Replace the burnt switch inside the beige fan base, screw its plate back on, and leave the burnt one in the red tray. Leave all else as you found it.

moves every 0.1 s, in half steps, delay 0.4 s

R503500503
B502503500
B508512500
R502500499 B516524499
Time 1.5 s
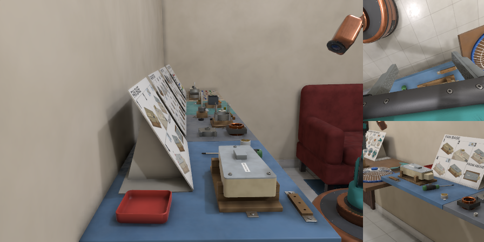C513 R628526418500600500483500401110

B524536499
B531545499
B537551500
B539554500
B539553500
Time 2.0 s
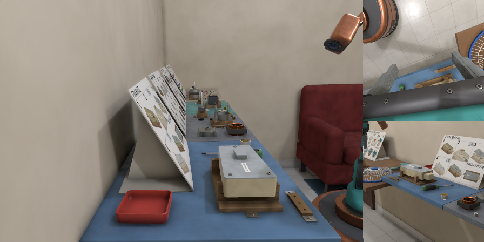C513 R623526413500600500483500401110

B535548500
B530541500
B522531500
B514519500
hold
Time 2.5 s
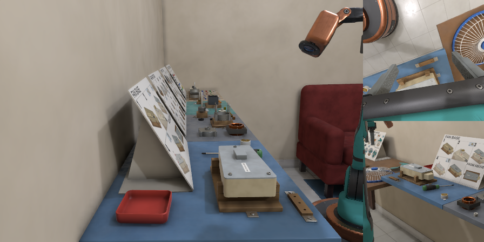C513 R600527390500600500483500401110

hold
hold
hold
hold
hold
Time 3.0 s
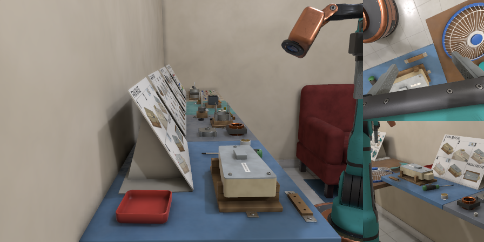C513 R591527381500600500483500401110

hold
R480514514500530500500
R456532528500564500500
R430552544500598500500
R420558550498612501460
R417562553501620502460
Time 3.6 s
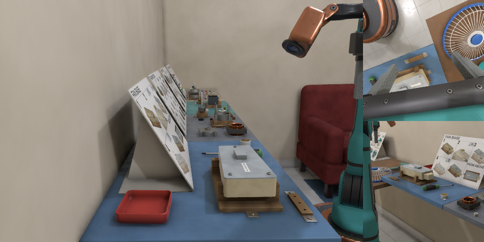C513 R591527381500600500483500402110

R415564554501622502460
R415566554501622502460
R412566554501622502460
R413564555500622500478
R417562553500620500500
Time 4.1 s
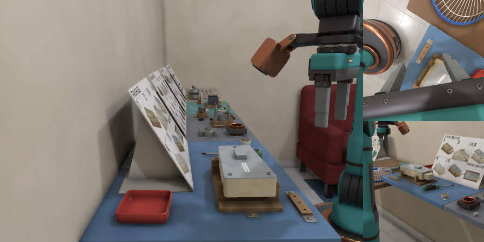C513 R575539391500600500419500441065

R429558545500606500500
R448552535501586502500
R471536518503554500500
R489516509
R500500503500506500500
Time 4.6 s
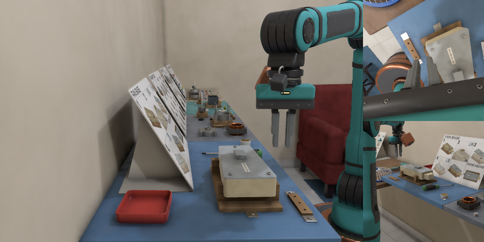C513 R556554402500600499405500531015

hold
hold
hold
hold
R504494502
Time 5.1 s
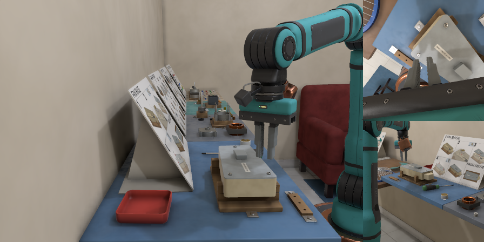C513 R550560405500600500419500559015

hold
hold
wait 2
R503498500
R505500496
R506504495
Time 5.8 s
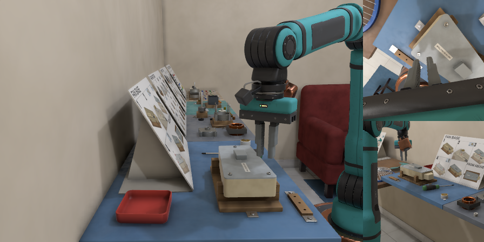C513 R550560406500600500419500559015

R506506492
R508508494
R506508492
R508508494
R505508496
R504508499
R501510502
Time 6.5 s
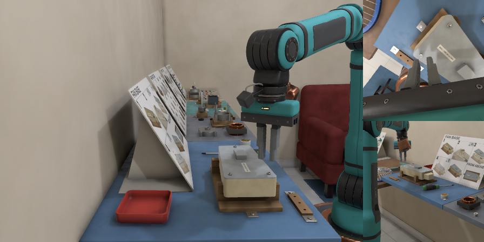C513 R551561404500600500419500559015

R501510502
R501510502
R503510500
R503510500
R501510502
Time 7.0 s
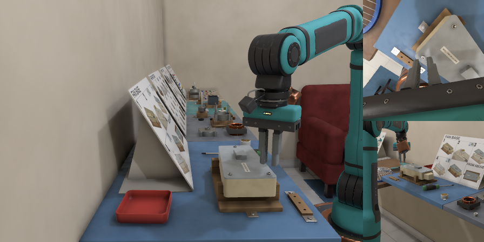C513 R552563403500600500419500559015

R503510503
R503510503
R504510502
R501510502
R501510502
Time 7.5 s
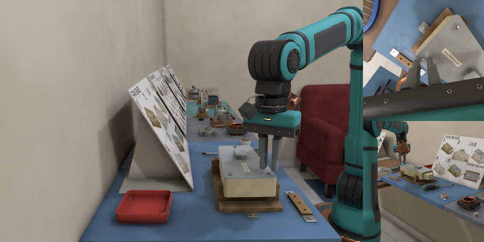C513 R552566403500600500419500559015

R501510502
R501498502
hold
hold
hold
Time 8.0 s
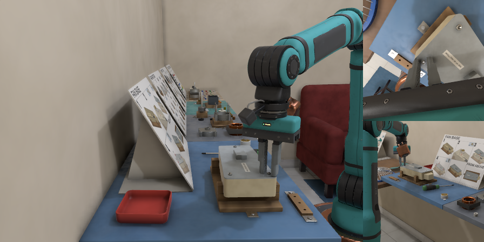C513 R552569403500600500419500559015

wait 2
R503498500500492500485
R503498500500454500500
R503496500500410500500
R501498502500376500500
R501496502498366501500
R501496502498364501500
R501496502498364501500
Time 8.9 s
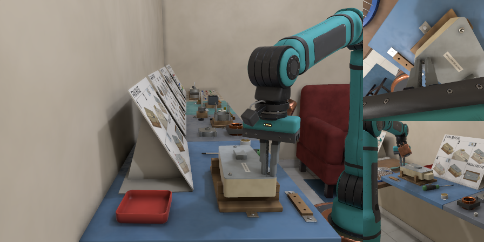C513 R552569403500600500412500547008

R501496502500366503500
R501496502500366503500
R501496502500366503500
R501496502498364501500
R503496500498366501500
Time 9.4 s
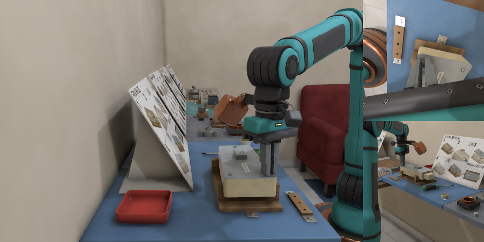C513 R552569403501600500414501449008

R503496500498366501500
R501496502498366501500
R501496502499364498500
R501496502499364498500
R501496502499366498500
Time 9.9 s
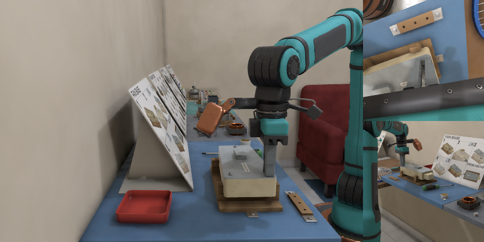C513 R552569403500600501501501400008

R501496502500366500500
R501496502500366500500
R501496502500366500500
R501496502499366498500
R501496502500366500500
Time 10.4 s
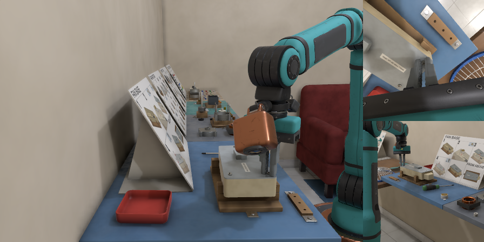C513 R552569403500600500587500450008

R501496502500364500500
R501496502500364500500
R501496502502366499500
R501496502502366499500
R501496502501366502500
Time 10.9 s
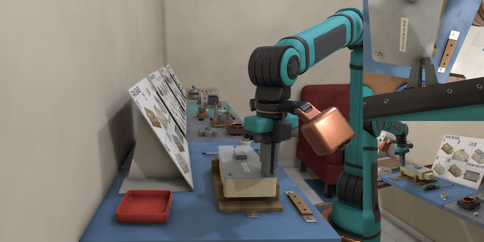C513 R552569403500600500587500549008

R501496502501366502500
R501496502501374502500
R501496502501412502500
R501496502500462500510
R501496502500534500507
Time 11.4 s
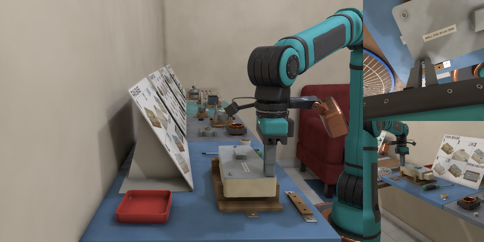C513 R552569403500600499502501600008

R501496502500590500500
R501498502501626502500
R503498500500634500500
R503498500500634500500
R503496503500634500500
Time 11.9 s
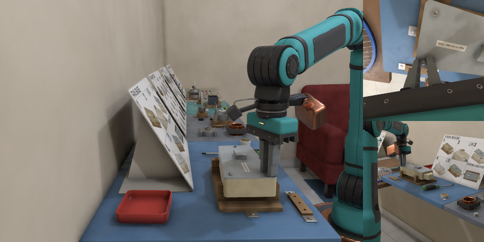C513 R551569403500600500466500594015

R503496503498636501500
R503496503498636501500
R503498500498634501500
R501498502498634501500
R501498502498634501500
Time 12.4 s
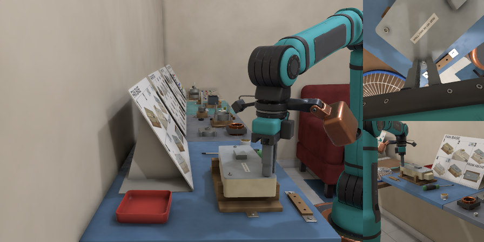C513 R552569403500600501563499578015

R501496502498634501500
R503496500498634501500
R503496500498634501500
R504498502500634500500
R503496503500634500500
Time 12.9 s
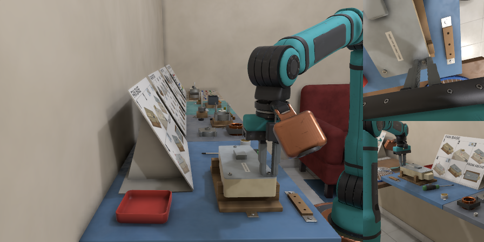C513 R551569403500600500599500485015

R501498502500634500500
R501496502501634502500
R503498500501634502500
R503496500501634502500
R503498500500634500500
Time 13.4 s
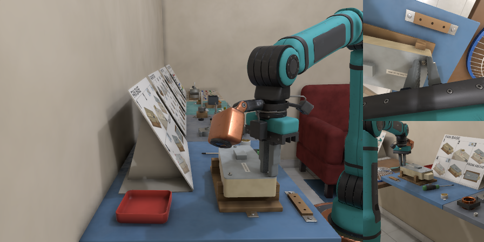C513 R552569403501600500538500407015

R501496502500634500500
R501498502500634500500
R501496502500634500500
R503498500500634500500
R504496502500634500500
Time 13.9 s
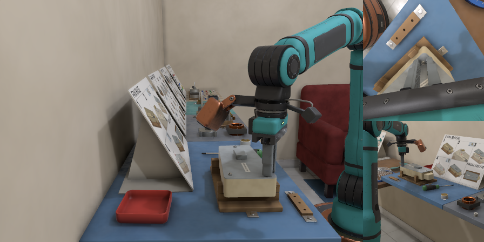C513 R552569403500600500440500420015

R501498502502634499500
R501496502499626498500
R501498502499588498500
R504498502500544500500
hold
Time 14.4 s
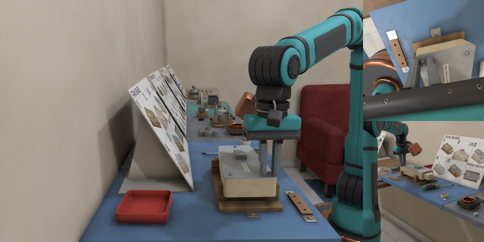C513 R552569403499600500401499511015

R501496502
R501496502
hold
hold
R501498502500454500485
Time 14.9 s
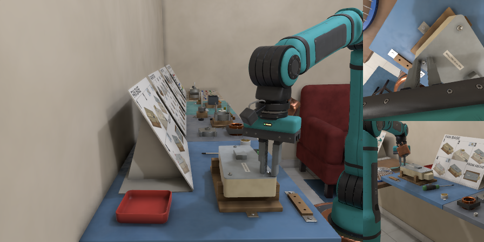C513 R552569403500600500418499557015

R501498502500408500500
R501496502500372500500
R501498502500366500500
R501498502500366500500
R501498502498366501500
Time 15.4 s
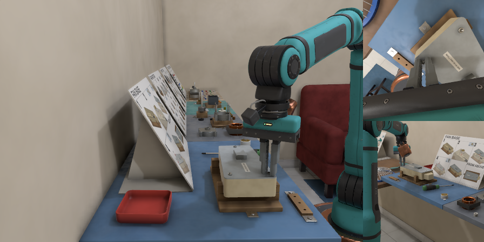C513 R552569403500600500411500546008

R501498502498366501500
R501498502498366501500
R501498502500366503500
R501498502498366501500
R501498502498366501500
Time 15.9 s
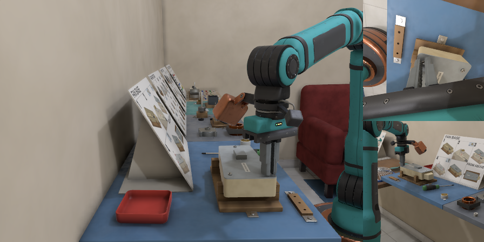C513 R552569403501600500415501448008

R501498502498366501500
R501498502498366501500
R501498502498366501500
R501498502500366500500
R501498502500366500500
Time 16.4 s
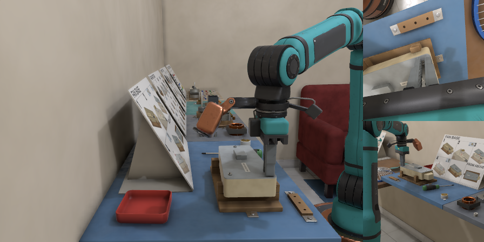C513 R552569403500600501502501400008

R501498502500364500500
R501498502499364498500
R501498502499366498500
R501498502500366500500
R501498502500366500500
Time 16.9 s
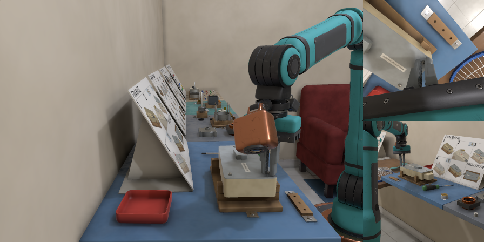C513 R552569403500600500587501450008

R501498502500366500500
R501498502502366499500
R501498502502366499500
R501498502501366502500
R501498502501366502500
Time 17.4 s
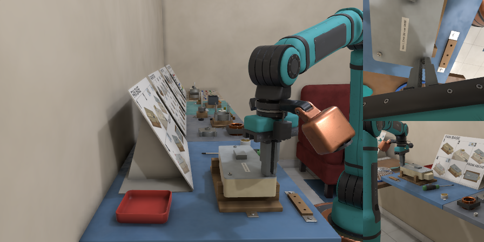C513 R552569403500600500587501550008

R501498502501366502500
R501498502501374502500
R501498502500412500500
R501498502501464502510
R501498502501534502507
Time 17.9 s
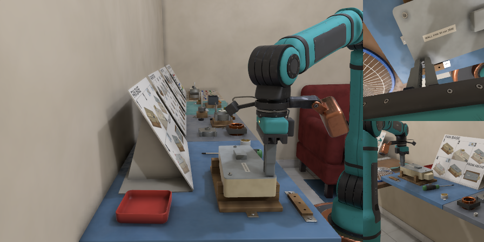C513 R552569403500600499502501600008

R501498502501590502500
R503498500500624500500
R503496500499634498500
R501496502499636498500
R501496502500636500500
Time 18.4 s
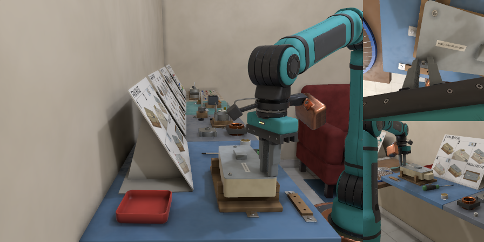C513 R551569403500600500466500594015

R503498503498636501500
R504498502498634501500
R503496503498634501500
R501496502498634501500
R501496502498634501500
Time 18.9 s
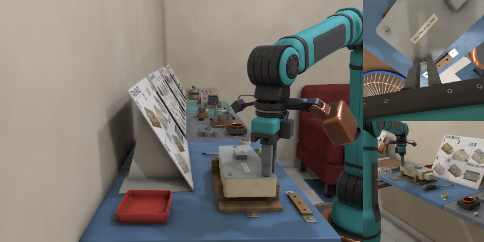C513 R551569403500600501563499578015

R503498500498634501500
R503496500500634500500
R503498500500634500500
R501498502500634500500
R503498503498634501500
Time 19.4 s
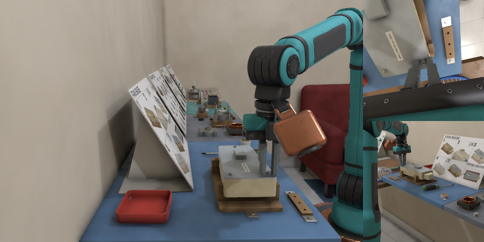C513 R551569403500600500599500485015

R503496503500634503500
R503496500501634502500
R503496500501634502500
R503498500500634500500
R501498502500634500500
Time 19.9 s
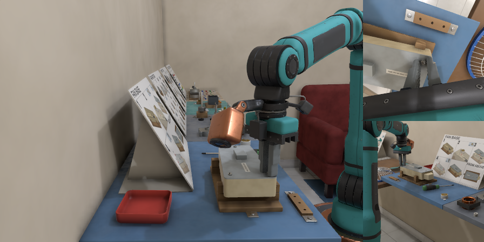C513 R551569403501600500538499407015

R501496502500634500500
R501496502500634500500
R503496500500634500500
R504498502500634500500
R501498502502634499500
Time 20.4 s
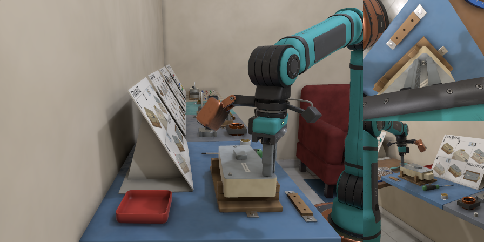C513 R552569403500600500440500420015

R501498502500634497500
R501496502499626498500
R501496502500588500500
R503496503500544500500
hold
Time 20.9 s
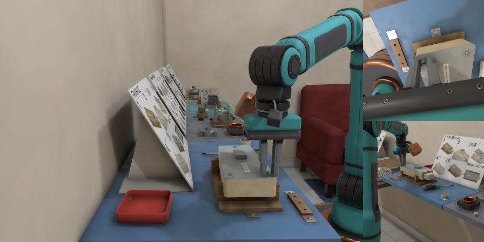C513 R552569403499600500401499511015

R503498500
hold
R503498500500492500485
R501498502500454500500
R501498502500410500500
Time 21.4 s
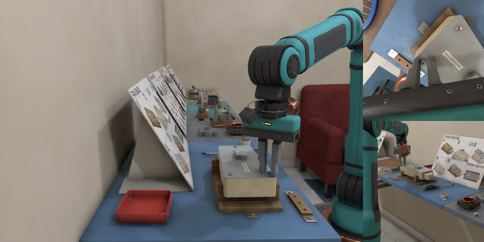C513 R551569403500600500418500557015

R501498502500376500500
R501498502500366500500
R501498502501366502500
R501498502500366503500
R501498502498366501500
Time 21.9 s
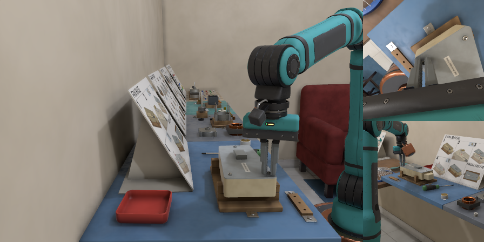C513 R552569403500600500404500527007

R501498502498366501500
R501498502498366501500
R501498502498366501500
R501498502498366501500
R501498502498366501500
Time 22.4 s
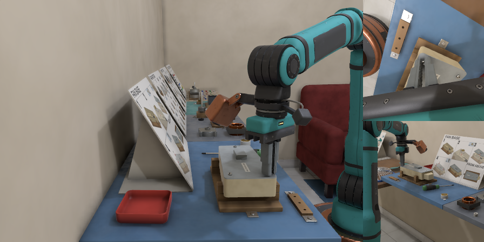C513 R552568403501600500427501431007

R500498500498366501500
R500498500498364501500
R500498500498364501500
R500498500497366500500
R500498500499366498500
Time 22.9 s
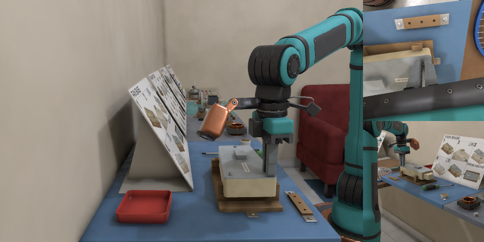C513 R552568403500600501522501402007

R500498500499366498500
R500498500500366500500
R502498499498366501500
R502498499498366501500
R502498499499366498500
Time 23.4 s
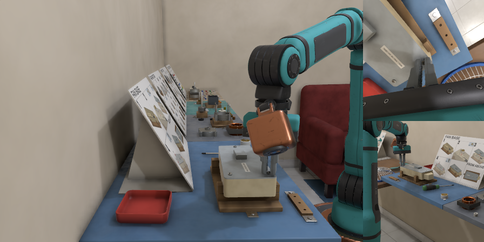C513 R552568403500600501595500470007

R502498499500366500500
R503498500500366500500
R503498500500366500500
R503498500500366500500
R503498500502366499500
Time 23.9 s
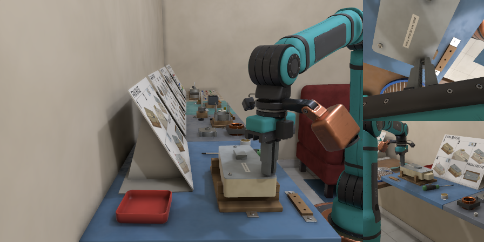C513 R551568403500600500575500566007

R503498500501374502500
R503498500501412502500
R503498500501464502510
R503498500500534500508
R501498502500590500500
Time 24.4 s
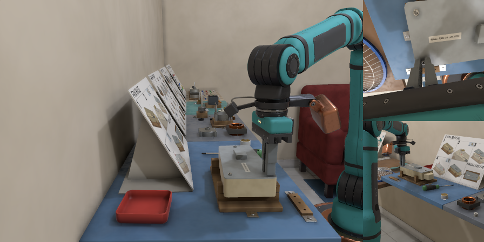C513 R551568403500600500481500598007

R503496503500624500500
R503496503500634500500
R503498500500634500500
R501498502498636501500
R501496502497636500500
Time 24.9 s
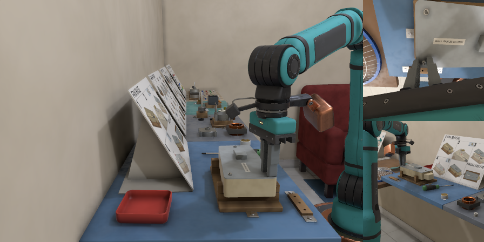C513 R551568403500600500485500599015

R503496503497634500500
R503496503497634500500
R503498500500634500500
R503498500500634500500
R503498500500634500500
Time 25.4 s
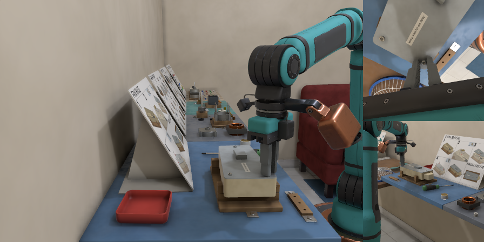C513 R551568403500600500578500563015

R501496502498634501500
R501496502500634503500
R501496502500634503500
R504498502501634502500
R504498502500634500500
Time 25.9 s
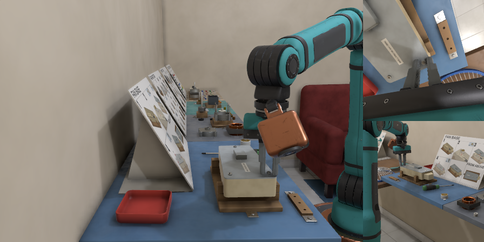C513 R552569403501600500594499465015

R503498500500634500500
R501496502500634500500
R501496502500634500500
R501496502500634500500
R501498502501634502500
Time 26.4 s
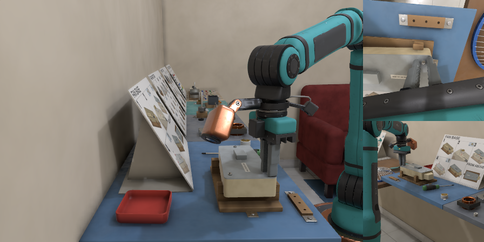C513 R552568403500600500518500402015

R501498502500634500500
R503498500502634499500
R503496500500634500500
R503496500502634499500
R503496503500634500500
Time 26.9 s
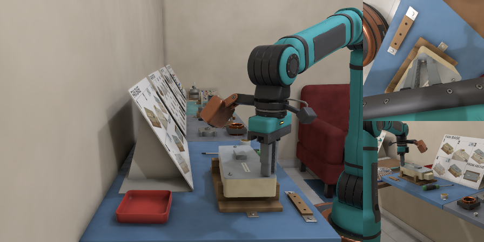C513 R551568403500600500425499434015

R503496503499628498500
R501498502500588500500
R501498502500544500500
hold
hold
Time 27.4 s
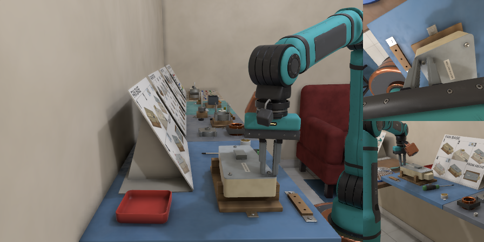C513 R551568403499600500405499531015

hold
R503496500500454500485
R503496500500408500500
R501496502500372500500
R501496502500364500500
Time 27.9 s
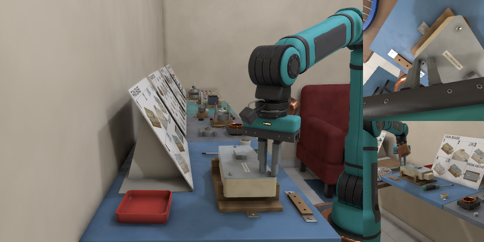C513 R551568403499600500418499557015

R501496502500364500500
R501496502500366500500
R501496502500366503500
R501496502500366503500
R501496502498366501500
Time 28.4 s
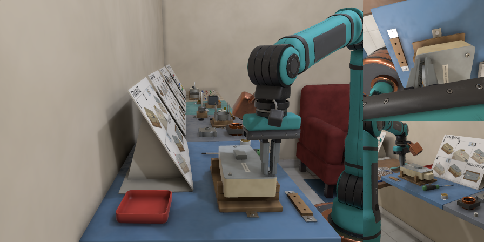C513 R552568403500600500401500486008

R501496502498366501500
R501496502498366501500
R500496500498366501500
R500496500498366501500
R500496500498366501500
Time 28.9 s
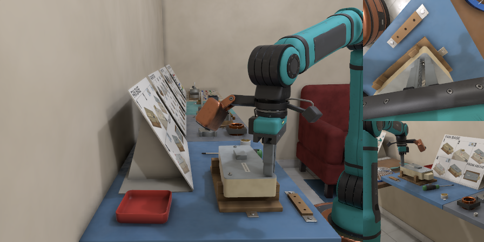C513 R552568403501600501461501408008

R500496500498366501500
R500496500497366500500
R500496500499366498500
R500496500499366498500
R500496500500366500500
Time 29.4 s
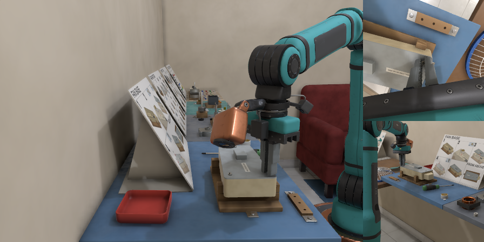C513 R552568403500600501560501420008

R502496499498366501500
R502496499498366501500
R503496500499366498500
R503496500502366499500
R503496500502366499500
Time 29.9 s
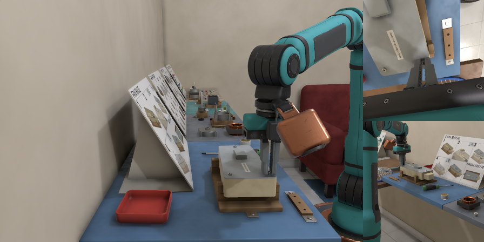C513 R552568403500600501599500510007

R503496500500364500500
R503496500500364500500
R503496500500366500500
R503496500500374500500
R503496500500412500500
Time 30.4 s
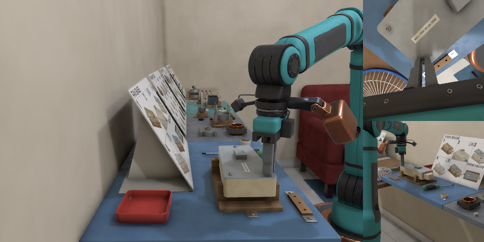C513 R551568403500600500542500591007

R501498502500464500510
R501498502501536502508
R501498502500590500500
R503496500500624500500
R503496500500634500500
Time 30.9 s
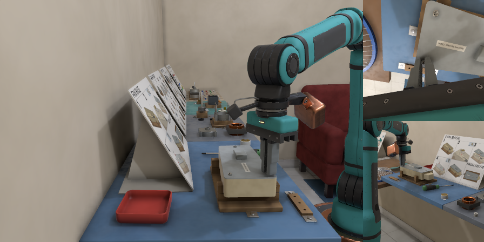C513 R551568403500600499455501589007

R503498500500636500500
R501498502500634500500
R503498503497634500500
R503496503498634501500
R503496503498634501500
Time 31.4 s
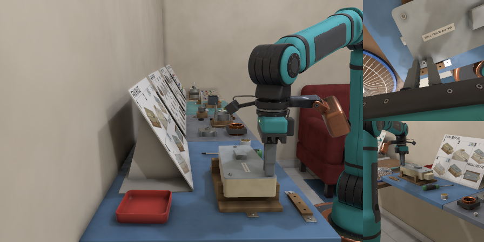C513 R551568403500600500526500597015

R503496500498634501500
R501498502498634501500
R503498500498634501500
R501498502500634500500
R503496500498634501500
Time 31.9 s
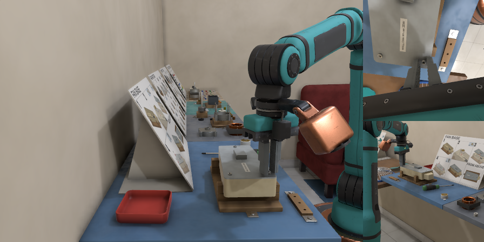C513 R551568403500600501596500527015

R503496503498634501500
R504496502498634501500
R503498503500634500500
R501498502500634500500
R501498502500634500500
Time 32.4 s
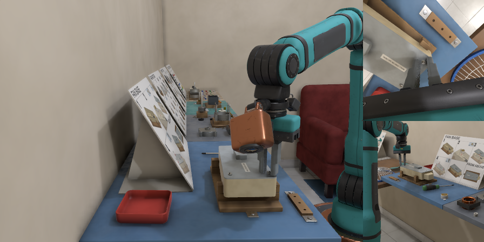C513 R551568403500600500572500431015

R503496500501634502500
R503496500502636499500
R503496500502634499500
R501498502500634500500
R501498502500634500500
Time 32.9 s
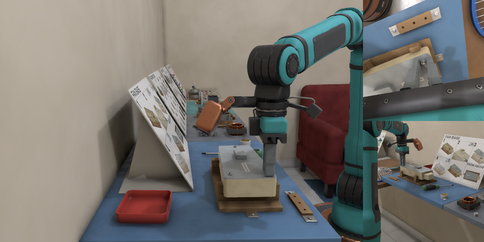C513 R551568403500600499477499403015

R501496502500634500500
R501496502502634499500
R501496502502634499500
R503498500500628500500
R503498500500588500500
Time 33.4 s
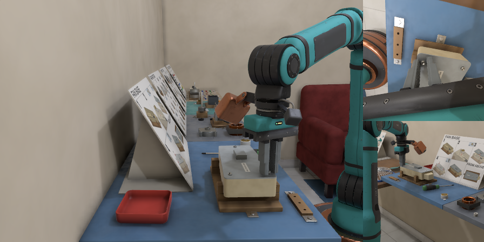C513 R551568403500600499405499470015

R504498502500544500500
hold
hold
R501496502
hold
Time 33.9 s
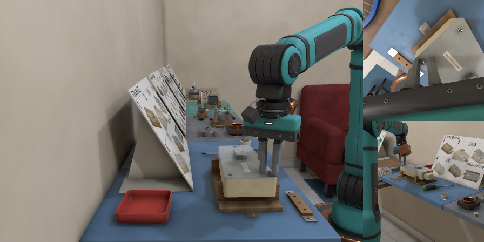C513 R552568403499600500417499556015

hold
R501498502500454500485
R501498502500408500500
R501498502500374500500
R501496502500368500500
R501496502500366500500
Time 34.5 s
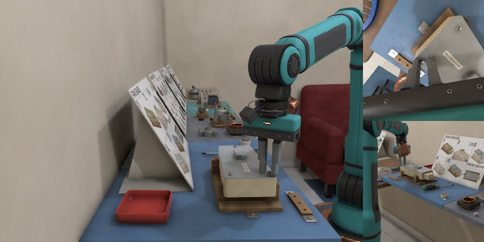C513 R551568403500600500418500557015

R501496502498366501500
R501496502498366501500
R501498502498368501500
R501498502500368503500
R501496502500368503500
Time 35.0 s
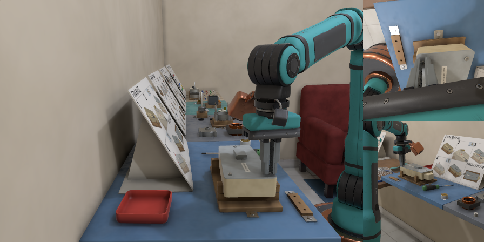C513 R552568403501600500403501477008

R501496502498366501500
R500496500498366501500
R500496500498368501500
R500496500498368501500
R501498502498368501500
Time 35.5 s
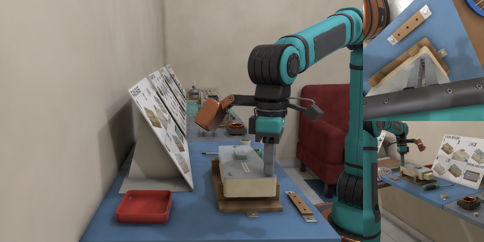C513 R552568403500600501469501405008

R501498502497366500500
R500496500499368498500
R500496500500368500500
R500496500500368500500
R503496500498366501500
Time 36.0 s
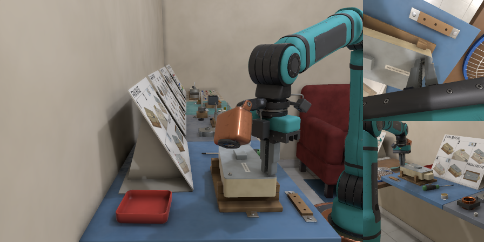C513 R552568403500600501565501424008

R503496500499366498500
R503496500500366500500
R501498502502368499500
R503496500500376500500
R503484500500414500500
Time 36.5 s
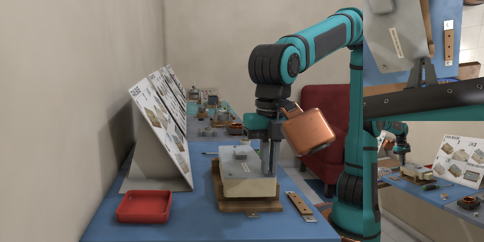C513 R551568403500600500599500517008

R504472499500462500500
R515464496500524500500
R528468490500570500500
R541476484500602500500
R550486479500614500500
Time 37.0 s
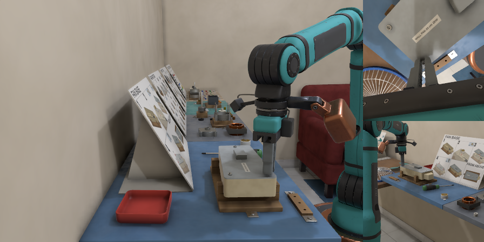C513 R551568403500600500544500590008

R552494478500618500500
R553498477497618500500
R552502478498620501500
R549512481498620501500
R540540486498616501500
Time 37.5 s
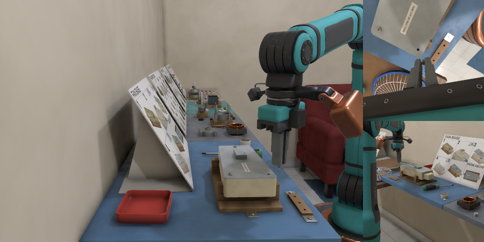C513 R557562400500600501580500560008

R526570491498612501500
R515590496500598500500
R506590498500582500500
R503566500498550501500
R503542503498524501500
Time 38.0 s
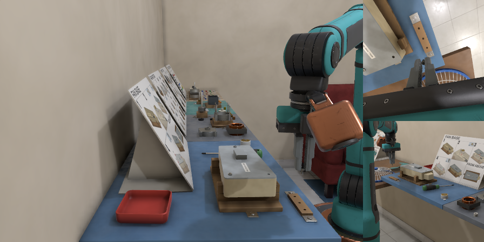C513 R568565395500600500596500473008

R503516503
hold
hold
hold
hold
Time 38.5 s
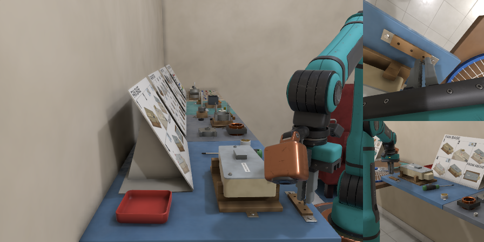C513 R569582395500600500568500426008

R503498500
R503500500
R503504500
R501506502
R501508502
R501508502
R501508502
R501508502
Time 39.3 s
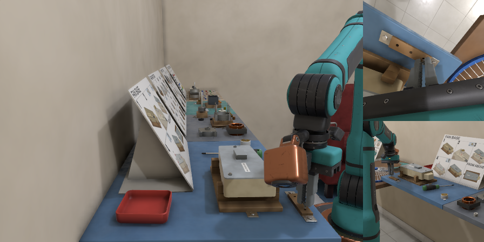C513 R569583395500600500568500426008

hold
hold
R501498502
hold
hold
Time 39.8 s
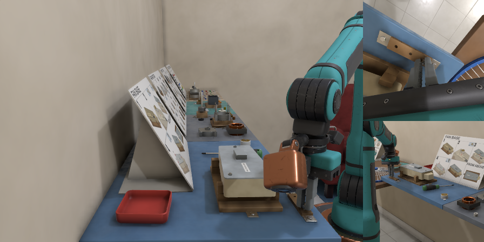C513 R569585395500600500568500426008

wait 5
R501496502500500500510
R501498502500500500507
hold
R503490500
R503480500
R503456500500524500500
R501430502500562500500
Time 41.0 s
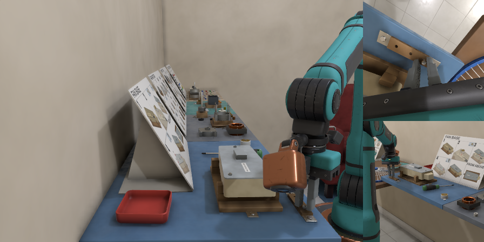C513 R569585395500600500568500426015

R500408503500598500500
R495404504500618500500
R479422506501624502500
R459448510501626502500
R442474514500626500500
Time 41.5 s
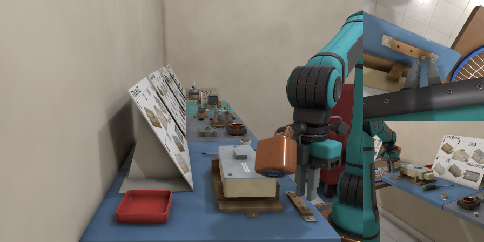C513 R569577395500600500550500414015

R430488516500626500500
R424494518500626500500
R424498518503624500500
R423496519500624500500
R424498518500624500500
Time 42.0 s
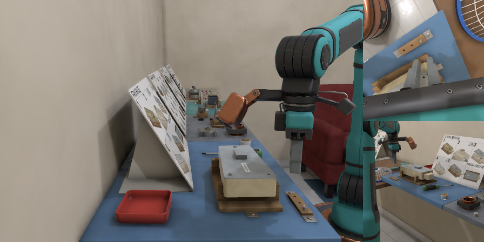C513 R562564396500600499459499409015

R423496519500626500500
R424498518502626499500
R429502517502622499500
R437508515500614500500
R458518511501586502500
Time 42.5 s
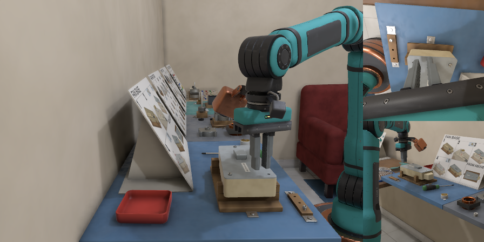C513 R544564400500600499402500482015

R478524508501548502500
R495522504500516500500
hold
hold
hold
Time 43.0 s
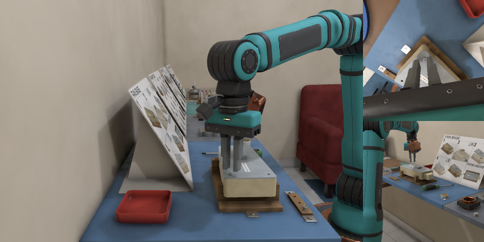C513 R530566403500600500421500561015

R503498500500454500485
R503498500500408500500
R501498502500372500500
R501498502501366502500
R501498502500364503500
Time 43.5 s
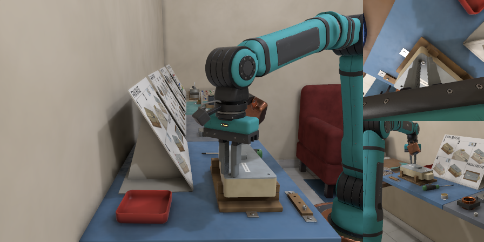C513 R530569403500600500423500563015

R501498502500364503500
R501498502498366501500
R501498502498366501500
R501498502498366501500
R501498502498366501500
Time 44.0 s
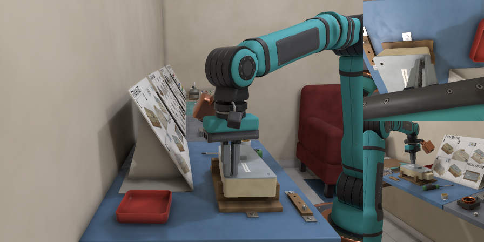C513 R530569403501600500404501474007

R501498502498366501500
R501498502498366501500
R501498502498366501500
R501498502498366501500
R500498500498366501500
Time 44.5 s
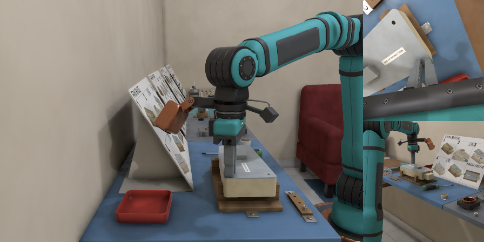C513 R530569403501600500473501404007

R500498500500366500500
R500498500500366500500
R501498502499366498500
R501498502499366498500
R501498502499366498500
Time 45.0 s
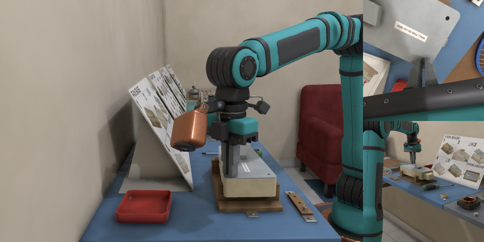C513 R530569403500600500569501428007

R501498502500366500500
R501498502500366500500
R501498502500366500500
R501498502500366500500
R501498502500366500500
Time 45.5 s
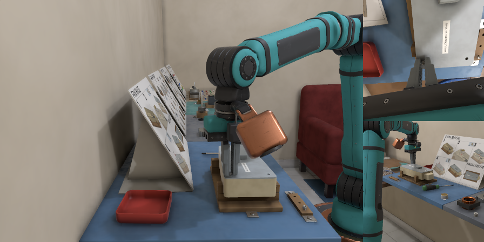C513 R530569403500600500597500523007

R501498502502366499500
R501498502503366500500
R501498502501372502500
R501498502501410502500
R501498502500464500510
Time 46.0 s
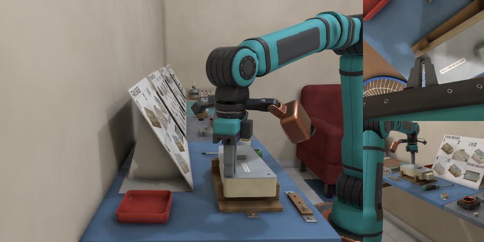C513 R530569403500600499530501595007

R501498502500536500508
R501498502500590500500
R503496500501624502500
R504496502500634500500
R503496500500636500500
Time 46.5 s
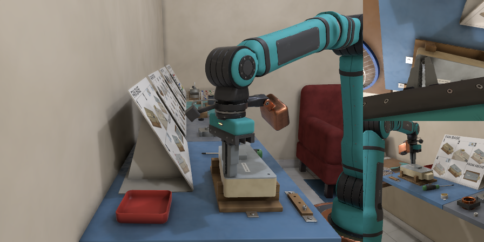C513 R530569403500600500463500593017

R503496503500636500500
R501496502500634500500
R501498502498634501500
R501496502498634501500
R504496502498634501500
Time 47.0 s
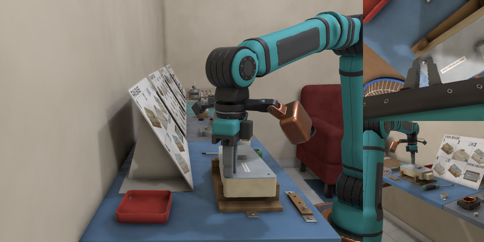C513 R530569403500600500553500585015

R504496502498634501500
R503498500498634501500
R501498502498634501500
R501496502500634500500
R503496503501634502500
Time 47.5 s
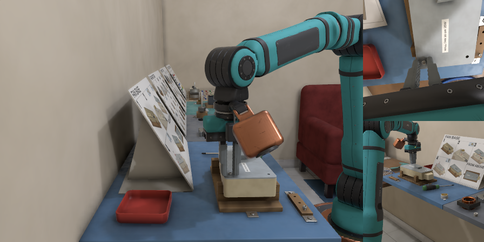C513 R530569403501600500600499498015

R503496500501634502500
R503498500501634502500
R503496500500634500500
R501496502500634500500
R501496502500634500500
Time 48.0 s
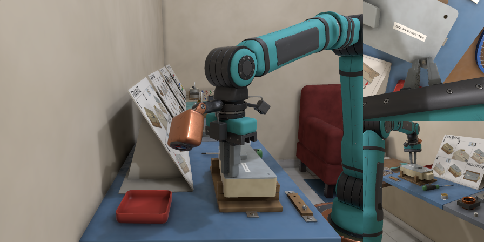C513 R530569403500600500549500413015

R501498502501634502500
R503498500501634502500
R503498500500634500500
R504496502500634500500
R503496503500634500500
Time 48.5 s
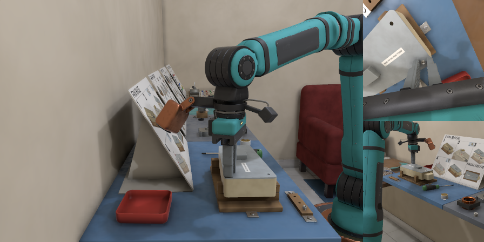C513 R530569403500600499451500413015

R501496502502634499500
R501498502499634498500
R501498502499628498500
R503498503500590500500
hold
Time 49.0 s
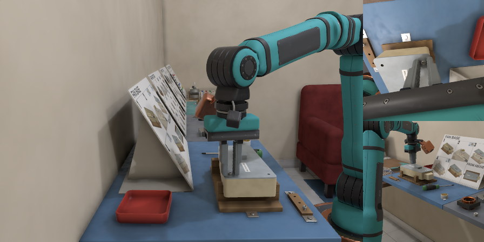C513 R530569403499600500400499498015

hold
hold
hold
R503496500500454500485
R503496500500408500500
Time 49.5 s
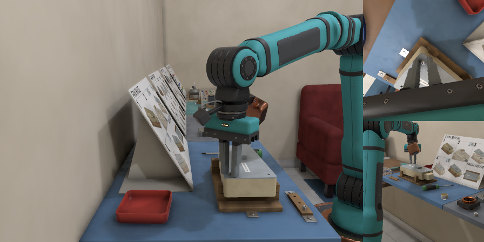C513 R530569403499600500423499564015

R503496500500372500500
R501496502500366500500
R501496502500364500500
R501496502500364500500
R501496502498366501500
R501496502498366501500
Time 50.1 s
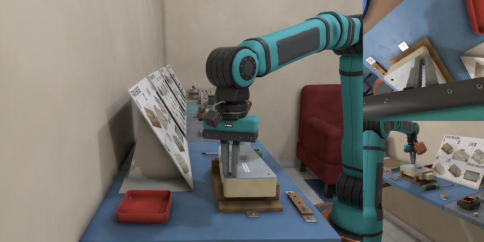C513 R530569403500600500403500525008

R501496502498366501500
R501496502498366501500
R501496502498366501500
R501496502498366501500
R501496502498366501500
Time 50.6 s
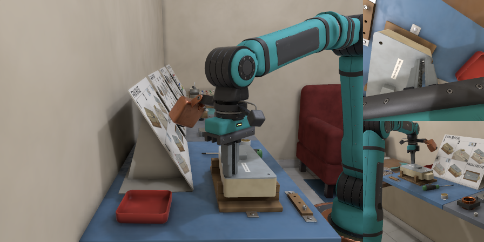C513 R530569403501600500429501429008

R501496502498366501500
R501496502497366500500
R501496502499366498500
R501496502499366498500
R501496502500366500500
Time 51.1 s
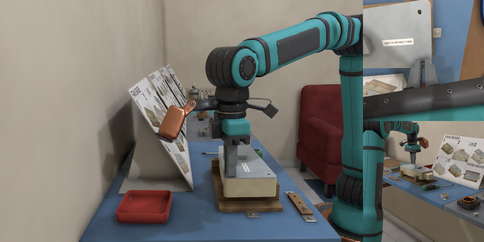C513 R530569403500600501525501403008

R501496502500366500500
R501496502500366500500
R501496502500366500500
R501496502500366500500
R501496502500366500500
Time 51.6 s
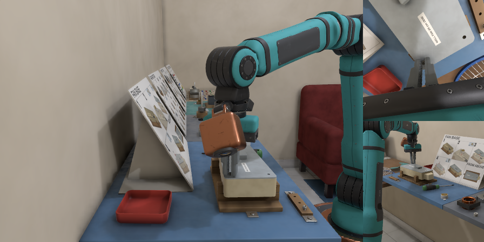C513 R530569403500600500596500472008

R501496502502366499500
R501496502502366499500
R501496502502366499500
R501496502500366500500
R501496502501372502500
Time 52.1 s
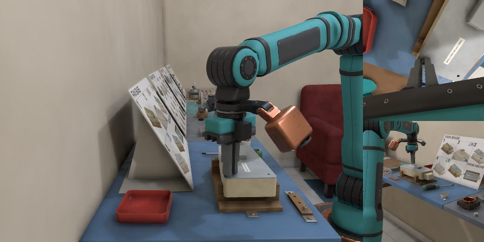C513 R530569403499600500573501568008

R501496502501412502500
R501496502501464502510
R501496502501536502507
R501498502500590500500
R503498500500624500500
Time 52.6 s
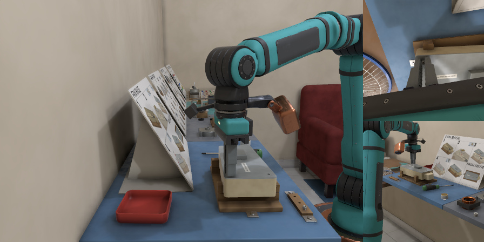C513 R530569403500600499479501598008

R503498500500634500500
R503496500500634500500
R503496503500634500500
R503496503498634501500
R503496503498636501500
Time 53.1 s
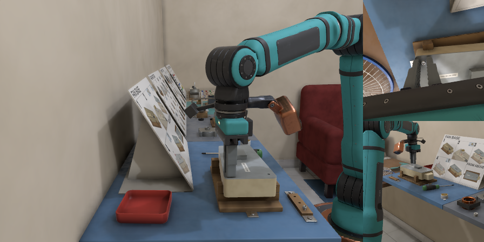C513 R530569403500600500503500600015

R501496502498636501500
R501498502498634501500
R501498502498634501500
R503498500498634501500
R504496502498634501500
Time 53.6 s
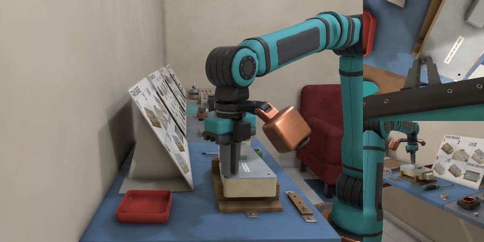C513 R530568403500600501588500548015

R503496500500634500500
R503496500500634500500
R501496502500634500500
R501498502501634502500
R503496503501634502500
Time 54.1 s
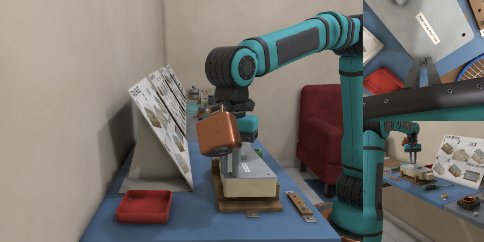C513 R530569403500600500586500449015

R503498500501634502500
R503496500501634502500
R503496500500634500500
R501496502500634500500
R501498502500634500500
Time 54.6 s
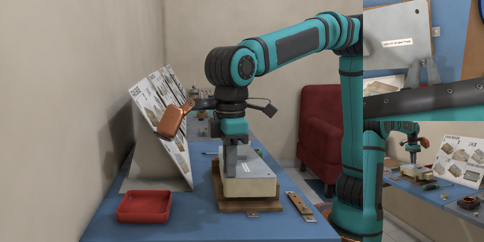C513 R530569403500600500500500400015

R501498502500634500500
R503498500500634500500
R504496502500634500500
R504496502502634499500
R501498502500626497500
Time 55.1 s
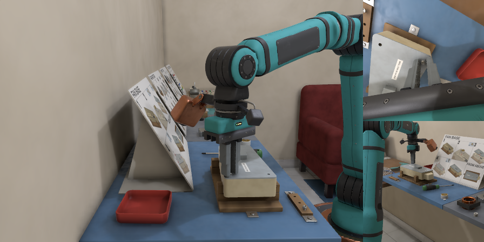C513 R530568403500600500414500449015

R501498502499588498500
R501498502500544500500
hold
hold
hold
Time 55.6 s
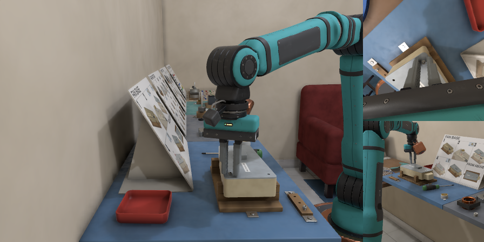C513 R530568403500600500412500547015

R501496502500454500485
R501496502500408500500
R501496502500372500500
R501496502500366500500
R501496502500364500500
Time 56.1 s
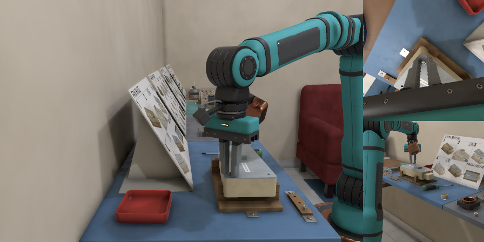C513 R530569403500600500423500563015

R501496502498364501500
R501496502498366501500
R501496502498366501500
R501496502500366503500
R501496502500366503500
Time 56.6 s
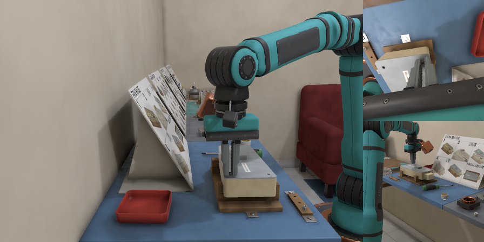C513 R530568403501600500401501484007

R501496502498366501500
R501496502498366501500
R501496502497366500500
R501496502498366501500
R501496502498366501500
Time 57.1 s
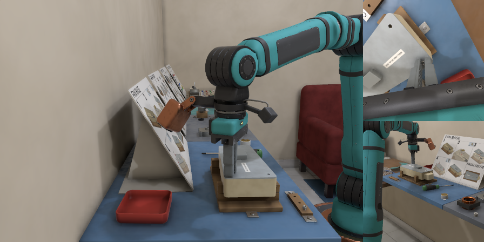C513 R530568403500600501464501407007

R501496502500366500500
R500496500499366498500
R500496500499366498500
R500496500499366498500
R501496502500366500500
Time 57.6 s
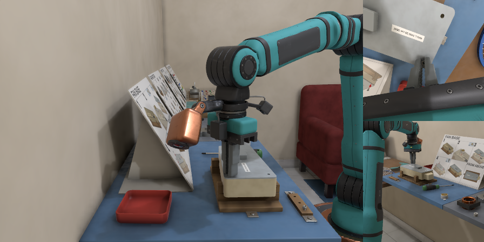C513 R530568403500600501562501421007

R501496502500366500500
R501496502500366500500
R501496502500366500500
R501496502500366500500
R501496502500366500500
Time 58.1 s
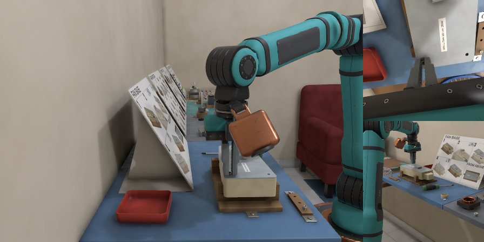C513 R530568403500600500599500513007

R501496502502366499500
R501496502502366499500
R501496502501372502500
R501496502501412502500
R501496502501464502510
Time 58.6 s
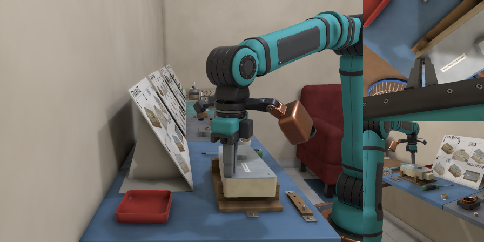C513 R530568403500600499540501592007

R501496502501536502508
R501498502500590500500
R504498502500624500500
R504498502500634500500
R503496500500634500500
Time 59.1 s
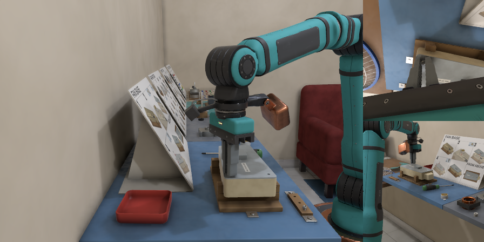C513 R530568403500600500462500593017

R501496502498634501500
R501496502498634501500
R503498503498634501500
R503496503498634501500
R501496502498634501500
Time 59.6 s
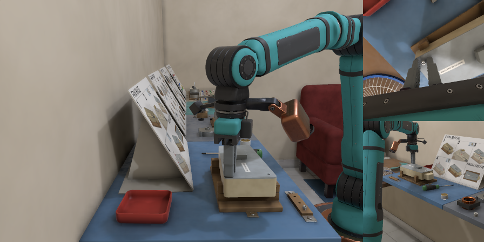C513 R530568403500600501543499590015

R501496502498636501500
R503498500498634501500
R503498500498634501500
R503496500500634500500
R503496500500634500500
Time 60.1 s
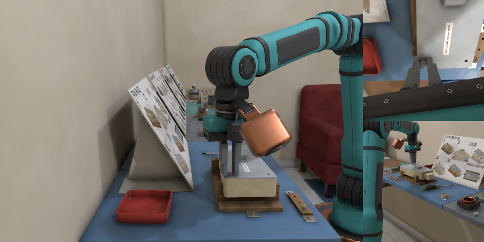C513 R530568403500600500600500509015

R501496502500634500500
R503496503500634503500
R503496503501634502500
R504498502501634502500
R503498500500634500500
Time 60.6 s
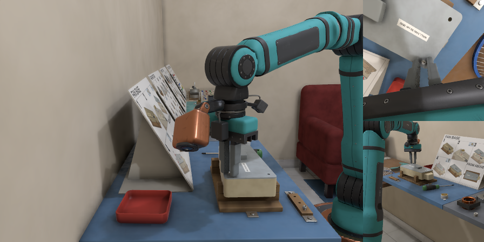C513 R530568403501600500558500419015

R503498500500634500500
R501496502500634500500
R501498502500634500500
R501498502500634500500
R503496500500634500500
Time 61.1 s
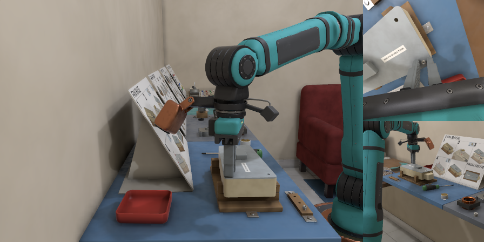C513 R530568403500600500460500408015

R503496500502634499500
R503496500502634499500
R501498502499628498500
R501498502500588500500
R503496503499544498500
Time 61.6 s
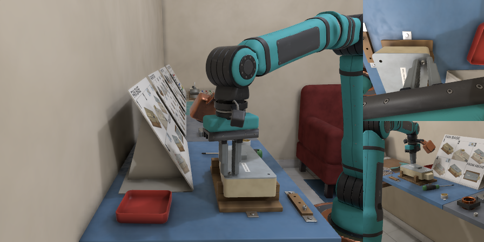C513 R530568403499600499401499488015

hold
hold
hold
R501498502500454500485
R501498502501408502500
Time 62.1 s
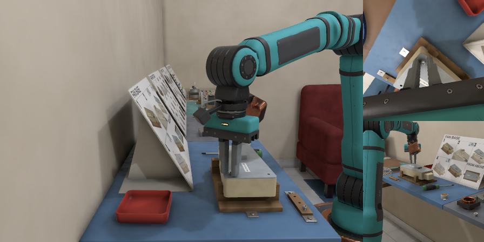C513 R530568403500600500423500563015

R501498502501372502500
R501498502498366501500
R501498502500364500500
R501498502498364501500
R501498502500366503500
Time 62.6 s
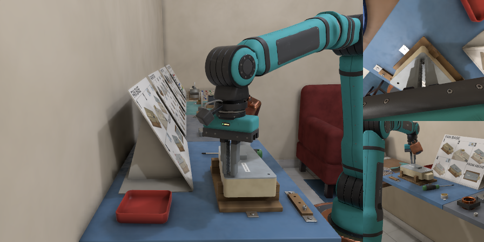C513 R530568403500600500410500544007

R501498502500366503500
R501498502500366503500
R501498502498366501500
R501498502498366501500
R501498502498366501500
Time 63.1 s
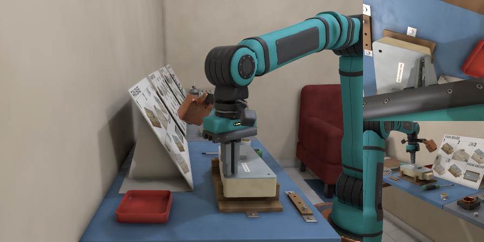C513 R530568403501600500416501445007

R501498502498366501500
R501498502500366500500
R501498502500366500500
R501498502499366498500
R501498502499366498500
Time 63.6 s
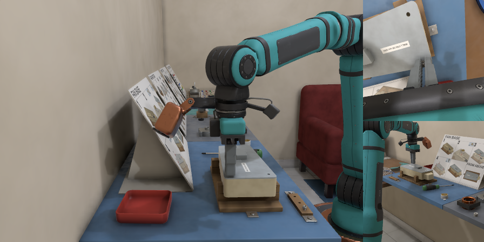C513 R530568403500600501504501400007

R501498502499366498500
R501498502500366500500
R501498502500366500500
R501498502500366500500
R501498502500366500500
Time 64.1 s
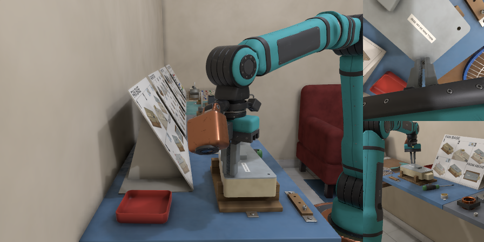C513 R530568403500600500588500453007

R501498502500366500500
R501498502502366499500
R501498502502366499500
R501498502502366499500
R501498502500366500500
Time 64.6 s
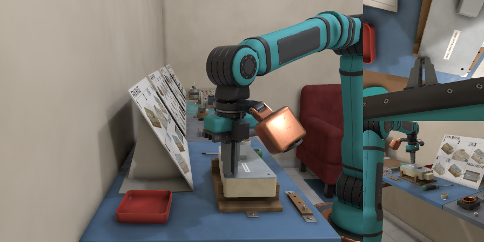C513 R530568403499600500586501552007

R501498502500372500500
R501498502501412502500
R501498502501464502510
R501498502501536502508
R501498502500590500500
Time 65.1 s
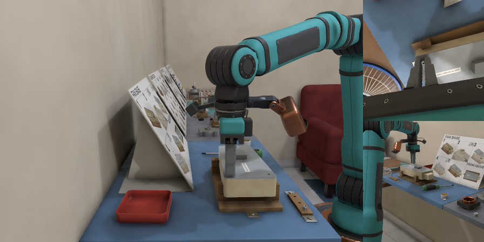C513 R530568403500600500499500600007

R501496502500624500500
R501496502500634500500
R501496502500634500500
R503496500498634501500
R504496502498634501500
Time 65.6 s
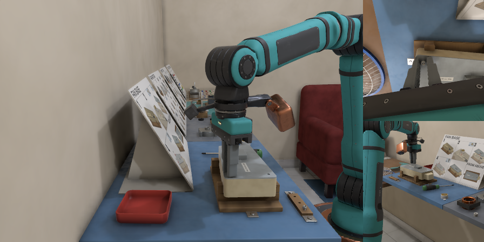C513 R530568403500600500483500599015

R504496502498634501500
R503496503498634501500
R501496502498634501500
R501496502498636501500
R503498500500636500500
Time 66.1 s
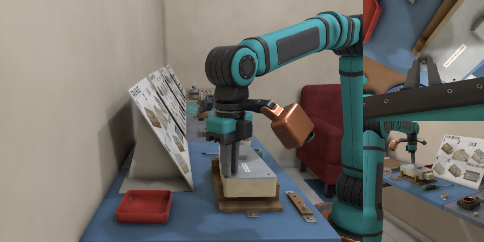C513 R530568403500600500576500565015

R501498502500634500500
R503498500500634500500
R501496502500634503500
R504496502500634503500
R501496502500634503500
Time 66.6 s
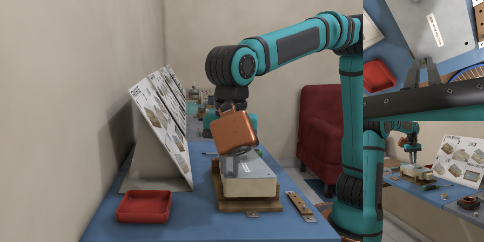C513 R530568403500600500594500467015

R503496500500634500500
R501498502500634500500
R503498500500634500500
R503498503500634500500
R504496502500634500500
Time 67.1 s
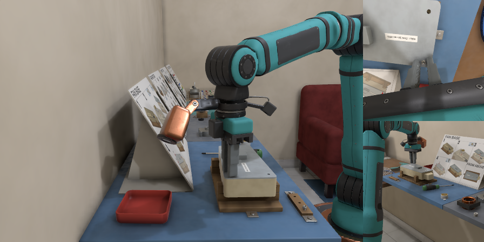C513 R530568403500600500520500402015

R501496502502634499500
R503496500502634499500
R501498502502634499500
R501498502500634500500
R501496502500634500500
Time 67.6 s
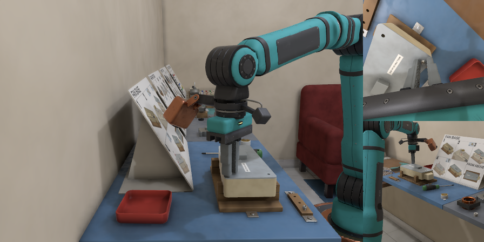C513 R530568403500600499426499433015

R503496500500626500500
R503496500500588500500
R501498502500544500500
hold
R503498503
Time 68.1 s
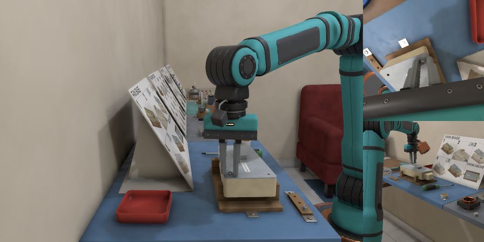C513 R530568403500600500404500529015

hold
hold
hold
R501496502500454500485
R501496502500410500500
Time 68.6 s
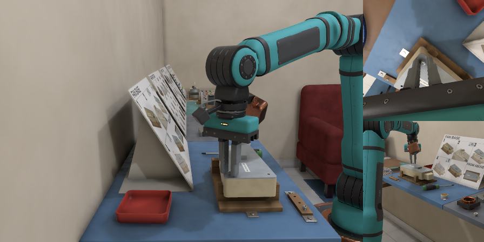C513 R530568403500600500423500564015

R501496502500374500500
R501496502500368500500
R501496502500366500500
R501496502501366502500
R501496502500366503500
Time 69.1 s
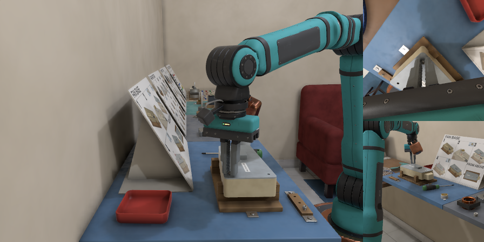C513 R530568403500600500410500544008

R501496502498366501500
R501496502498368501500
R501496502498368501500
R501496502498368501500
R501496502498366501500
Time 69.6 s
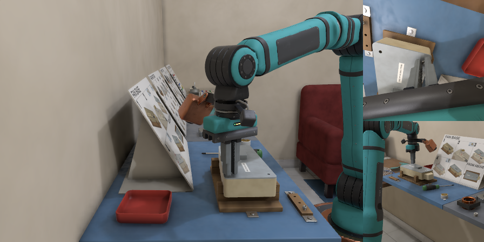C513 R530568403500600501416501446007

R501496502498366501500
R501496502498368501500
R501496502500368500500
R501496502500368500500
R501496502500366500500
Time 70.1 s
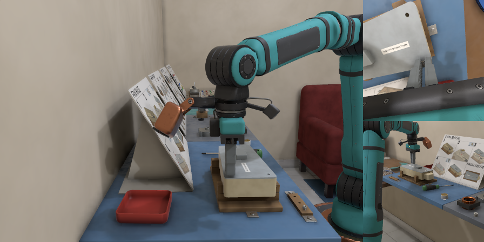C513 R530568403500600500502500400007

R501498502499368498500
R501498502499368498500
R501498502500368500500
R501496502500366500500
R501496502500366500500
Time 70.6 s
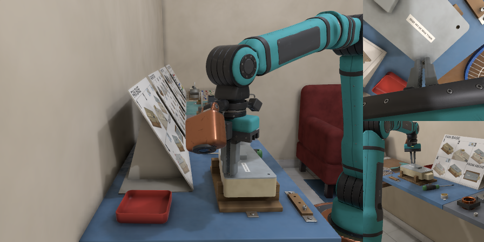C513 R530568403500600500586501450007

R501496502502368499500
R501496502502376499500
R501484502500414500500
R506472501500462500500
R528464500500524500500
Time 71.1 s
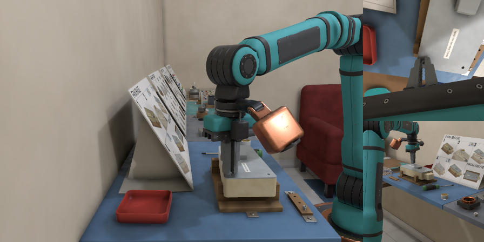C513 R530568403500600500588501548007

R558466499500570500500
R590478499500602500500
R607486501500614500500
R615496499500616500500
R617498500500618500500
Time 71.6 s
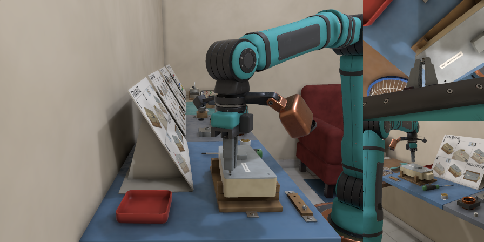C513 R531565403500600500551500586007

R615502499498620501500
R608510499497620500500
R584538498497618500500
R556570498499612498500
R527592501500600500500
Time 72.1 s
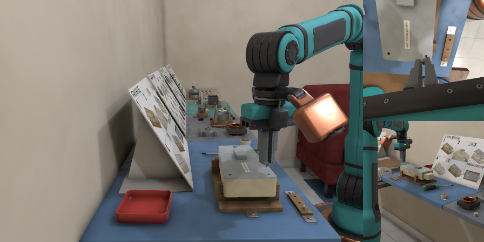C513 R553562403500600501598500520007

R511592501500582500500
R504566502500550503500
R503540500
R503516500
R503504503500500500500
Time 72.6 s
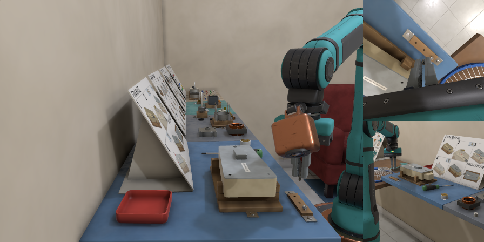C513 R569573402501600500578500437007

hold
R501498502
hold
hold
hold
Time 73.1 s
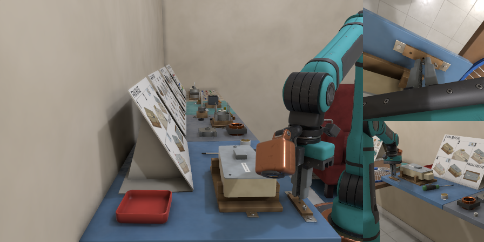C513 R570583402500600500562500422007

hold
R501500502500502500500
R503502503
R503506503
R501506502
R501508502
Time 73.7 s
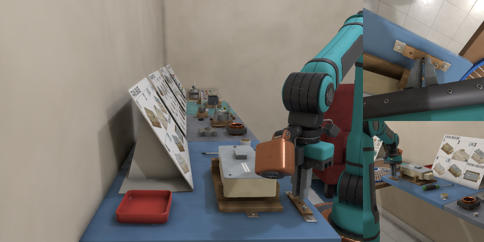C513 R569583402500600500562500421007

R503508500
R503508500
R503506500
hold
hold
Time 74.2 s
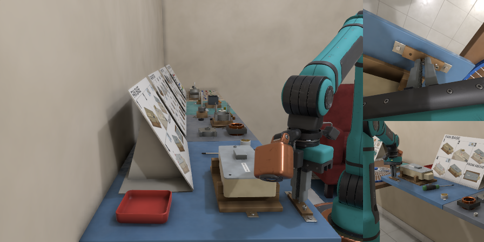C513 R569585402500600500561500421007

R501498502
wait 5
R501498502500500500510
R501498502500500500508
hold
hold
R504488502
R504476502
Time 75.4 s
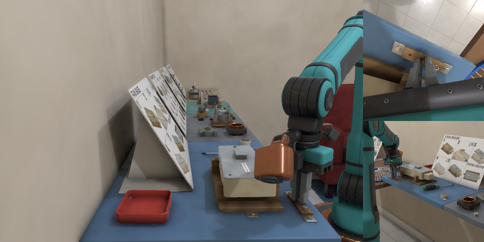C513 R569585402500600500561500421017

R503456500498520501500
R501434502498554501500
R500418503500588500500
R499410506500606500500
R492422519500614500500
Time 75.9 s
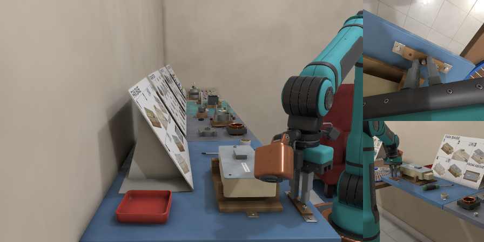C513 R570584402500600500561500421015

R480444539500616500500
R468466562500618500500
R460486577502616499500
R456494585502616499500
R453498588502616499500
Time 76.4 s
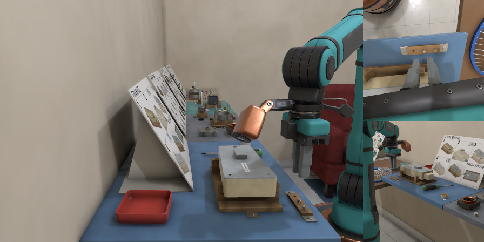C513 R569568403500600500505500400015

R453498588501616502500
R453498590501616502500
R453498590503616500500
R453498590502616499500
R451498589502616499500
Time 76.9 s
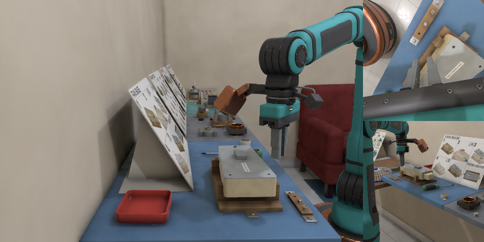C513 R560564419501600499425500434015

R451498589503616500500
R455502584503614500500
R461510573501608502500
R473518553500584500500
R488524530500548500500
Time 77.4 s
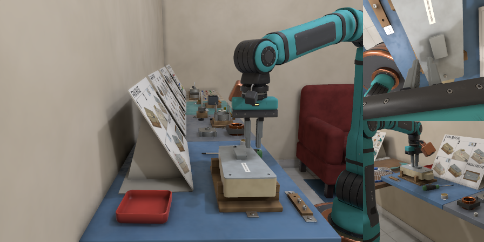C513 R549564438500600499402501518015

R497522513
R503514503
hold
R503498500
hold
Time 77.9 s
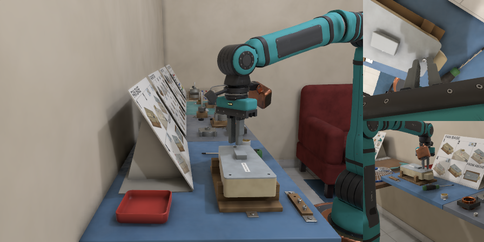C513 R541567452500600500438500579015

hold
R501498502500454500485
R501498502500408500500
R501498502500372500500
R501498502501366502500
R501498502500364503500
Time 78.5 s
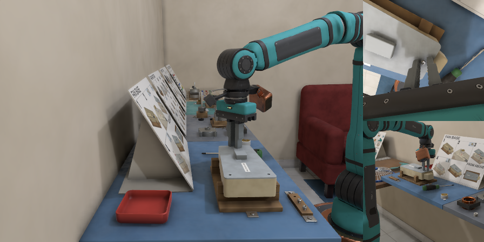C513 R541569452500600500439500579015

R501498502500364503500
R501498502500366503500
R501498502500366503500
R501498502498366501500
R501498502500366500500
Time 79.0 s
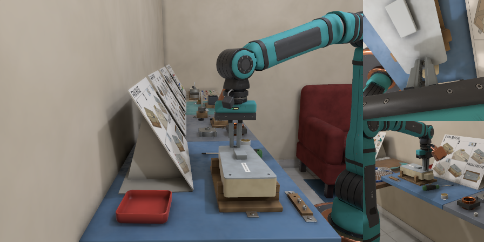C513 R541569452501600500400501506007

R501498502500366500500
R501498502498366501500
R501498502498366501500
R501498502498366501500
R501498502498366501500
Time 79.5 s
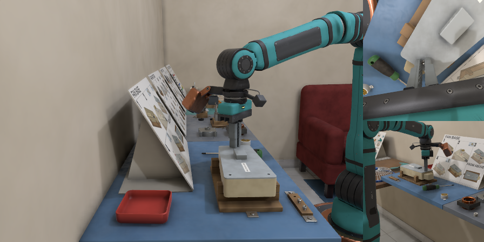C513 R541569452501600500444500417007

R501498502500366500500
R501498502500366500500
R501498502500366500500
R501498502499366498500
R501498502499366498500
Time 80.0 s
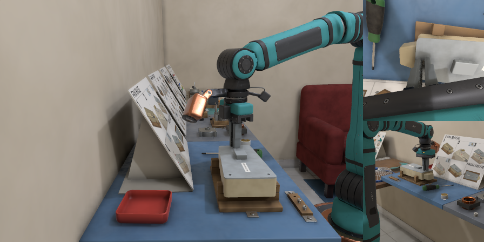C513 R541569452500600500542500409007

R501498502500366500500
R501498502500366500500
R501498502500366500500
R501498502500366500500
R501498502500366500500
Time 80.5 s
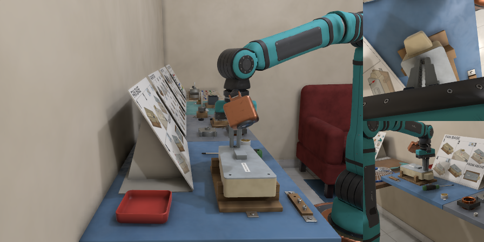C513 R541569452500600500600500490007

R501498502502366499500
R501498502503366500500
R501498502501372502500
R501498502501412502500
R501498502500464500510
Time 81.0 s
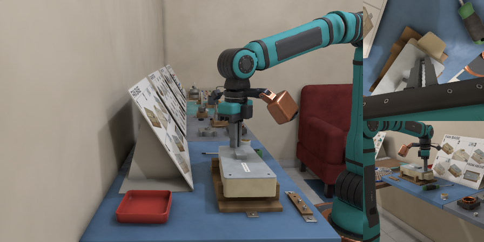C513 R542569452500600499559501581007

R500498500500536500508
R501498502500590500500
R501496502501624502500
R503496503500634500500
R501496502500634500500
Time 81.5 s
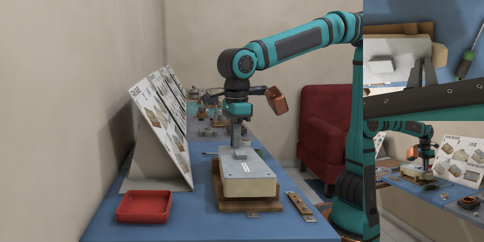C513 R542569452500600500484500599008

R501498502498634501500
R501498502498634501500
R504498502498636501500
R504496502498636501500
R503496500500634500500
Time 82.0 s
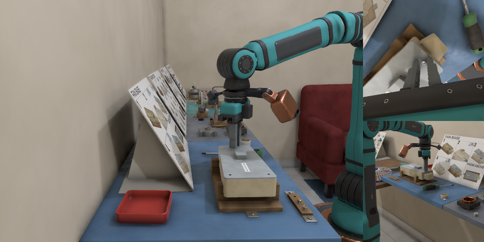C513 R541569452500600500562500578015

R501496502498634501500
R501498502498634501500
R501498502498634501500
R503498500500634500500
R503498500500634500500
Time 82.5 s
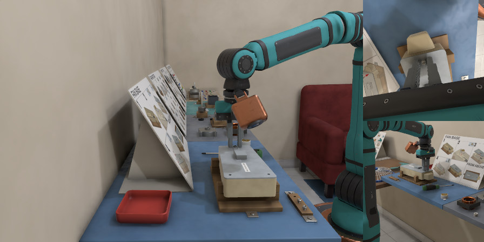C513 R541569452500600500599500486015

R503498500501634502500
R503496503501634502500
R501496502501634502500
R501496502500634500500
R503498500500634500500
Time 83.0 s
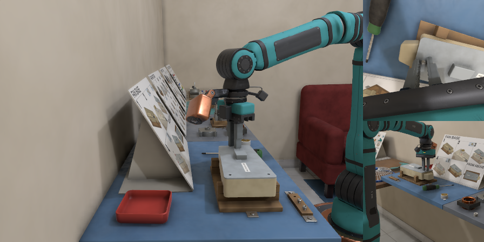C513 R541569452501600500538499408015

R503498500500634500500
R501498502500634500500
R501498502500634500500
R501498502500634500500
R503498500502634499500
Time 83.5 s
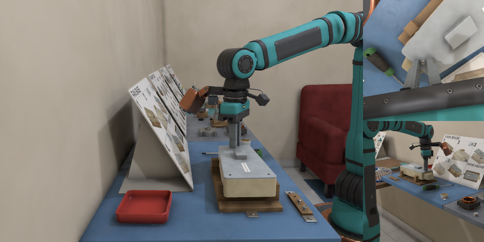C513 R541569452500600500440500420015

R503496500502634499500
R501496502499634498500
R501496502499626498500
R503498503499588498500
R501498502500544500500
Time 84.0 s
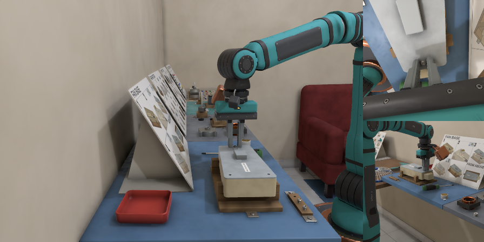C513 R541569452499600500401499511015

hold
hold
hold
R504498502500454500485
R504498502500408500500
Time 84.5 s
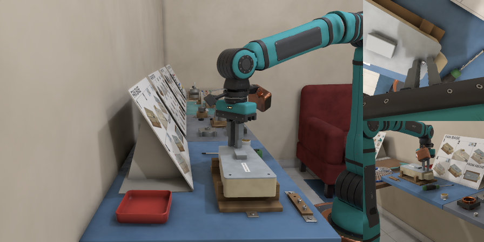C513 R541569452500600500439500579015

R503498500500372500500
R501496502500364500500
R501498502500364500500
R501498502501366502500
R501498502501366502500
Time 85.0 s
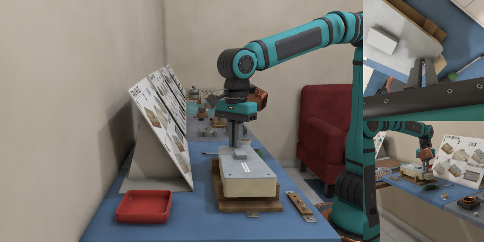C513 R541569452500600500423500564008

R501498502500366503500
R501498502498366501500
R501498502498366501500
R501498502498366501500
R500498503498366501500
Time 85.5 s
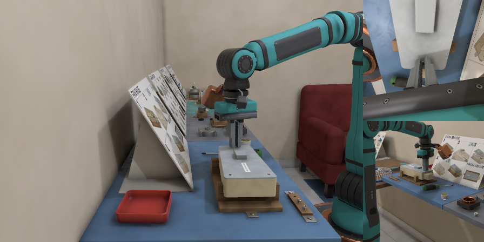C513 R542569452501600500406501466007

R501498502498366501500
R501498502498366501500
R500498500498366501500
R500498500498366501500
R500498500497366500500
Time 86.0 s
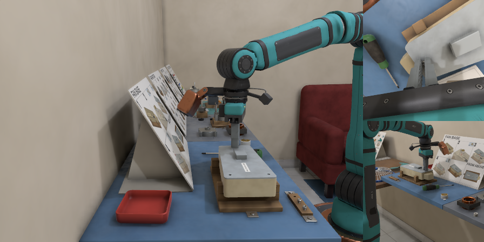C513 R542569452501600501482501402007

R500498500497366500500
R500498500499366498500
R500498500500366500500
R500498500500364500500
R501498502500364500500
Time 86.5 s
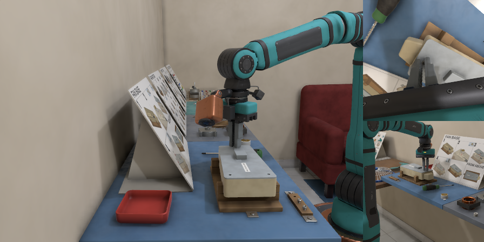C513 R542569452500600501575501434007

R501498502500366500500
R503498500500366500500
R503498500500366500500
R503498500500366500500
R503498500502366499500
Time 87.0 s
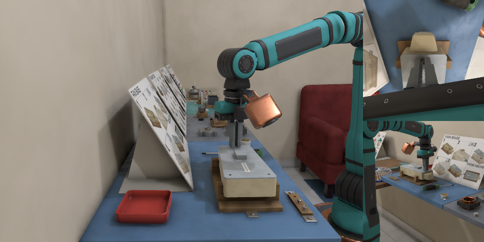C513 R541569452500600500595500532007

R503498500502374499500
R503498500502412499500
R503498500500464500510
R501498502500534500508
R501498502500590500500
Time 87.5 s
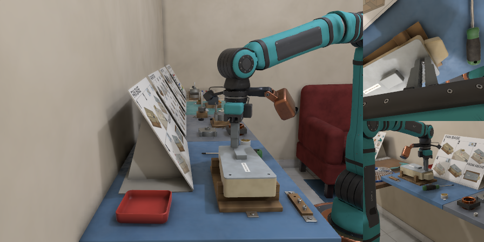C513 R541569452499600500522501598007

R503496503500624500500
R504496502500634500500
R503496503500634500500
R501498502500636500500
R501498502498636501500
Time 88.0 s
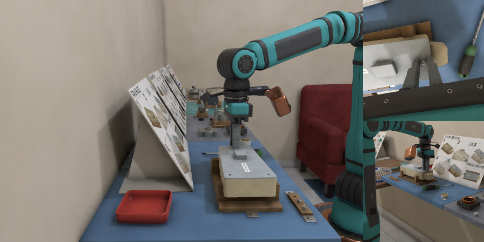C513 R541569452500600500505500600017

R503498500498634501500
R504496502498634501500
R501496502498634501500
R501498502498634501500
R501498502498634501500
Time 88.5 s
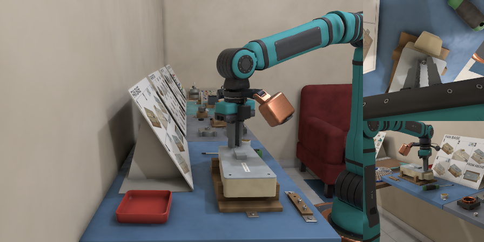C513 R541569452500600501589499546015

R504498502500634500500
R503496500500634500500
R503496500500634500500
R501498502501634502500
R503498503501634502500
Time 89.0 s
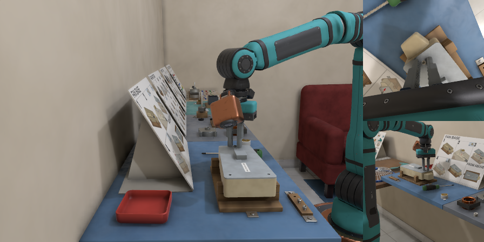C513 R541569452500600500585500447015

R501498502501634502500
R503496500500634500500
R503496500500634500500
R503498500500634500500
R501498502500634500500
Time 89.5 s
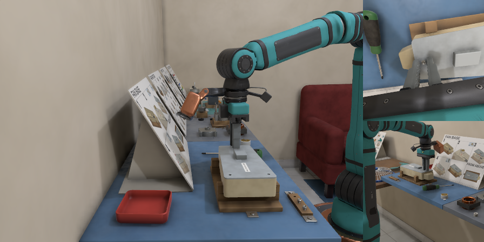C513 R541569452500600500498500400015

R501498502500634500500
R501496502502634499500
R501496502502634499500
R501498502502634499500
R501498502500634500500
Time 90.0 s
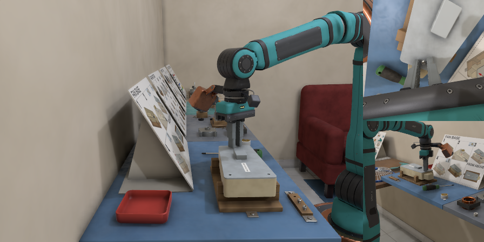C513 R541569452500600499413500451015

R503498500500628500500
R503498500500588500500
R503498500499544498500
hold
hold
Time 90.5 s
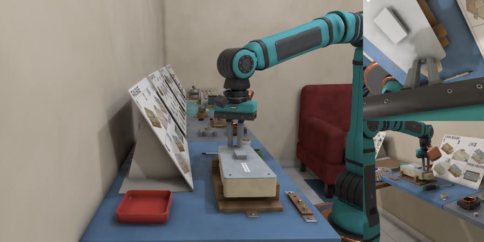C513 R541569452500600500413500550015

R503496503
hold
hold
hold
hold
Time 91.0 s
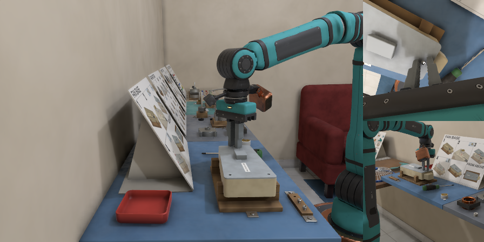C513 R541569452500600500439500579015

hold
R503498503500454500485
R503498503500408500500
R503496503500372500500
R503496503501366502500
R503496503500366503500
R503498503500366503500
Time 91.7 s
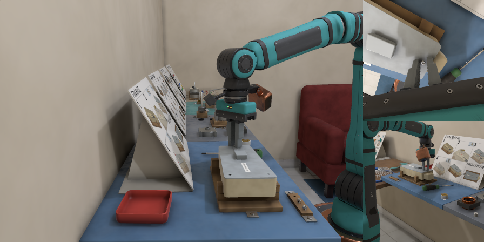C513 R541568452500600500435500576009

R503498503500364500500
R503496503501364502500
R503498503501364502500
R503498503500366503500
R503498503498366501500
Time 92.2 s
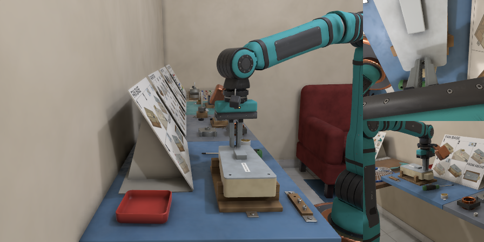C513 R541568452500600500401500486007

R503498503500366500500
R503498503500366500500
R503498503500366500500
R503498503500366500500
R503498503500366500500
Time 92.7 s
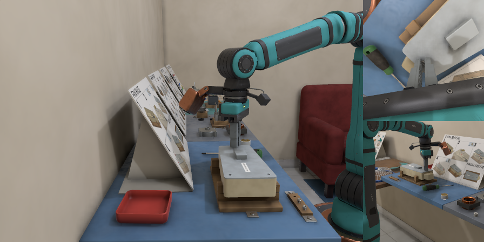C513 R541568452500600500462500408007

R503498503500364500500
R503498503500364500500
R503498503500364500500
R503498503502366499500
R501498504502366499500
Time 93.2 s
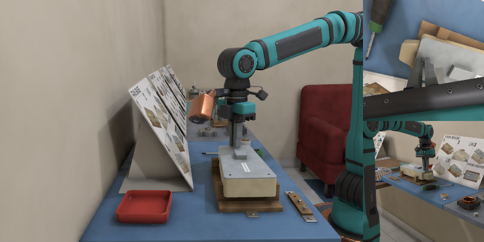C513 R541568452500600500560500420007

R501498504502366499500
R501498504502366499500
R501498504502366499500
R503498503503366500500
R503498503503366500500
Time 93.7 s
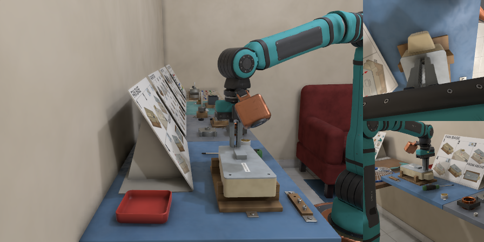C513 R541568452499600500599501511007

R503498503501366502500
R501498504502372499500
R501498504502410499500
R501498504503462500510
R501498504501536502508
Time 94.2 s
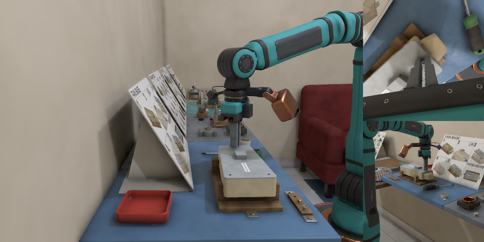C513 R541568452500600500542501591007

R501498502501590502500
R503496500500624500500
R503496500500634500500
R501498502500636500500
R501498502500636500500
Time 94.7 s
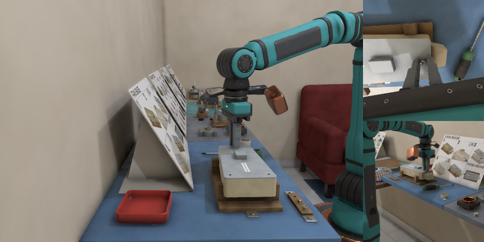C513 R541568453500600500489500599015

R501498502498634501500
R504496502498634501500
R504496502498634501500
R503496500498634501500
R501498502498634501500
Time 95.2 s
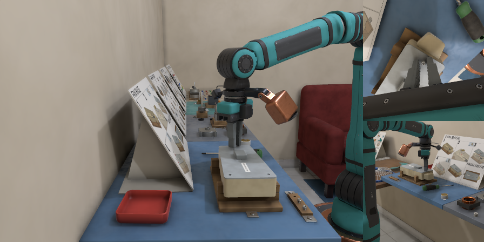C513 R541568452500600501577499563015

R501498502500634500500
R503498503500634500500
R503498500500634500500
R503496500501634502500
R503496500501634502500
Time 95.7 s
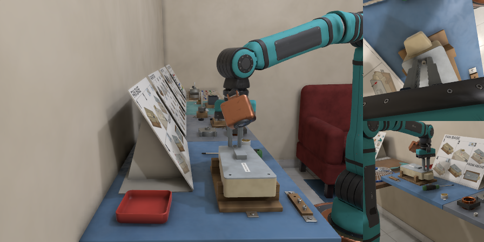C513 R541568452500600500594500466015

R501496502501634502500
R501498502501634502500
R501498502500634500500
R503498500500634500500
R503498500500634500500
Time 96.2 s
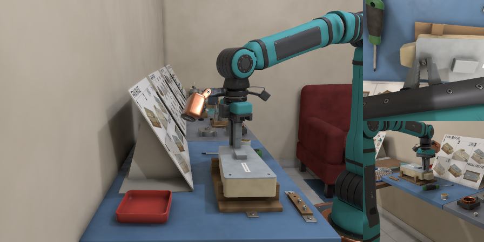C513 R541568452501600500519500402015

R504496502501634502500
R501496502500634500500
R501496502500634500500
R501498502500636500500
R501498502502636499500
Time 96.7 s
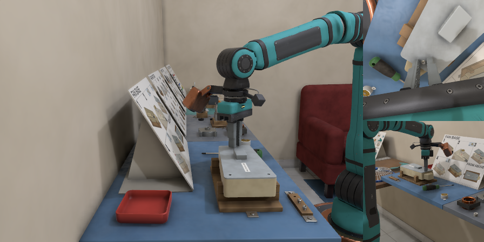C513 R541568452500600500425500434015

R501498502500634500500
R501498502499626498500
R503498500499588498500
R504496502499544498500
hold
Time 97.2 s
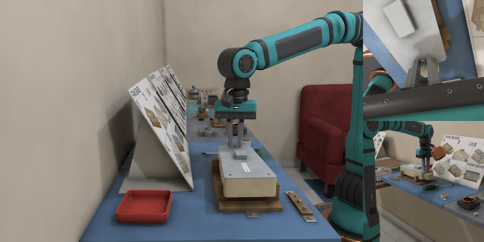C513 R541568452499600500405499531015

hold
R501498502
hold
hold
hold
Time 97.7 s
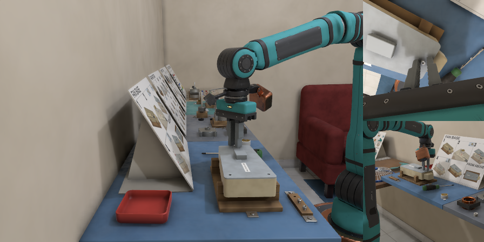C513 R541568452500600500439500579015

R500498500
hold
hold
R503498500
hold
hold
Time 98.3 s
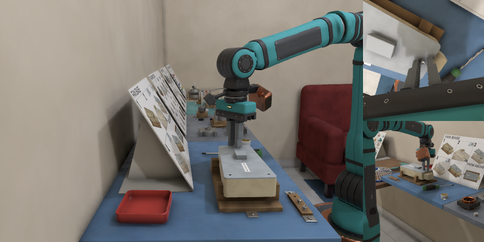C513 R541568452500600500439500579015

R503498503500454500485
R503498503500408500500
R501498502500372500500
R503498503501366502500
R501498502501364502500
R500496503501364502500
R500496503500364503500
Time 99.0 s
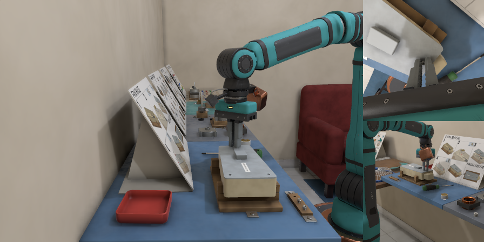C513 R541569452500600500423501563008

R500496503500366503500
R500496503500366503500
R500498503500366503500
R500496503498366501500
R500496503498366501500
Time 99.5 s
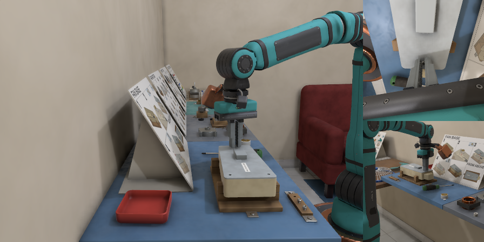C513 R542568452501600500406501465008

R500496503498364501500
R498496501498364501500
R498496501498364501500
R498496501498366501500
R498496501498366501500
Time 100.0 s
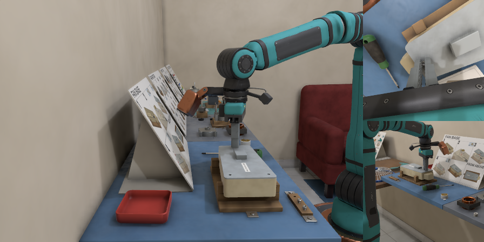C513 R542568452501600501481501402008

R498496501498366501500
R500496500497366500500
R500496500497366500500
R500496500497366500500
R500496500500364500500
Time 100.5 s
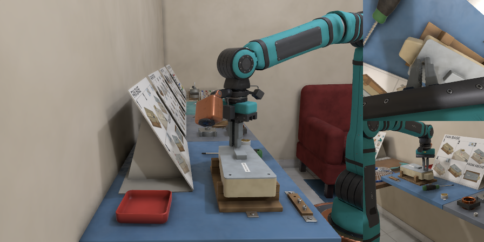C513 R542568452500600501575500434008

R500496500500364500500
R501496502500366500500
R501496502500366500500
R503496500500366500500
R503496500500366500500
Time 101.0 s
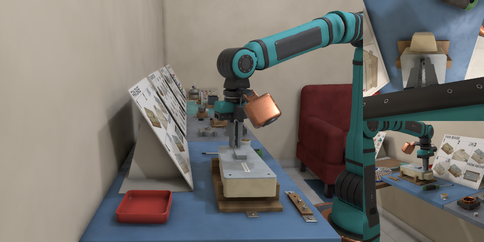C513 R541568452500600500595500531008

R503496500500374500500
R503496500501412502500
R501496502501462502510
R501496502500534500507
R501496502500590500500
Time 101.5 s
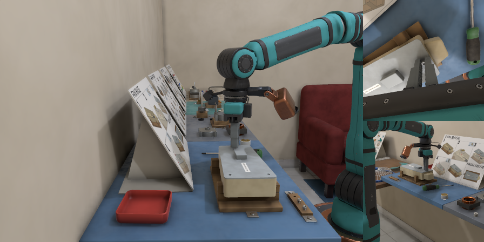C513 R541568452500600499522501598008

R503498503500626500500
R504498502500634500500
R504498502500634500500
R501498502499634498500
R501498502498636501500
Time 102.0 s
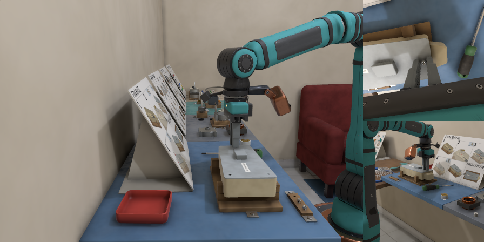C513 R541568452500600500505500600015

R501498502498636501500
R504496502498634501500
R503496500498634501500
R501496502498634501500
R501498502500634500500
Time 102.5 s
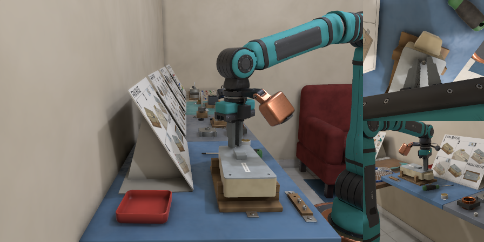C513 R541568452500600500589499546015

R501498502500634500500
R503498500500634500500
R503496500501634502500
R504496502501634502500
R503498503501634502500
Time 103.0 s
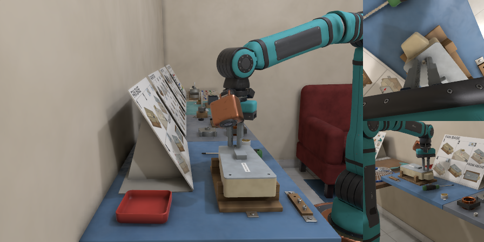C513 R541568452500600500585500447015

R501498502501634502500
R501498502500634500500
R503496500500634500500
R503498500500634500500
R503496500501634502500
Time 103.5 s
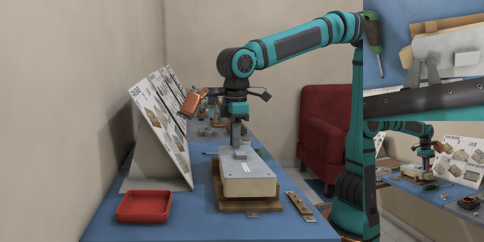C513 R541568452500600500498500400015

R501498502500634500500
R501498502500634500500
R501498502500634500500
R501498502502634499500
R503496500500634500500
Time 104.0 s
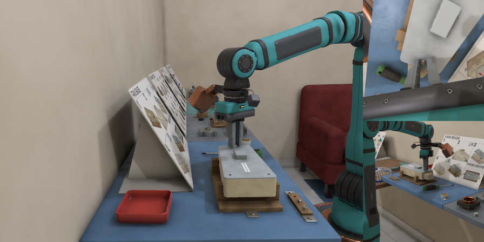C513 R541568452500600500413500451015

R501496502499626498500
R503496500499588498500
R501498502499544498500
hold
hold
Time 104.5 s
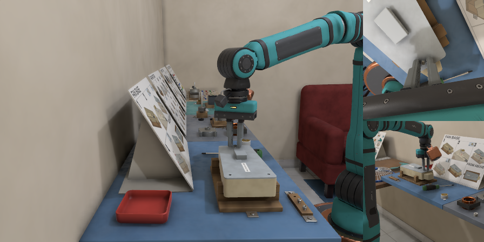C513 R541568452500600500413499550015

hold
R503496503500454500485
R503496503500408500500
R503496503500374500500
R503496503501366502500
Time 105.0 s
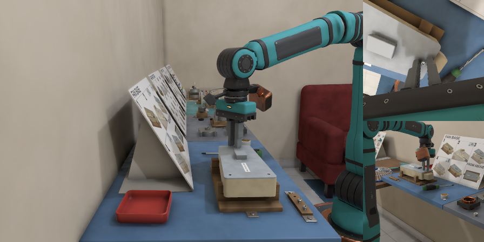C513 R541568452500600500439500579015

R503496503501366502500
R503496503501366502500
R501496502501366502500
R500496503500366503500
R500496503500366503500
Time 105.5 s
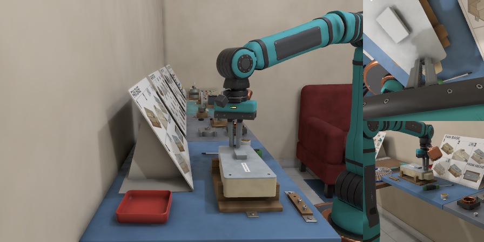C513 R541568452501600500404501528008

R500496503498366501500
R500496503500366503500
R500496503500366503500
R500496503500366503500
R500496503498366501500
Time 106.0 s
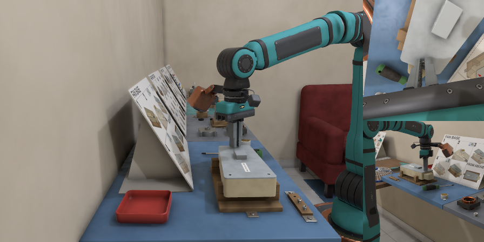C513 R542568452501600500426501432008

R501496502500366500500
R501496502500366500500
R501496502500366500500
R501498502497366500500
R501498502499366498500
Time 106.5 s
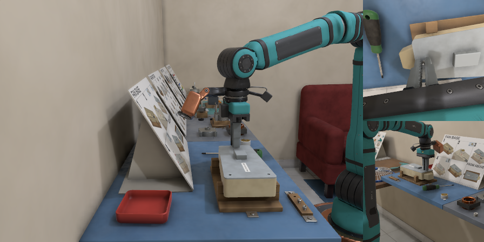C513 R542568452500600501520501402008

R501498502500366500500
R501496502500368500500
R501496502500368500500
R501496502500368500500
R501496502502374499500
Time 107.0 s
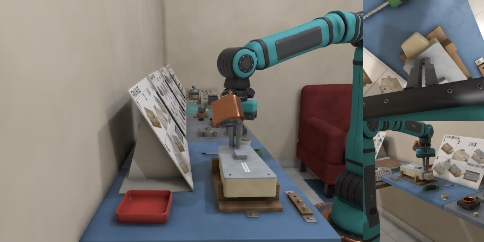C513 R541568452500600500594500466008

R503484500502412499500
R505474496502460499500
R520466474500508500500
R539468447500536500500
R560478415500552500500
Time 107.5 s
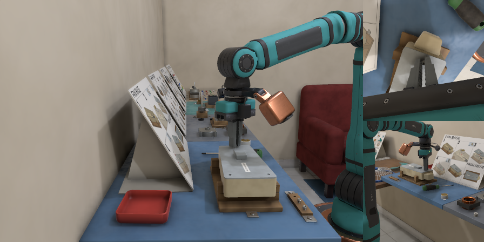C513 R541568452499600500578501562008

R571486398500560500500
R577494388497562500500
R578496387497562500500
R581498387497560500500
R578504390497562500500
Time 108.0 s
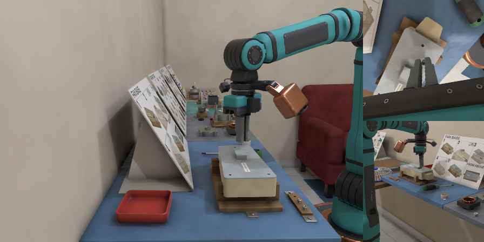C513 R547563444500600501577500563008

R568534406497566500500
R550568428497568500500
R530596460498562501500
R513600481498552501500
R506576498498532501500
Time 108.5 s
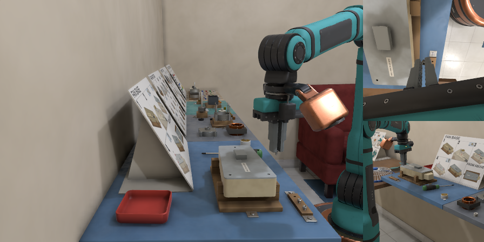C513 R563562419500600501598500521008

R501546502
hold
R501506502
hold
hold
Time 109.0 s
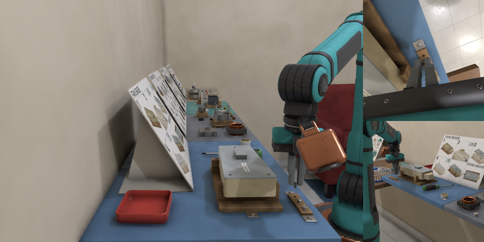C513 R570580410500600501598500478008

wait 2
R503498503
R503500503
R503504503
R501506502
R501508502
R503506500
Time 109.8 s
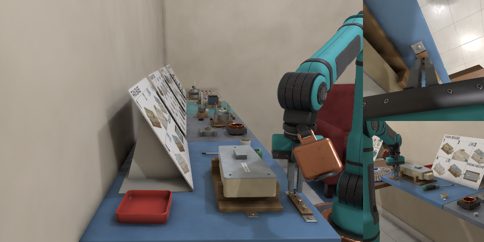C513 R570583410500600500597500477008

R503506500
R503506500
R501504502
hold
hold
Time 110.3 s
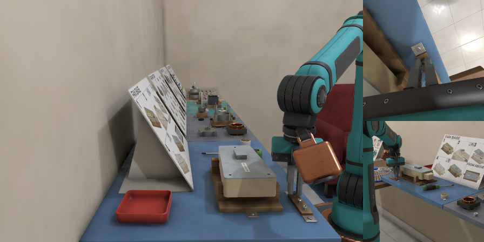C513 R570585410500600500597500477008

R501498502
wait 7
R501498502500500500510
R501498502500500500507
hold
hold
R503494500
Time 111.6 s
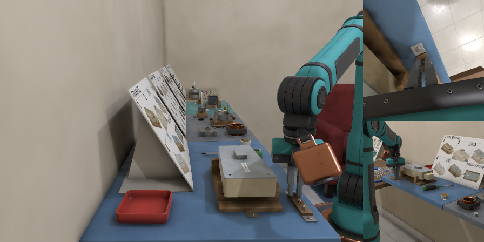C513 R570585410500600500597500477008

R504484502
R503468503500506500540
R503438503498522501540
R498412504498544501537
R486396514500568500500
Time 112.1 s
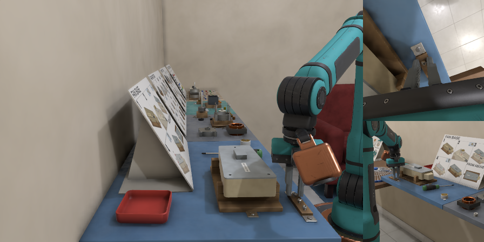C513 R569585410500600500597500477015

R464400529500586500500
R434434552500600500500
R412468569500606500500
R399492582500608500500
R399498582500604500500
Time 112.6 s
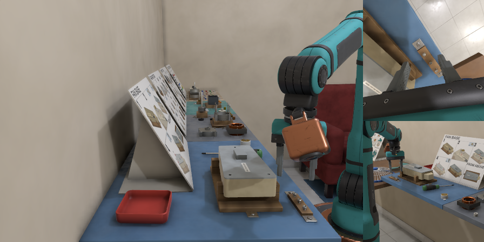C513 R569572411500600500590500456058

R413498574501590502500
R429498558501572502500
R459500536503544500500
hold
R498498504
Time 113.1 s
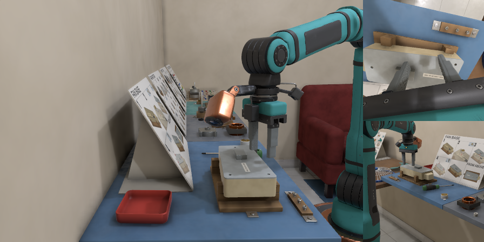C513 R551564424501600499531499405058

hold
hold
R501512502501498502500
R501524502
R501528502
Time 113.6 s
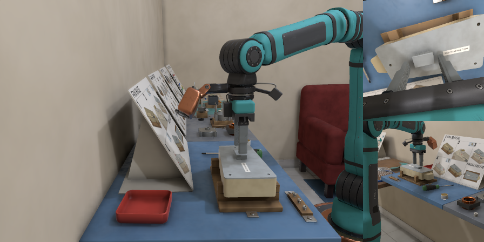C513 R541564432501600500498500400058

R501518502
R501508502
R501502502498500501460
R501500502498500501460
R503498500500500500460
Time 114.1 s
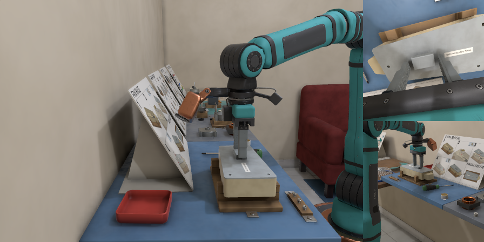C513 R541567432500600500499500400058

R503498500500500500490
R503496500500500500490
R503484503500500500490
R503472503500506500500
R508470509498532501500
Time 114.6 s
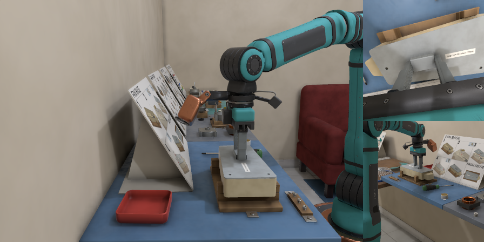C513 R541568432500600500499500400044

R511478517498564501500
R517488524498592501500
R518494529500602500500
R518496529500606500500
R518496529502608499500
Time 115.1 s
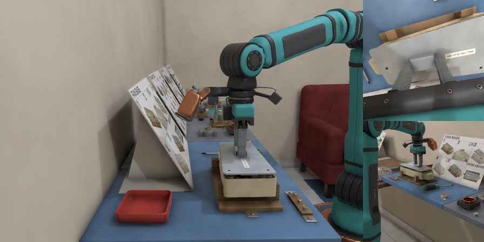C513 R541565432500600500494500400044

R518496529502608499500
R520498528500606500500
R519500526500600500500
R516504523500590500500
R510512515500560500500
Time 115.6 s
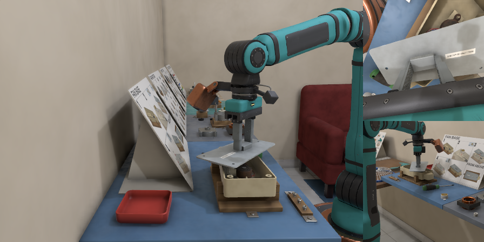C513 R544564438499600500427499432044

R506516508
R503512503500506500500
hold
hold
hold
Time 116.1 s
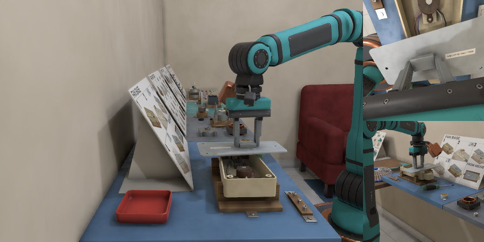C513 R548566443499600500400499498044

R503498500500500500512
hold
hold
R503498503
R503488503
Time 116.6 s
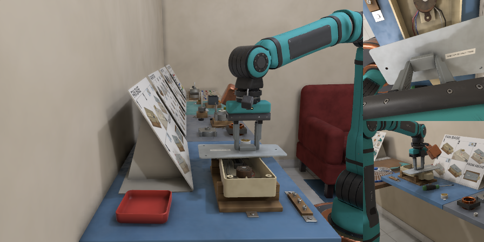C513 R548567443500600500400500501044

R503472503
R496466483
R487476446
R477490408
R469498383
R471506389500500500496
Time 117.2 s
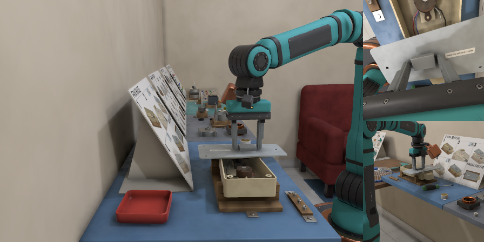C513 R548566443500600500400500501056

R478520412
R487526446
R495516475
hold
hold
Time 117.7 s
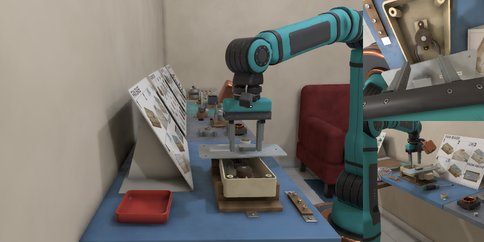C513 R543564425500600501400500501052

R501498502
hold
hold
hold
hold
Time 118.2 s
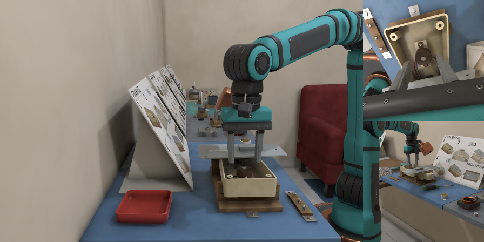C513 R541567418500600501400500501052

hold
hold
R503496503
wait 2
R503508500
R503522500
R503532500
R501534502
R501526502
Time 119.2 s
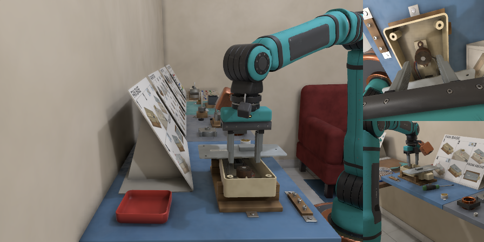C513 R541567418500600500400500501052

R501518502
R503508500
R504502502498500501460
R503498500498500501460
R501496502500500500460
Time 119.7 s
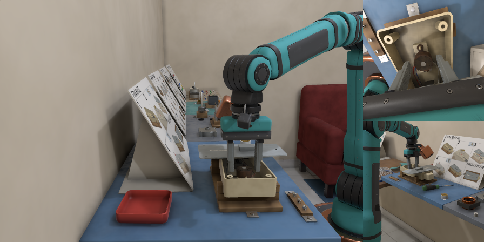C513 R541574418500600500400500501052

R501498502500500500490
R501496502500500500490
R503482503500500500490
R501466502
R501446502
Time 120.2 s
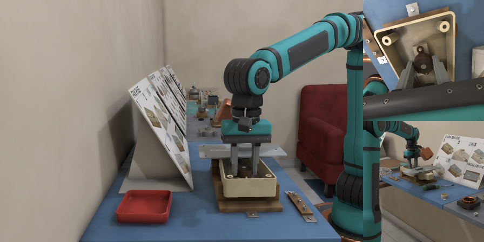C513 R541575418499600500400499501036

R501434502500494500500
R496438498500462500500
R489452493500424500500
R477474488500392500500
R469488484500380500500
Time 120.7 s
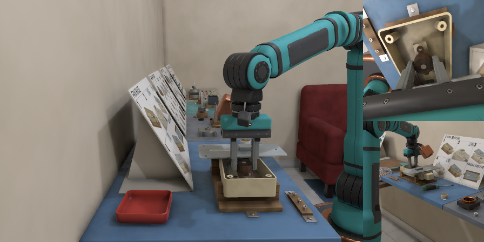C513 R541571418500600500400500501036

R465496482498378501500
R465498482498378501500
R465496482498376501500
R462496482498376501500
R462496482498376501500
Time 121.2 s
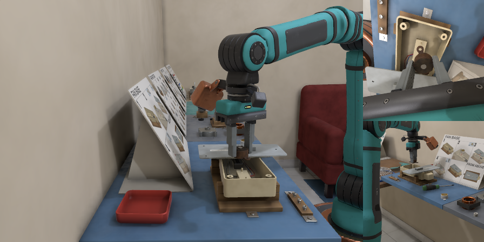C513 R537562416500600500415500447036

R462496482498376501500
R463498484500376500500
R463496484500376500500
R462498482500376500500
R464496481498376501500
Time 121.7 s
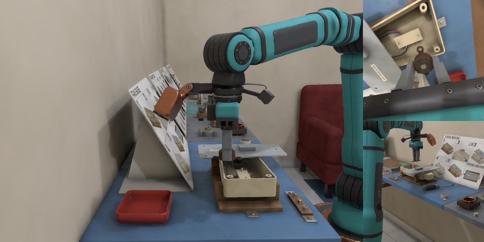C513 R529562411500600500494500400036

R464496481500376500500
R463498484500376500500
R463496484500376500500
R462498482500376500500
R464496481500376500500
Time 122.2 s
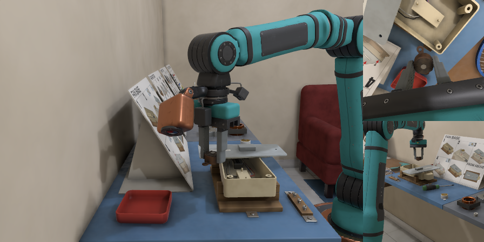C513 R520562407500600500578500437036

R462498482500376500500
R458498483502376499500
R446496485502380499500
R421498489502402499500
R397500497500430500500
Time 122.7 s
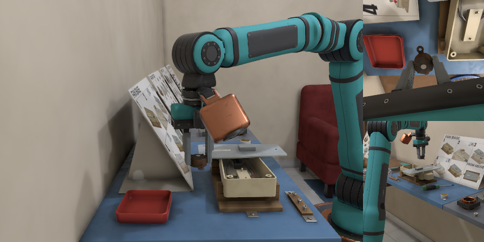C513 R511562403499600500596501528036

R386520503500462500500
R394544506
R428572507
R464582506
R491568505500500503500
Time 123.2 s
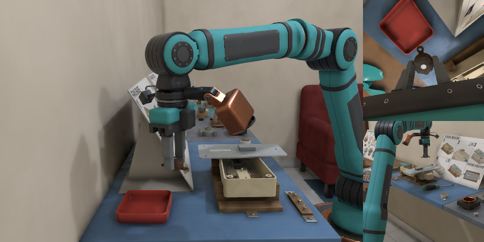C513 R497562400500600500545500589036

R501544502
R503520500
hold
hold
hold
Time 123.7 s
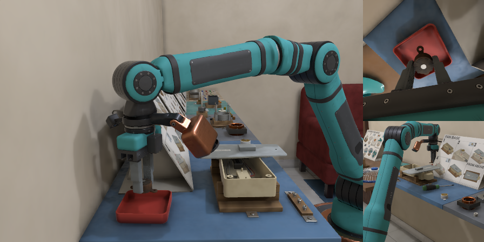C513 R482576401500600500538500592036

R501508502
R501520502
R501532502
R501532502
R501524502
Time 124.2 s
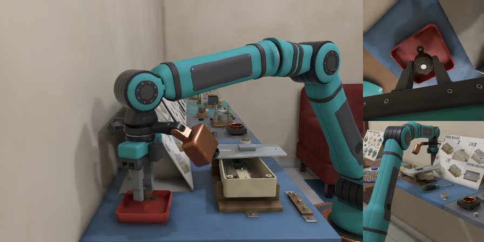C513 R482579400500600500538500592036

R503516500
R504506502
hold
hold
R501496502
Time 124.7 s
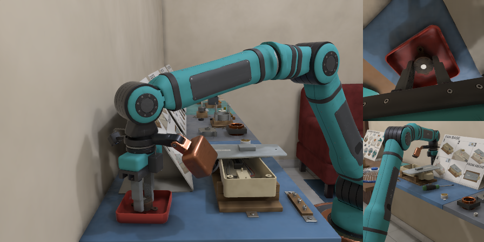C513 R481586400500600500538500592036

hold
R501496502500500500513
hold
hold
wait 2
R501486502
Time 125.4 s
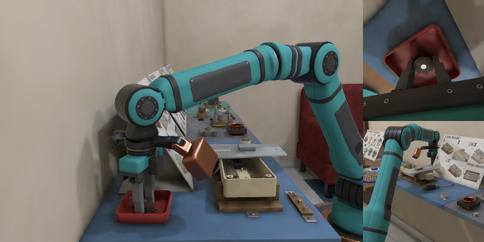C513 R482586400500600500538500592044

R501474502
R503460500
R503448500500500500505
R504426499
R510406497
R538402487
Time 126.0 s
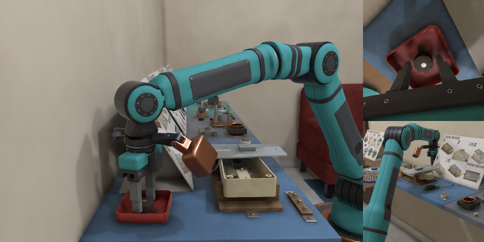C513 R481584400500600500538500592049

R569414474
R602442470500504500500
R618470481500508500500
R613490521500518500500
R599496564500528500500
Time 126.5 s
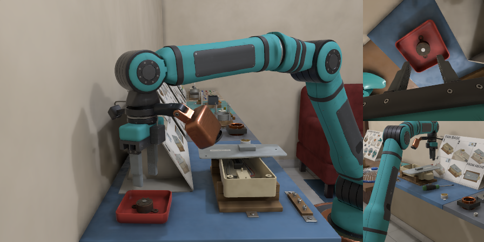C513 R485568399500600500538500592054

R581496602499538498500
R568496618499540498500
R562498623499540498500
R560498624500540500500
R562496623500542500500
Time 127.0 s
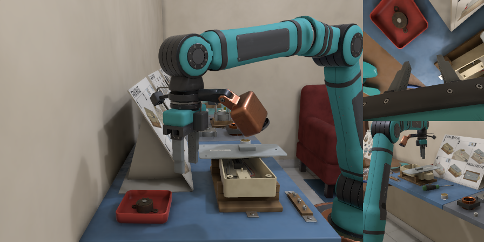C513 R508562402499600500549500587054

R562496623500542500500
R560496624500540500500
R560498624502540499500
R560496624502540499500
R560496621502540499500
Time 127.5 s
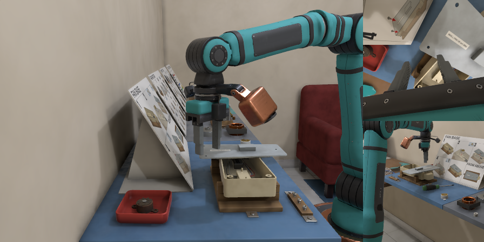C513 R521563428500600499574501567054

R560496624500540500500
R560498624500540500500
R560498624500542500500
R560498624503542500500
R560496624503540500500
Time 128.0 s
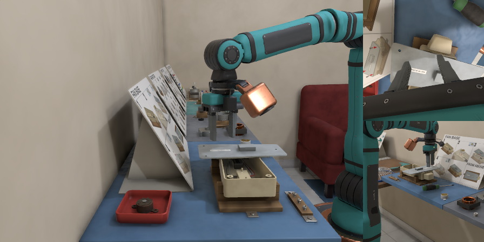C513 R534563455500600500591500541054

R560496624503540500500
R560496624500540500500
R560498624500542500500
R559500622502542499500
R559506620502546499500
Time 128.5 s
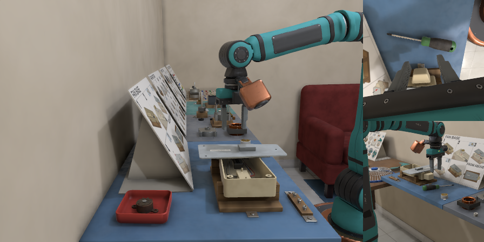C513 R547563483500600500599500511054

R551534603502560499500
R540564584503576500500
R523584551503578500500
R512582524503568500500
R504554505503542500500
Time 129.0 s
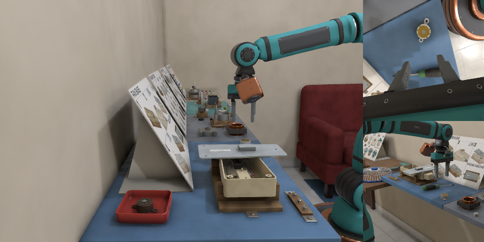C513 R560563509500600499598500478054

R502526499
R500504500500504500500
hold
R500498500
R502500499
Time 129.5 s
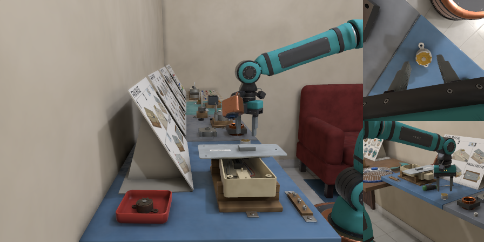C513 R564579518500600500576500435054

R500512497
R499524498
R497536497
R499536498
R502528499
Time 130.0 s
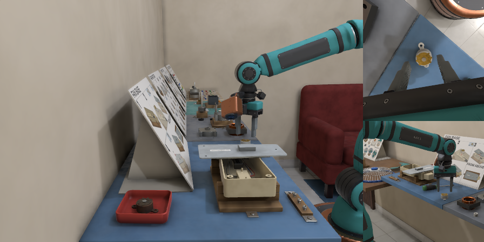C513 R564579518500600500576500435054

R503518500
R503510500
hold
hold
hold
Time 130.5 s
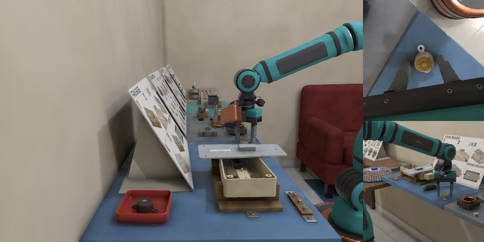C513 R563586517500600500576500435054

R502498499501500502460
R502498499501500502460
R503498500500500500460
R503498500500500500490
R501490502500500500490
R502476499500500500490
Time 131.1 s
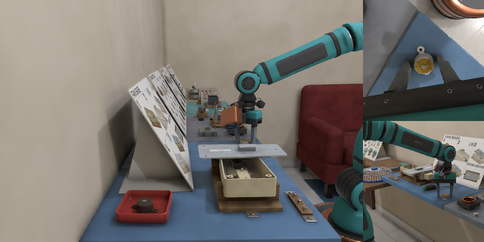C513 R563587517500600500576500435046

R502450499500496500500
R502422499500488500500
R500400490500478500500
R496390473500472500500
R490404444500470500500
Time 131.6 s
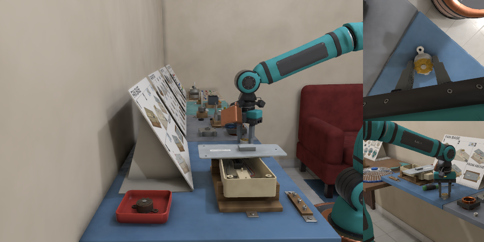C513 R563586517500600500576500435036

R483430413500472500500
R477460390499474498500
R474482377499478498500
R471494373499480498500
R473498372498482501500
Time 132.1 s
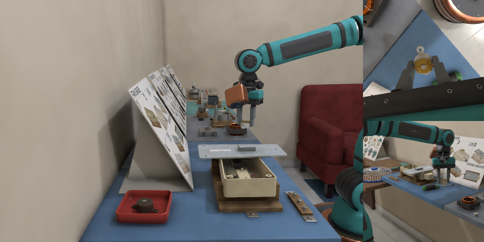C513 R562567513499600500585501447036

R474500374498482501500
R474500374498482501500
R474500374497482500500
R473500372497482500500
R473500372497482500500
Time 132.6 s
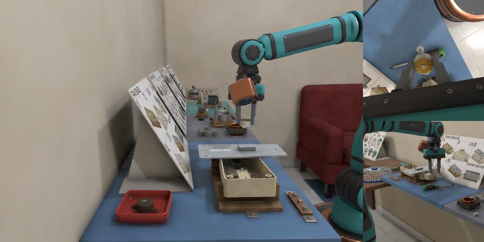C513 R556561488500600501593500463036

R473500372498482501500
R473500372498484501500
R474500374497484500500
R474498374497482500500
R473500375499482498500
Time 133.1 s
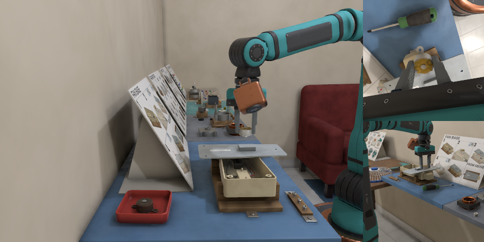C513 R550561460500600501597500476036

R475506384500482500500
R479516401500482500500
R487534430498484501500
R494554464
R498556488
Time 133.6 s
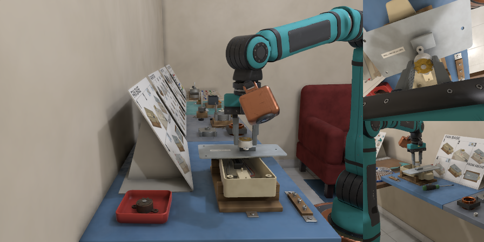C513 R544561432500600500599500489036

R501536502
hold
hold
hold
hold
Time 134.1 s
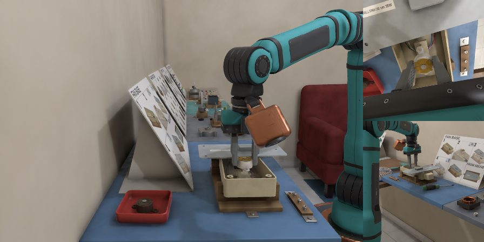C513 R541570417500600500600500499036

R501498502
R501500502
R501504502
R501508502
R501508502
R503508500
R503508500
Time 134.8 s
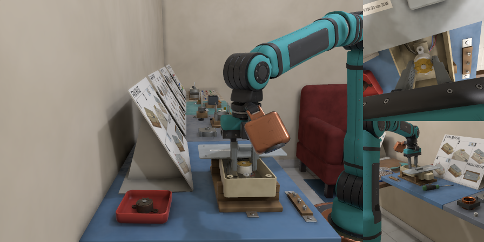C513 R541572418500600500600500499036

R501510502
R501510502
R501508502
hold
hold
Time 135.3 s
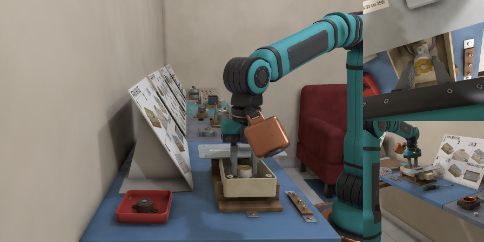C513 R541575418500600500600500499036

R501498502
hold
hold
hold
R501496502
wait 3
R501496502500500500512
hold
hold
R503492500
R503484500
R503466500
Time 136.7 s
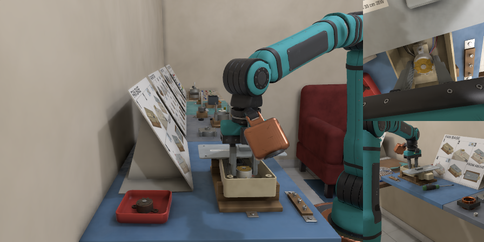C513 R541575418500600500600500499048

R501446502500500500510
R508438519
R515444547
R525460581
R531478607
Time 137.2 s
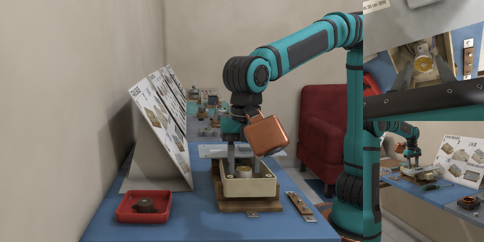C513 R541573417500600500600500499048

R533490613
R531496601500500500500
R523498572
hold
hold
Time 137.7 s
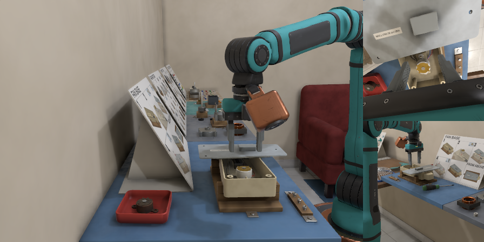C513 R544563429500600500600500499058

hold
hold
R504498502
R503510503
R501522502
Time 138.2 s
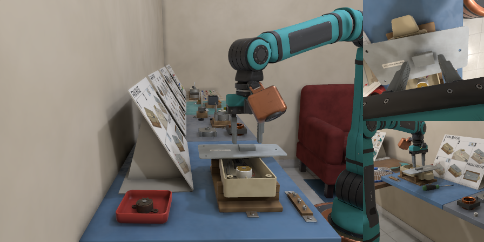C513 R548563443500600500600500499058

R501524502
R500518500
hold
R501502502500500500460
R503498500500500500460
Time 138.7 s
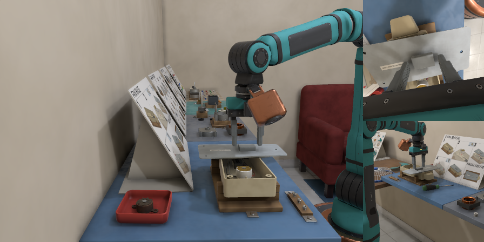C513 R548565443500600500600500499058

R504498502500500500460
R503498500500500500490
R503496503500500500490
R501486502500500500490
R501476502500494500500
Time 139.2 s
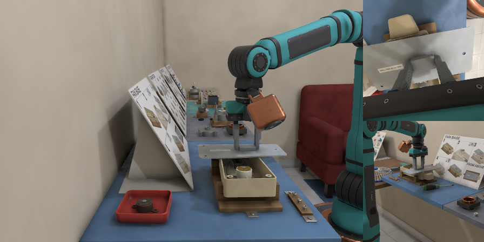C513 R548567443500600500600500499044

R496476493498466501500
R493484485498434501500
R488494479500408500500
R485496476500398500500
R485498476500394500500
R487496475500392500500
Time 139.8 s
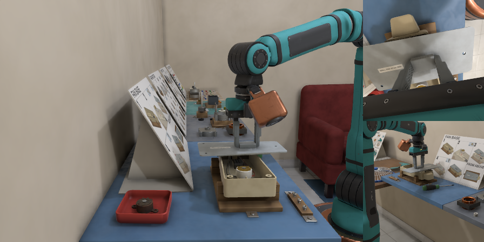C513 R548565443500600500600500504044

R487496475500392500500
R487496475500394500500
R487500477500402500500
R489502480501412502500
R494506487501442502500
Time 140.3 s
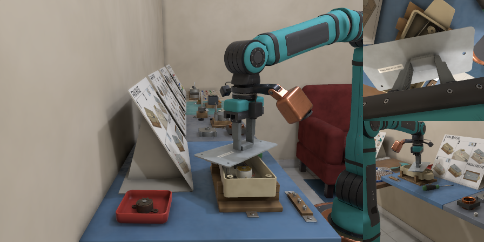C513 R544564437500600500569500572044

R498510494
R502508499500494500500
R503504503
hold
R503498503500498500500
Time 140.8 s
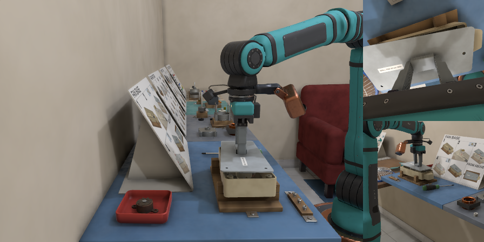C513 R541565432500600500505500600044

hold
hold
hold
R500498500
R500500500
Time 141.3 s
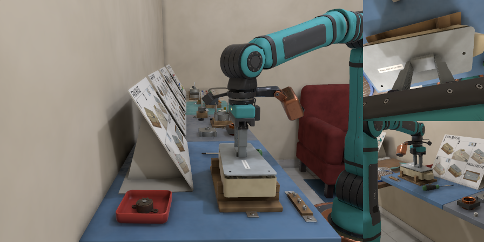C513 R541567432500600500502500600044

R500504500
R503508500
R504510502
R504510502
hold
hold
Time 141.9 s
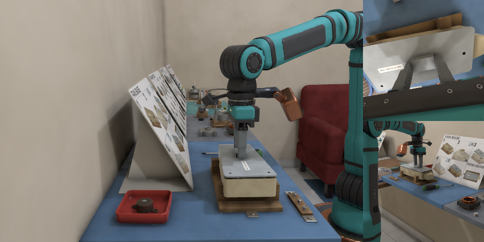C513 R541567432500600500501500600044

R501498502
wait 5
R501496502
hold
hold
hold
R504498502500500500512
hold
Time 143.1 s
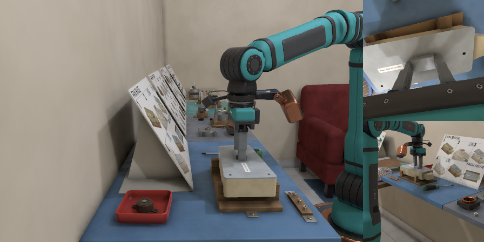C513 R541568432500600500501500600044

hold
R501486502
R501470502
R513464484498498501500
R535476458498494501500
R557490428500488500500
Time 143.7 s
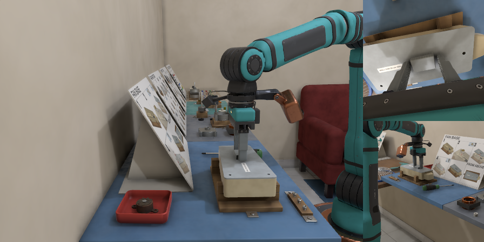C513 R541568432500600500501500600056

R570496412500486500460
R575498405500484500460
R578498405500484500460
R579498404499484498480
R578500403499484498500
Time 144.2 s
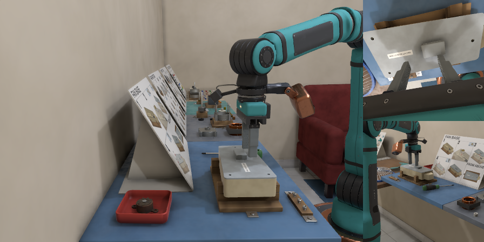C513 R547564424500600500497500600056

R568520413497484500500
R555552432497482500500
R537580457499484498500
R519590479499486498500
R508574494500490500500
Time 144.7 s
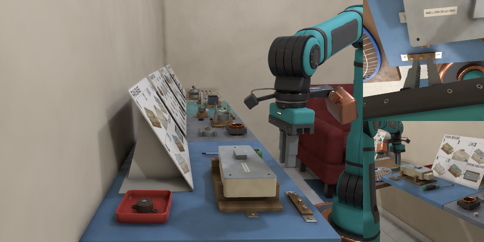C513 R564564402500600501485499599015

R501548502
R501522502
R501506502
hold
hold
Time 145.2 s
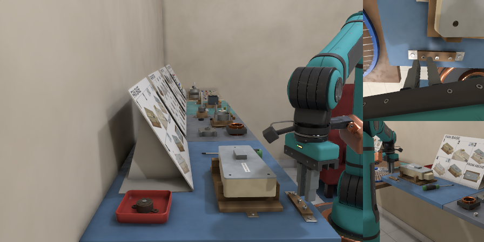C513 R570581395500600500474500597015

R501504502
R501512502
R501514502
R501508502
R501502502
R503500503
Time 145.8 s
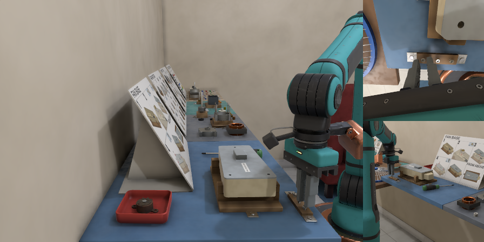C513 R570583395500600500474500597015

R504500502500500500485
hold
R503498500
hold
R501490502
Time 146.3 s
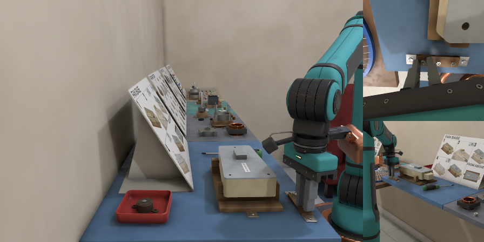C513 R569585395500600500474500597015

R501478502
R501456502
R501430502498496501500
R497408503498492501500
R488394507500488500500
R466406518500484500500
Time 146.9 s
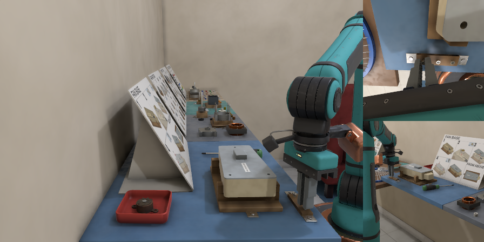C513 R570584395500600500474500597008

R434434533500478500500
R418470541500476500500
R415494541500476500500
R437510531501484502500
R466516518501490502500
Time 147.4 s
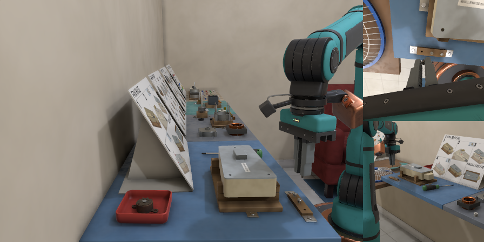C513 R566565396500600500467500594008

R491514508
R501508502
hold
hold
hold
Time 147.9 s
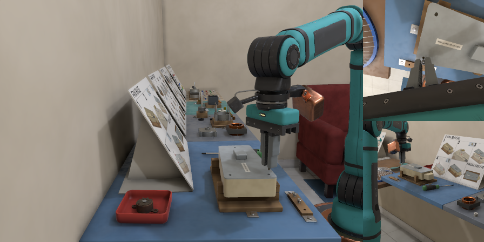C513 R552565403501600500454500589008

hold
R501498502
R501500502
R501504502
R503508503
R504510502
R504510502
R503508500
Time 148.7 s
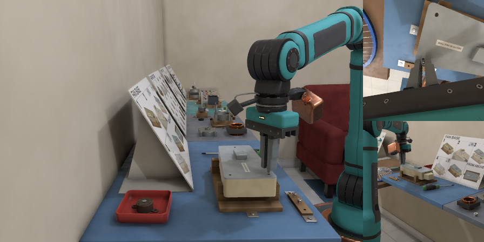C513 R551566403500600500454500589008

R501508502
hold
R501504502
hold
hold
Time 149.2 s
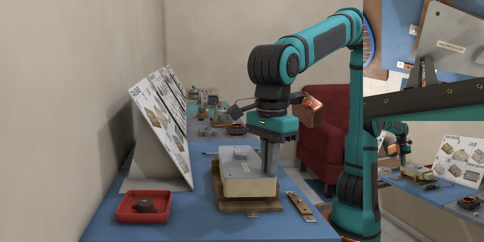C513 R552568403500600500454500589008

R501498502
hold
hold
hold
hold
hold
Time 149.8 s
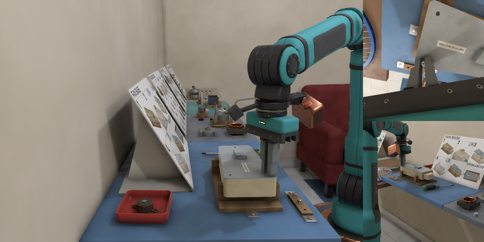C513 R552568403501600500454500589008

R501498502498546501500
R501498502498592501500
R501498502498628501500
R501498502500634500500
R501498502500636500500
R501498502500636500500
R501498502498636501500
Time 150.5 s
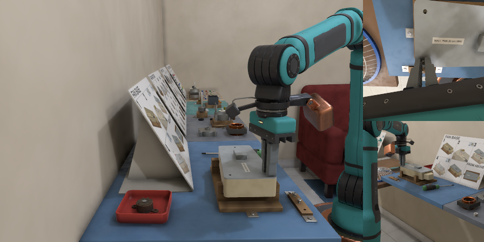C513 R552568403500600500485500599008

R501498502498636501500
R501498502498634501500
R501498502498634501500
R501498502498634501500
R503498503500634500500
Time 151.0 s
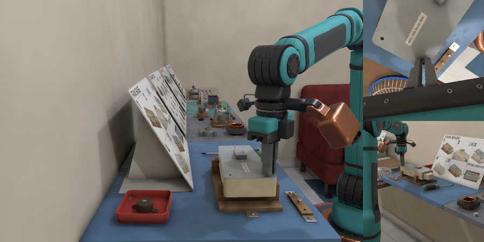C513 R552568403500600500578500563008

R503498503500634500500
R503498503500634500500
R503498503501634502500
R503498503501634502500
R503498503501634502500
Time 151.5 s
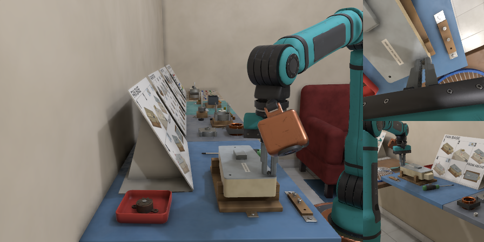C513 R552568403501600500594499465008

R503498503500634500500
R503498503502634499500
R501498502502634499500
R501498502502634499500
R501498502502634499500
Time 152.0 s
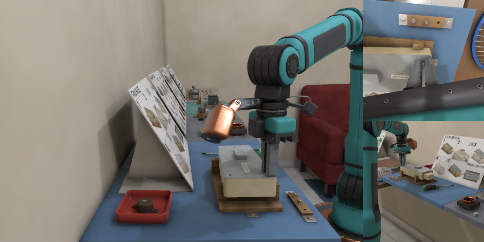C513 R551568403500600499518499402008

R501498502502634499500
R501498502502634499500
R501498502502634499500
R501498502502634499500
R501498502500634500500
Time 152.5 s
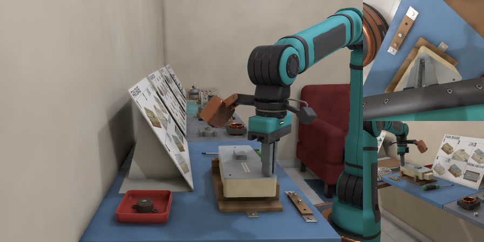C513 R552568403500600499425499434008

R501498502500628500500
R501498502500590500500
R501498502499536498510
R501498502499464498507
R501498502500410500500
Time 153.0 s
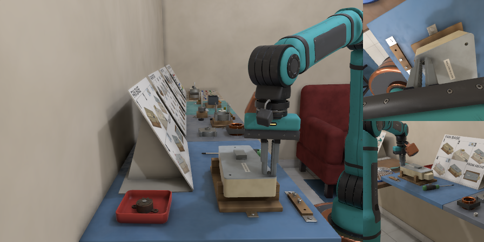C513 R552569403500600500405500531008

R503496500501376502500
R503496500501366502500
R503496500500364500500
R501498502500366500500
R501498502498366501500
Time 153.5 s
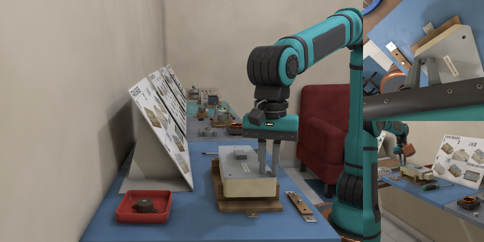C513 R551569403500600500404500528015

R503498503498366501500
R504496502498366501500
R504496502500366503500
R503496500500366503500
R501496502498364501500
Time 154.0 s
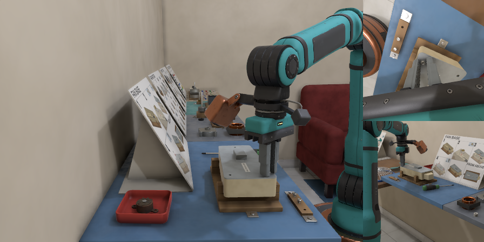C513 R551569403501600500427500431015

R501496502500366500500
R501496502500366500500
R501498502500366500500
R501496502498366501500
R501498502499366498500
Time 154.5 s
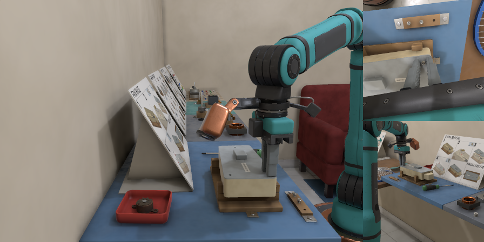C513 R552568403500600500522500403015

R503496503499366498500
R503496503500366500500
R501496502500366500500
R503496500500366500500
R503498500500366500500
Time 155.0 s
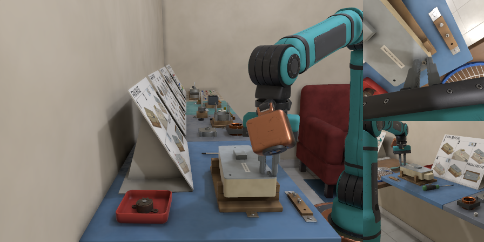C513 R551568403500600500595500469015

R503498500500366500500
R503496503500366500500
R501496502502366499500
R501496502502366499500
R501496502501366502500
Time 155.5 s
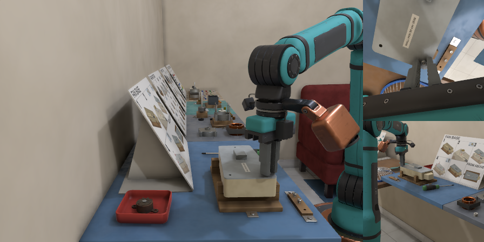C513 R552568403499600500575501566015

R501498502501372502500
R503498503501412502500
R503498500502456499500
hold
hold
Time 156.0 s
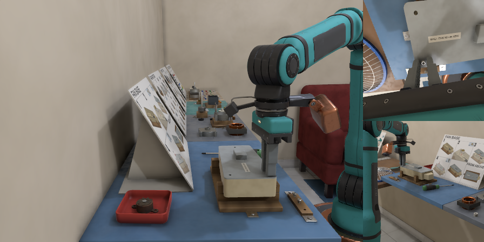C513 R551568403500600499481501598015

hold
R503496503498546501485
R501496502498592501500
R501496502500628500500
R501498502500636500500
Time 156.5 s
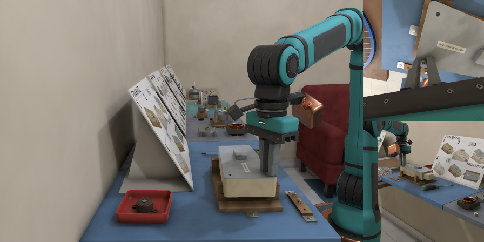C513 R551568403500600500454500589015

R501498502500636500500
R501498502498634501500
R501498502499634498500
R501498502498634501500
R501498502498634501500
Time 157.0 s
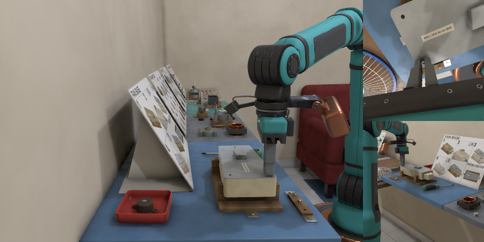C513 R552568403500600500526500596007

R501498502498634501500
R501498502498634501500
R501498502498634501500
R501498502501634502500
R501498502501634502500
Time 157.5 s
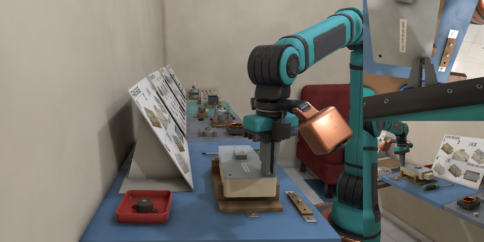C513 R552568403500600500596500527007

R501498502501634502500
R501498502500634503500
R501498502500634503500
R501498502501634502500
R501498502500634500500
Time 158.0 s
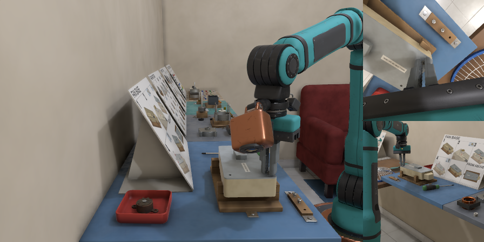C513 R552568403501600500572499431007

R501498502500634500500
R501498502500636500500
R501498502502634499500
R501498502502634499500
R501498502502634499500
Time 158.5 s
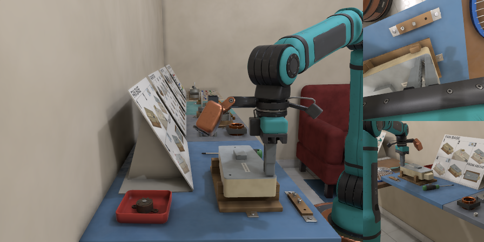C513 R552568403500600499477499403007

R501498502502634499500
R501498502502634499500
R503498503500634500500
R503498503500628500500
R503498503500588500500
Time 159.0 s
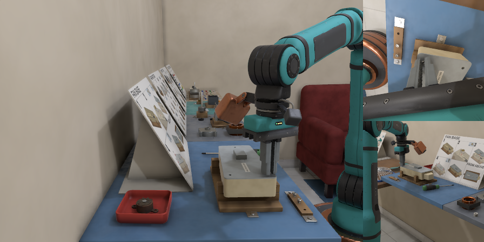C513 R552568403500600499404500470007

R503496503500536497510
R503496503500464497508
R501498502500410500500
R503498500500376500500
R503498500500366500500
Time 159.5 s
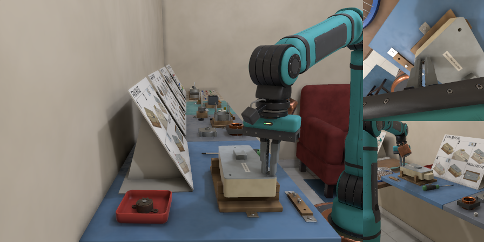C513 R552568403499600500417499556009

R503496500500364500500
R501496502500364503500
R501496502500366503500
R503498503500366503500
R503498500498366501500
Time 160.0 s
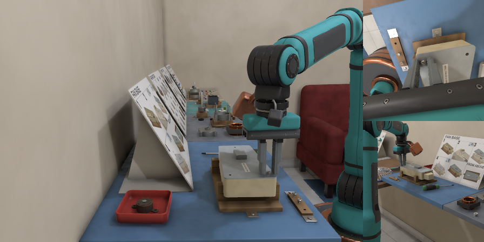C513 R552568403501600500401501487015

R504498502498366501500
R501496502498366501500
R503496503500366500500
R501496502500366500500
R503498500500366500500
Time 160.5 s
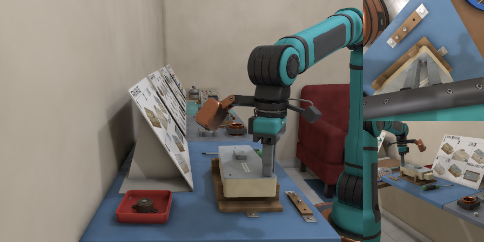C513 R552569403500600500461500408015

R501498502498366501500
R501498502498366501500
R503496503498366501500
R501496502500366500500
R501496502500366500500
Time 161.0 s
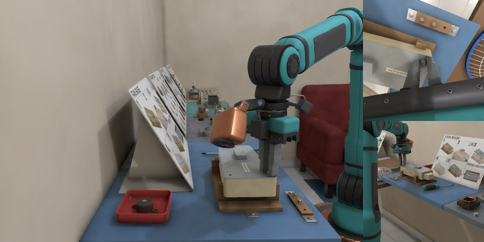C513 R552568403500600500560500420015

R501496502500366500500
R503498500500366500500
R504496502502366499500
R503498500502366499500
R501496502502366499500
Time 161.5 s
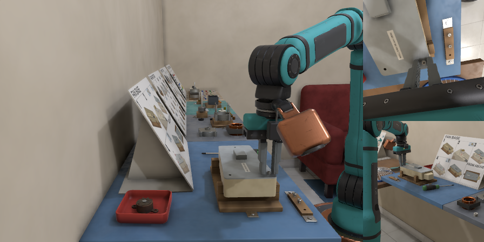C513 R551568403499600500599501510015

R501498502500366500500
R501496502500366500500
R501498502500366500500
R501498502501372502500
R501498502501412502500
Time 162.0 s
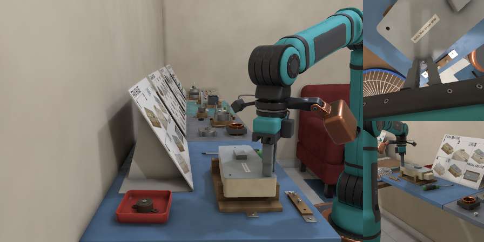C513 R552568403500600500542500591015

R504496502501456502500
hold
hold
R501498502
hold
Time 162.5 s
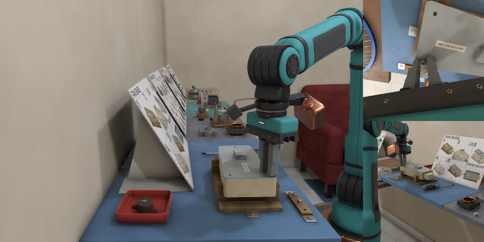C513 R551568403500600499455501590015

hold
R501496502500546500485
R503496500500592500500
R503498500500628500500
R501498502499634498500
R501498502499634498500
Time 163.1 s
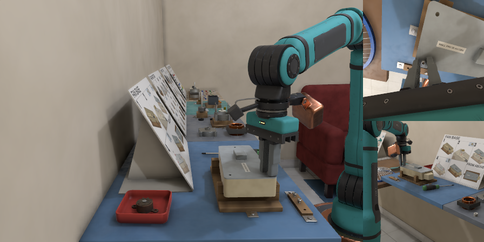C513 R551568403500600500454500589015

R501498502497634500500
R501498502498634501500
R501498502498636501500
R501498502498636501500
R501498502498634501500
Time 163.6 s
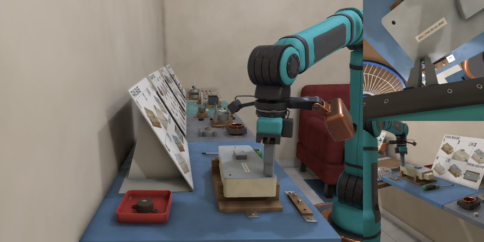C513 R552568403500600500546500589008

R501498502498634501500
R501498502498634501500
R501498502500634500500
R501498502500634500500
R501498502501634502500
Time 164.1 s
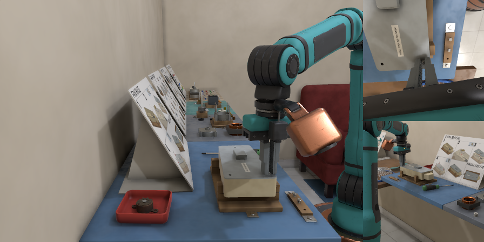C513 R552568403500600500600500506008

R501498502501634502500
R501498502501634502500
R501498502501634502500
R501498502501634502500
R501498502501634502500
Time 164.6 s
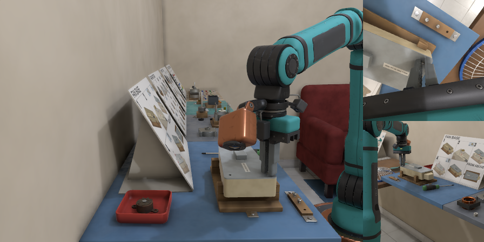C513 R552568403501600499556499417008

R501498502500634500500
R501498502500634500500
R501498502502634499500
R501498502502634499500
R501498502502634499500
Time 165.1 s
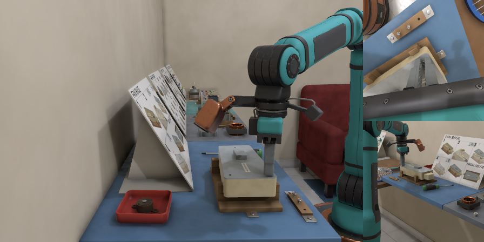C513 R552569403500600499457499410008

R501498502500634500500
R501498502500634500500
R501498502499626498500
R501498502499588498500
R501498502499536498510
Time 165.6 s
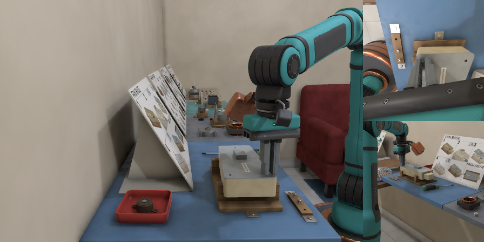C513 R552569403500600500400500491008

R501498502500466500507
R501498502500410500500
R504496502500376500500
R504496502500366500500
R504496502501364502500
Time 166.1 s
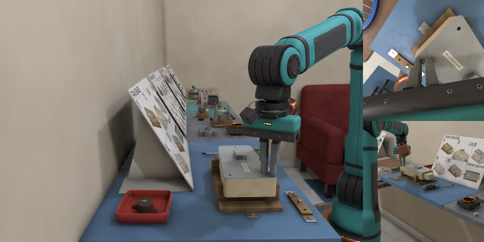C513 R551569403500600499417500555018

R501498502501364502500
R501498502500366503500
R501498502498366501500
R501496502498366501500
R503496500498366501500
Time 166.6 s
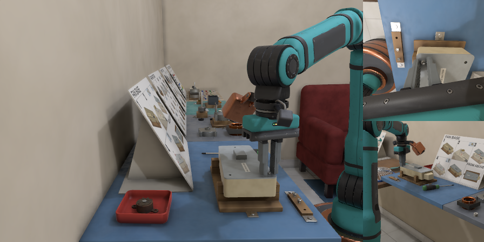C513 R552569403500600500406500466015

R503496500498366501500
R504498502498366501500
R503496503498366501500
R501498502500366500500
R501496502500366500500
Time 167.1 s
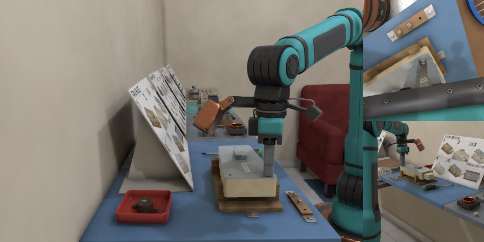C513 R551569403500600500481500402015

R501498502500366500500
R501496502498366501500
R501496502498366501500
R501496502500366500500
R503498503500366500500
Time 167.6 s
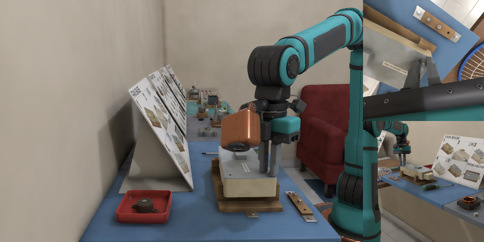C513 R551569403500600500575500434015

R503498503500366500500
R503498500500366500500
R503496500500366500500
R503496500502366499500
R501496502502366499500
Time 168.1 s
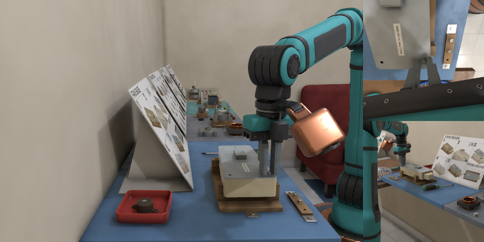C513 R551569403499600500595501530015

R501498502502366499500
R501498502500366500500
R501498502501372502500
R501496502501412502500
R503498500501456502500
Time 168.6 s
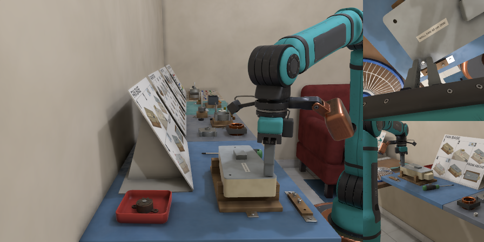C513 R551568403500600500523500597015

hold
hold
R503496503
R503496503500508500485
R501496502500546500500
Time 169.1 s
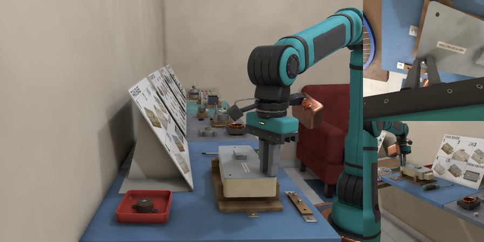C513 R551569403500600500454500589015

R501496502500590500500
R501498502500624500500
R501498502499634498500
R501498502497634500500
R501498502498634501500
R501498502498634501500
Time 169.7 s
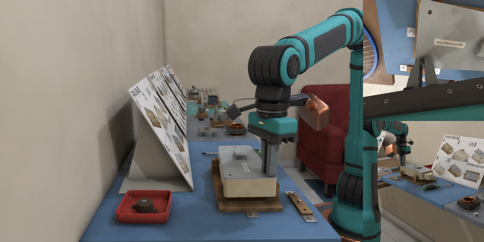C513 R552569403500600500476500597007

R501498502498634501500
R501496502498634501500
R501496502498634501500
R501496502498634501500
R501498502498634501500
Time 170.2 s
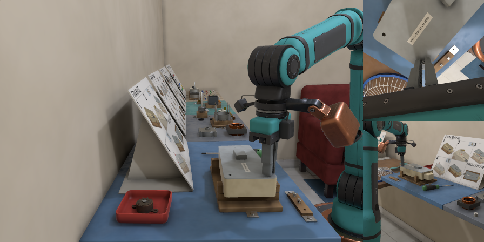C513 R552569403500600500571500571007

R501496502500634500500
R501496502500634500500
R501496502501634502500
R501496502501634502500
R501496502501634502500
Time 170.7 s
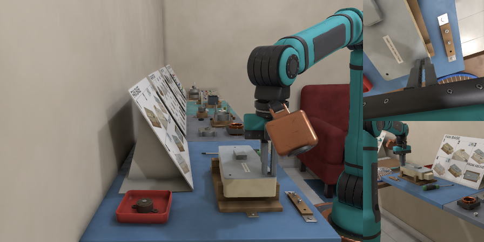C513 R552569403500600500597499475007

R501496502501634502500
R501496502501634502500
R501496502501636502500
R501496502500636500500
R501496502500634500500
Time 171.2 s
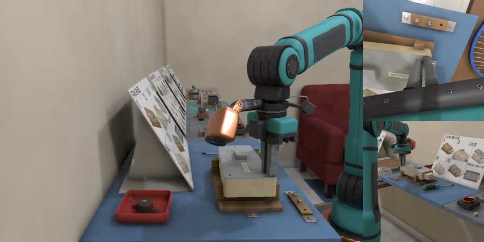C513 R552569403501600499528499404007

R501496502500634500500
R501496502502634499500
R501496502502634499500
R501496502502634499500
R501496502500634500500
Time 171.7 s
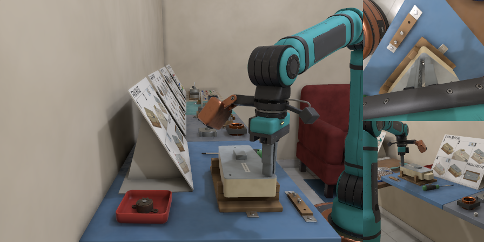C513 R552569403500600499431499427007

R501496502500626500500
R501496502499588498500
R501496502499536498510
R501496502500466500508
R501498502500410500500
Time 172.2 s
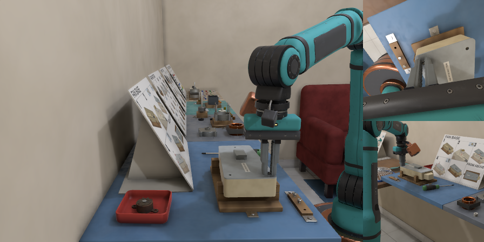C513 R552569403500600500402500522007

R504498502500376500500
R504498502500366500500
R504496502501364502500
R501496502500364503500
R501498502498364501500
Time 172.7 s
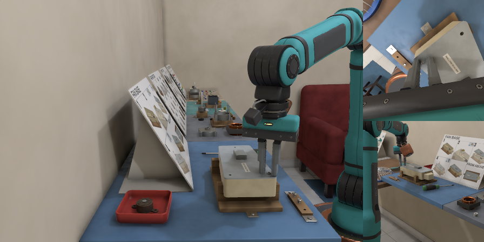C513 R551569403500600500407500537015

R501498502498366501500
R501498502500366500500
R501496502500366503500
R501496502498366501500
R504496502498366501500
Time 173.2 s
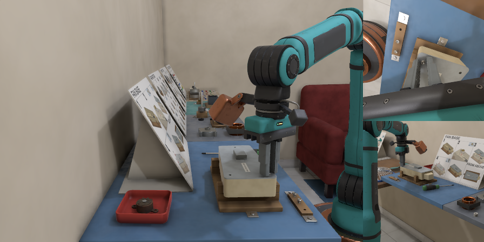C513 R551569403500600500421500439015

R504498502500366500500
R503498500498366501500
R501498502498366501500
R501496502498366501500
R503496503500366500500
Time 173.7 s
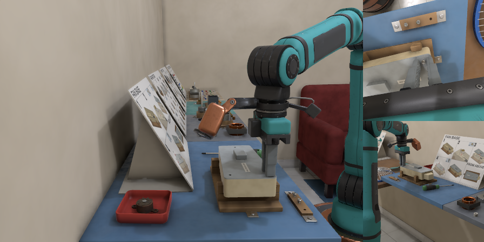C513 R551569403500600500512500401015

R501496502500366500500
R501496502500366500500
R501498502500366500500
R504498502500366500500
R501498502500366500500
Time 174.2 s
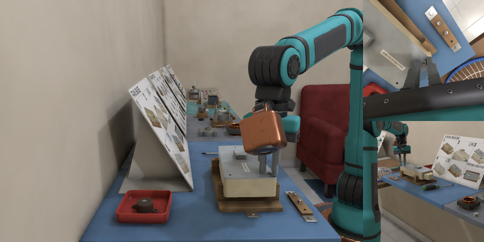C513 R552569403499600500592500460015

R501496502500366500500
R501496502502366499500
R503496500502366499500
R503498500503366500500
R501498502501366502500
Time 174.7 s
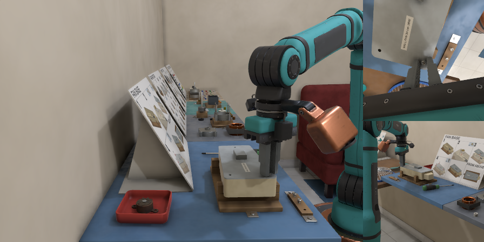C513 R552569403499600499581501558015

R501498502501374502500
R501496502500412500500
R503496500500456500500
hold
hold
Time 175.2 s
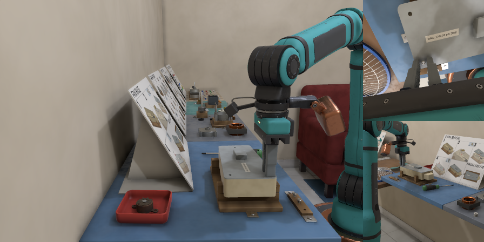C513 R551569403500600500492500600015

R503498503
hold
hold
R501496502500500500485
hold
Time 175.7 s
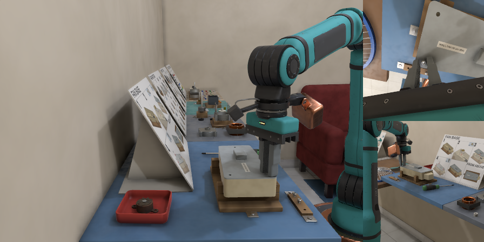C513 R551569403500600499454500589015

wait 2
R501496502500524500500
R501496502500570500500
R501498502500610500500
R501498502500632500500
R501498502500636500500
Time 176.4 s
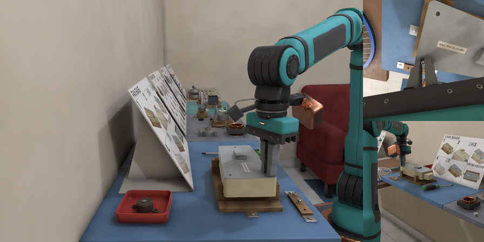C513 R552569403500600499454501589007

R501498502500636500500
R501498502500636500500
R501498502498636501500
R501498502498630501500
R501498502498616501500
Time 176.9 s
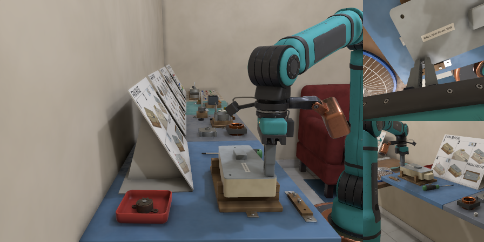C513 R552569403500600500527500596007

R501498502498602501500
R501498502498596501500
R501498502500596503500
R501498502501596502500
R501498502501596502500
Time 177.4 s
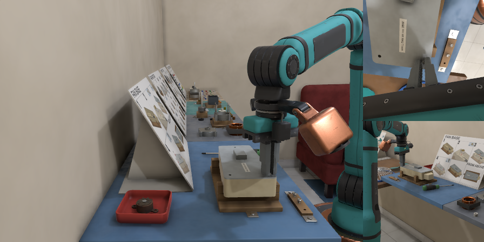C513 R552569403501600500596499529007

R501498502500480500500
hold
hold
hold
hold
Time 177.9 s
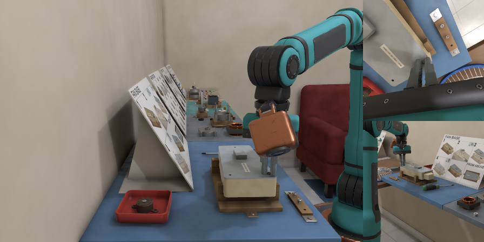C513 R552569403500600500590500456007

R501498502500536500500
R501498502500574500500
R501498502500604500500
R501498502498608501500
R501498502500610503500
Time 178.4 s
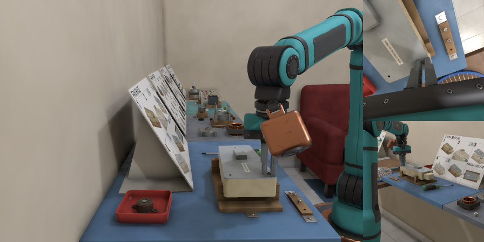C513 R552569403500600500598500478007

R501498502501610502500
R503498503503610500500
R504498502500602500500
R504498502500572500500
R503498500500536500510
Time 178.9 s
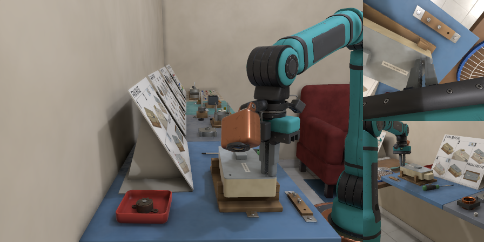C513 R551569403500600499562499421008

R501498502502510499508
hold
R503496503
R504494502
R503484500
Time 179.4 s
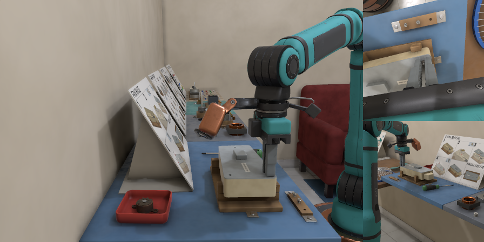C513 R552569403500600499501499400017

R503474500498492501500
R511470501498460501500
R524474501501422502500
R534484501501390502500
R540490498500376500500
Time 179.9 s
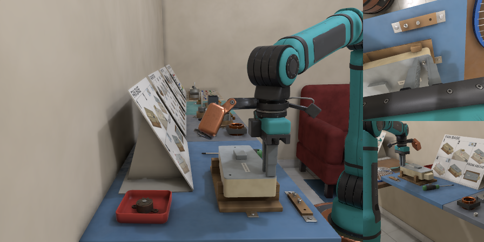C513 R552568403501600500500500400015

R543496499500372500500
R543498499500372500500
R543498499500374500500
R541496500499374498500
R541500500499372498500
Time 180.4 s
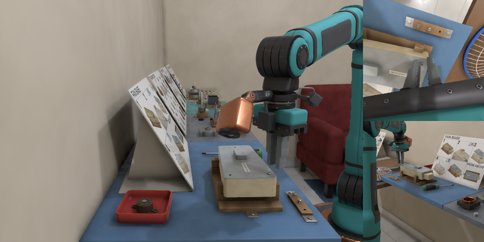C513 R556564403500600500555500416015

R538508500499372498500
R531532500500372500500
R523556499500376500500
R513580500500382500500
R506588501500396500500
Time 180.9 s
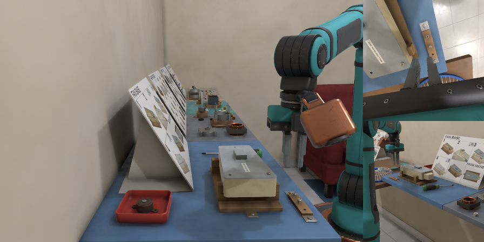C513 R565564402500600500600500499015

R504568502500432500500
R503540503500468500500
hold
R501502502
hold
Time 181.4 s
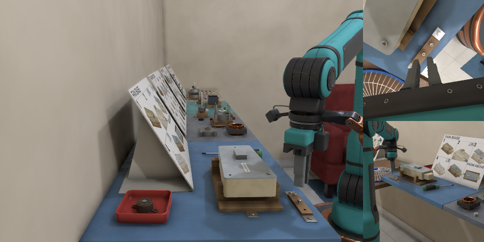C513 R569577402500600500560501580015

hold
R501506502
R503512503
R503514503
R504508502
R503504500
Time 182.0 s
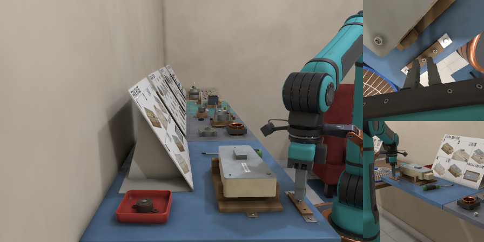C513 R569583402500600500548500588015

R503500500500500500485
R501500502
hold
hold
R501494502
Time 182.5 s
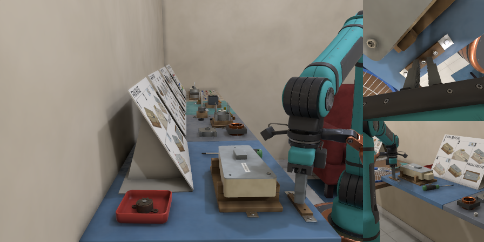C513 R570585402500600500548500588015

R501484502
R501468502500498500500
R501444502500490500500
R501422502500478500500
R493402501500466500500
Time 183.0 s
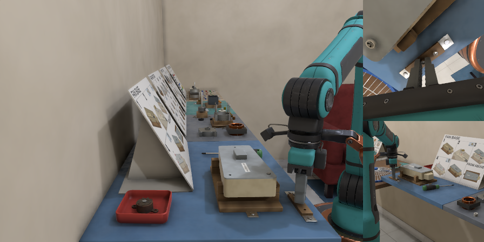C513 R570585402500600500548500588008

R478396502500458500500
R448418503500450500500
R419448505500444500500
R393478505501442502500
R383492505501444502500
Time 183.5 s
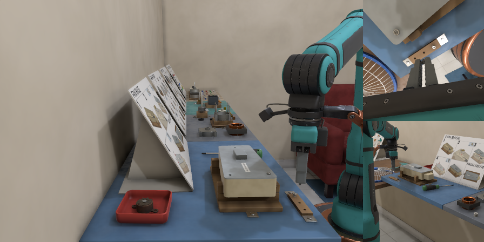C513 R569571402500600499535500594008

R383498505501446502500
R387500504501446502500
R399504505501450502500
R417510506500456503500
R450514505500472503500
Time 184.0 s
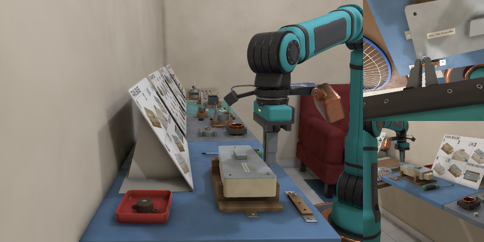C513 R549562403501600499494501600008

R478516502
R497512500
hold
hold
hold
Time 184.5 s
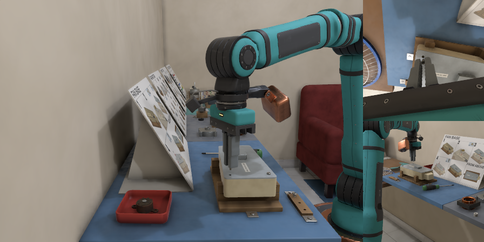C513 R530564404501600500462501592008

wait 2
R504500502
R504504502
R501508502
R501508502
R501508502
R501508502
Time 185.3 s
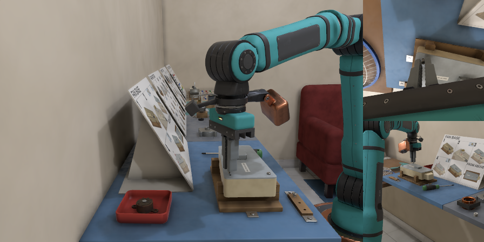C513 R530566403500600500462500592008

R501508502
hold
R501498502500500500500
hold
hold
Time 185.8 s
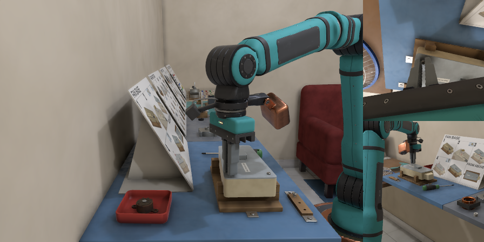C513 R530568403500600500462500592008

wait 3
R498498501498546501500
R498498501500592500500
R498498501500628500500
R498498501500634500500
R500498503500636503500
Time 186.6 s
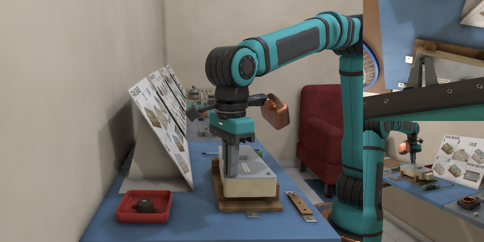C513 R530568403501600500462500593008

R500498503500636503500
R500498503500636503500
R500498503500634500500
R500498503500636500500
R500498503501636502500
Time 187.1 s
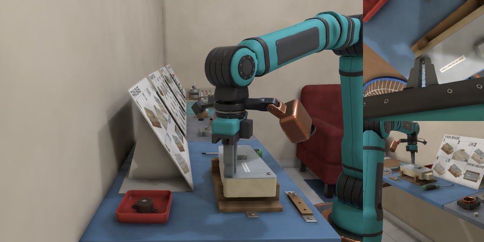C513 R530568403501600500553499585008

R501498504501636502500
R501498504501634502500
R501498504501634502500
R501498504501636502500
R503498503501636502500
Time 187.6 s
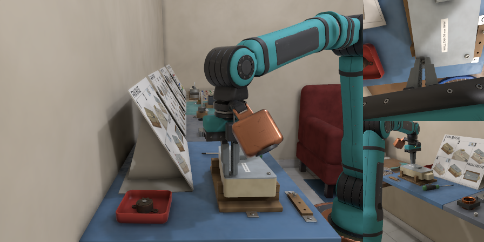C513 R530568403501600500600499498008

R503498503501636502500
R503498503503636500500
R503498503503634500500
R503498503502634499500
R503498503502634499500
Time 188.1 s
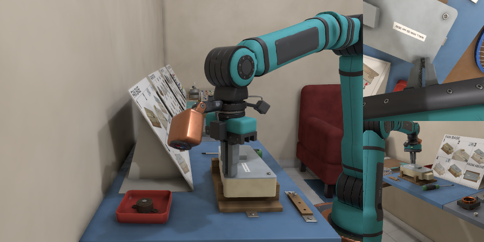C513 R530569403501600499549499413008

R503498503502634499500
R501498502502634499500
R503498500502634499500
R503498500502634499500
R503498500502634499500
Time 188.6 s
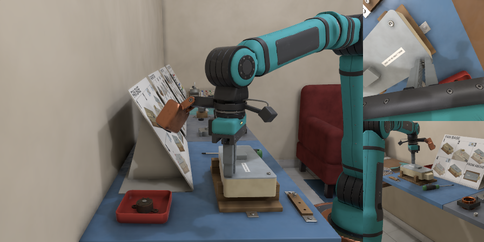C513 R530569403500600499450499414008

R501498502502634499500
R501498502500634497500
R501498502499626498500
R500498500499588498500
R500498500500538500510
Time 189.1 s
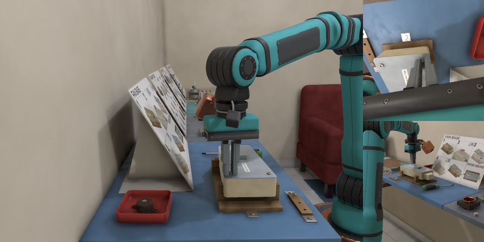C513 R530569403500600500400500499008

R500498500500466500507
R503498500500410500500
R504496502498376501500
R504496502498366501500
R501496502498364501500
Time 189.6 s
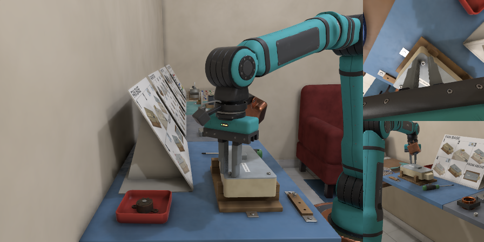C513 R530569403500600500422500562016

R501496502500364500500
R501496502500366500500
R503496500498366501500
R503496500498366501500
R501496502498366501500
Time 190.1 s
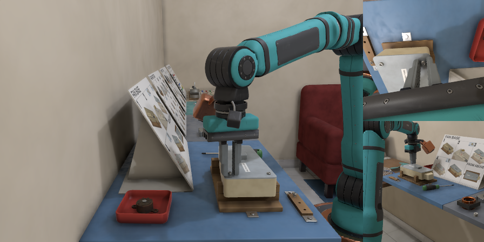C513 R530569403501600500403500474015

R503496503498366501500
R503496503498366501500
R504496502498366501500
R501496502498366501500
R501496502498366501500
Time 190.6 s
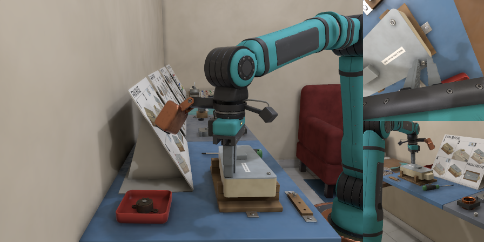C513 R530569403501600500473501404015

R501496502497366500500
R501496502497366500500
R501496502499366498500
R501496502500366500500
R503496500500366500500
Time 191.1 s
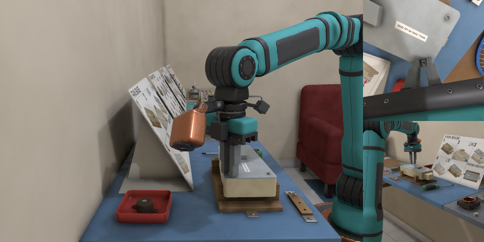C513 R530568403500600500569500428015

R503498500498366501500
R503498503500366500500
R503496503500366500500
R501496502500366500500
R503496500500366500500
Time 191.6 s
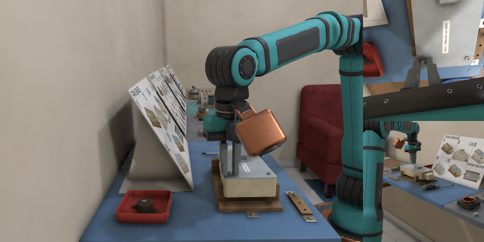C513 R530568403500600500597500522015

R501498502500366500500
R503496500502366499500
R501496502502372499500
R503496500501410502500
hold
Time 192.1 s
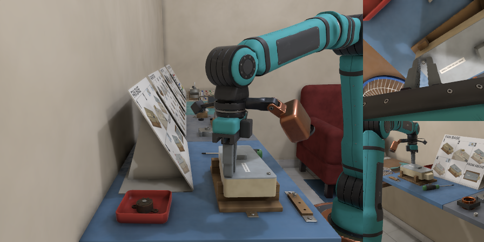C513 R530568403500600499531501595015

hold
R501498502500500500500
R501498502
hold
R503496503500508500485
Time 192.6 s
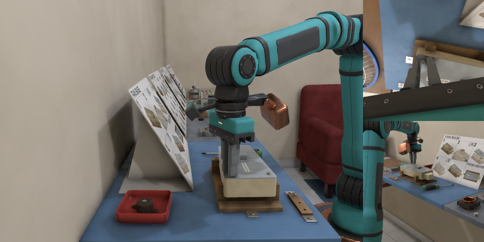C513 R530568403500600500461500592015

R503496503500546500500
R501496502500590500500
R501498502500624500500
R501498502500634500500
R501498502500636500500
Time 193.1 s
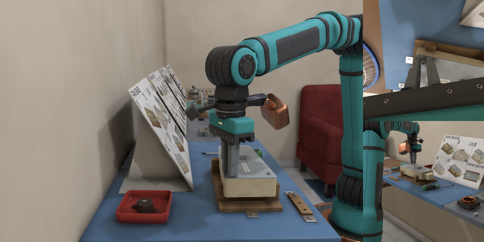C513 R530568403500600500464501593008

R501498502500636500500
R501498502500634500500
R501498502498634501500
R501498502498634501500
R501498502498634501500
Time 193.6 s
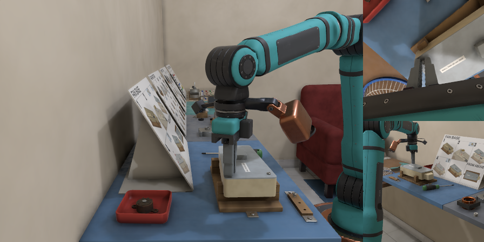C513 R530568403500600500553500585008

R501498502500634500500
R501498502501634502500
R501498502501634502500
R501498502500634503500
R501498502500634503500
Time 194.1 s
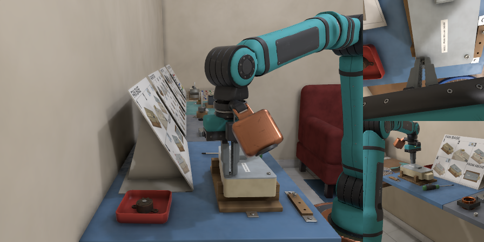C513 R530568403501600500600499498008

R501498502501634502500
R501498502503634500500
R501498502503634500500
R501498502501634502500
R501498502501634502500
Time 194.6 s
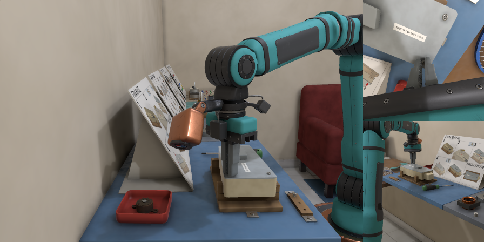C513 R530568403501600499549499413008

R501498502501634502500
R501498502502634499500
R501498502502634499500
R501498502502634499500
R501498502502634499500
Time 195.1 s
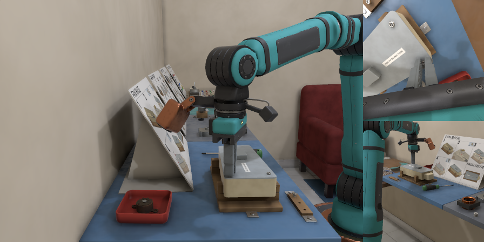C513 R530568403500600499450499413008

R501496502502634499500
R503496503502634499500
R503496503500628497500
R503496503499588498500
R503496503499536498510
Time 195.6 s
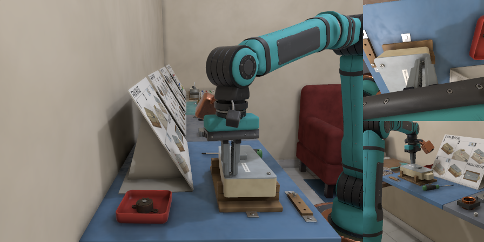C513 R530568403500600500400500499008

R503496503500464500507
R503496503500410500500
R501498502500376500500
R503498500500366500500
R503498500501366502500
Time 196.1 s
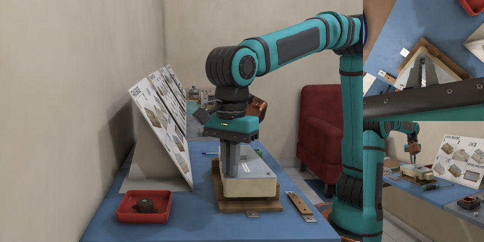C513 R530568403500600499422500562017

R503496500500366503500
R501496502498366501500
R501496502498364501500
R501498502498364501500
R504496502498366501500
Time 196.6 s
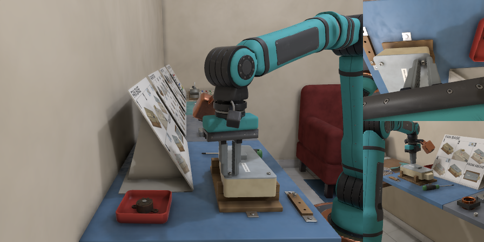C513 R530568403501600500403501475015

R504496502498366501500
R503496503498366501500
R501498502498366501500
R501498502498366501500
R501496502498366501500
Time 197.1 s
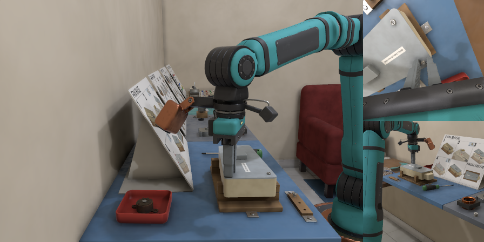C513 R530568403501600500473500404015

R501496502500366500500
R503496503500366500500
R503498500500366500500
R503498500499366498500
R501496502499366498500
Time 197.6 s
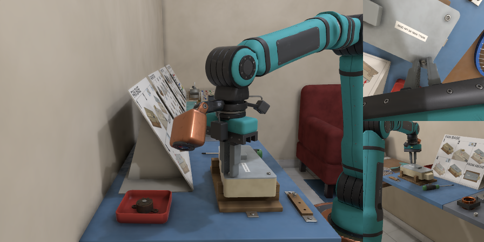C513 R530568403500600500569500428015

R501498502499366498500
R501496502500366500500
R504496502500366500500
R501496502500366500500
R501498502500366500500
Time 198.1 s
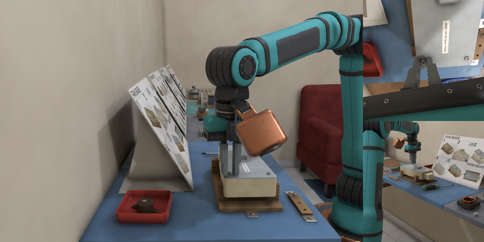C513 R530568403500600500597500522015

R501498502500366500500
R503498500500366500500
R504496502500374500500
R501496502500412500500
R501496502501456502500
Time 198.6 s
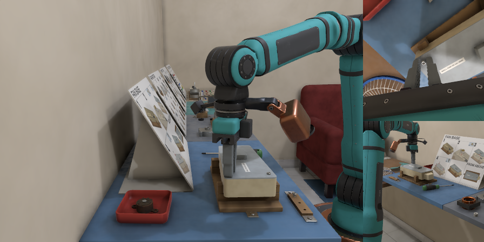C513 R530568403500600499530501595015

hold
hold
hold
R503498503500546500485
R504498502500592500500
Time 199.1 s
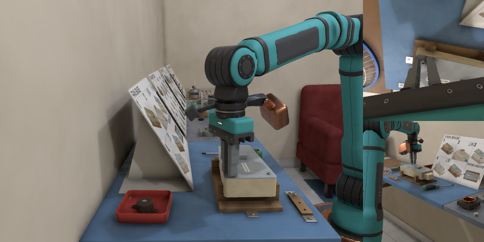C513 R530568403500600499461501592015

R504498502500628500500
R503498503499636498500
R503498503499636498500
R501498502499636498500
R501498502500636500500
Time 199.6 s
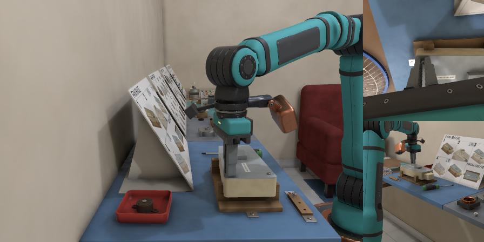C513 R530568403500600500493500600007

R501498502500634500500
R501498502500634500500
R501498502498634501500
R501498502498634501500
R501498502501634502500
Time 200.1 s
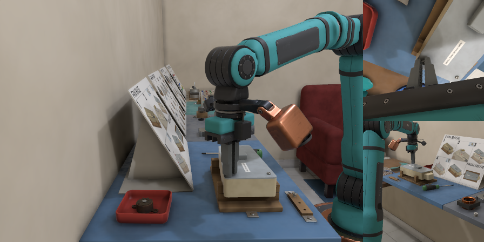C513 R530568403501600500583499556007

R501498502501634502500
R501498502501634502500
R501498502500634503500
R501498502501634502500
R501498502501634502500
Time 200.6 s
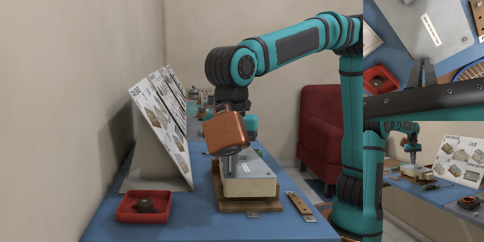C513 R530568403501600500591499458007

R501498502501634502500
R501498502501634502500
R501498502500634500500
R501498502502634499500
R501498502502634499500
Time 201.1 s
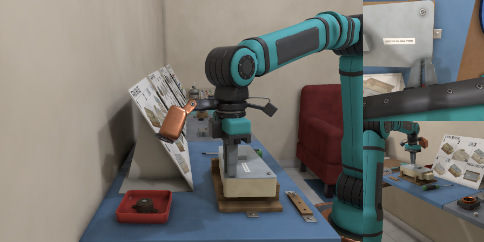C513 R530568403501600499510499400007

R503498503502634499500
R503498503502634499500
R503498503502634499500
R503498503502634499500
R503498503502634499500
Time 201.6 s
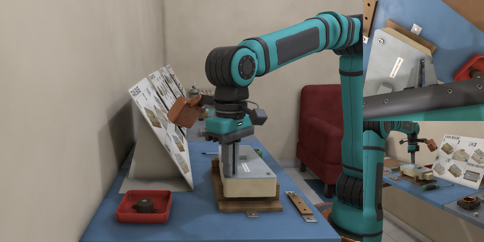C513 R530568403500600499419500441007

R503498503502628499500
R503498503502588499500
R503498503502536499510
R503498503500464500508
R501498502500410500500
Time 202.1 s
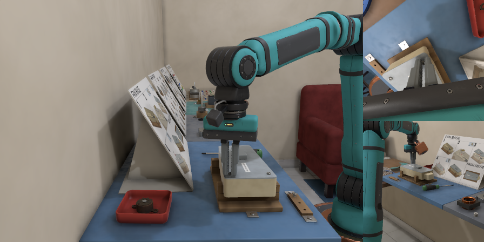C513 R530569403500600499408500539007

R503496500500376500500
R503496500500366500500
R503496500500366500500
R504496502498366501500
R501496502498366501500
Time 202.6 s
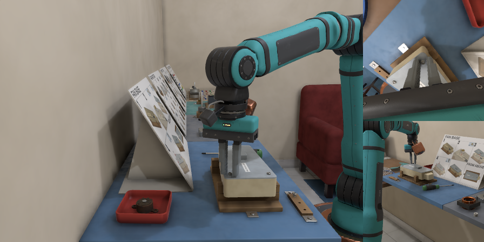C513 R530569403500600500406500535015

R503496503498364501500
R501496502500364503500
R503498500500366503500
R503496500498366501500
R503498503498366501500
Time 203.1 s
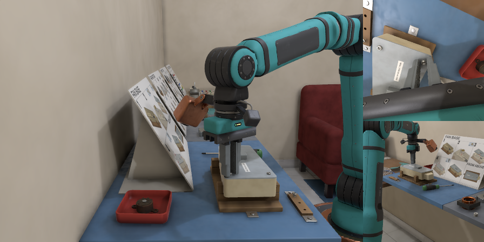C513 R530568403501600500422500438015

R503498503498366501500
R503496503498366501500
R503496500500366500500
R501496502500366500500
R501498502499366498500
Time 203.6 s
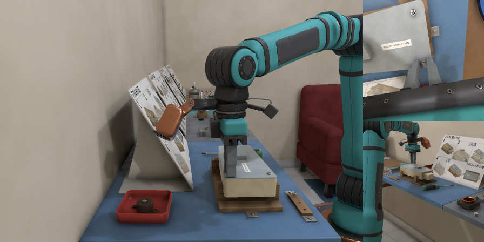C513 R530569403500600500514500401015

R501496502499366498500
R501498502499366498500
R501498502498366501500
R501498502498366501500
R503496503500366500500
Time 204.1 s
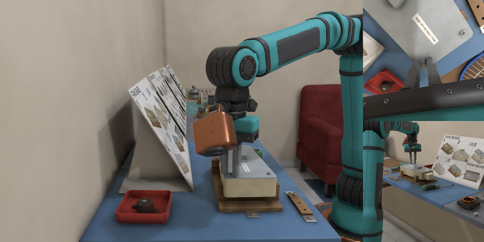C513 R530569403500600500592500462015

R503496500502366499500
R503498500502366499500
R503498500500366500500
R501496502500366500500
R501496502500366500500
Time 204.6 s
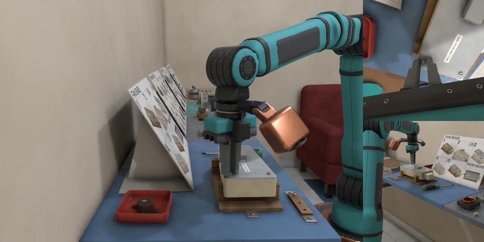C513 R530569403500600500580500560015

R501496502500374500500
R503498500500412500500
R504496502500456500500
hold
hold
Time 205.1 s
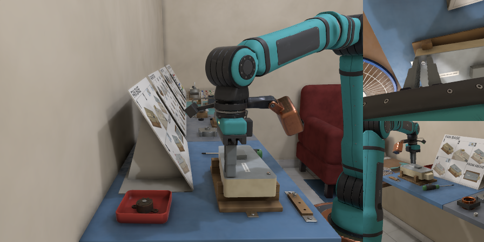C513 R530569403500600499490501599015

hold
R501498502501546502485
R501498502500592500500
R501498502500628500500
R501498502500634500500
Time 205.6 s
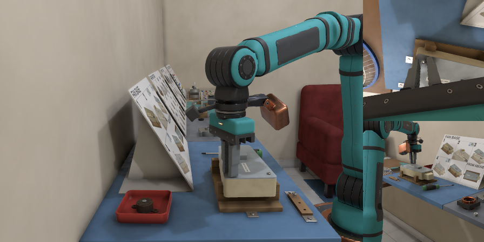C513 R530569403501600499461501592015

R501498502500636500500
R501498502500636500500
R501498502498634501500
R501498502498634501500
R501498502498634501500
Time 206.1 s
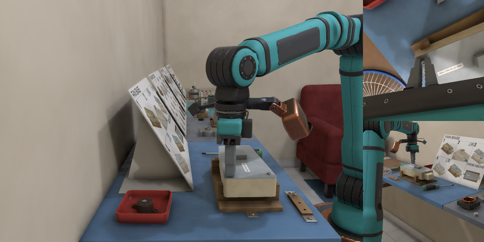C513 R530569403500600500534500594007

R503498503500634500500
R503498503500634500500
R503498503500634500500
R503498503501634502500
R503498503501634502500
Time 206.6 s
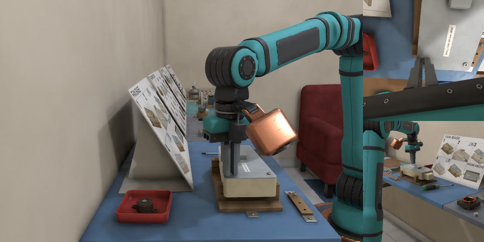C513 R530569403501600500598499518007

R503498503501634502500
R503498503501634502500
R503498503501634502500
R503498503502634499500
R503498503502634499500
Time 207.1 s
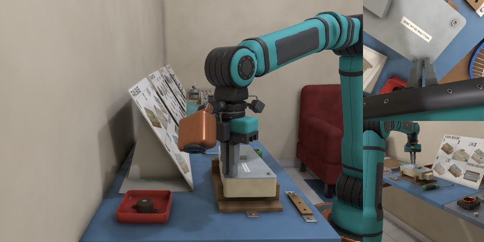C513 R530569403501600499566499425007

R503498503502634499500
R501498502503634500500
R501498502502634499500
R501498502502634499500
R501498502502634499500
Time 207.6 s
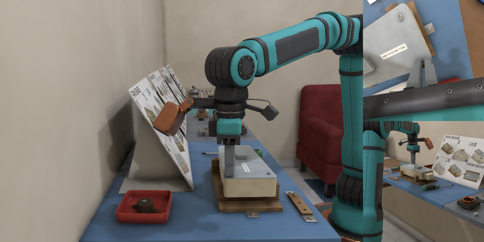C513 R530569403501600499469499405007

R501498502502634499500
R501498502502634499500
R501498502502634499500
R501498502500628500500
R501498502499588498500
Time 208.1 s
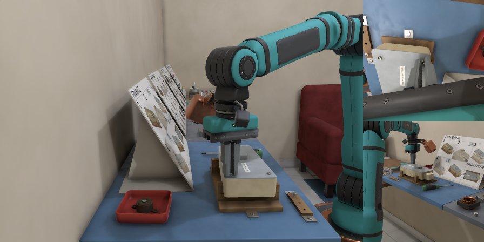C513 R530569403500600499402500478007

R501498502499536498510
R501498502499464498508
R501496502500410500500
R503496500498376501500
R503496500498366501500
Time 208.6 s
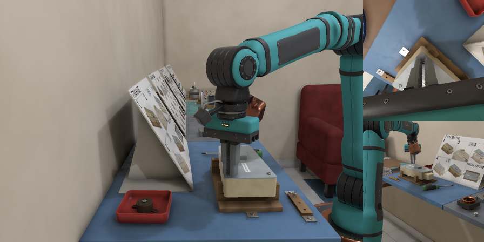C513 R530569403500600500422500562009

R503498500498366501500
R501496502500366503500
R501496502500366503500
R501496502500366503500
R504496502498366501500
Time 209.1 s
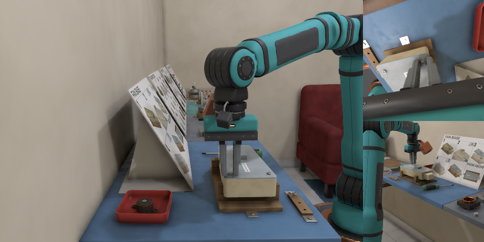C513 R530569403501600499400501495015

R504496502498366501500
R504496502498364501500
R501498502498364501500
R501498502498366501500
R501498502498366501500
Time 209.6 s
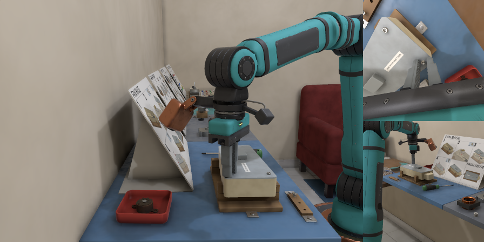C513 R530569403501600500453500412015

R501496502498366501500
R501496502500366500500
R501496502500366500500
R503498500500366500500
R504496502499366498500
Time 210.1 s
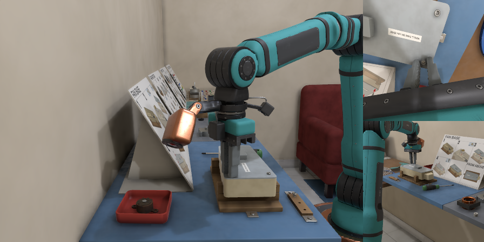C513 R530569403500600500553500415015

R503496503499366498500
R501496502499366498500
R501498502500366500500
R503498500500366500500
R501498502500366500500
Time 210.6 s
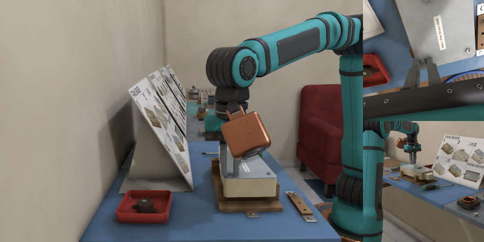C513 R530569403500600500600500502015

R501496502500366500500
R501496502500366500500
R504496502500366500500
R504498502500374500500
R501498502500412500500
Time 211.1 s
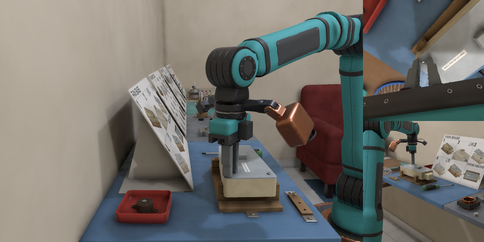C513 R530569403500600500549500587015

R501498502501456502500
hold
hold
hold
R501496502500500500485
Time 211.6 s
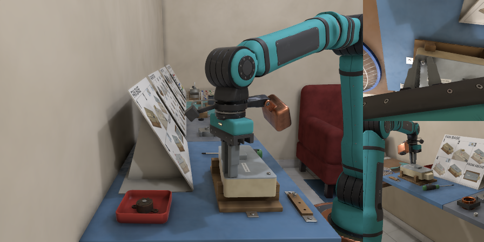C513 R530569403501600499463501593015

hold
hold
hold
R501496502500508500500
R501496502500548500500
R501496502500592500500
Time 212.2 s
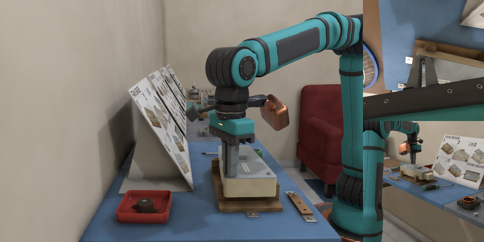C513 R530569403500600500461500592008

R501496502500624500500
R501496502500634500500
R501496502500636500500
R501496502498636501500
R501496502498636501500
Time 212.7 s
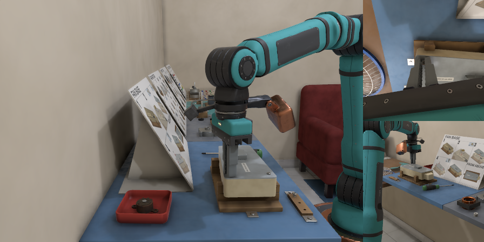C513 R530569403500600500484500599008

R501496502498630501500
R501496502498600501500
R501496502498566501500
R501496502498540501500
R501496502500532500500
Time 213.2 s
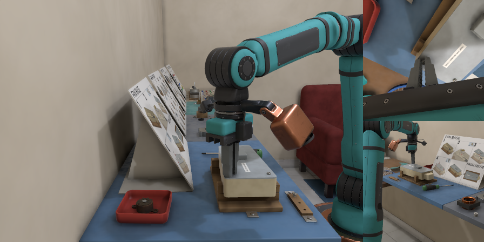C513 R530569403501600500577499564008

R501496502501530502500
R501496502501534502500
R501496502501554502500
R501496502498574501500
R501496502498590501500
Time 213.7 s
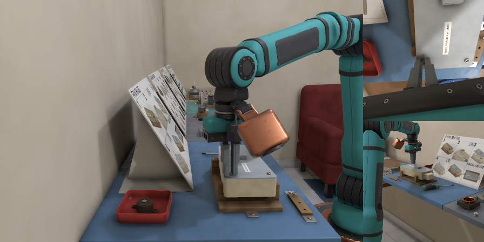C513 R530569403501600500599499514008

R501496502498590501500
R501496502500486500500
hold
hold
hold
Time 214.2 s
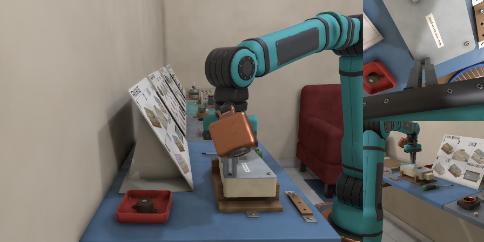C513 R530569403501600500595499470008

hold
R501496502501538502500
R501496502501578502500
R501496502501608502500
R501496502500612503500
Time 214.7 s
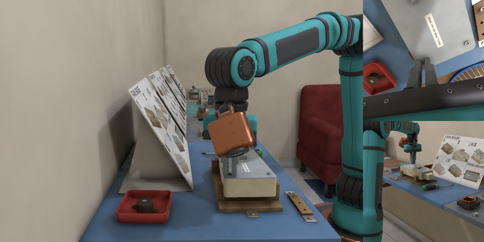C513 R530569403501600500597499475008

R501498502500614503500
R503498503501614502500
R503498503501614502500
R503496503501606502500
R501496502501574502500
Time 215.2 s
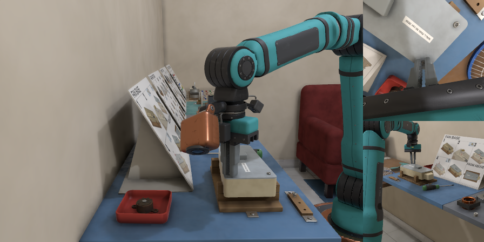C513 R530569403501600500570499429007

R501496502500538500510
R501498502502510499508
hold
hold
R503494500
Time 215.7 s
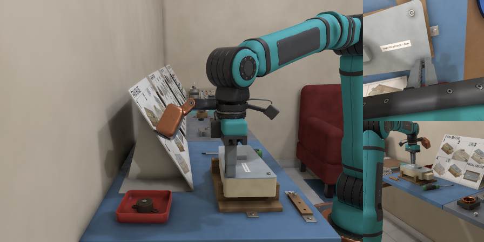C513 R530569403500600500497500400007

R503484503
R505474503498494501500
R522470505498460501500
R542472507500422500500
R562482509500388500500
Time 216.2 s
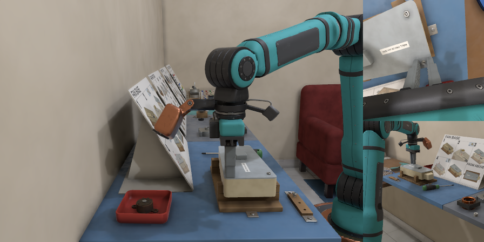C513 R530569403500600500492500400015

R571490511500376500500
R577496512500372500500
R580498512500372500500
R580498512500374500500
R580496512499374498500
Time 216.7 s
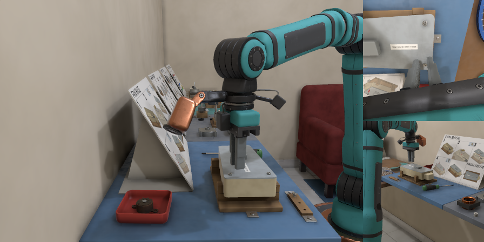C513 R536564404500600500530500405015

R580496512499374498500
R579498511500372497500
R574502512502372499500
R570512510502372499500
R552534509499374498500
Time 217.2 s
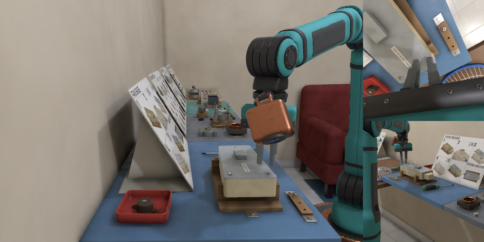C513 R552564406499600500596501472015

R533560506500374497500
R515580503500380497500
R507584502502392499500
R504564502500428500500
R503536503500464500500
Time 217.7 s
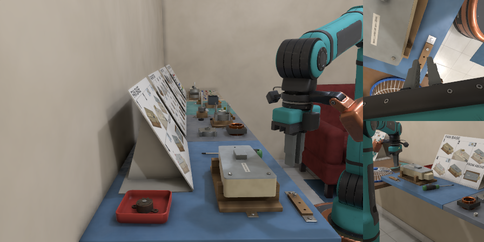C513 R568566409499600500576500564015

R503512500
R501502502
hold
R501498502
hold
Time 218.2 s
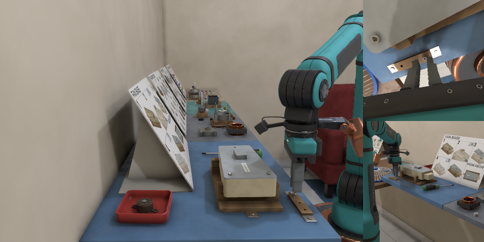C513 R570582409500600500517500599015

hold
R501506504
R502512506
R502514506
R503508503
R503504503
hold
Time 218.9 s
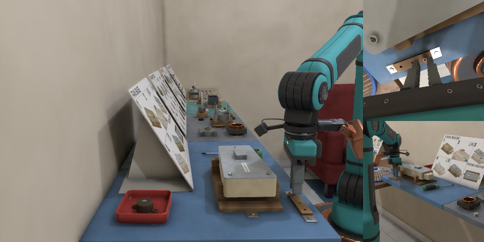C513 R570583409500600500516500599015

R501498502500500500485
hold
R501498502
hold
R501496502
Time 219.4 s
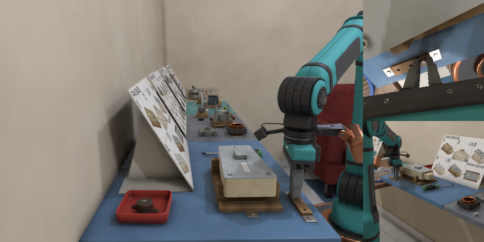C513 R570586410500600500516500599015

R501484502
R501468502
R501436502498496501500
R501408504498490501500
R491390520500484500500
R477392542500480500500
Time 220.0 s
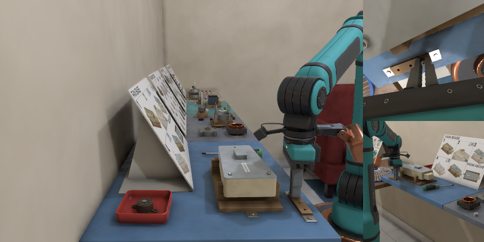C513 R570585410500600500516500599008

R456424572501480502500
R439460596501482502500
R429488612501482502500
R426496618501482502500
R425498620501482502500
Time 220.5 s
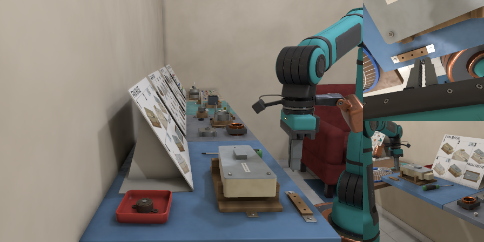C513 R568567412500600500508500600008

R426500618503482500500
R432504607503482500500
R443510591503484500500
R466516559
R484518531501496502500
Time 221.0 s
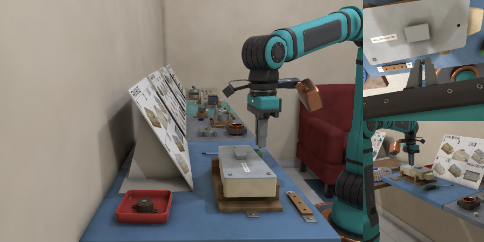C513 R553562435500600499494501600008

R498514510
hold
R503500500
hold
hold
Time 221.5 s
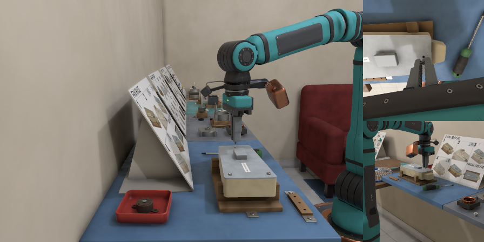C513 R542564452500600500484500599008

hold
R501498502
R501500502
R498504501
R500506500
R500508500
R503508500
R503508503
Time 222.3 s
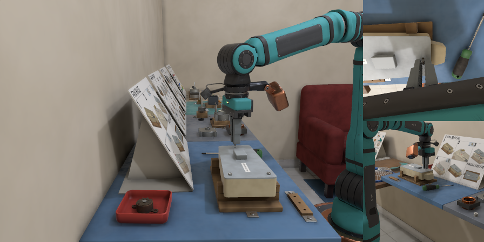C513 R542566452500600500484500599008

R503508503
R501508502
hold
R501498502
hold
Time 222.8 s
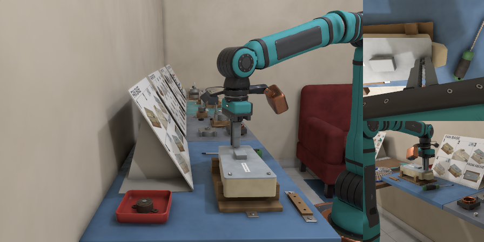C513 R542568452500600500483500599008

hold
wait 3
R501498502498546501500
R501498502498592501500
R501498502500628500500
R501498502500634500500
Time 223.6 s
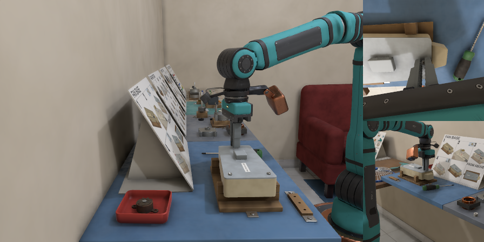C513 R542568452500600500484500599008

R501498502500634500500
R501498502498636501500
R501498502498636501500
R500498503500636503500
R501498502501634502500
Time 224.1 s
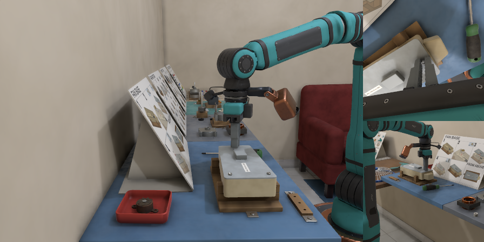C513 R542568452501600500545500589008

R503498503501634502500
R503498503498634501500
R503498503500634503500
R503498503500634503500
R503498503501634502500
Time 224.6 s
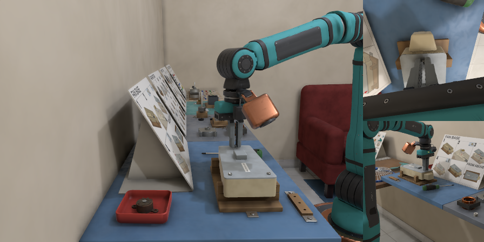C513 R541569452500600500600500506008

R503498503500634500500
R503498503500634500500
R503498503500634500500
R503498503502634499500
R503498503502634499500
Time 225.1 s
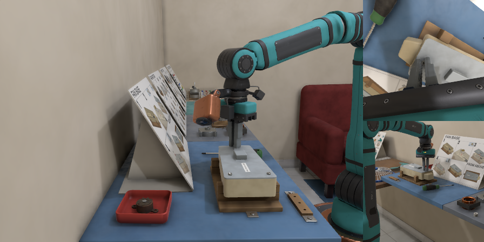C513 R541569452500600499556500417008

R503498500502634499500
R503498500502634499500
R503498500502634499500
R503498500500634500500
R501498502500634500500
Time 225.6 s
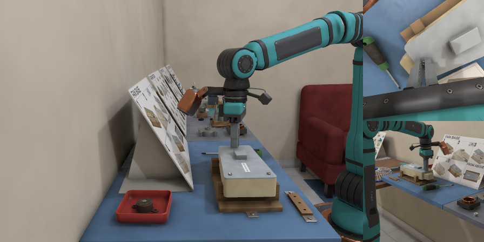C513 R541569452500600499458499409008

R501498502500634500500
R501498502499634498500
R501498502499634498500
R501498502499628498500
R501498502499590498500
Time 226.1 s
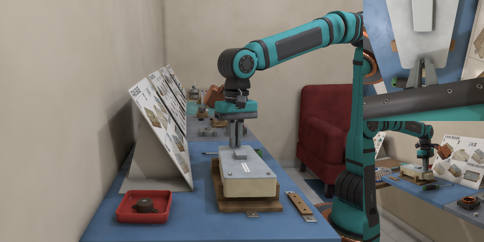C513 R541569452499600500400499490008

R501498502499536498510
R501498502500464500507
R501498502500410500500
R503498500500376500500
R503496500500366500500
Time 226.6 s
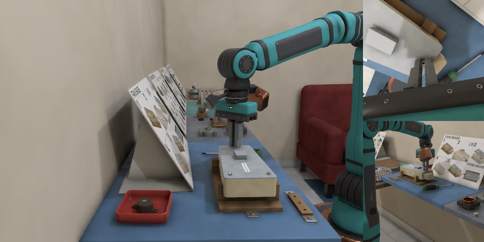C513 R542569452500600500436500577008

R503496500500364500500
R501496502500364500500
R501496502498366501500
R501498502498366501500
R504496502500366503500
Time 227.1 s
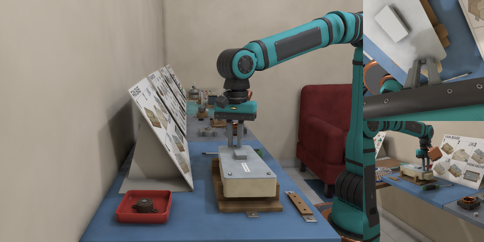C513 R541569452500600500404500527015

R504496502500366503500
R503496503500366503500
R501498502500366500500
R501498502500366500500
R503498500500366500500
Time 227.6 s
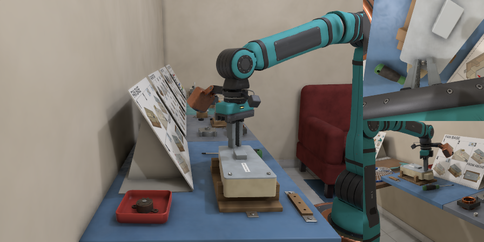C513 R541569452500600500428500431015

R503496503498366501500
R503496503498366501500
R501496502500366500500
R501496502500366500500
R501498502500366500500
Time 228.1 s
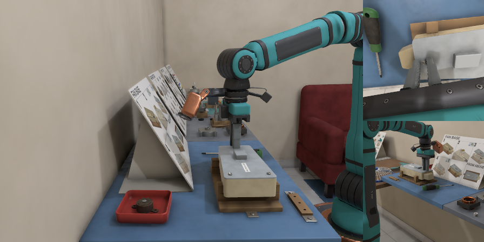C513 R541569452500600501522501403015

R501496502499366498500
R503498500502366499500
R503496500502366499500
R501498502500366500500
R501496502499366498500
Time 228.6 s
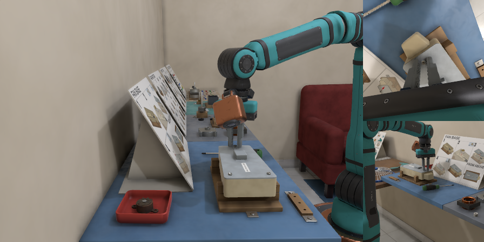C513 R541568452499600500595501469015

R501498502500366500500
R503496500502366499500
R501496502503366500500
R501496502502372499500
R501498502500412500500
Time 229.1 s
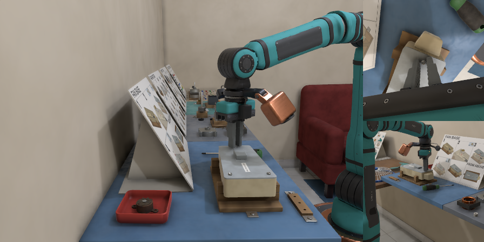C513 R541568452499600500575501566015

R503498500500456500500
hold
hold
hold
R503496503500546500485
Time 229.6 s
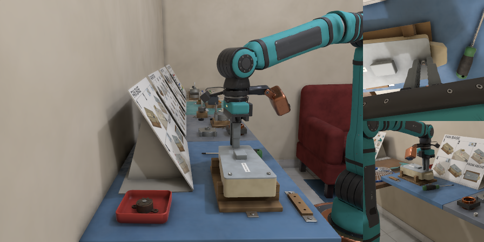C513 R541568452500600500488500599015

R503496503500592500500
R503496503500628500500
R501498502500636500500
R501498502498636501500
R501498502498634501500
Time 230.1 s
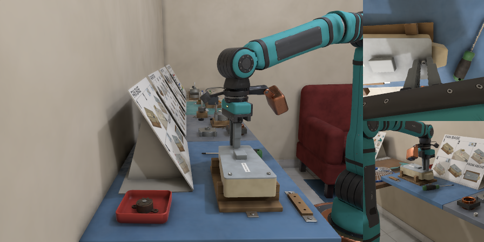C513 R541568452500600500488500599011

R501498502498634501500
R501498502498634501500
R501498502498634501500
R501498502498634501500
R501498502498634501500
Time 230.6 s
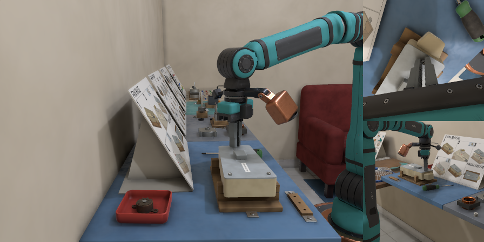C513 R541568452500600501578500563007

R501498502500634503500
R501498502500634503500
R501498502501634502500
R501498502501634502500
R501498502501634502500
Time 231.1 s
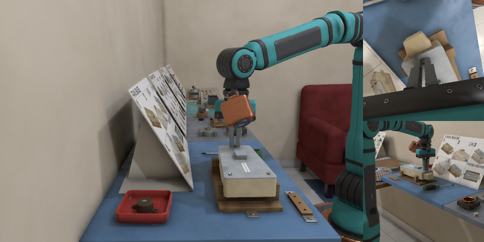C513 R541568452501600500594499465007

R501498502501634502500
R501498502501634502500
R501498502501634502500
R501498502500634500500
R501498502500634500500
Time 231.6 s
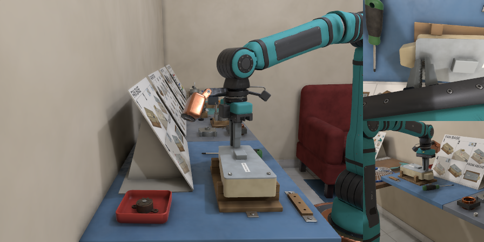C513 R542568452500600500518500402007

R501498502500634500500
R501498502502634499500
R501498502500634500500
R501498502500634500500
R501498502500634500500
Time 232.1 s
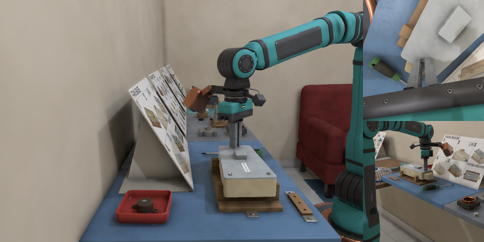C513 R542568452500600499425499434007

R503498503499634498500
R503498503499628498500
R503498503499590498500
R503496503500538497510
R501496502502464499508
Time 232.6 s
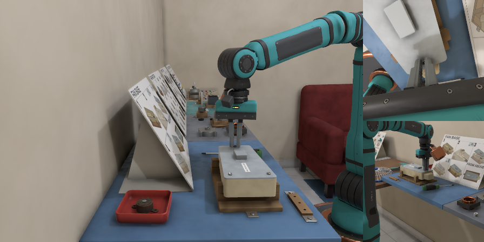C513 R541568452499600500405499531007

R501498502500410500500
R503498500500374500500
R504498502500366500500
R503496500500364500500
R501498502500366500500
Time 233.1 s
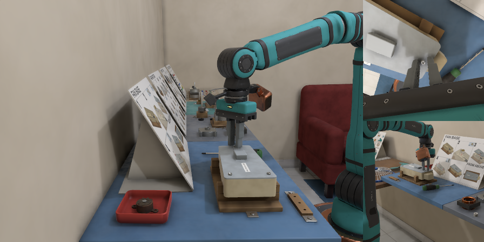C513 R541568452500600500435500576017

R501498502500366500500
R503498503500366503500
R504496502500366503500
R504496502500366503500
R501496502500366500500
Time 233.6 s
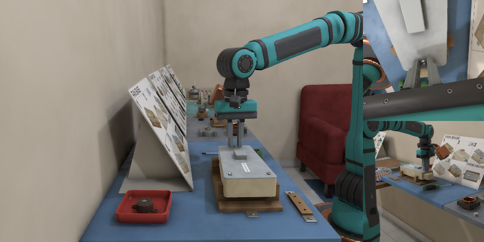C513 R541568452501600500401501486015

R501498502500366500500
R501498502500366500500
R503498500498366501500
R501496502498366501500
R501496502500366500500
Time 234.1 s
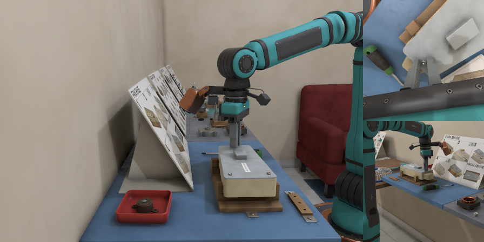C513 R542568452500600500461500408015

R501496502500366500500
R501498502499364498500
R503498503499364498500
R503498503499366498500
R503498500500366500500
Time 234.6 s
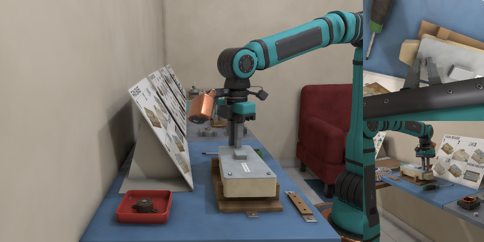C513 R541568452499600500559501420015

R503498500500366500500
R501498502500366500500
R501496502500366500500
R501496502502366499500
R503498500502366499500
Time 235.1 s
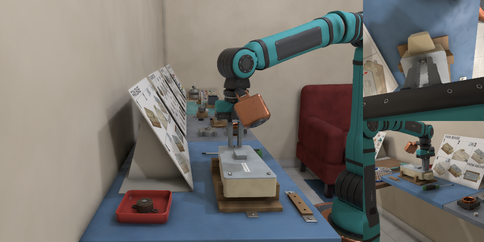C513 R541568452500600500599500511015

R503498500502366499500
R501498502500374500500
R501496502500412500500
R501496502500456500500
hold
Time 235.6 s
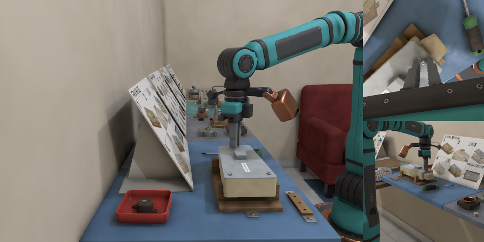C513 R541568452500600500542500591015

hold
hold
R503498503501546502485
R503498503500592500500
R503498500500628500500
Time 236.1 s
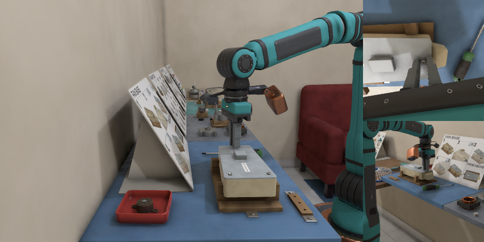C513 R541568452500600500482500598015

R503498503500636500500
R501498502500636500500
R501498502498636501500
R501498502498634501500
R501498502498634501500
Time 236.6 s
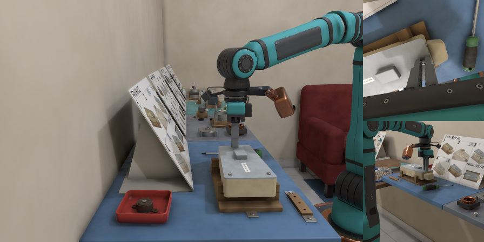C513 R541568452500600500525500597007

R501498502498634501500
R501498502498634501500
R501498502500634503500
R501498502500634503500
R501498502500634503500
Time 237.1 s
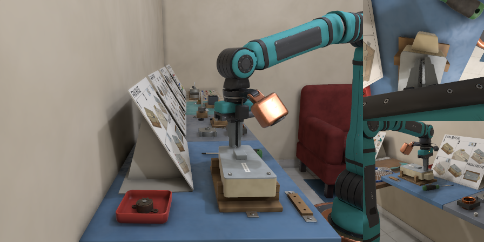C513 R541568452500600500596499527007

R501498502501634502500
R501498502501634502500
R501498502501634502500
R501498502501634502500
R501498502501634502500
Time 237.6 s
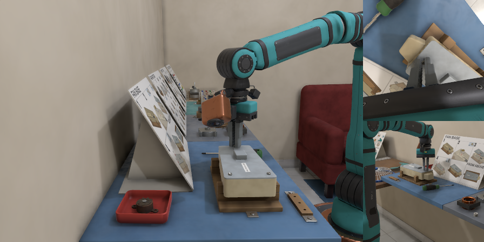C513 R542568452501600500572499431007

R501498502501634502500
R501498502501634502500
R500498503500634500500
R500498503500634500500
R500498503500634500500
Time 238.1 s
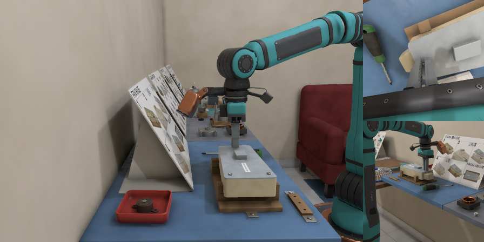C513 R542568452500600500477500403007

R503498503502634499500
R503498503502634499500
R503498503502636499500
R503498503500636500500
R503498503500628500500
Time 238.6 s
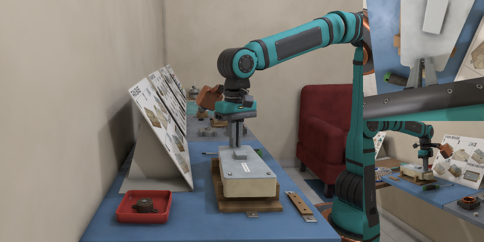C513 R542568452500600499405499470007

R503498503499588498500
R503498503500536497510
R503498503500464497508
R503498503500410500500
R503498500500374500500
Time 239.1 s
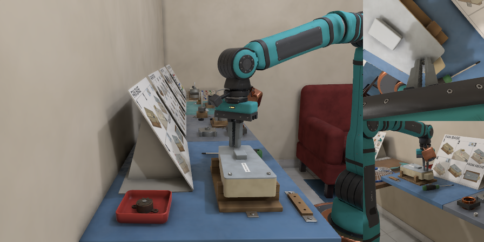C513 R541568452499600500425499567007

R503498500500366500500
R503498500501364502500
R501498502501366502500
R503496503500366503500
R501496502500366500500
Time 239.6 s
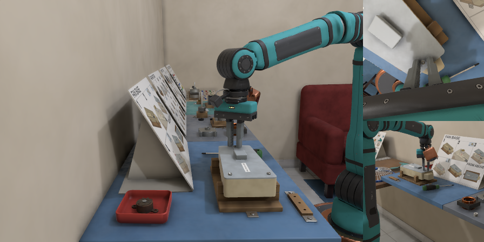C513 R541569452500600500412500547015

R501496502500366500500
R503498500500366500500
R504498502498366501500
R504498502498364501500
R501496502498366501500
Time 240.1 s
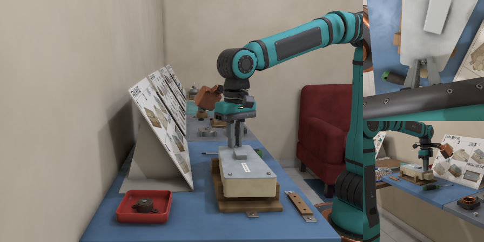C513 R541569452500600500415500448015

R501496502498366501500
R501496502500366500500
R503498503500366500500
R501498502500366500500
R501498502500366500500
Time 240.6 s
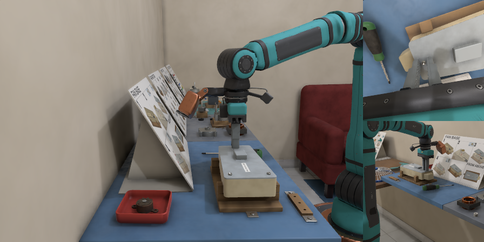C513 R542569452500600500502500400015

R501496502500366500500
R503498500499366498500
R501498502499366498500
R501498502499366498500
R501496502500366500500
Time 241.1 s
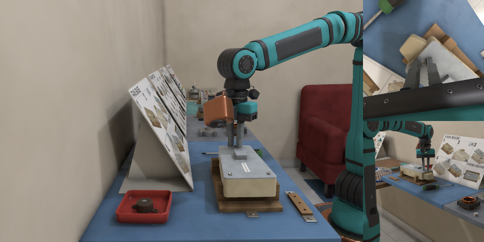C513 R541569452500600501587501451015

R503496500500366500500
R503498500500366500500
R501498502502366499500
R503498503503366500500
R501498502503372500500
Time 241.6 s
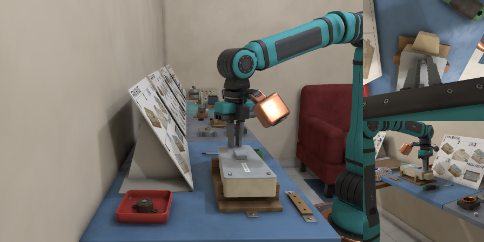C513 R541569452500600500587500549015

R503498500500412500500
R503498500500456500500
hold
R503496503
hold
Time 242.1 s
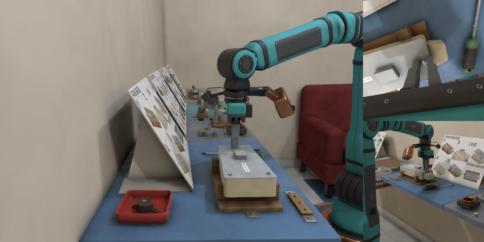C513 R541569452500600500502500600015

R501496502500508500485
R501498502500546500500
R501498502500590500500
R501498502500624500500
R501498502500634500500
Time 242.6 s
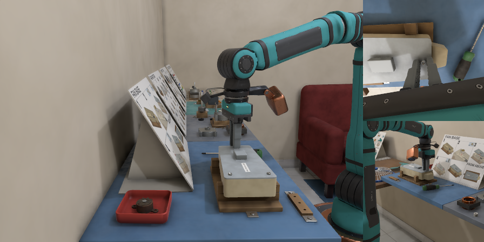C513 R541569452500600500483500599015

R501498502498636501500
R501498502498634501500
R501498502498634501500
R501498502498634501500
R501498502498634501500
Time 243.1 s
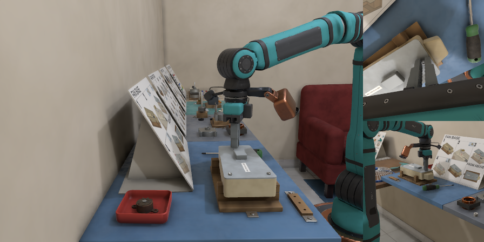C513 R541569452500600501546499589007

R501498502498634501500
R501498502500634503500
R501498502500634503500
R501498502501634502500
R501498502501634502500
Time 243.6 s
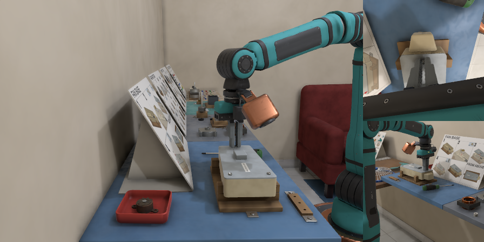C513 R541569452501600500600499506007

R501498502501634502500
R501498502501634502500
R501498502501634502500
R501498502501634502500
R501498502501634502500
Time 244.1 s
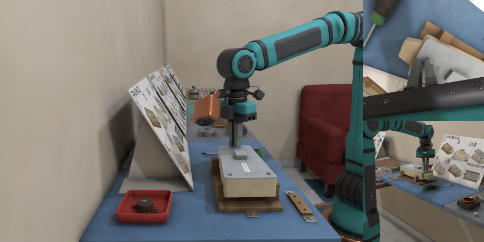C513 R541569452501600500556500417007

R501498502501634502500
R501498502500634500500
R501498502500634500500
R501498502500634500500
R501498502500634500500
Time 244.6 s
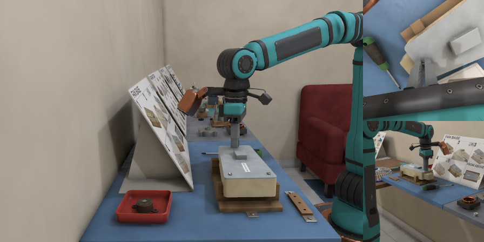C513 R541569452500600500458500409007

R501498502500634500500
R501498502500634500500
R501498502499634498500
R501498502499628498500
R501498502499590498500
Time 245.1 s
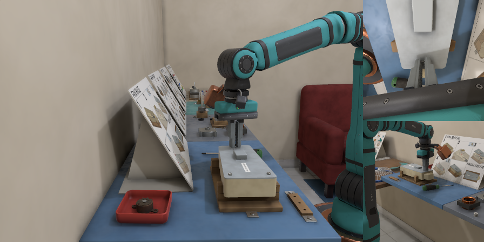C513 R541569452499600500400499490007

R501498502500536500510
R501498502500464500508
R501498502500410500500
R501496502500376500500
R501496502500366500500
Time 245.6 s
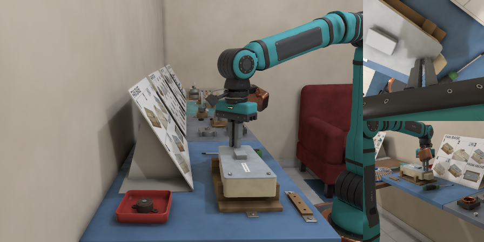C513 R541569452499600500436500577007

R504496502500364500500
R504498502500364500500
R504498502501366502500
R501498502501366502500
R501496502500366503500
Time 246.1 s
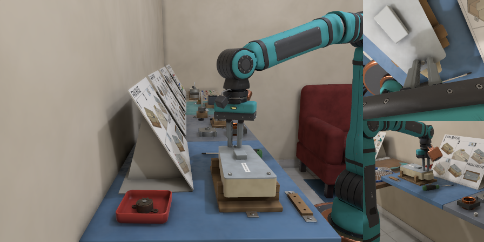C513 R541569452500600500404500527015

R501496502498366501500
R503496503498366501500
R503498500500366500500
R503498500500366500500
R503498500500366500500
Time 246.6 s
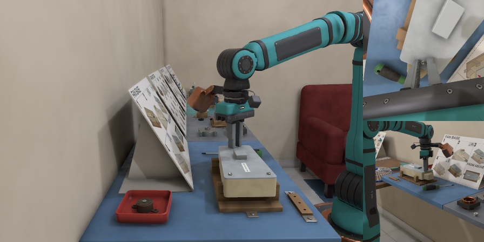C513 R541569452500600501428500431015

R503496503498366501500
R503496503498366501500
R501496502500366500500
R501498502500366500500
R501498502500366500500
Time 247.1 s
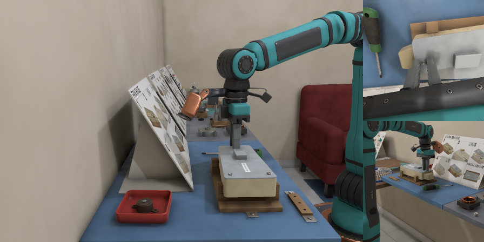C513 R541569452500600501522501403015

R501498502499366498500
R501498502500366500500
R501498502502366499500
R501498502500366500500
R503496500502366499500
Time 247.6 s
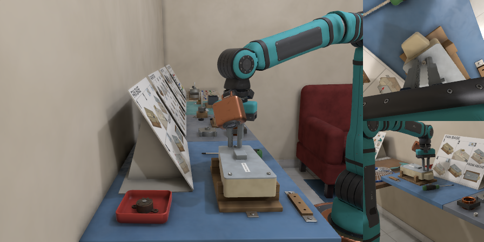C513 R541569452499600500595501469015

R501498502502366499500
R503498500502366499500
R501498502500366500500
R503496500500372500500
R503496503500412500500
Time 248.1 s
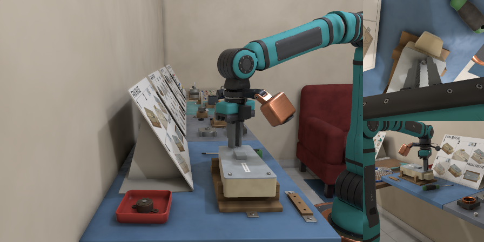C513 R541569452499600500575501566015

R503498500502456499500
R501498502
hold
hold
R503496503500500500485
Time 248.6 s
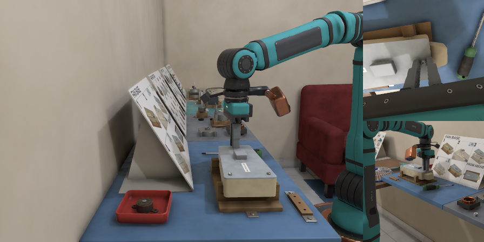C513 R541569452500600499488501599015

hold
hold
hold
R503498503501508502500
R503498503501548502500
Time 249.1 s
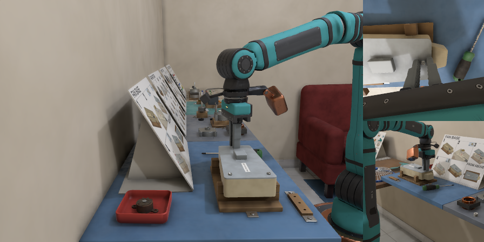C513 R541569452500600500483500599008

R503498503500592500500
R503498503500624500500
R504498502498634501500
R503498500498636501500
R503498500498638501500
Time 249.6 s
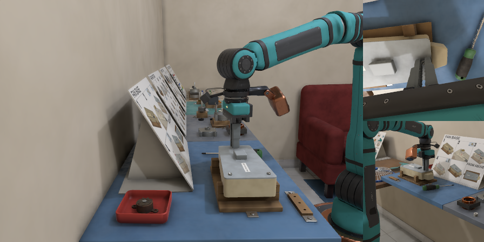C513 R541569452500600500498500600007

R501498502497636500500
R501496502498634501500
R501496502498622501500
R501496502500606500500
R501496502498576501500
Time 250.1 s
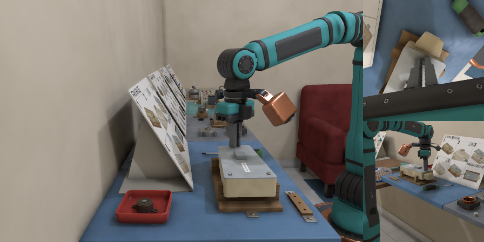C513 R541569452500600501584500554007

R501496502498552501500
R501496502500536503500
R501496502501532502500
R501496502501532502500
R501496502500536500500
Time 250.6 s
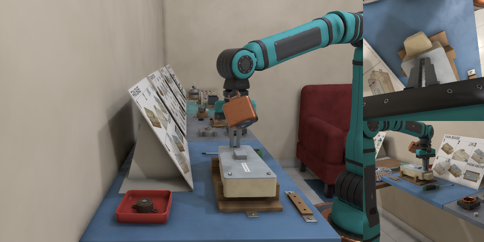C513 R542569452501600500597499476007

R501496502498554501500
R501496502498570501500
R501496502498568501500
R501498502500478500500
hold
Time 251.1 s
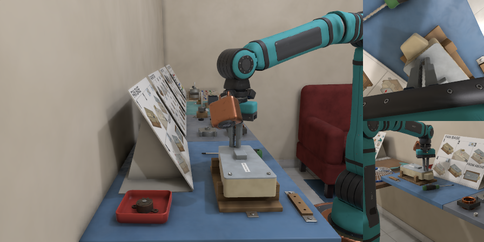C513 R542569452500600500587500451007

hold
hold
hold
R501498502500534500500
R501498502501570502500
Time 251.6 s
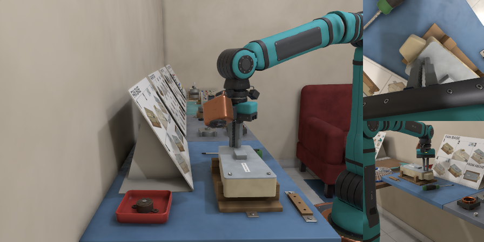C513 R542569452500600500583500444008

R501498502501600502500
R503498503501604502500
R503498503501604502500
R503498503501604502500
R501498502501604502500
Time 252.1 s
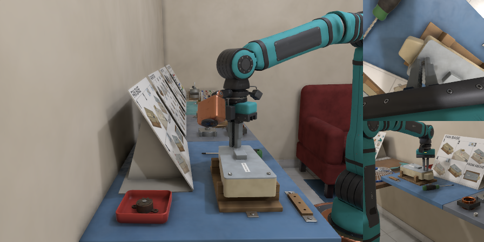C513 R542569452501600500567500425007

R501498502500598500500
R503498503500568500500
R503498503500534500510
R503498503503510500507
hold
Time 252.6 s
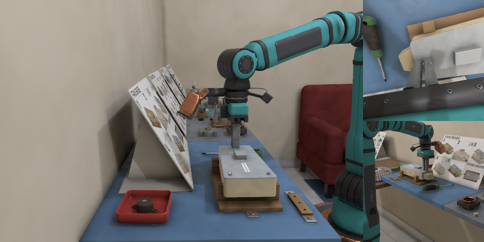C513 R542569452500600500493500400008

hold
R503494500
R503482500
R503468500498498501540
R511448491498498501540
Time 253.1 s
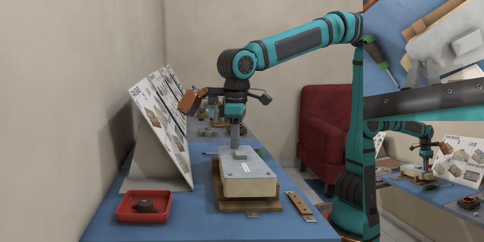C513 R542569452500600500470500405015

R520434481500496500540
R535426461500496500540
R547426446500494500540
R555428437500494500532
R555430437500494500500
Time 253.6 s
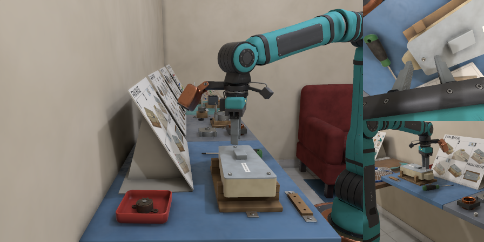C513 R542563451500600500471500404054

R547440446499494498500
R537450457
R524470475499496498500
hold
hold
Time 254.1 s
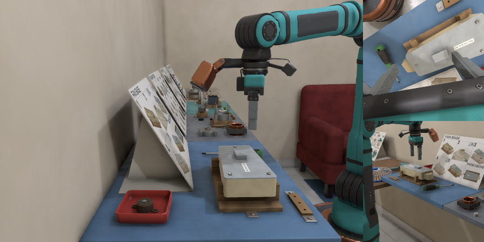C513 R552548439500600501475501403110

hold
hold
hold
hold
hold
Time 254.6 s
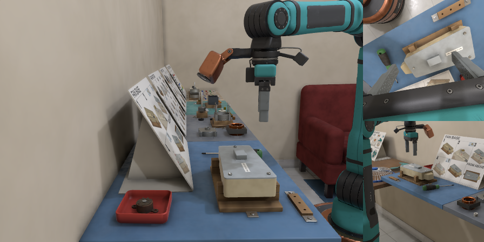C513 R556543435500600500477500403110

hold
hold
hold
hold
hold
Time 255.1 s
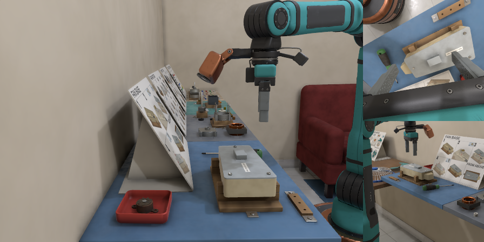C513 R556543435500600500477500403110

done
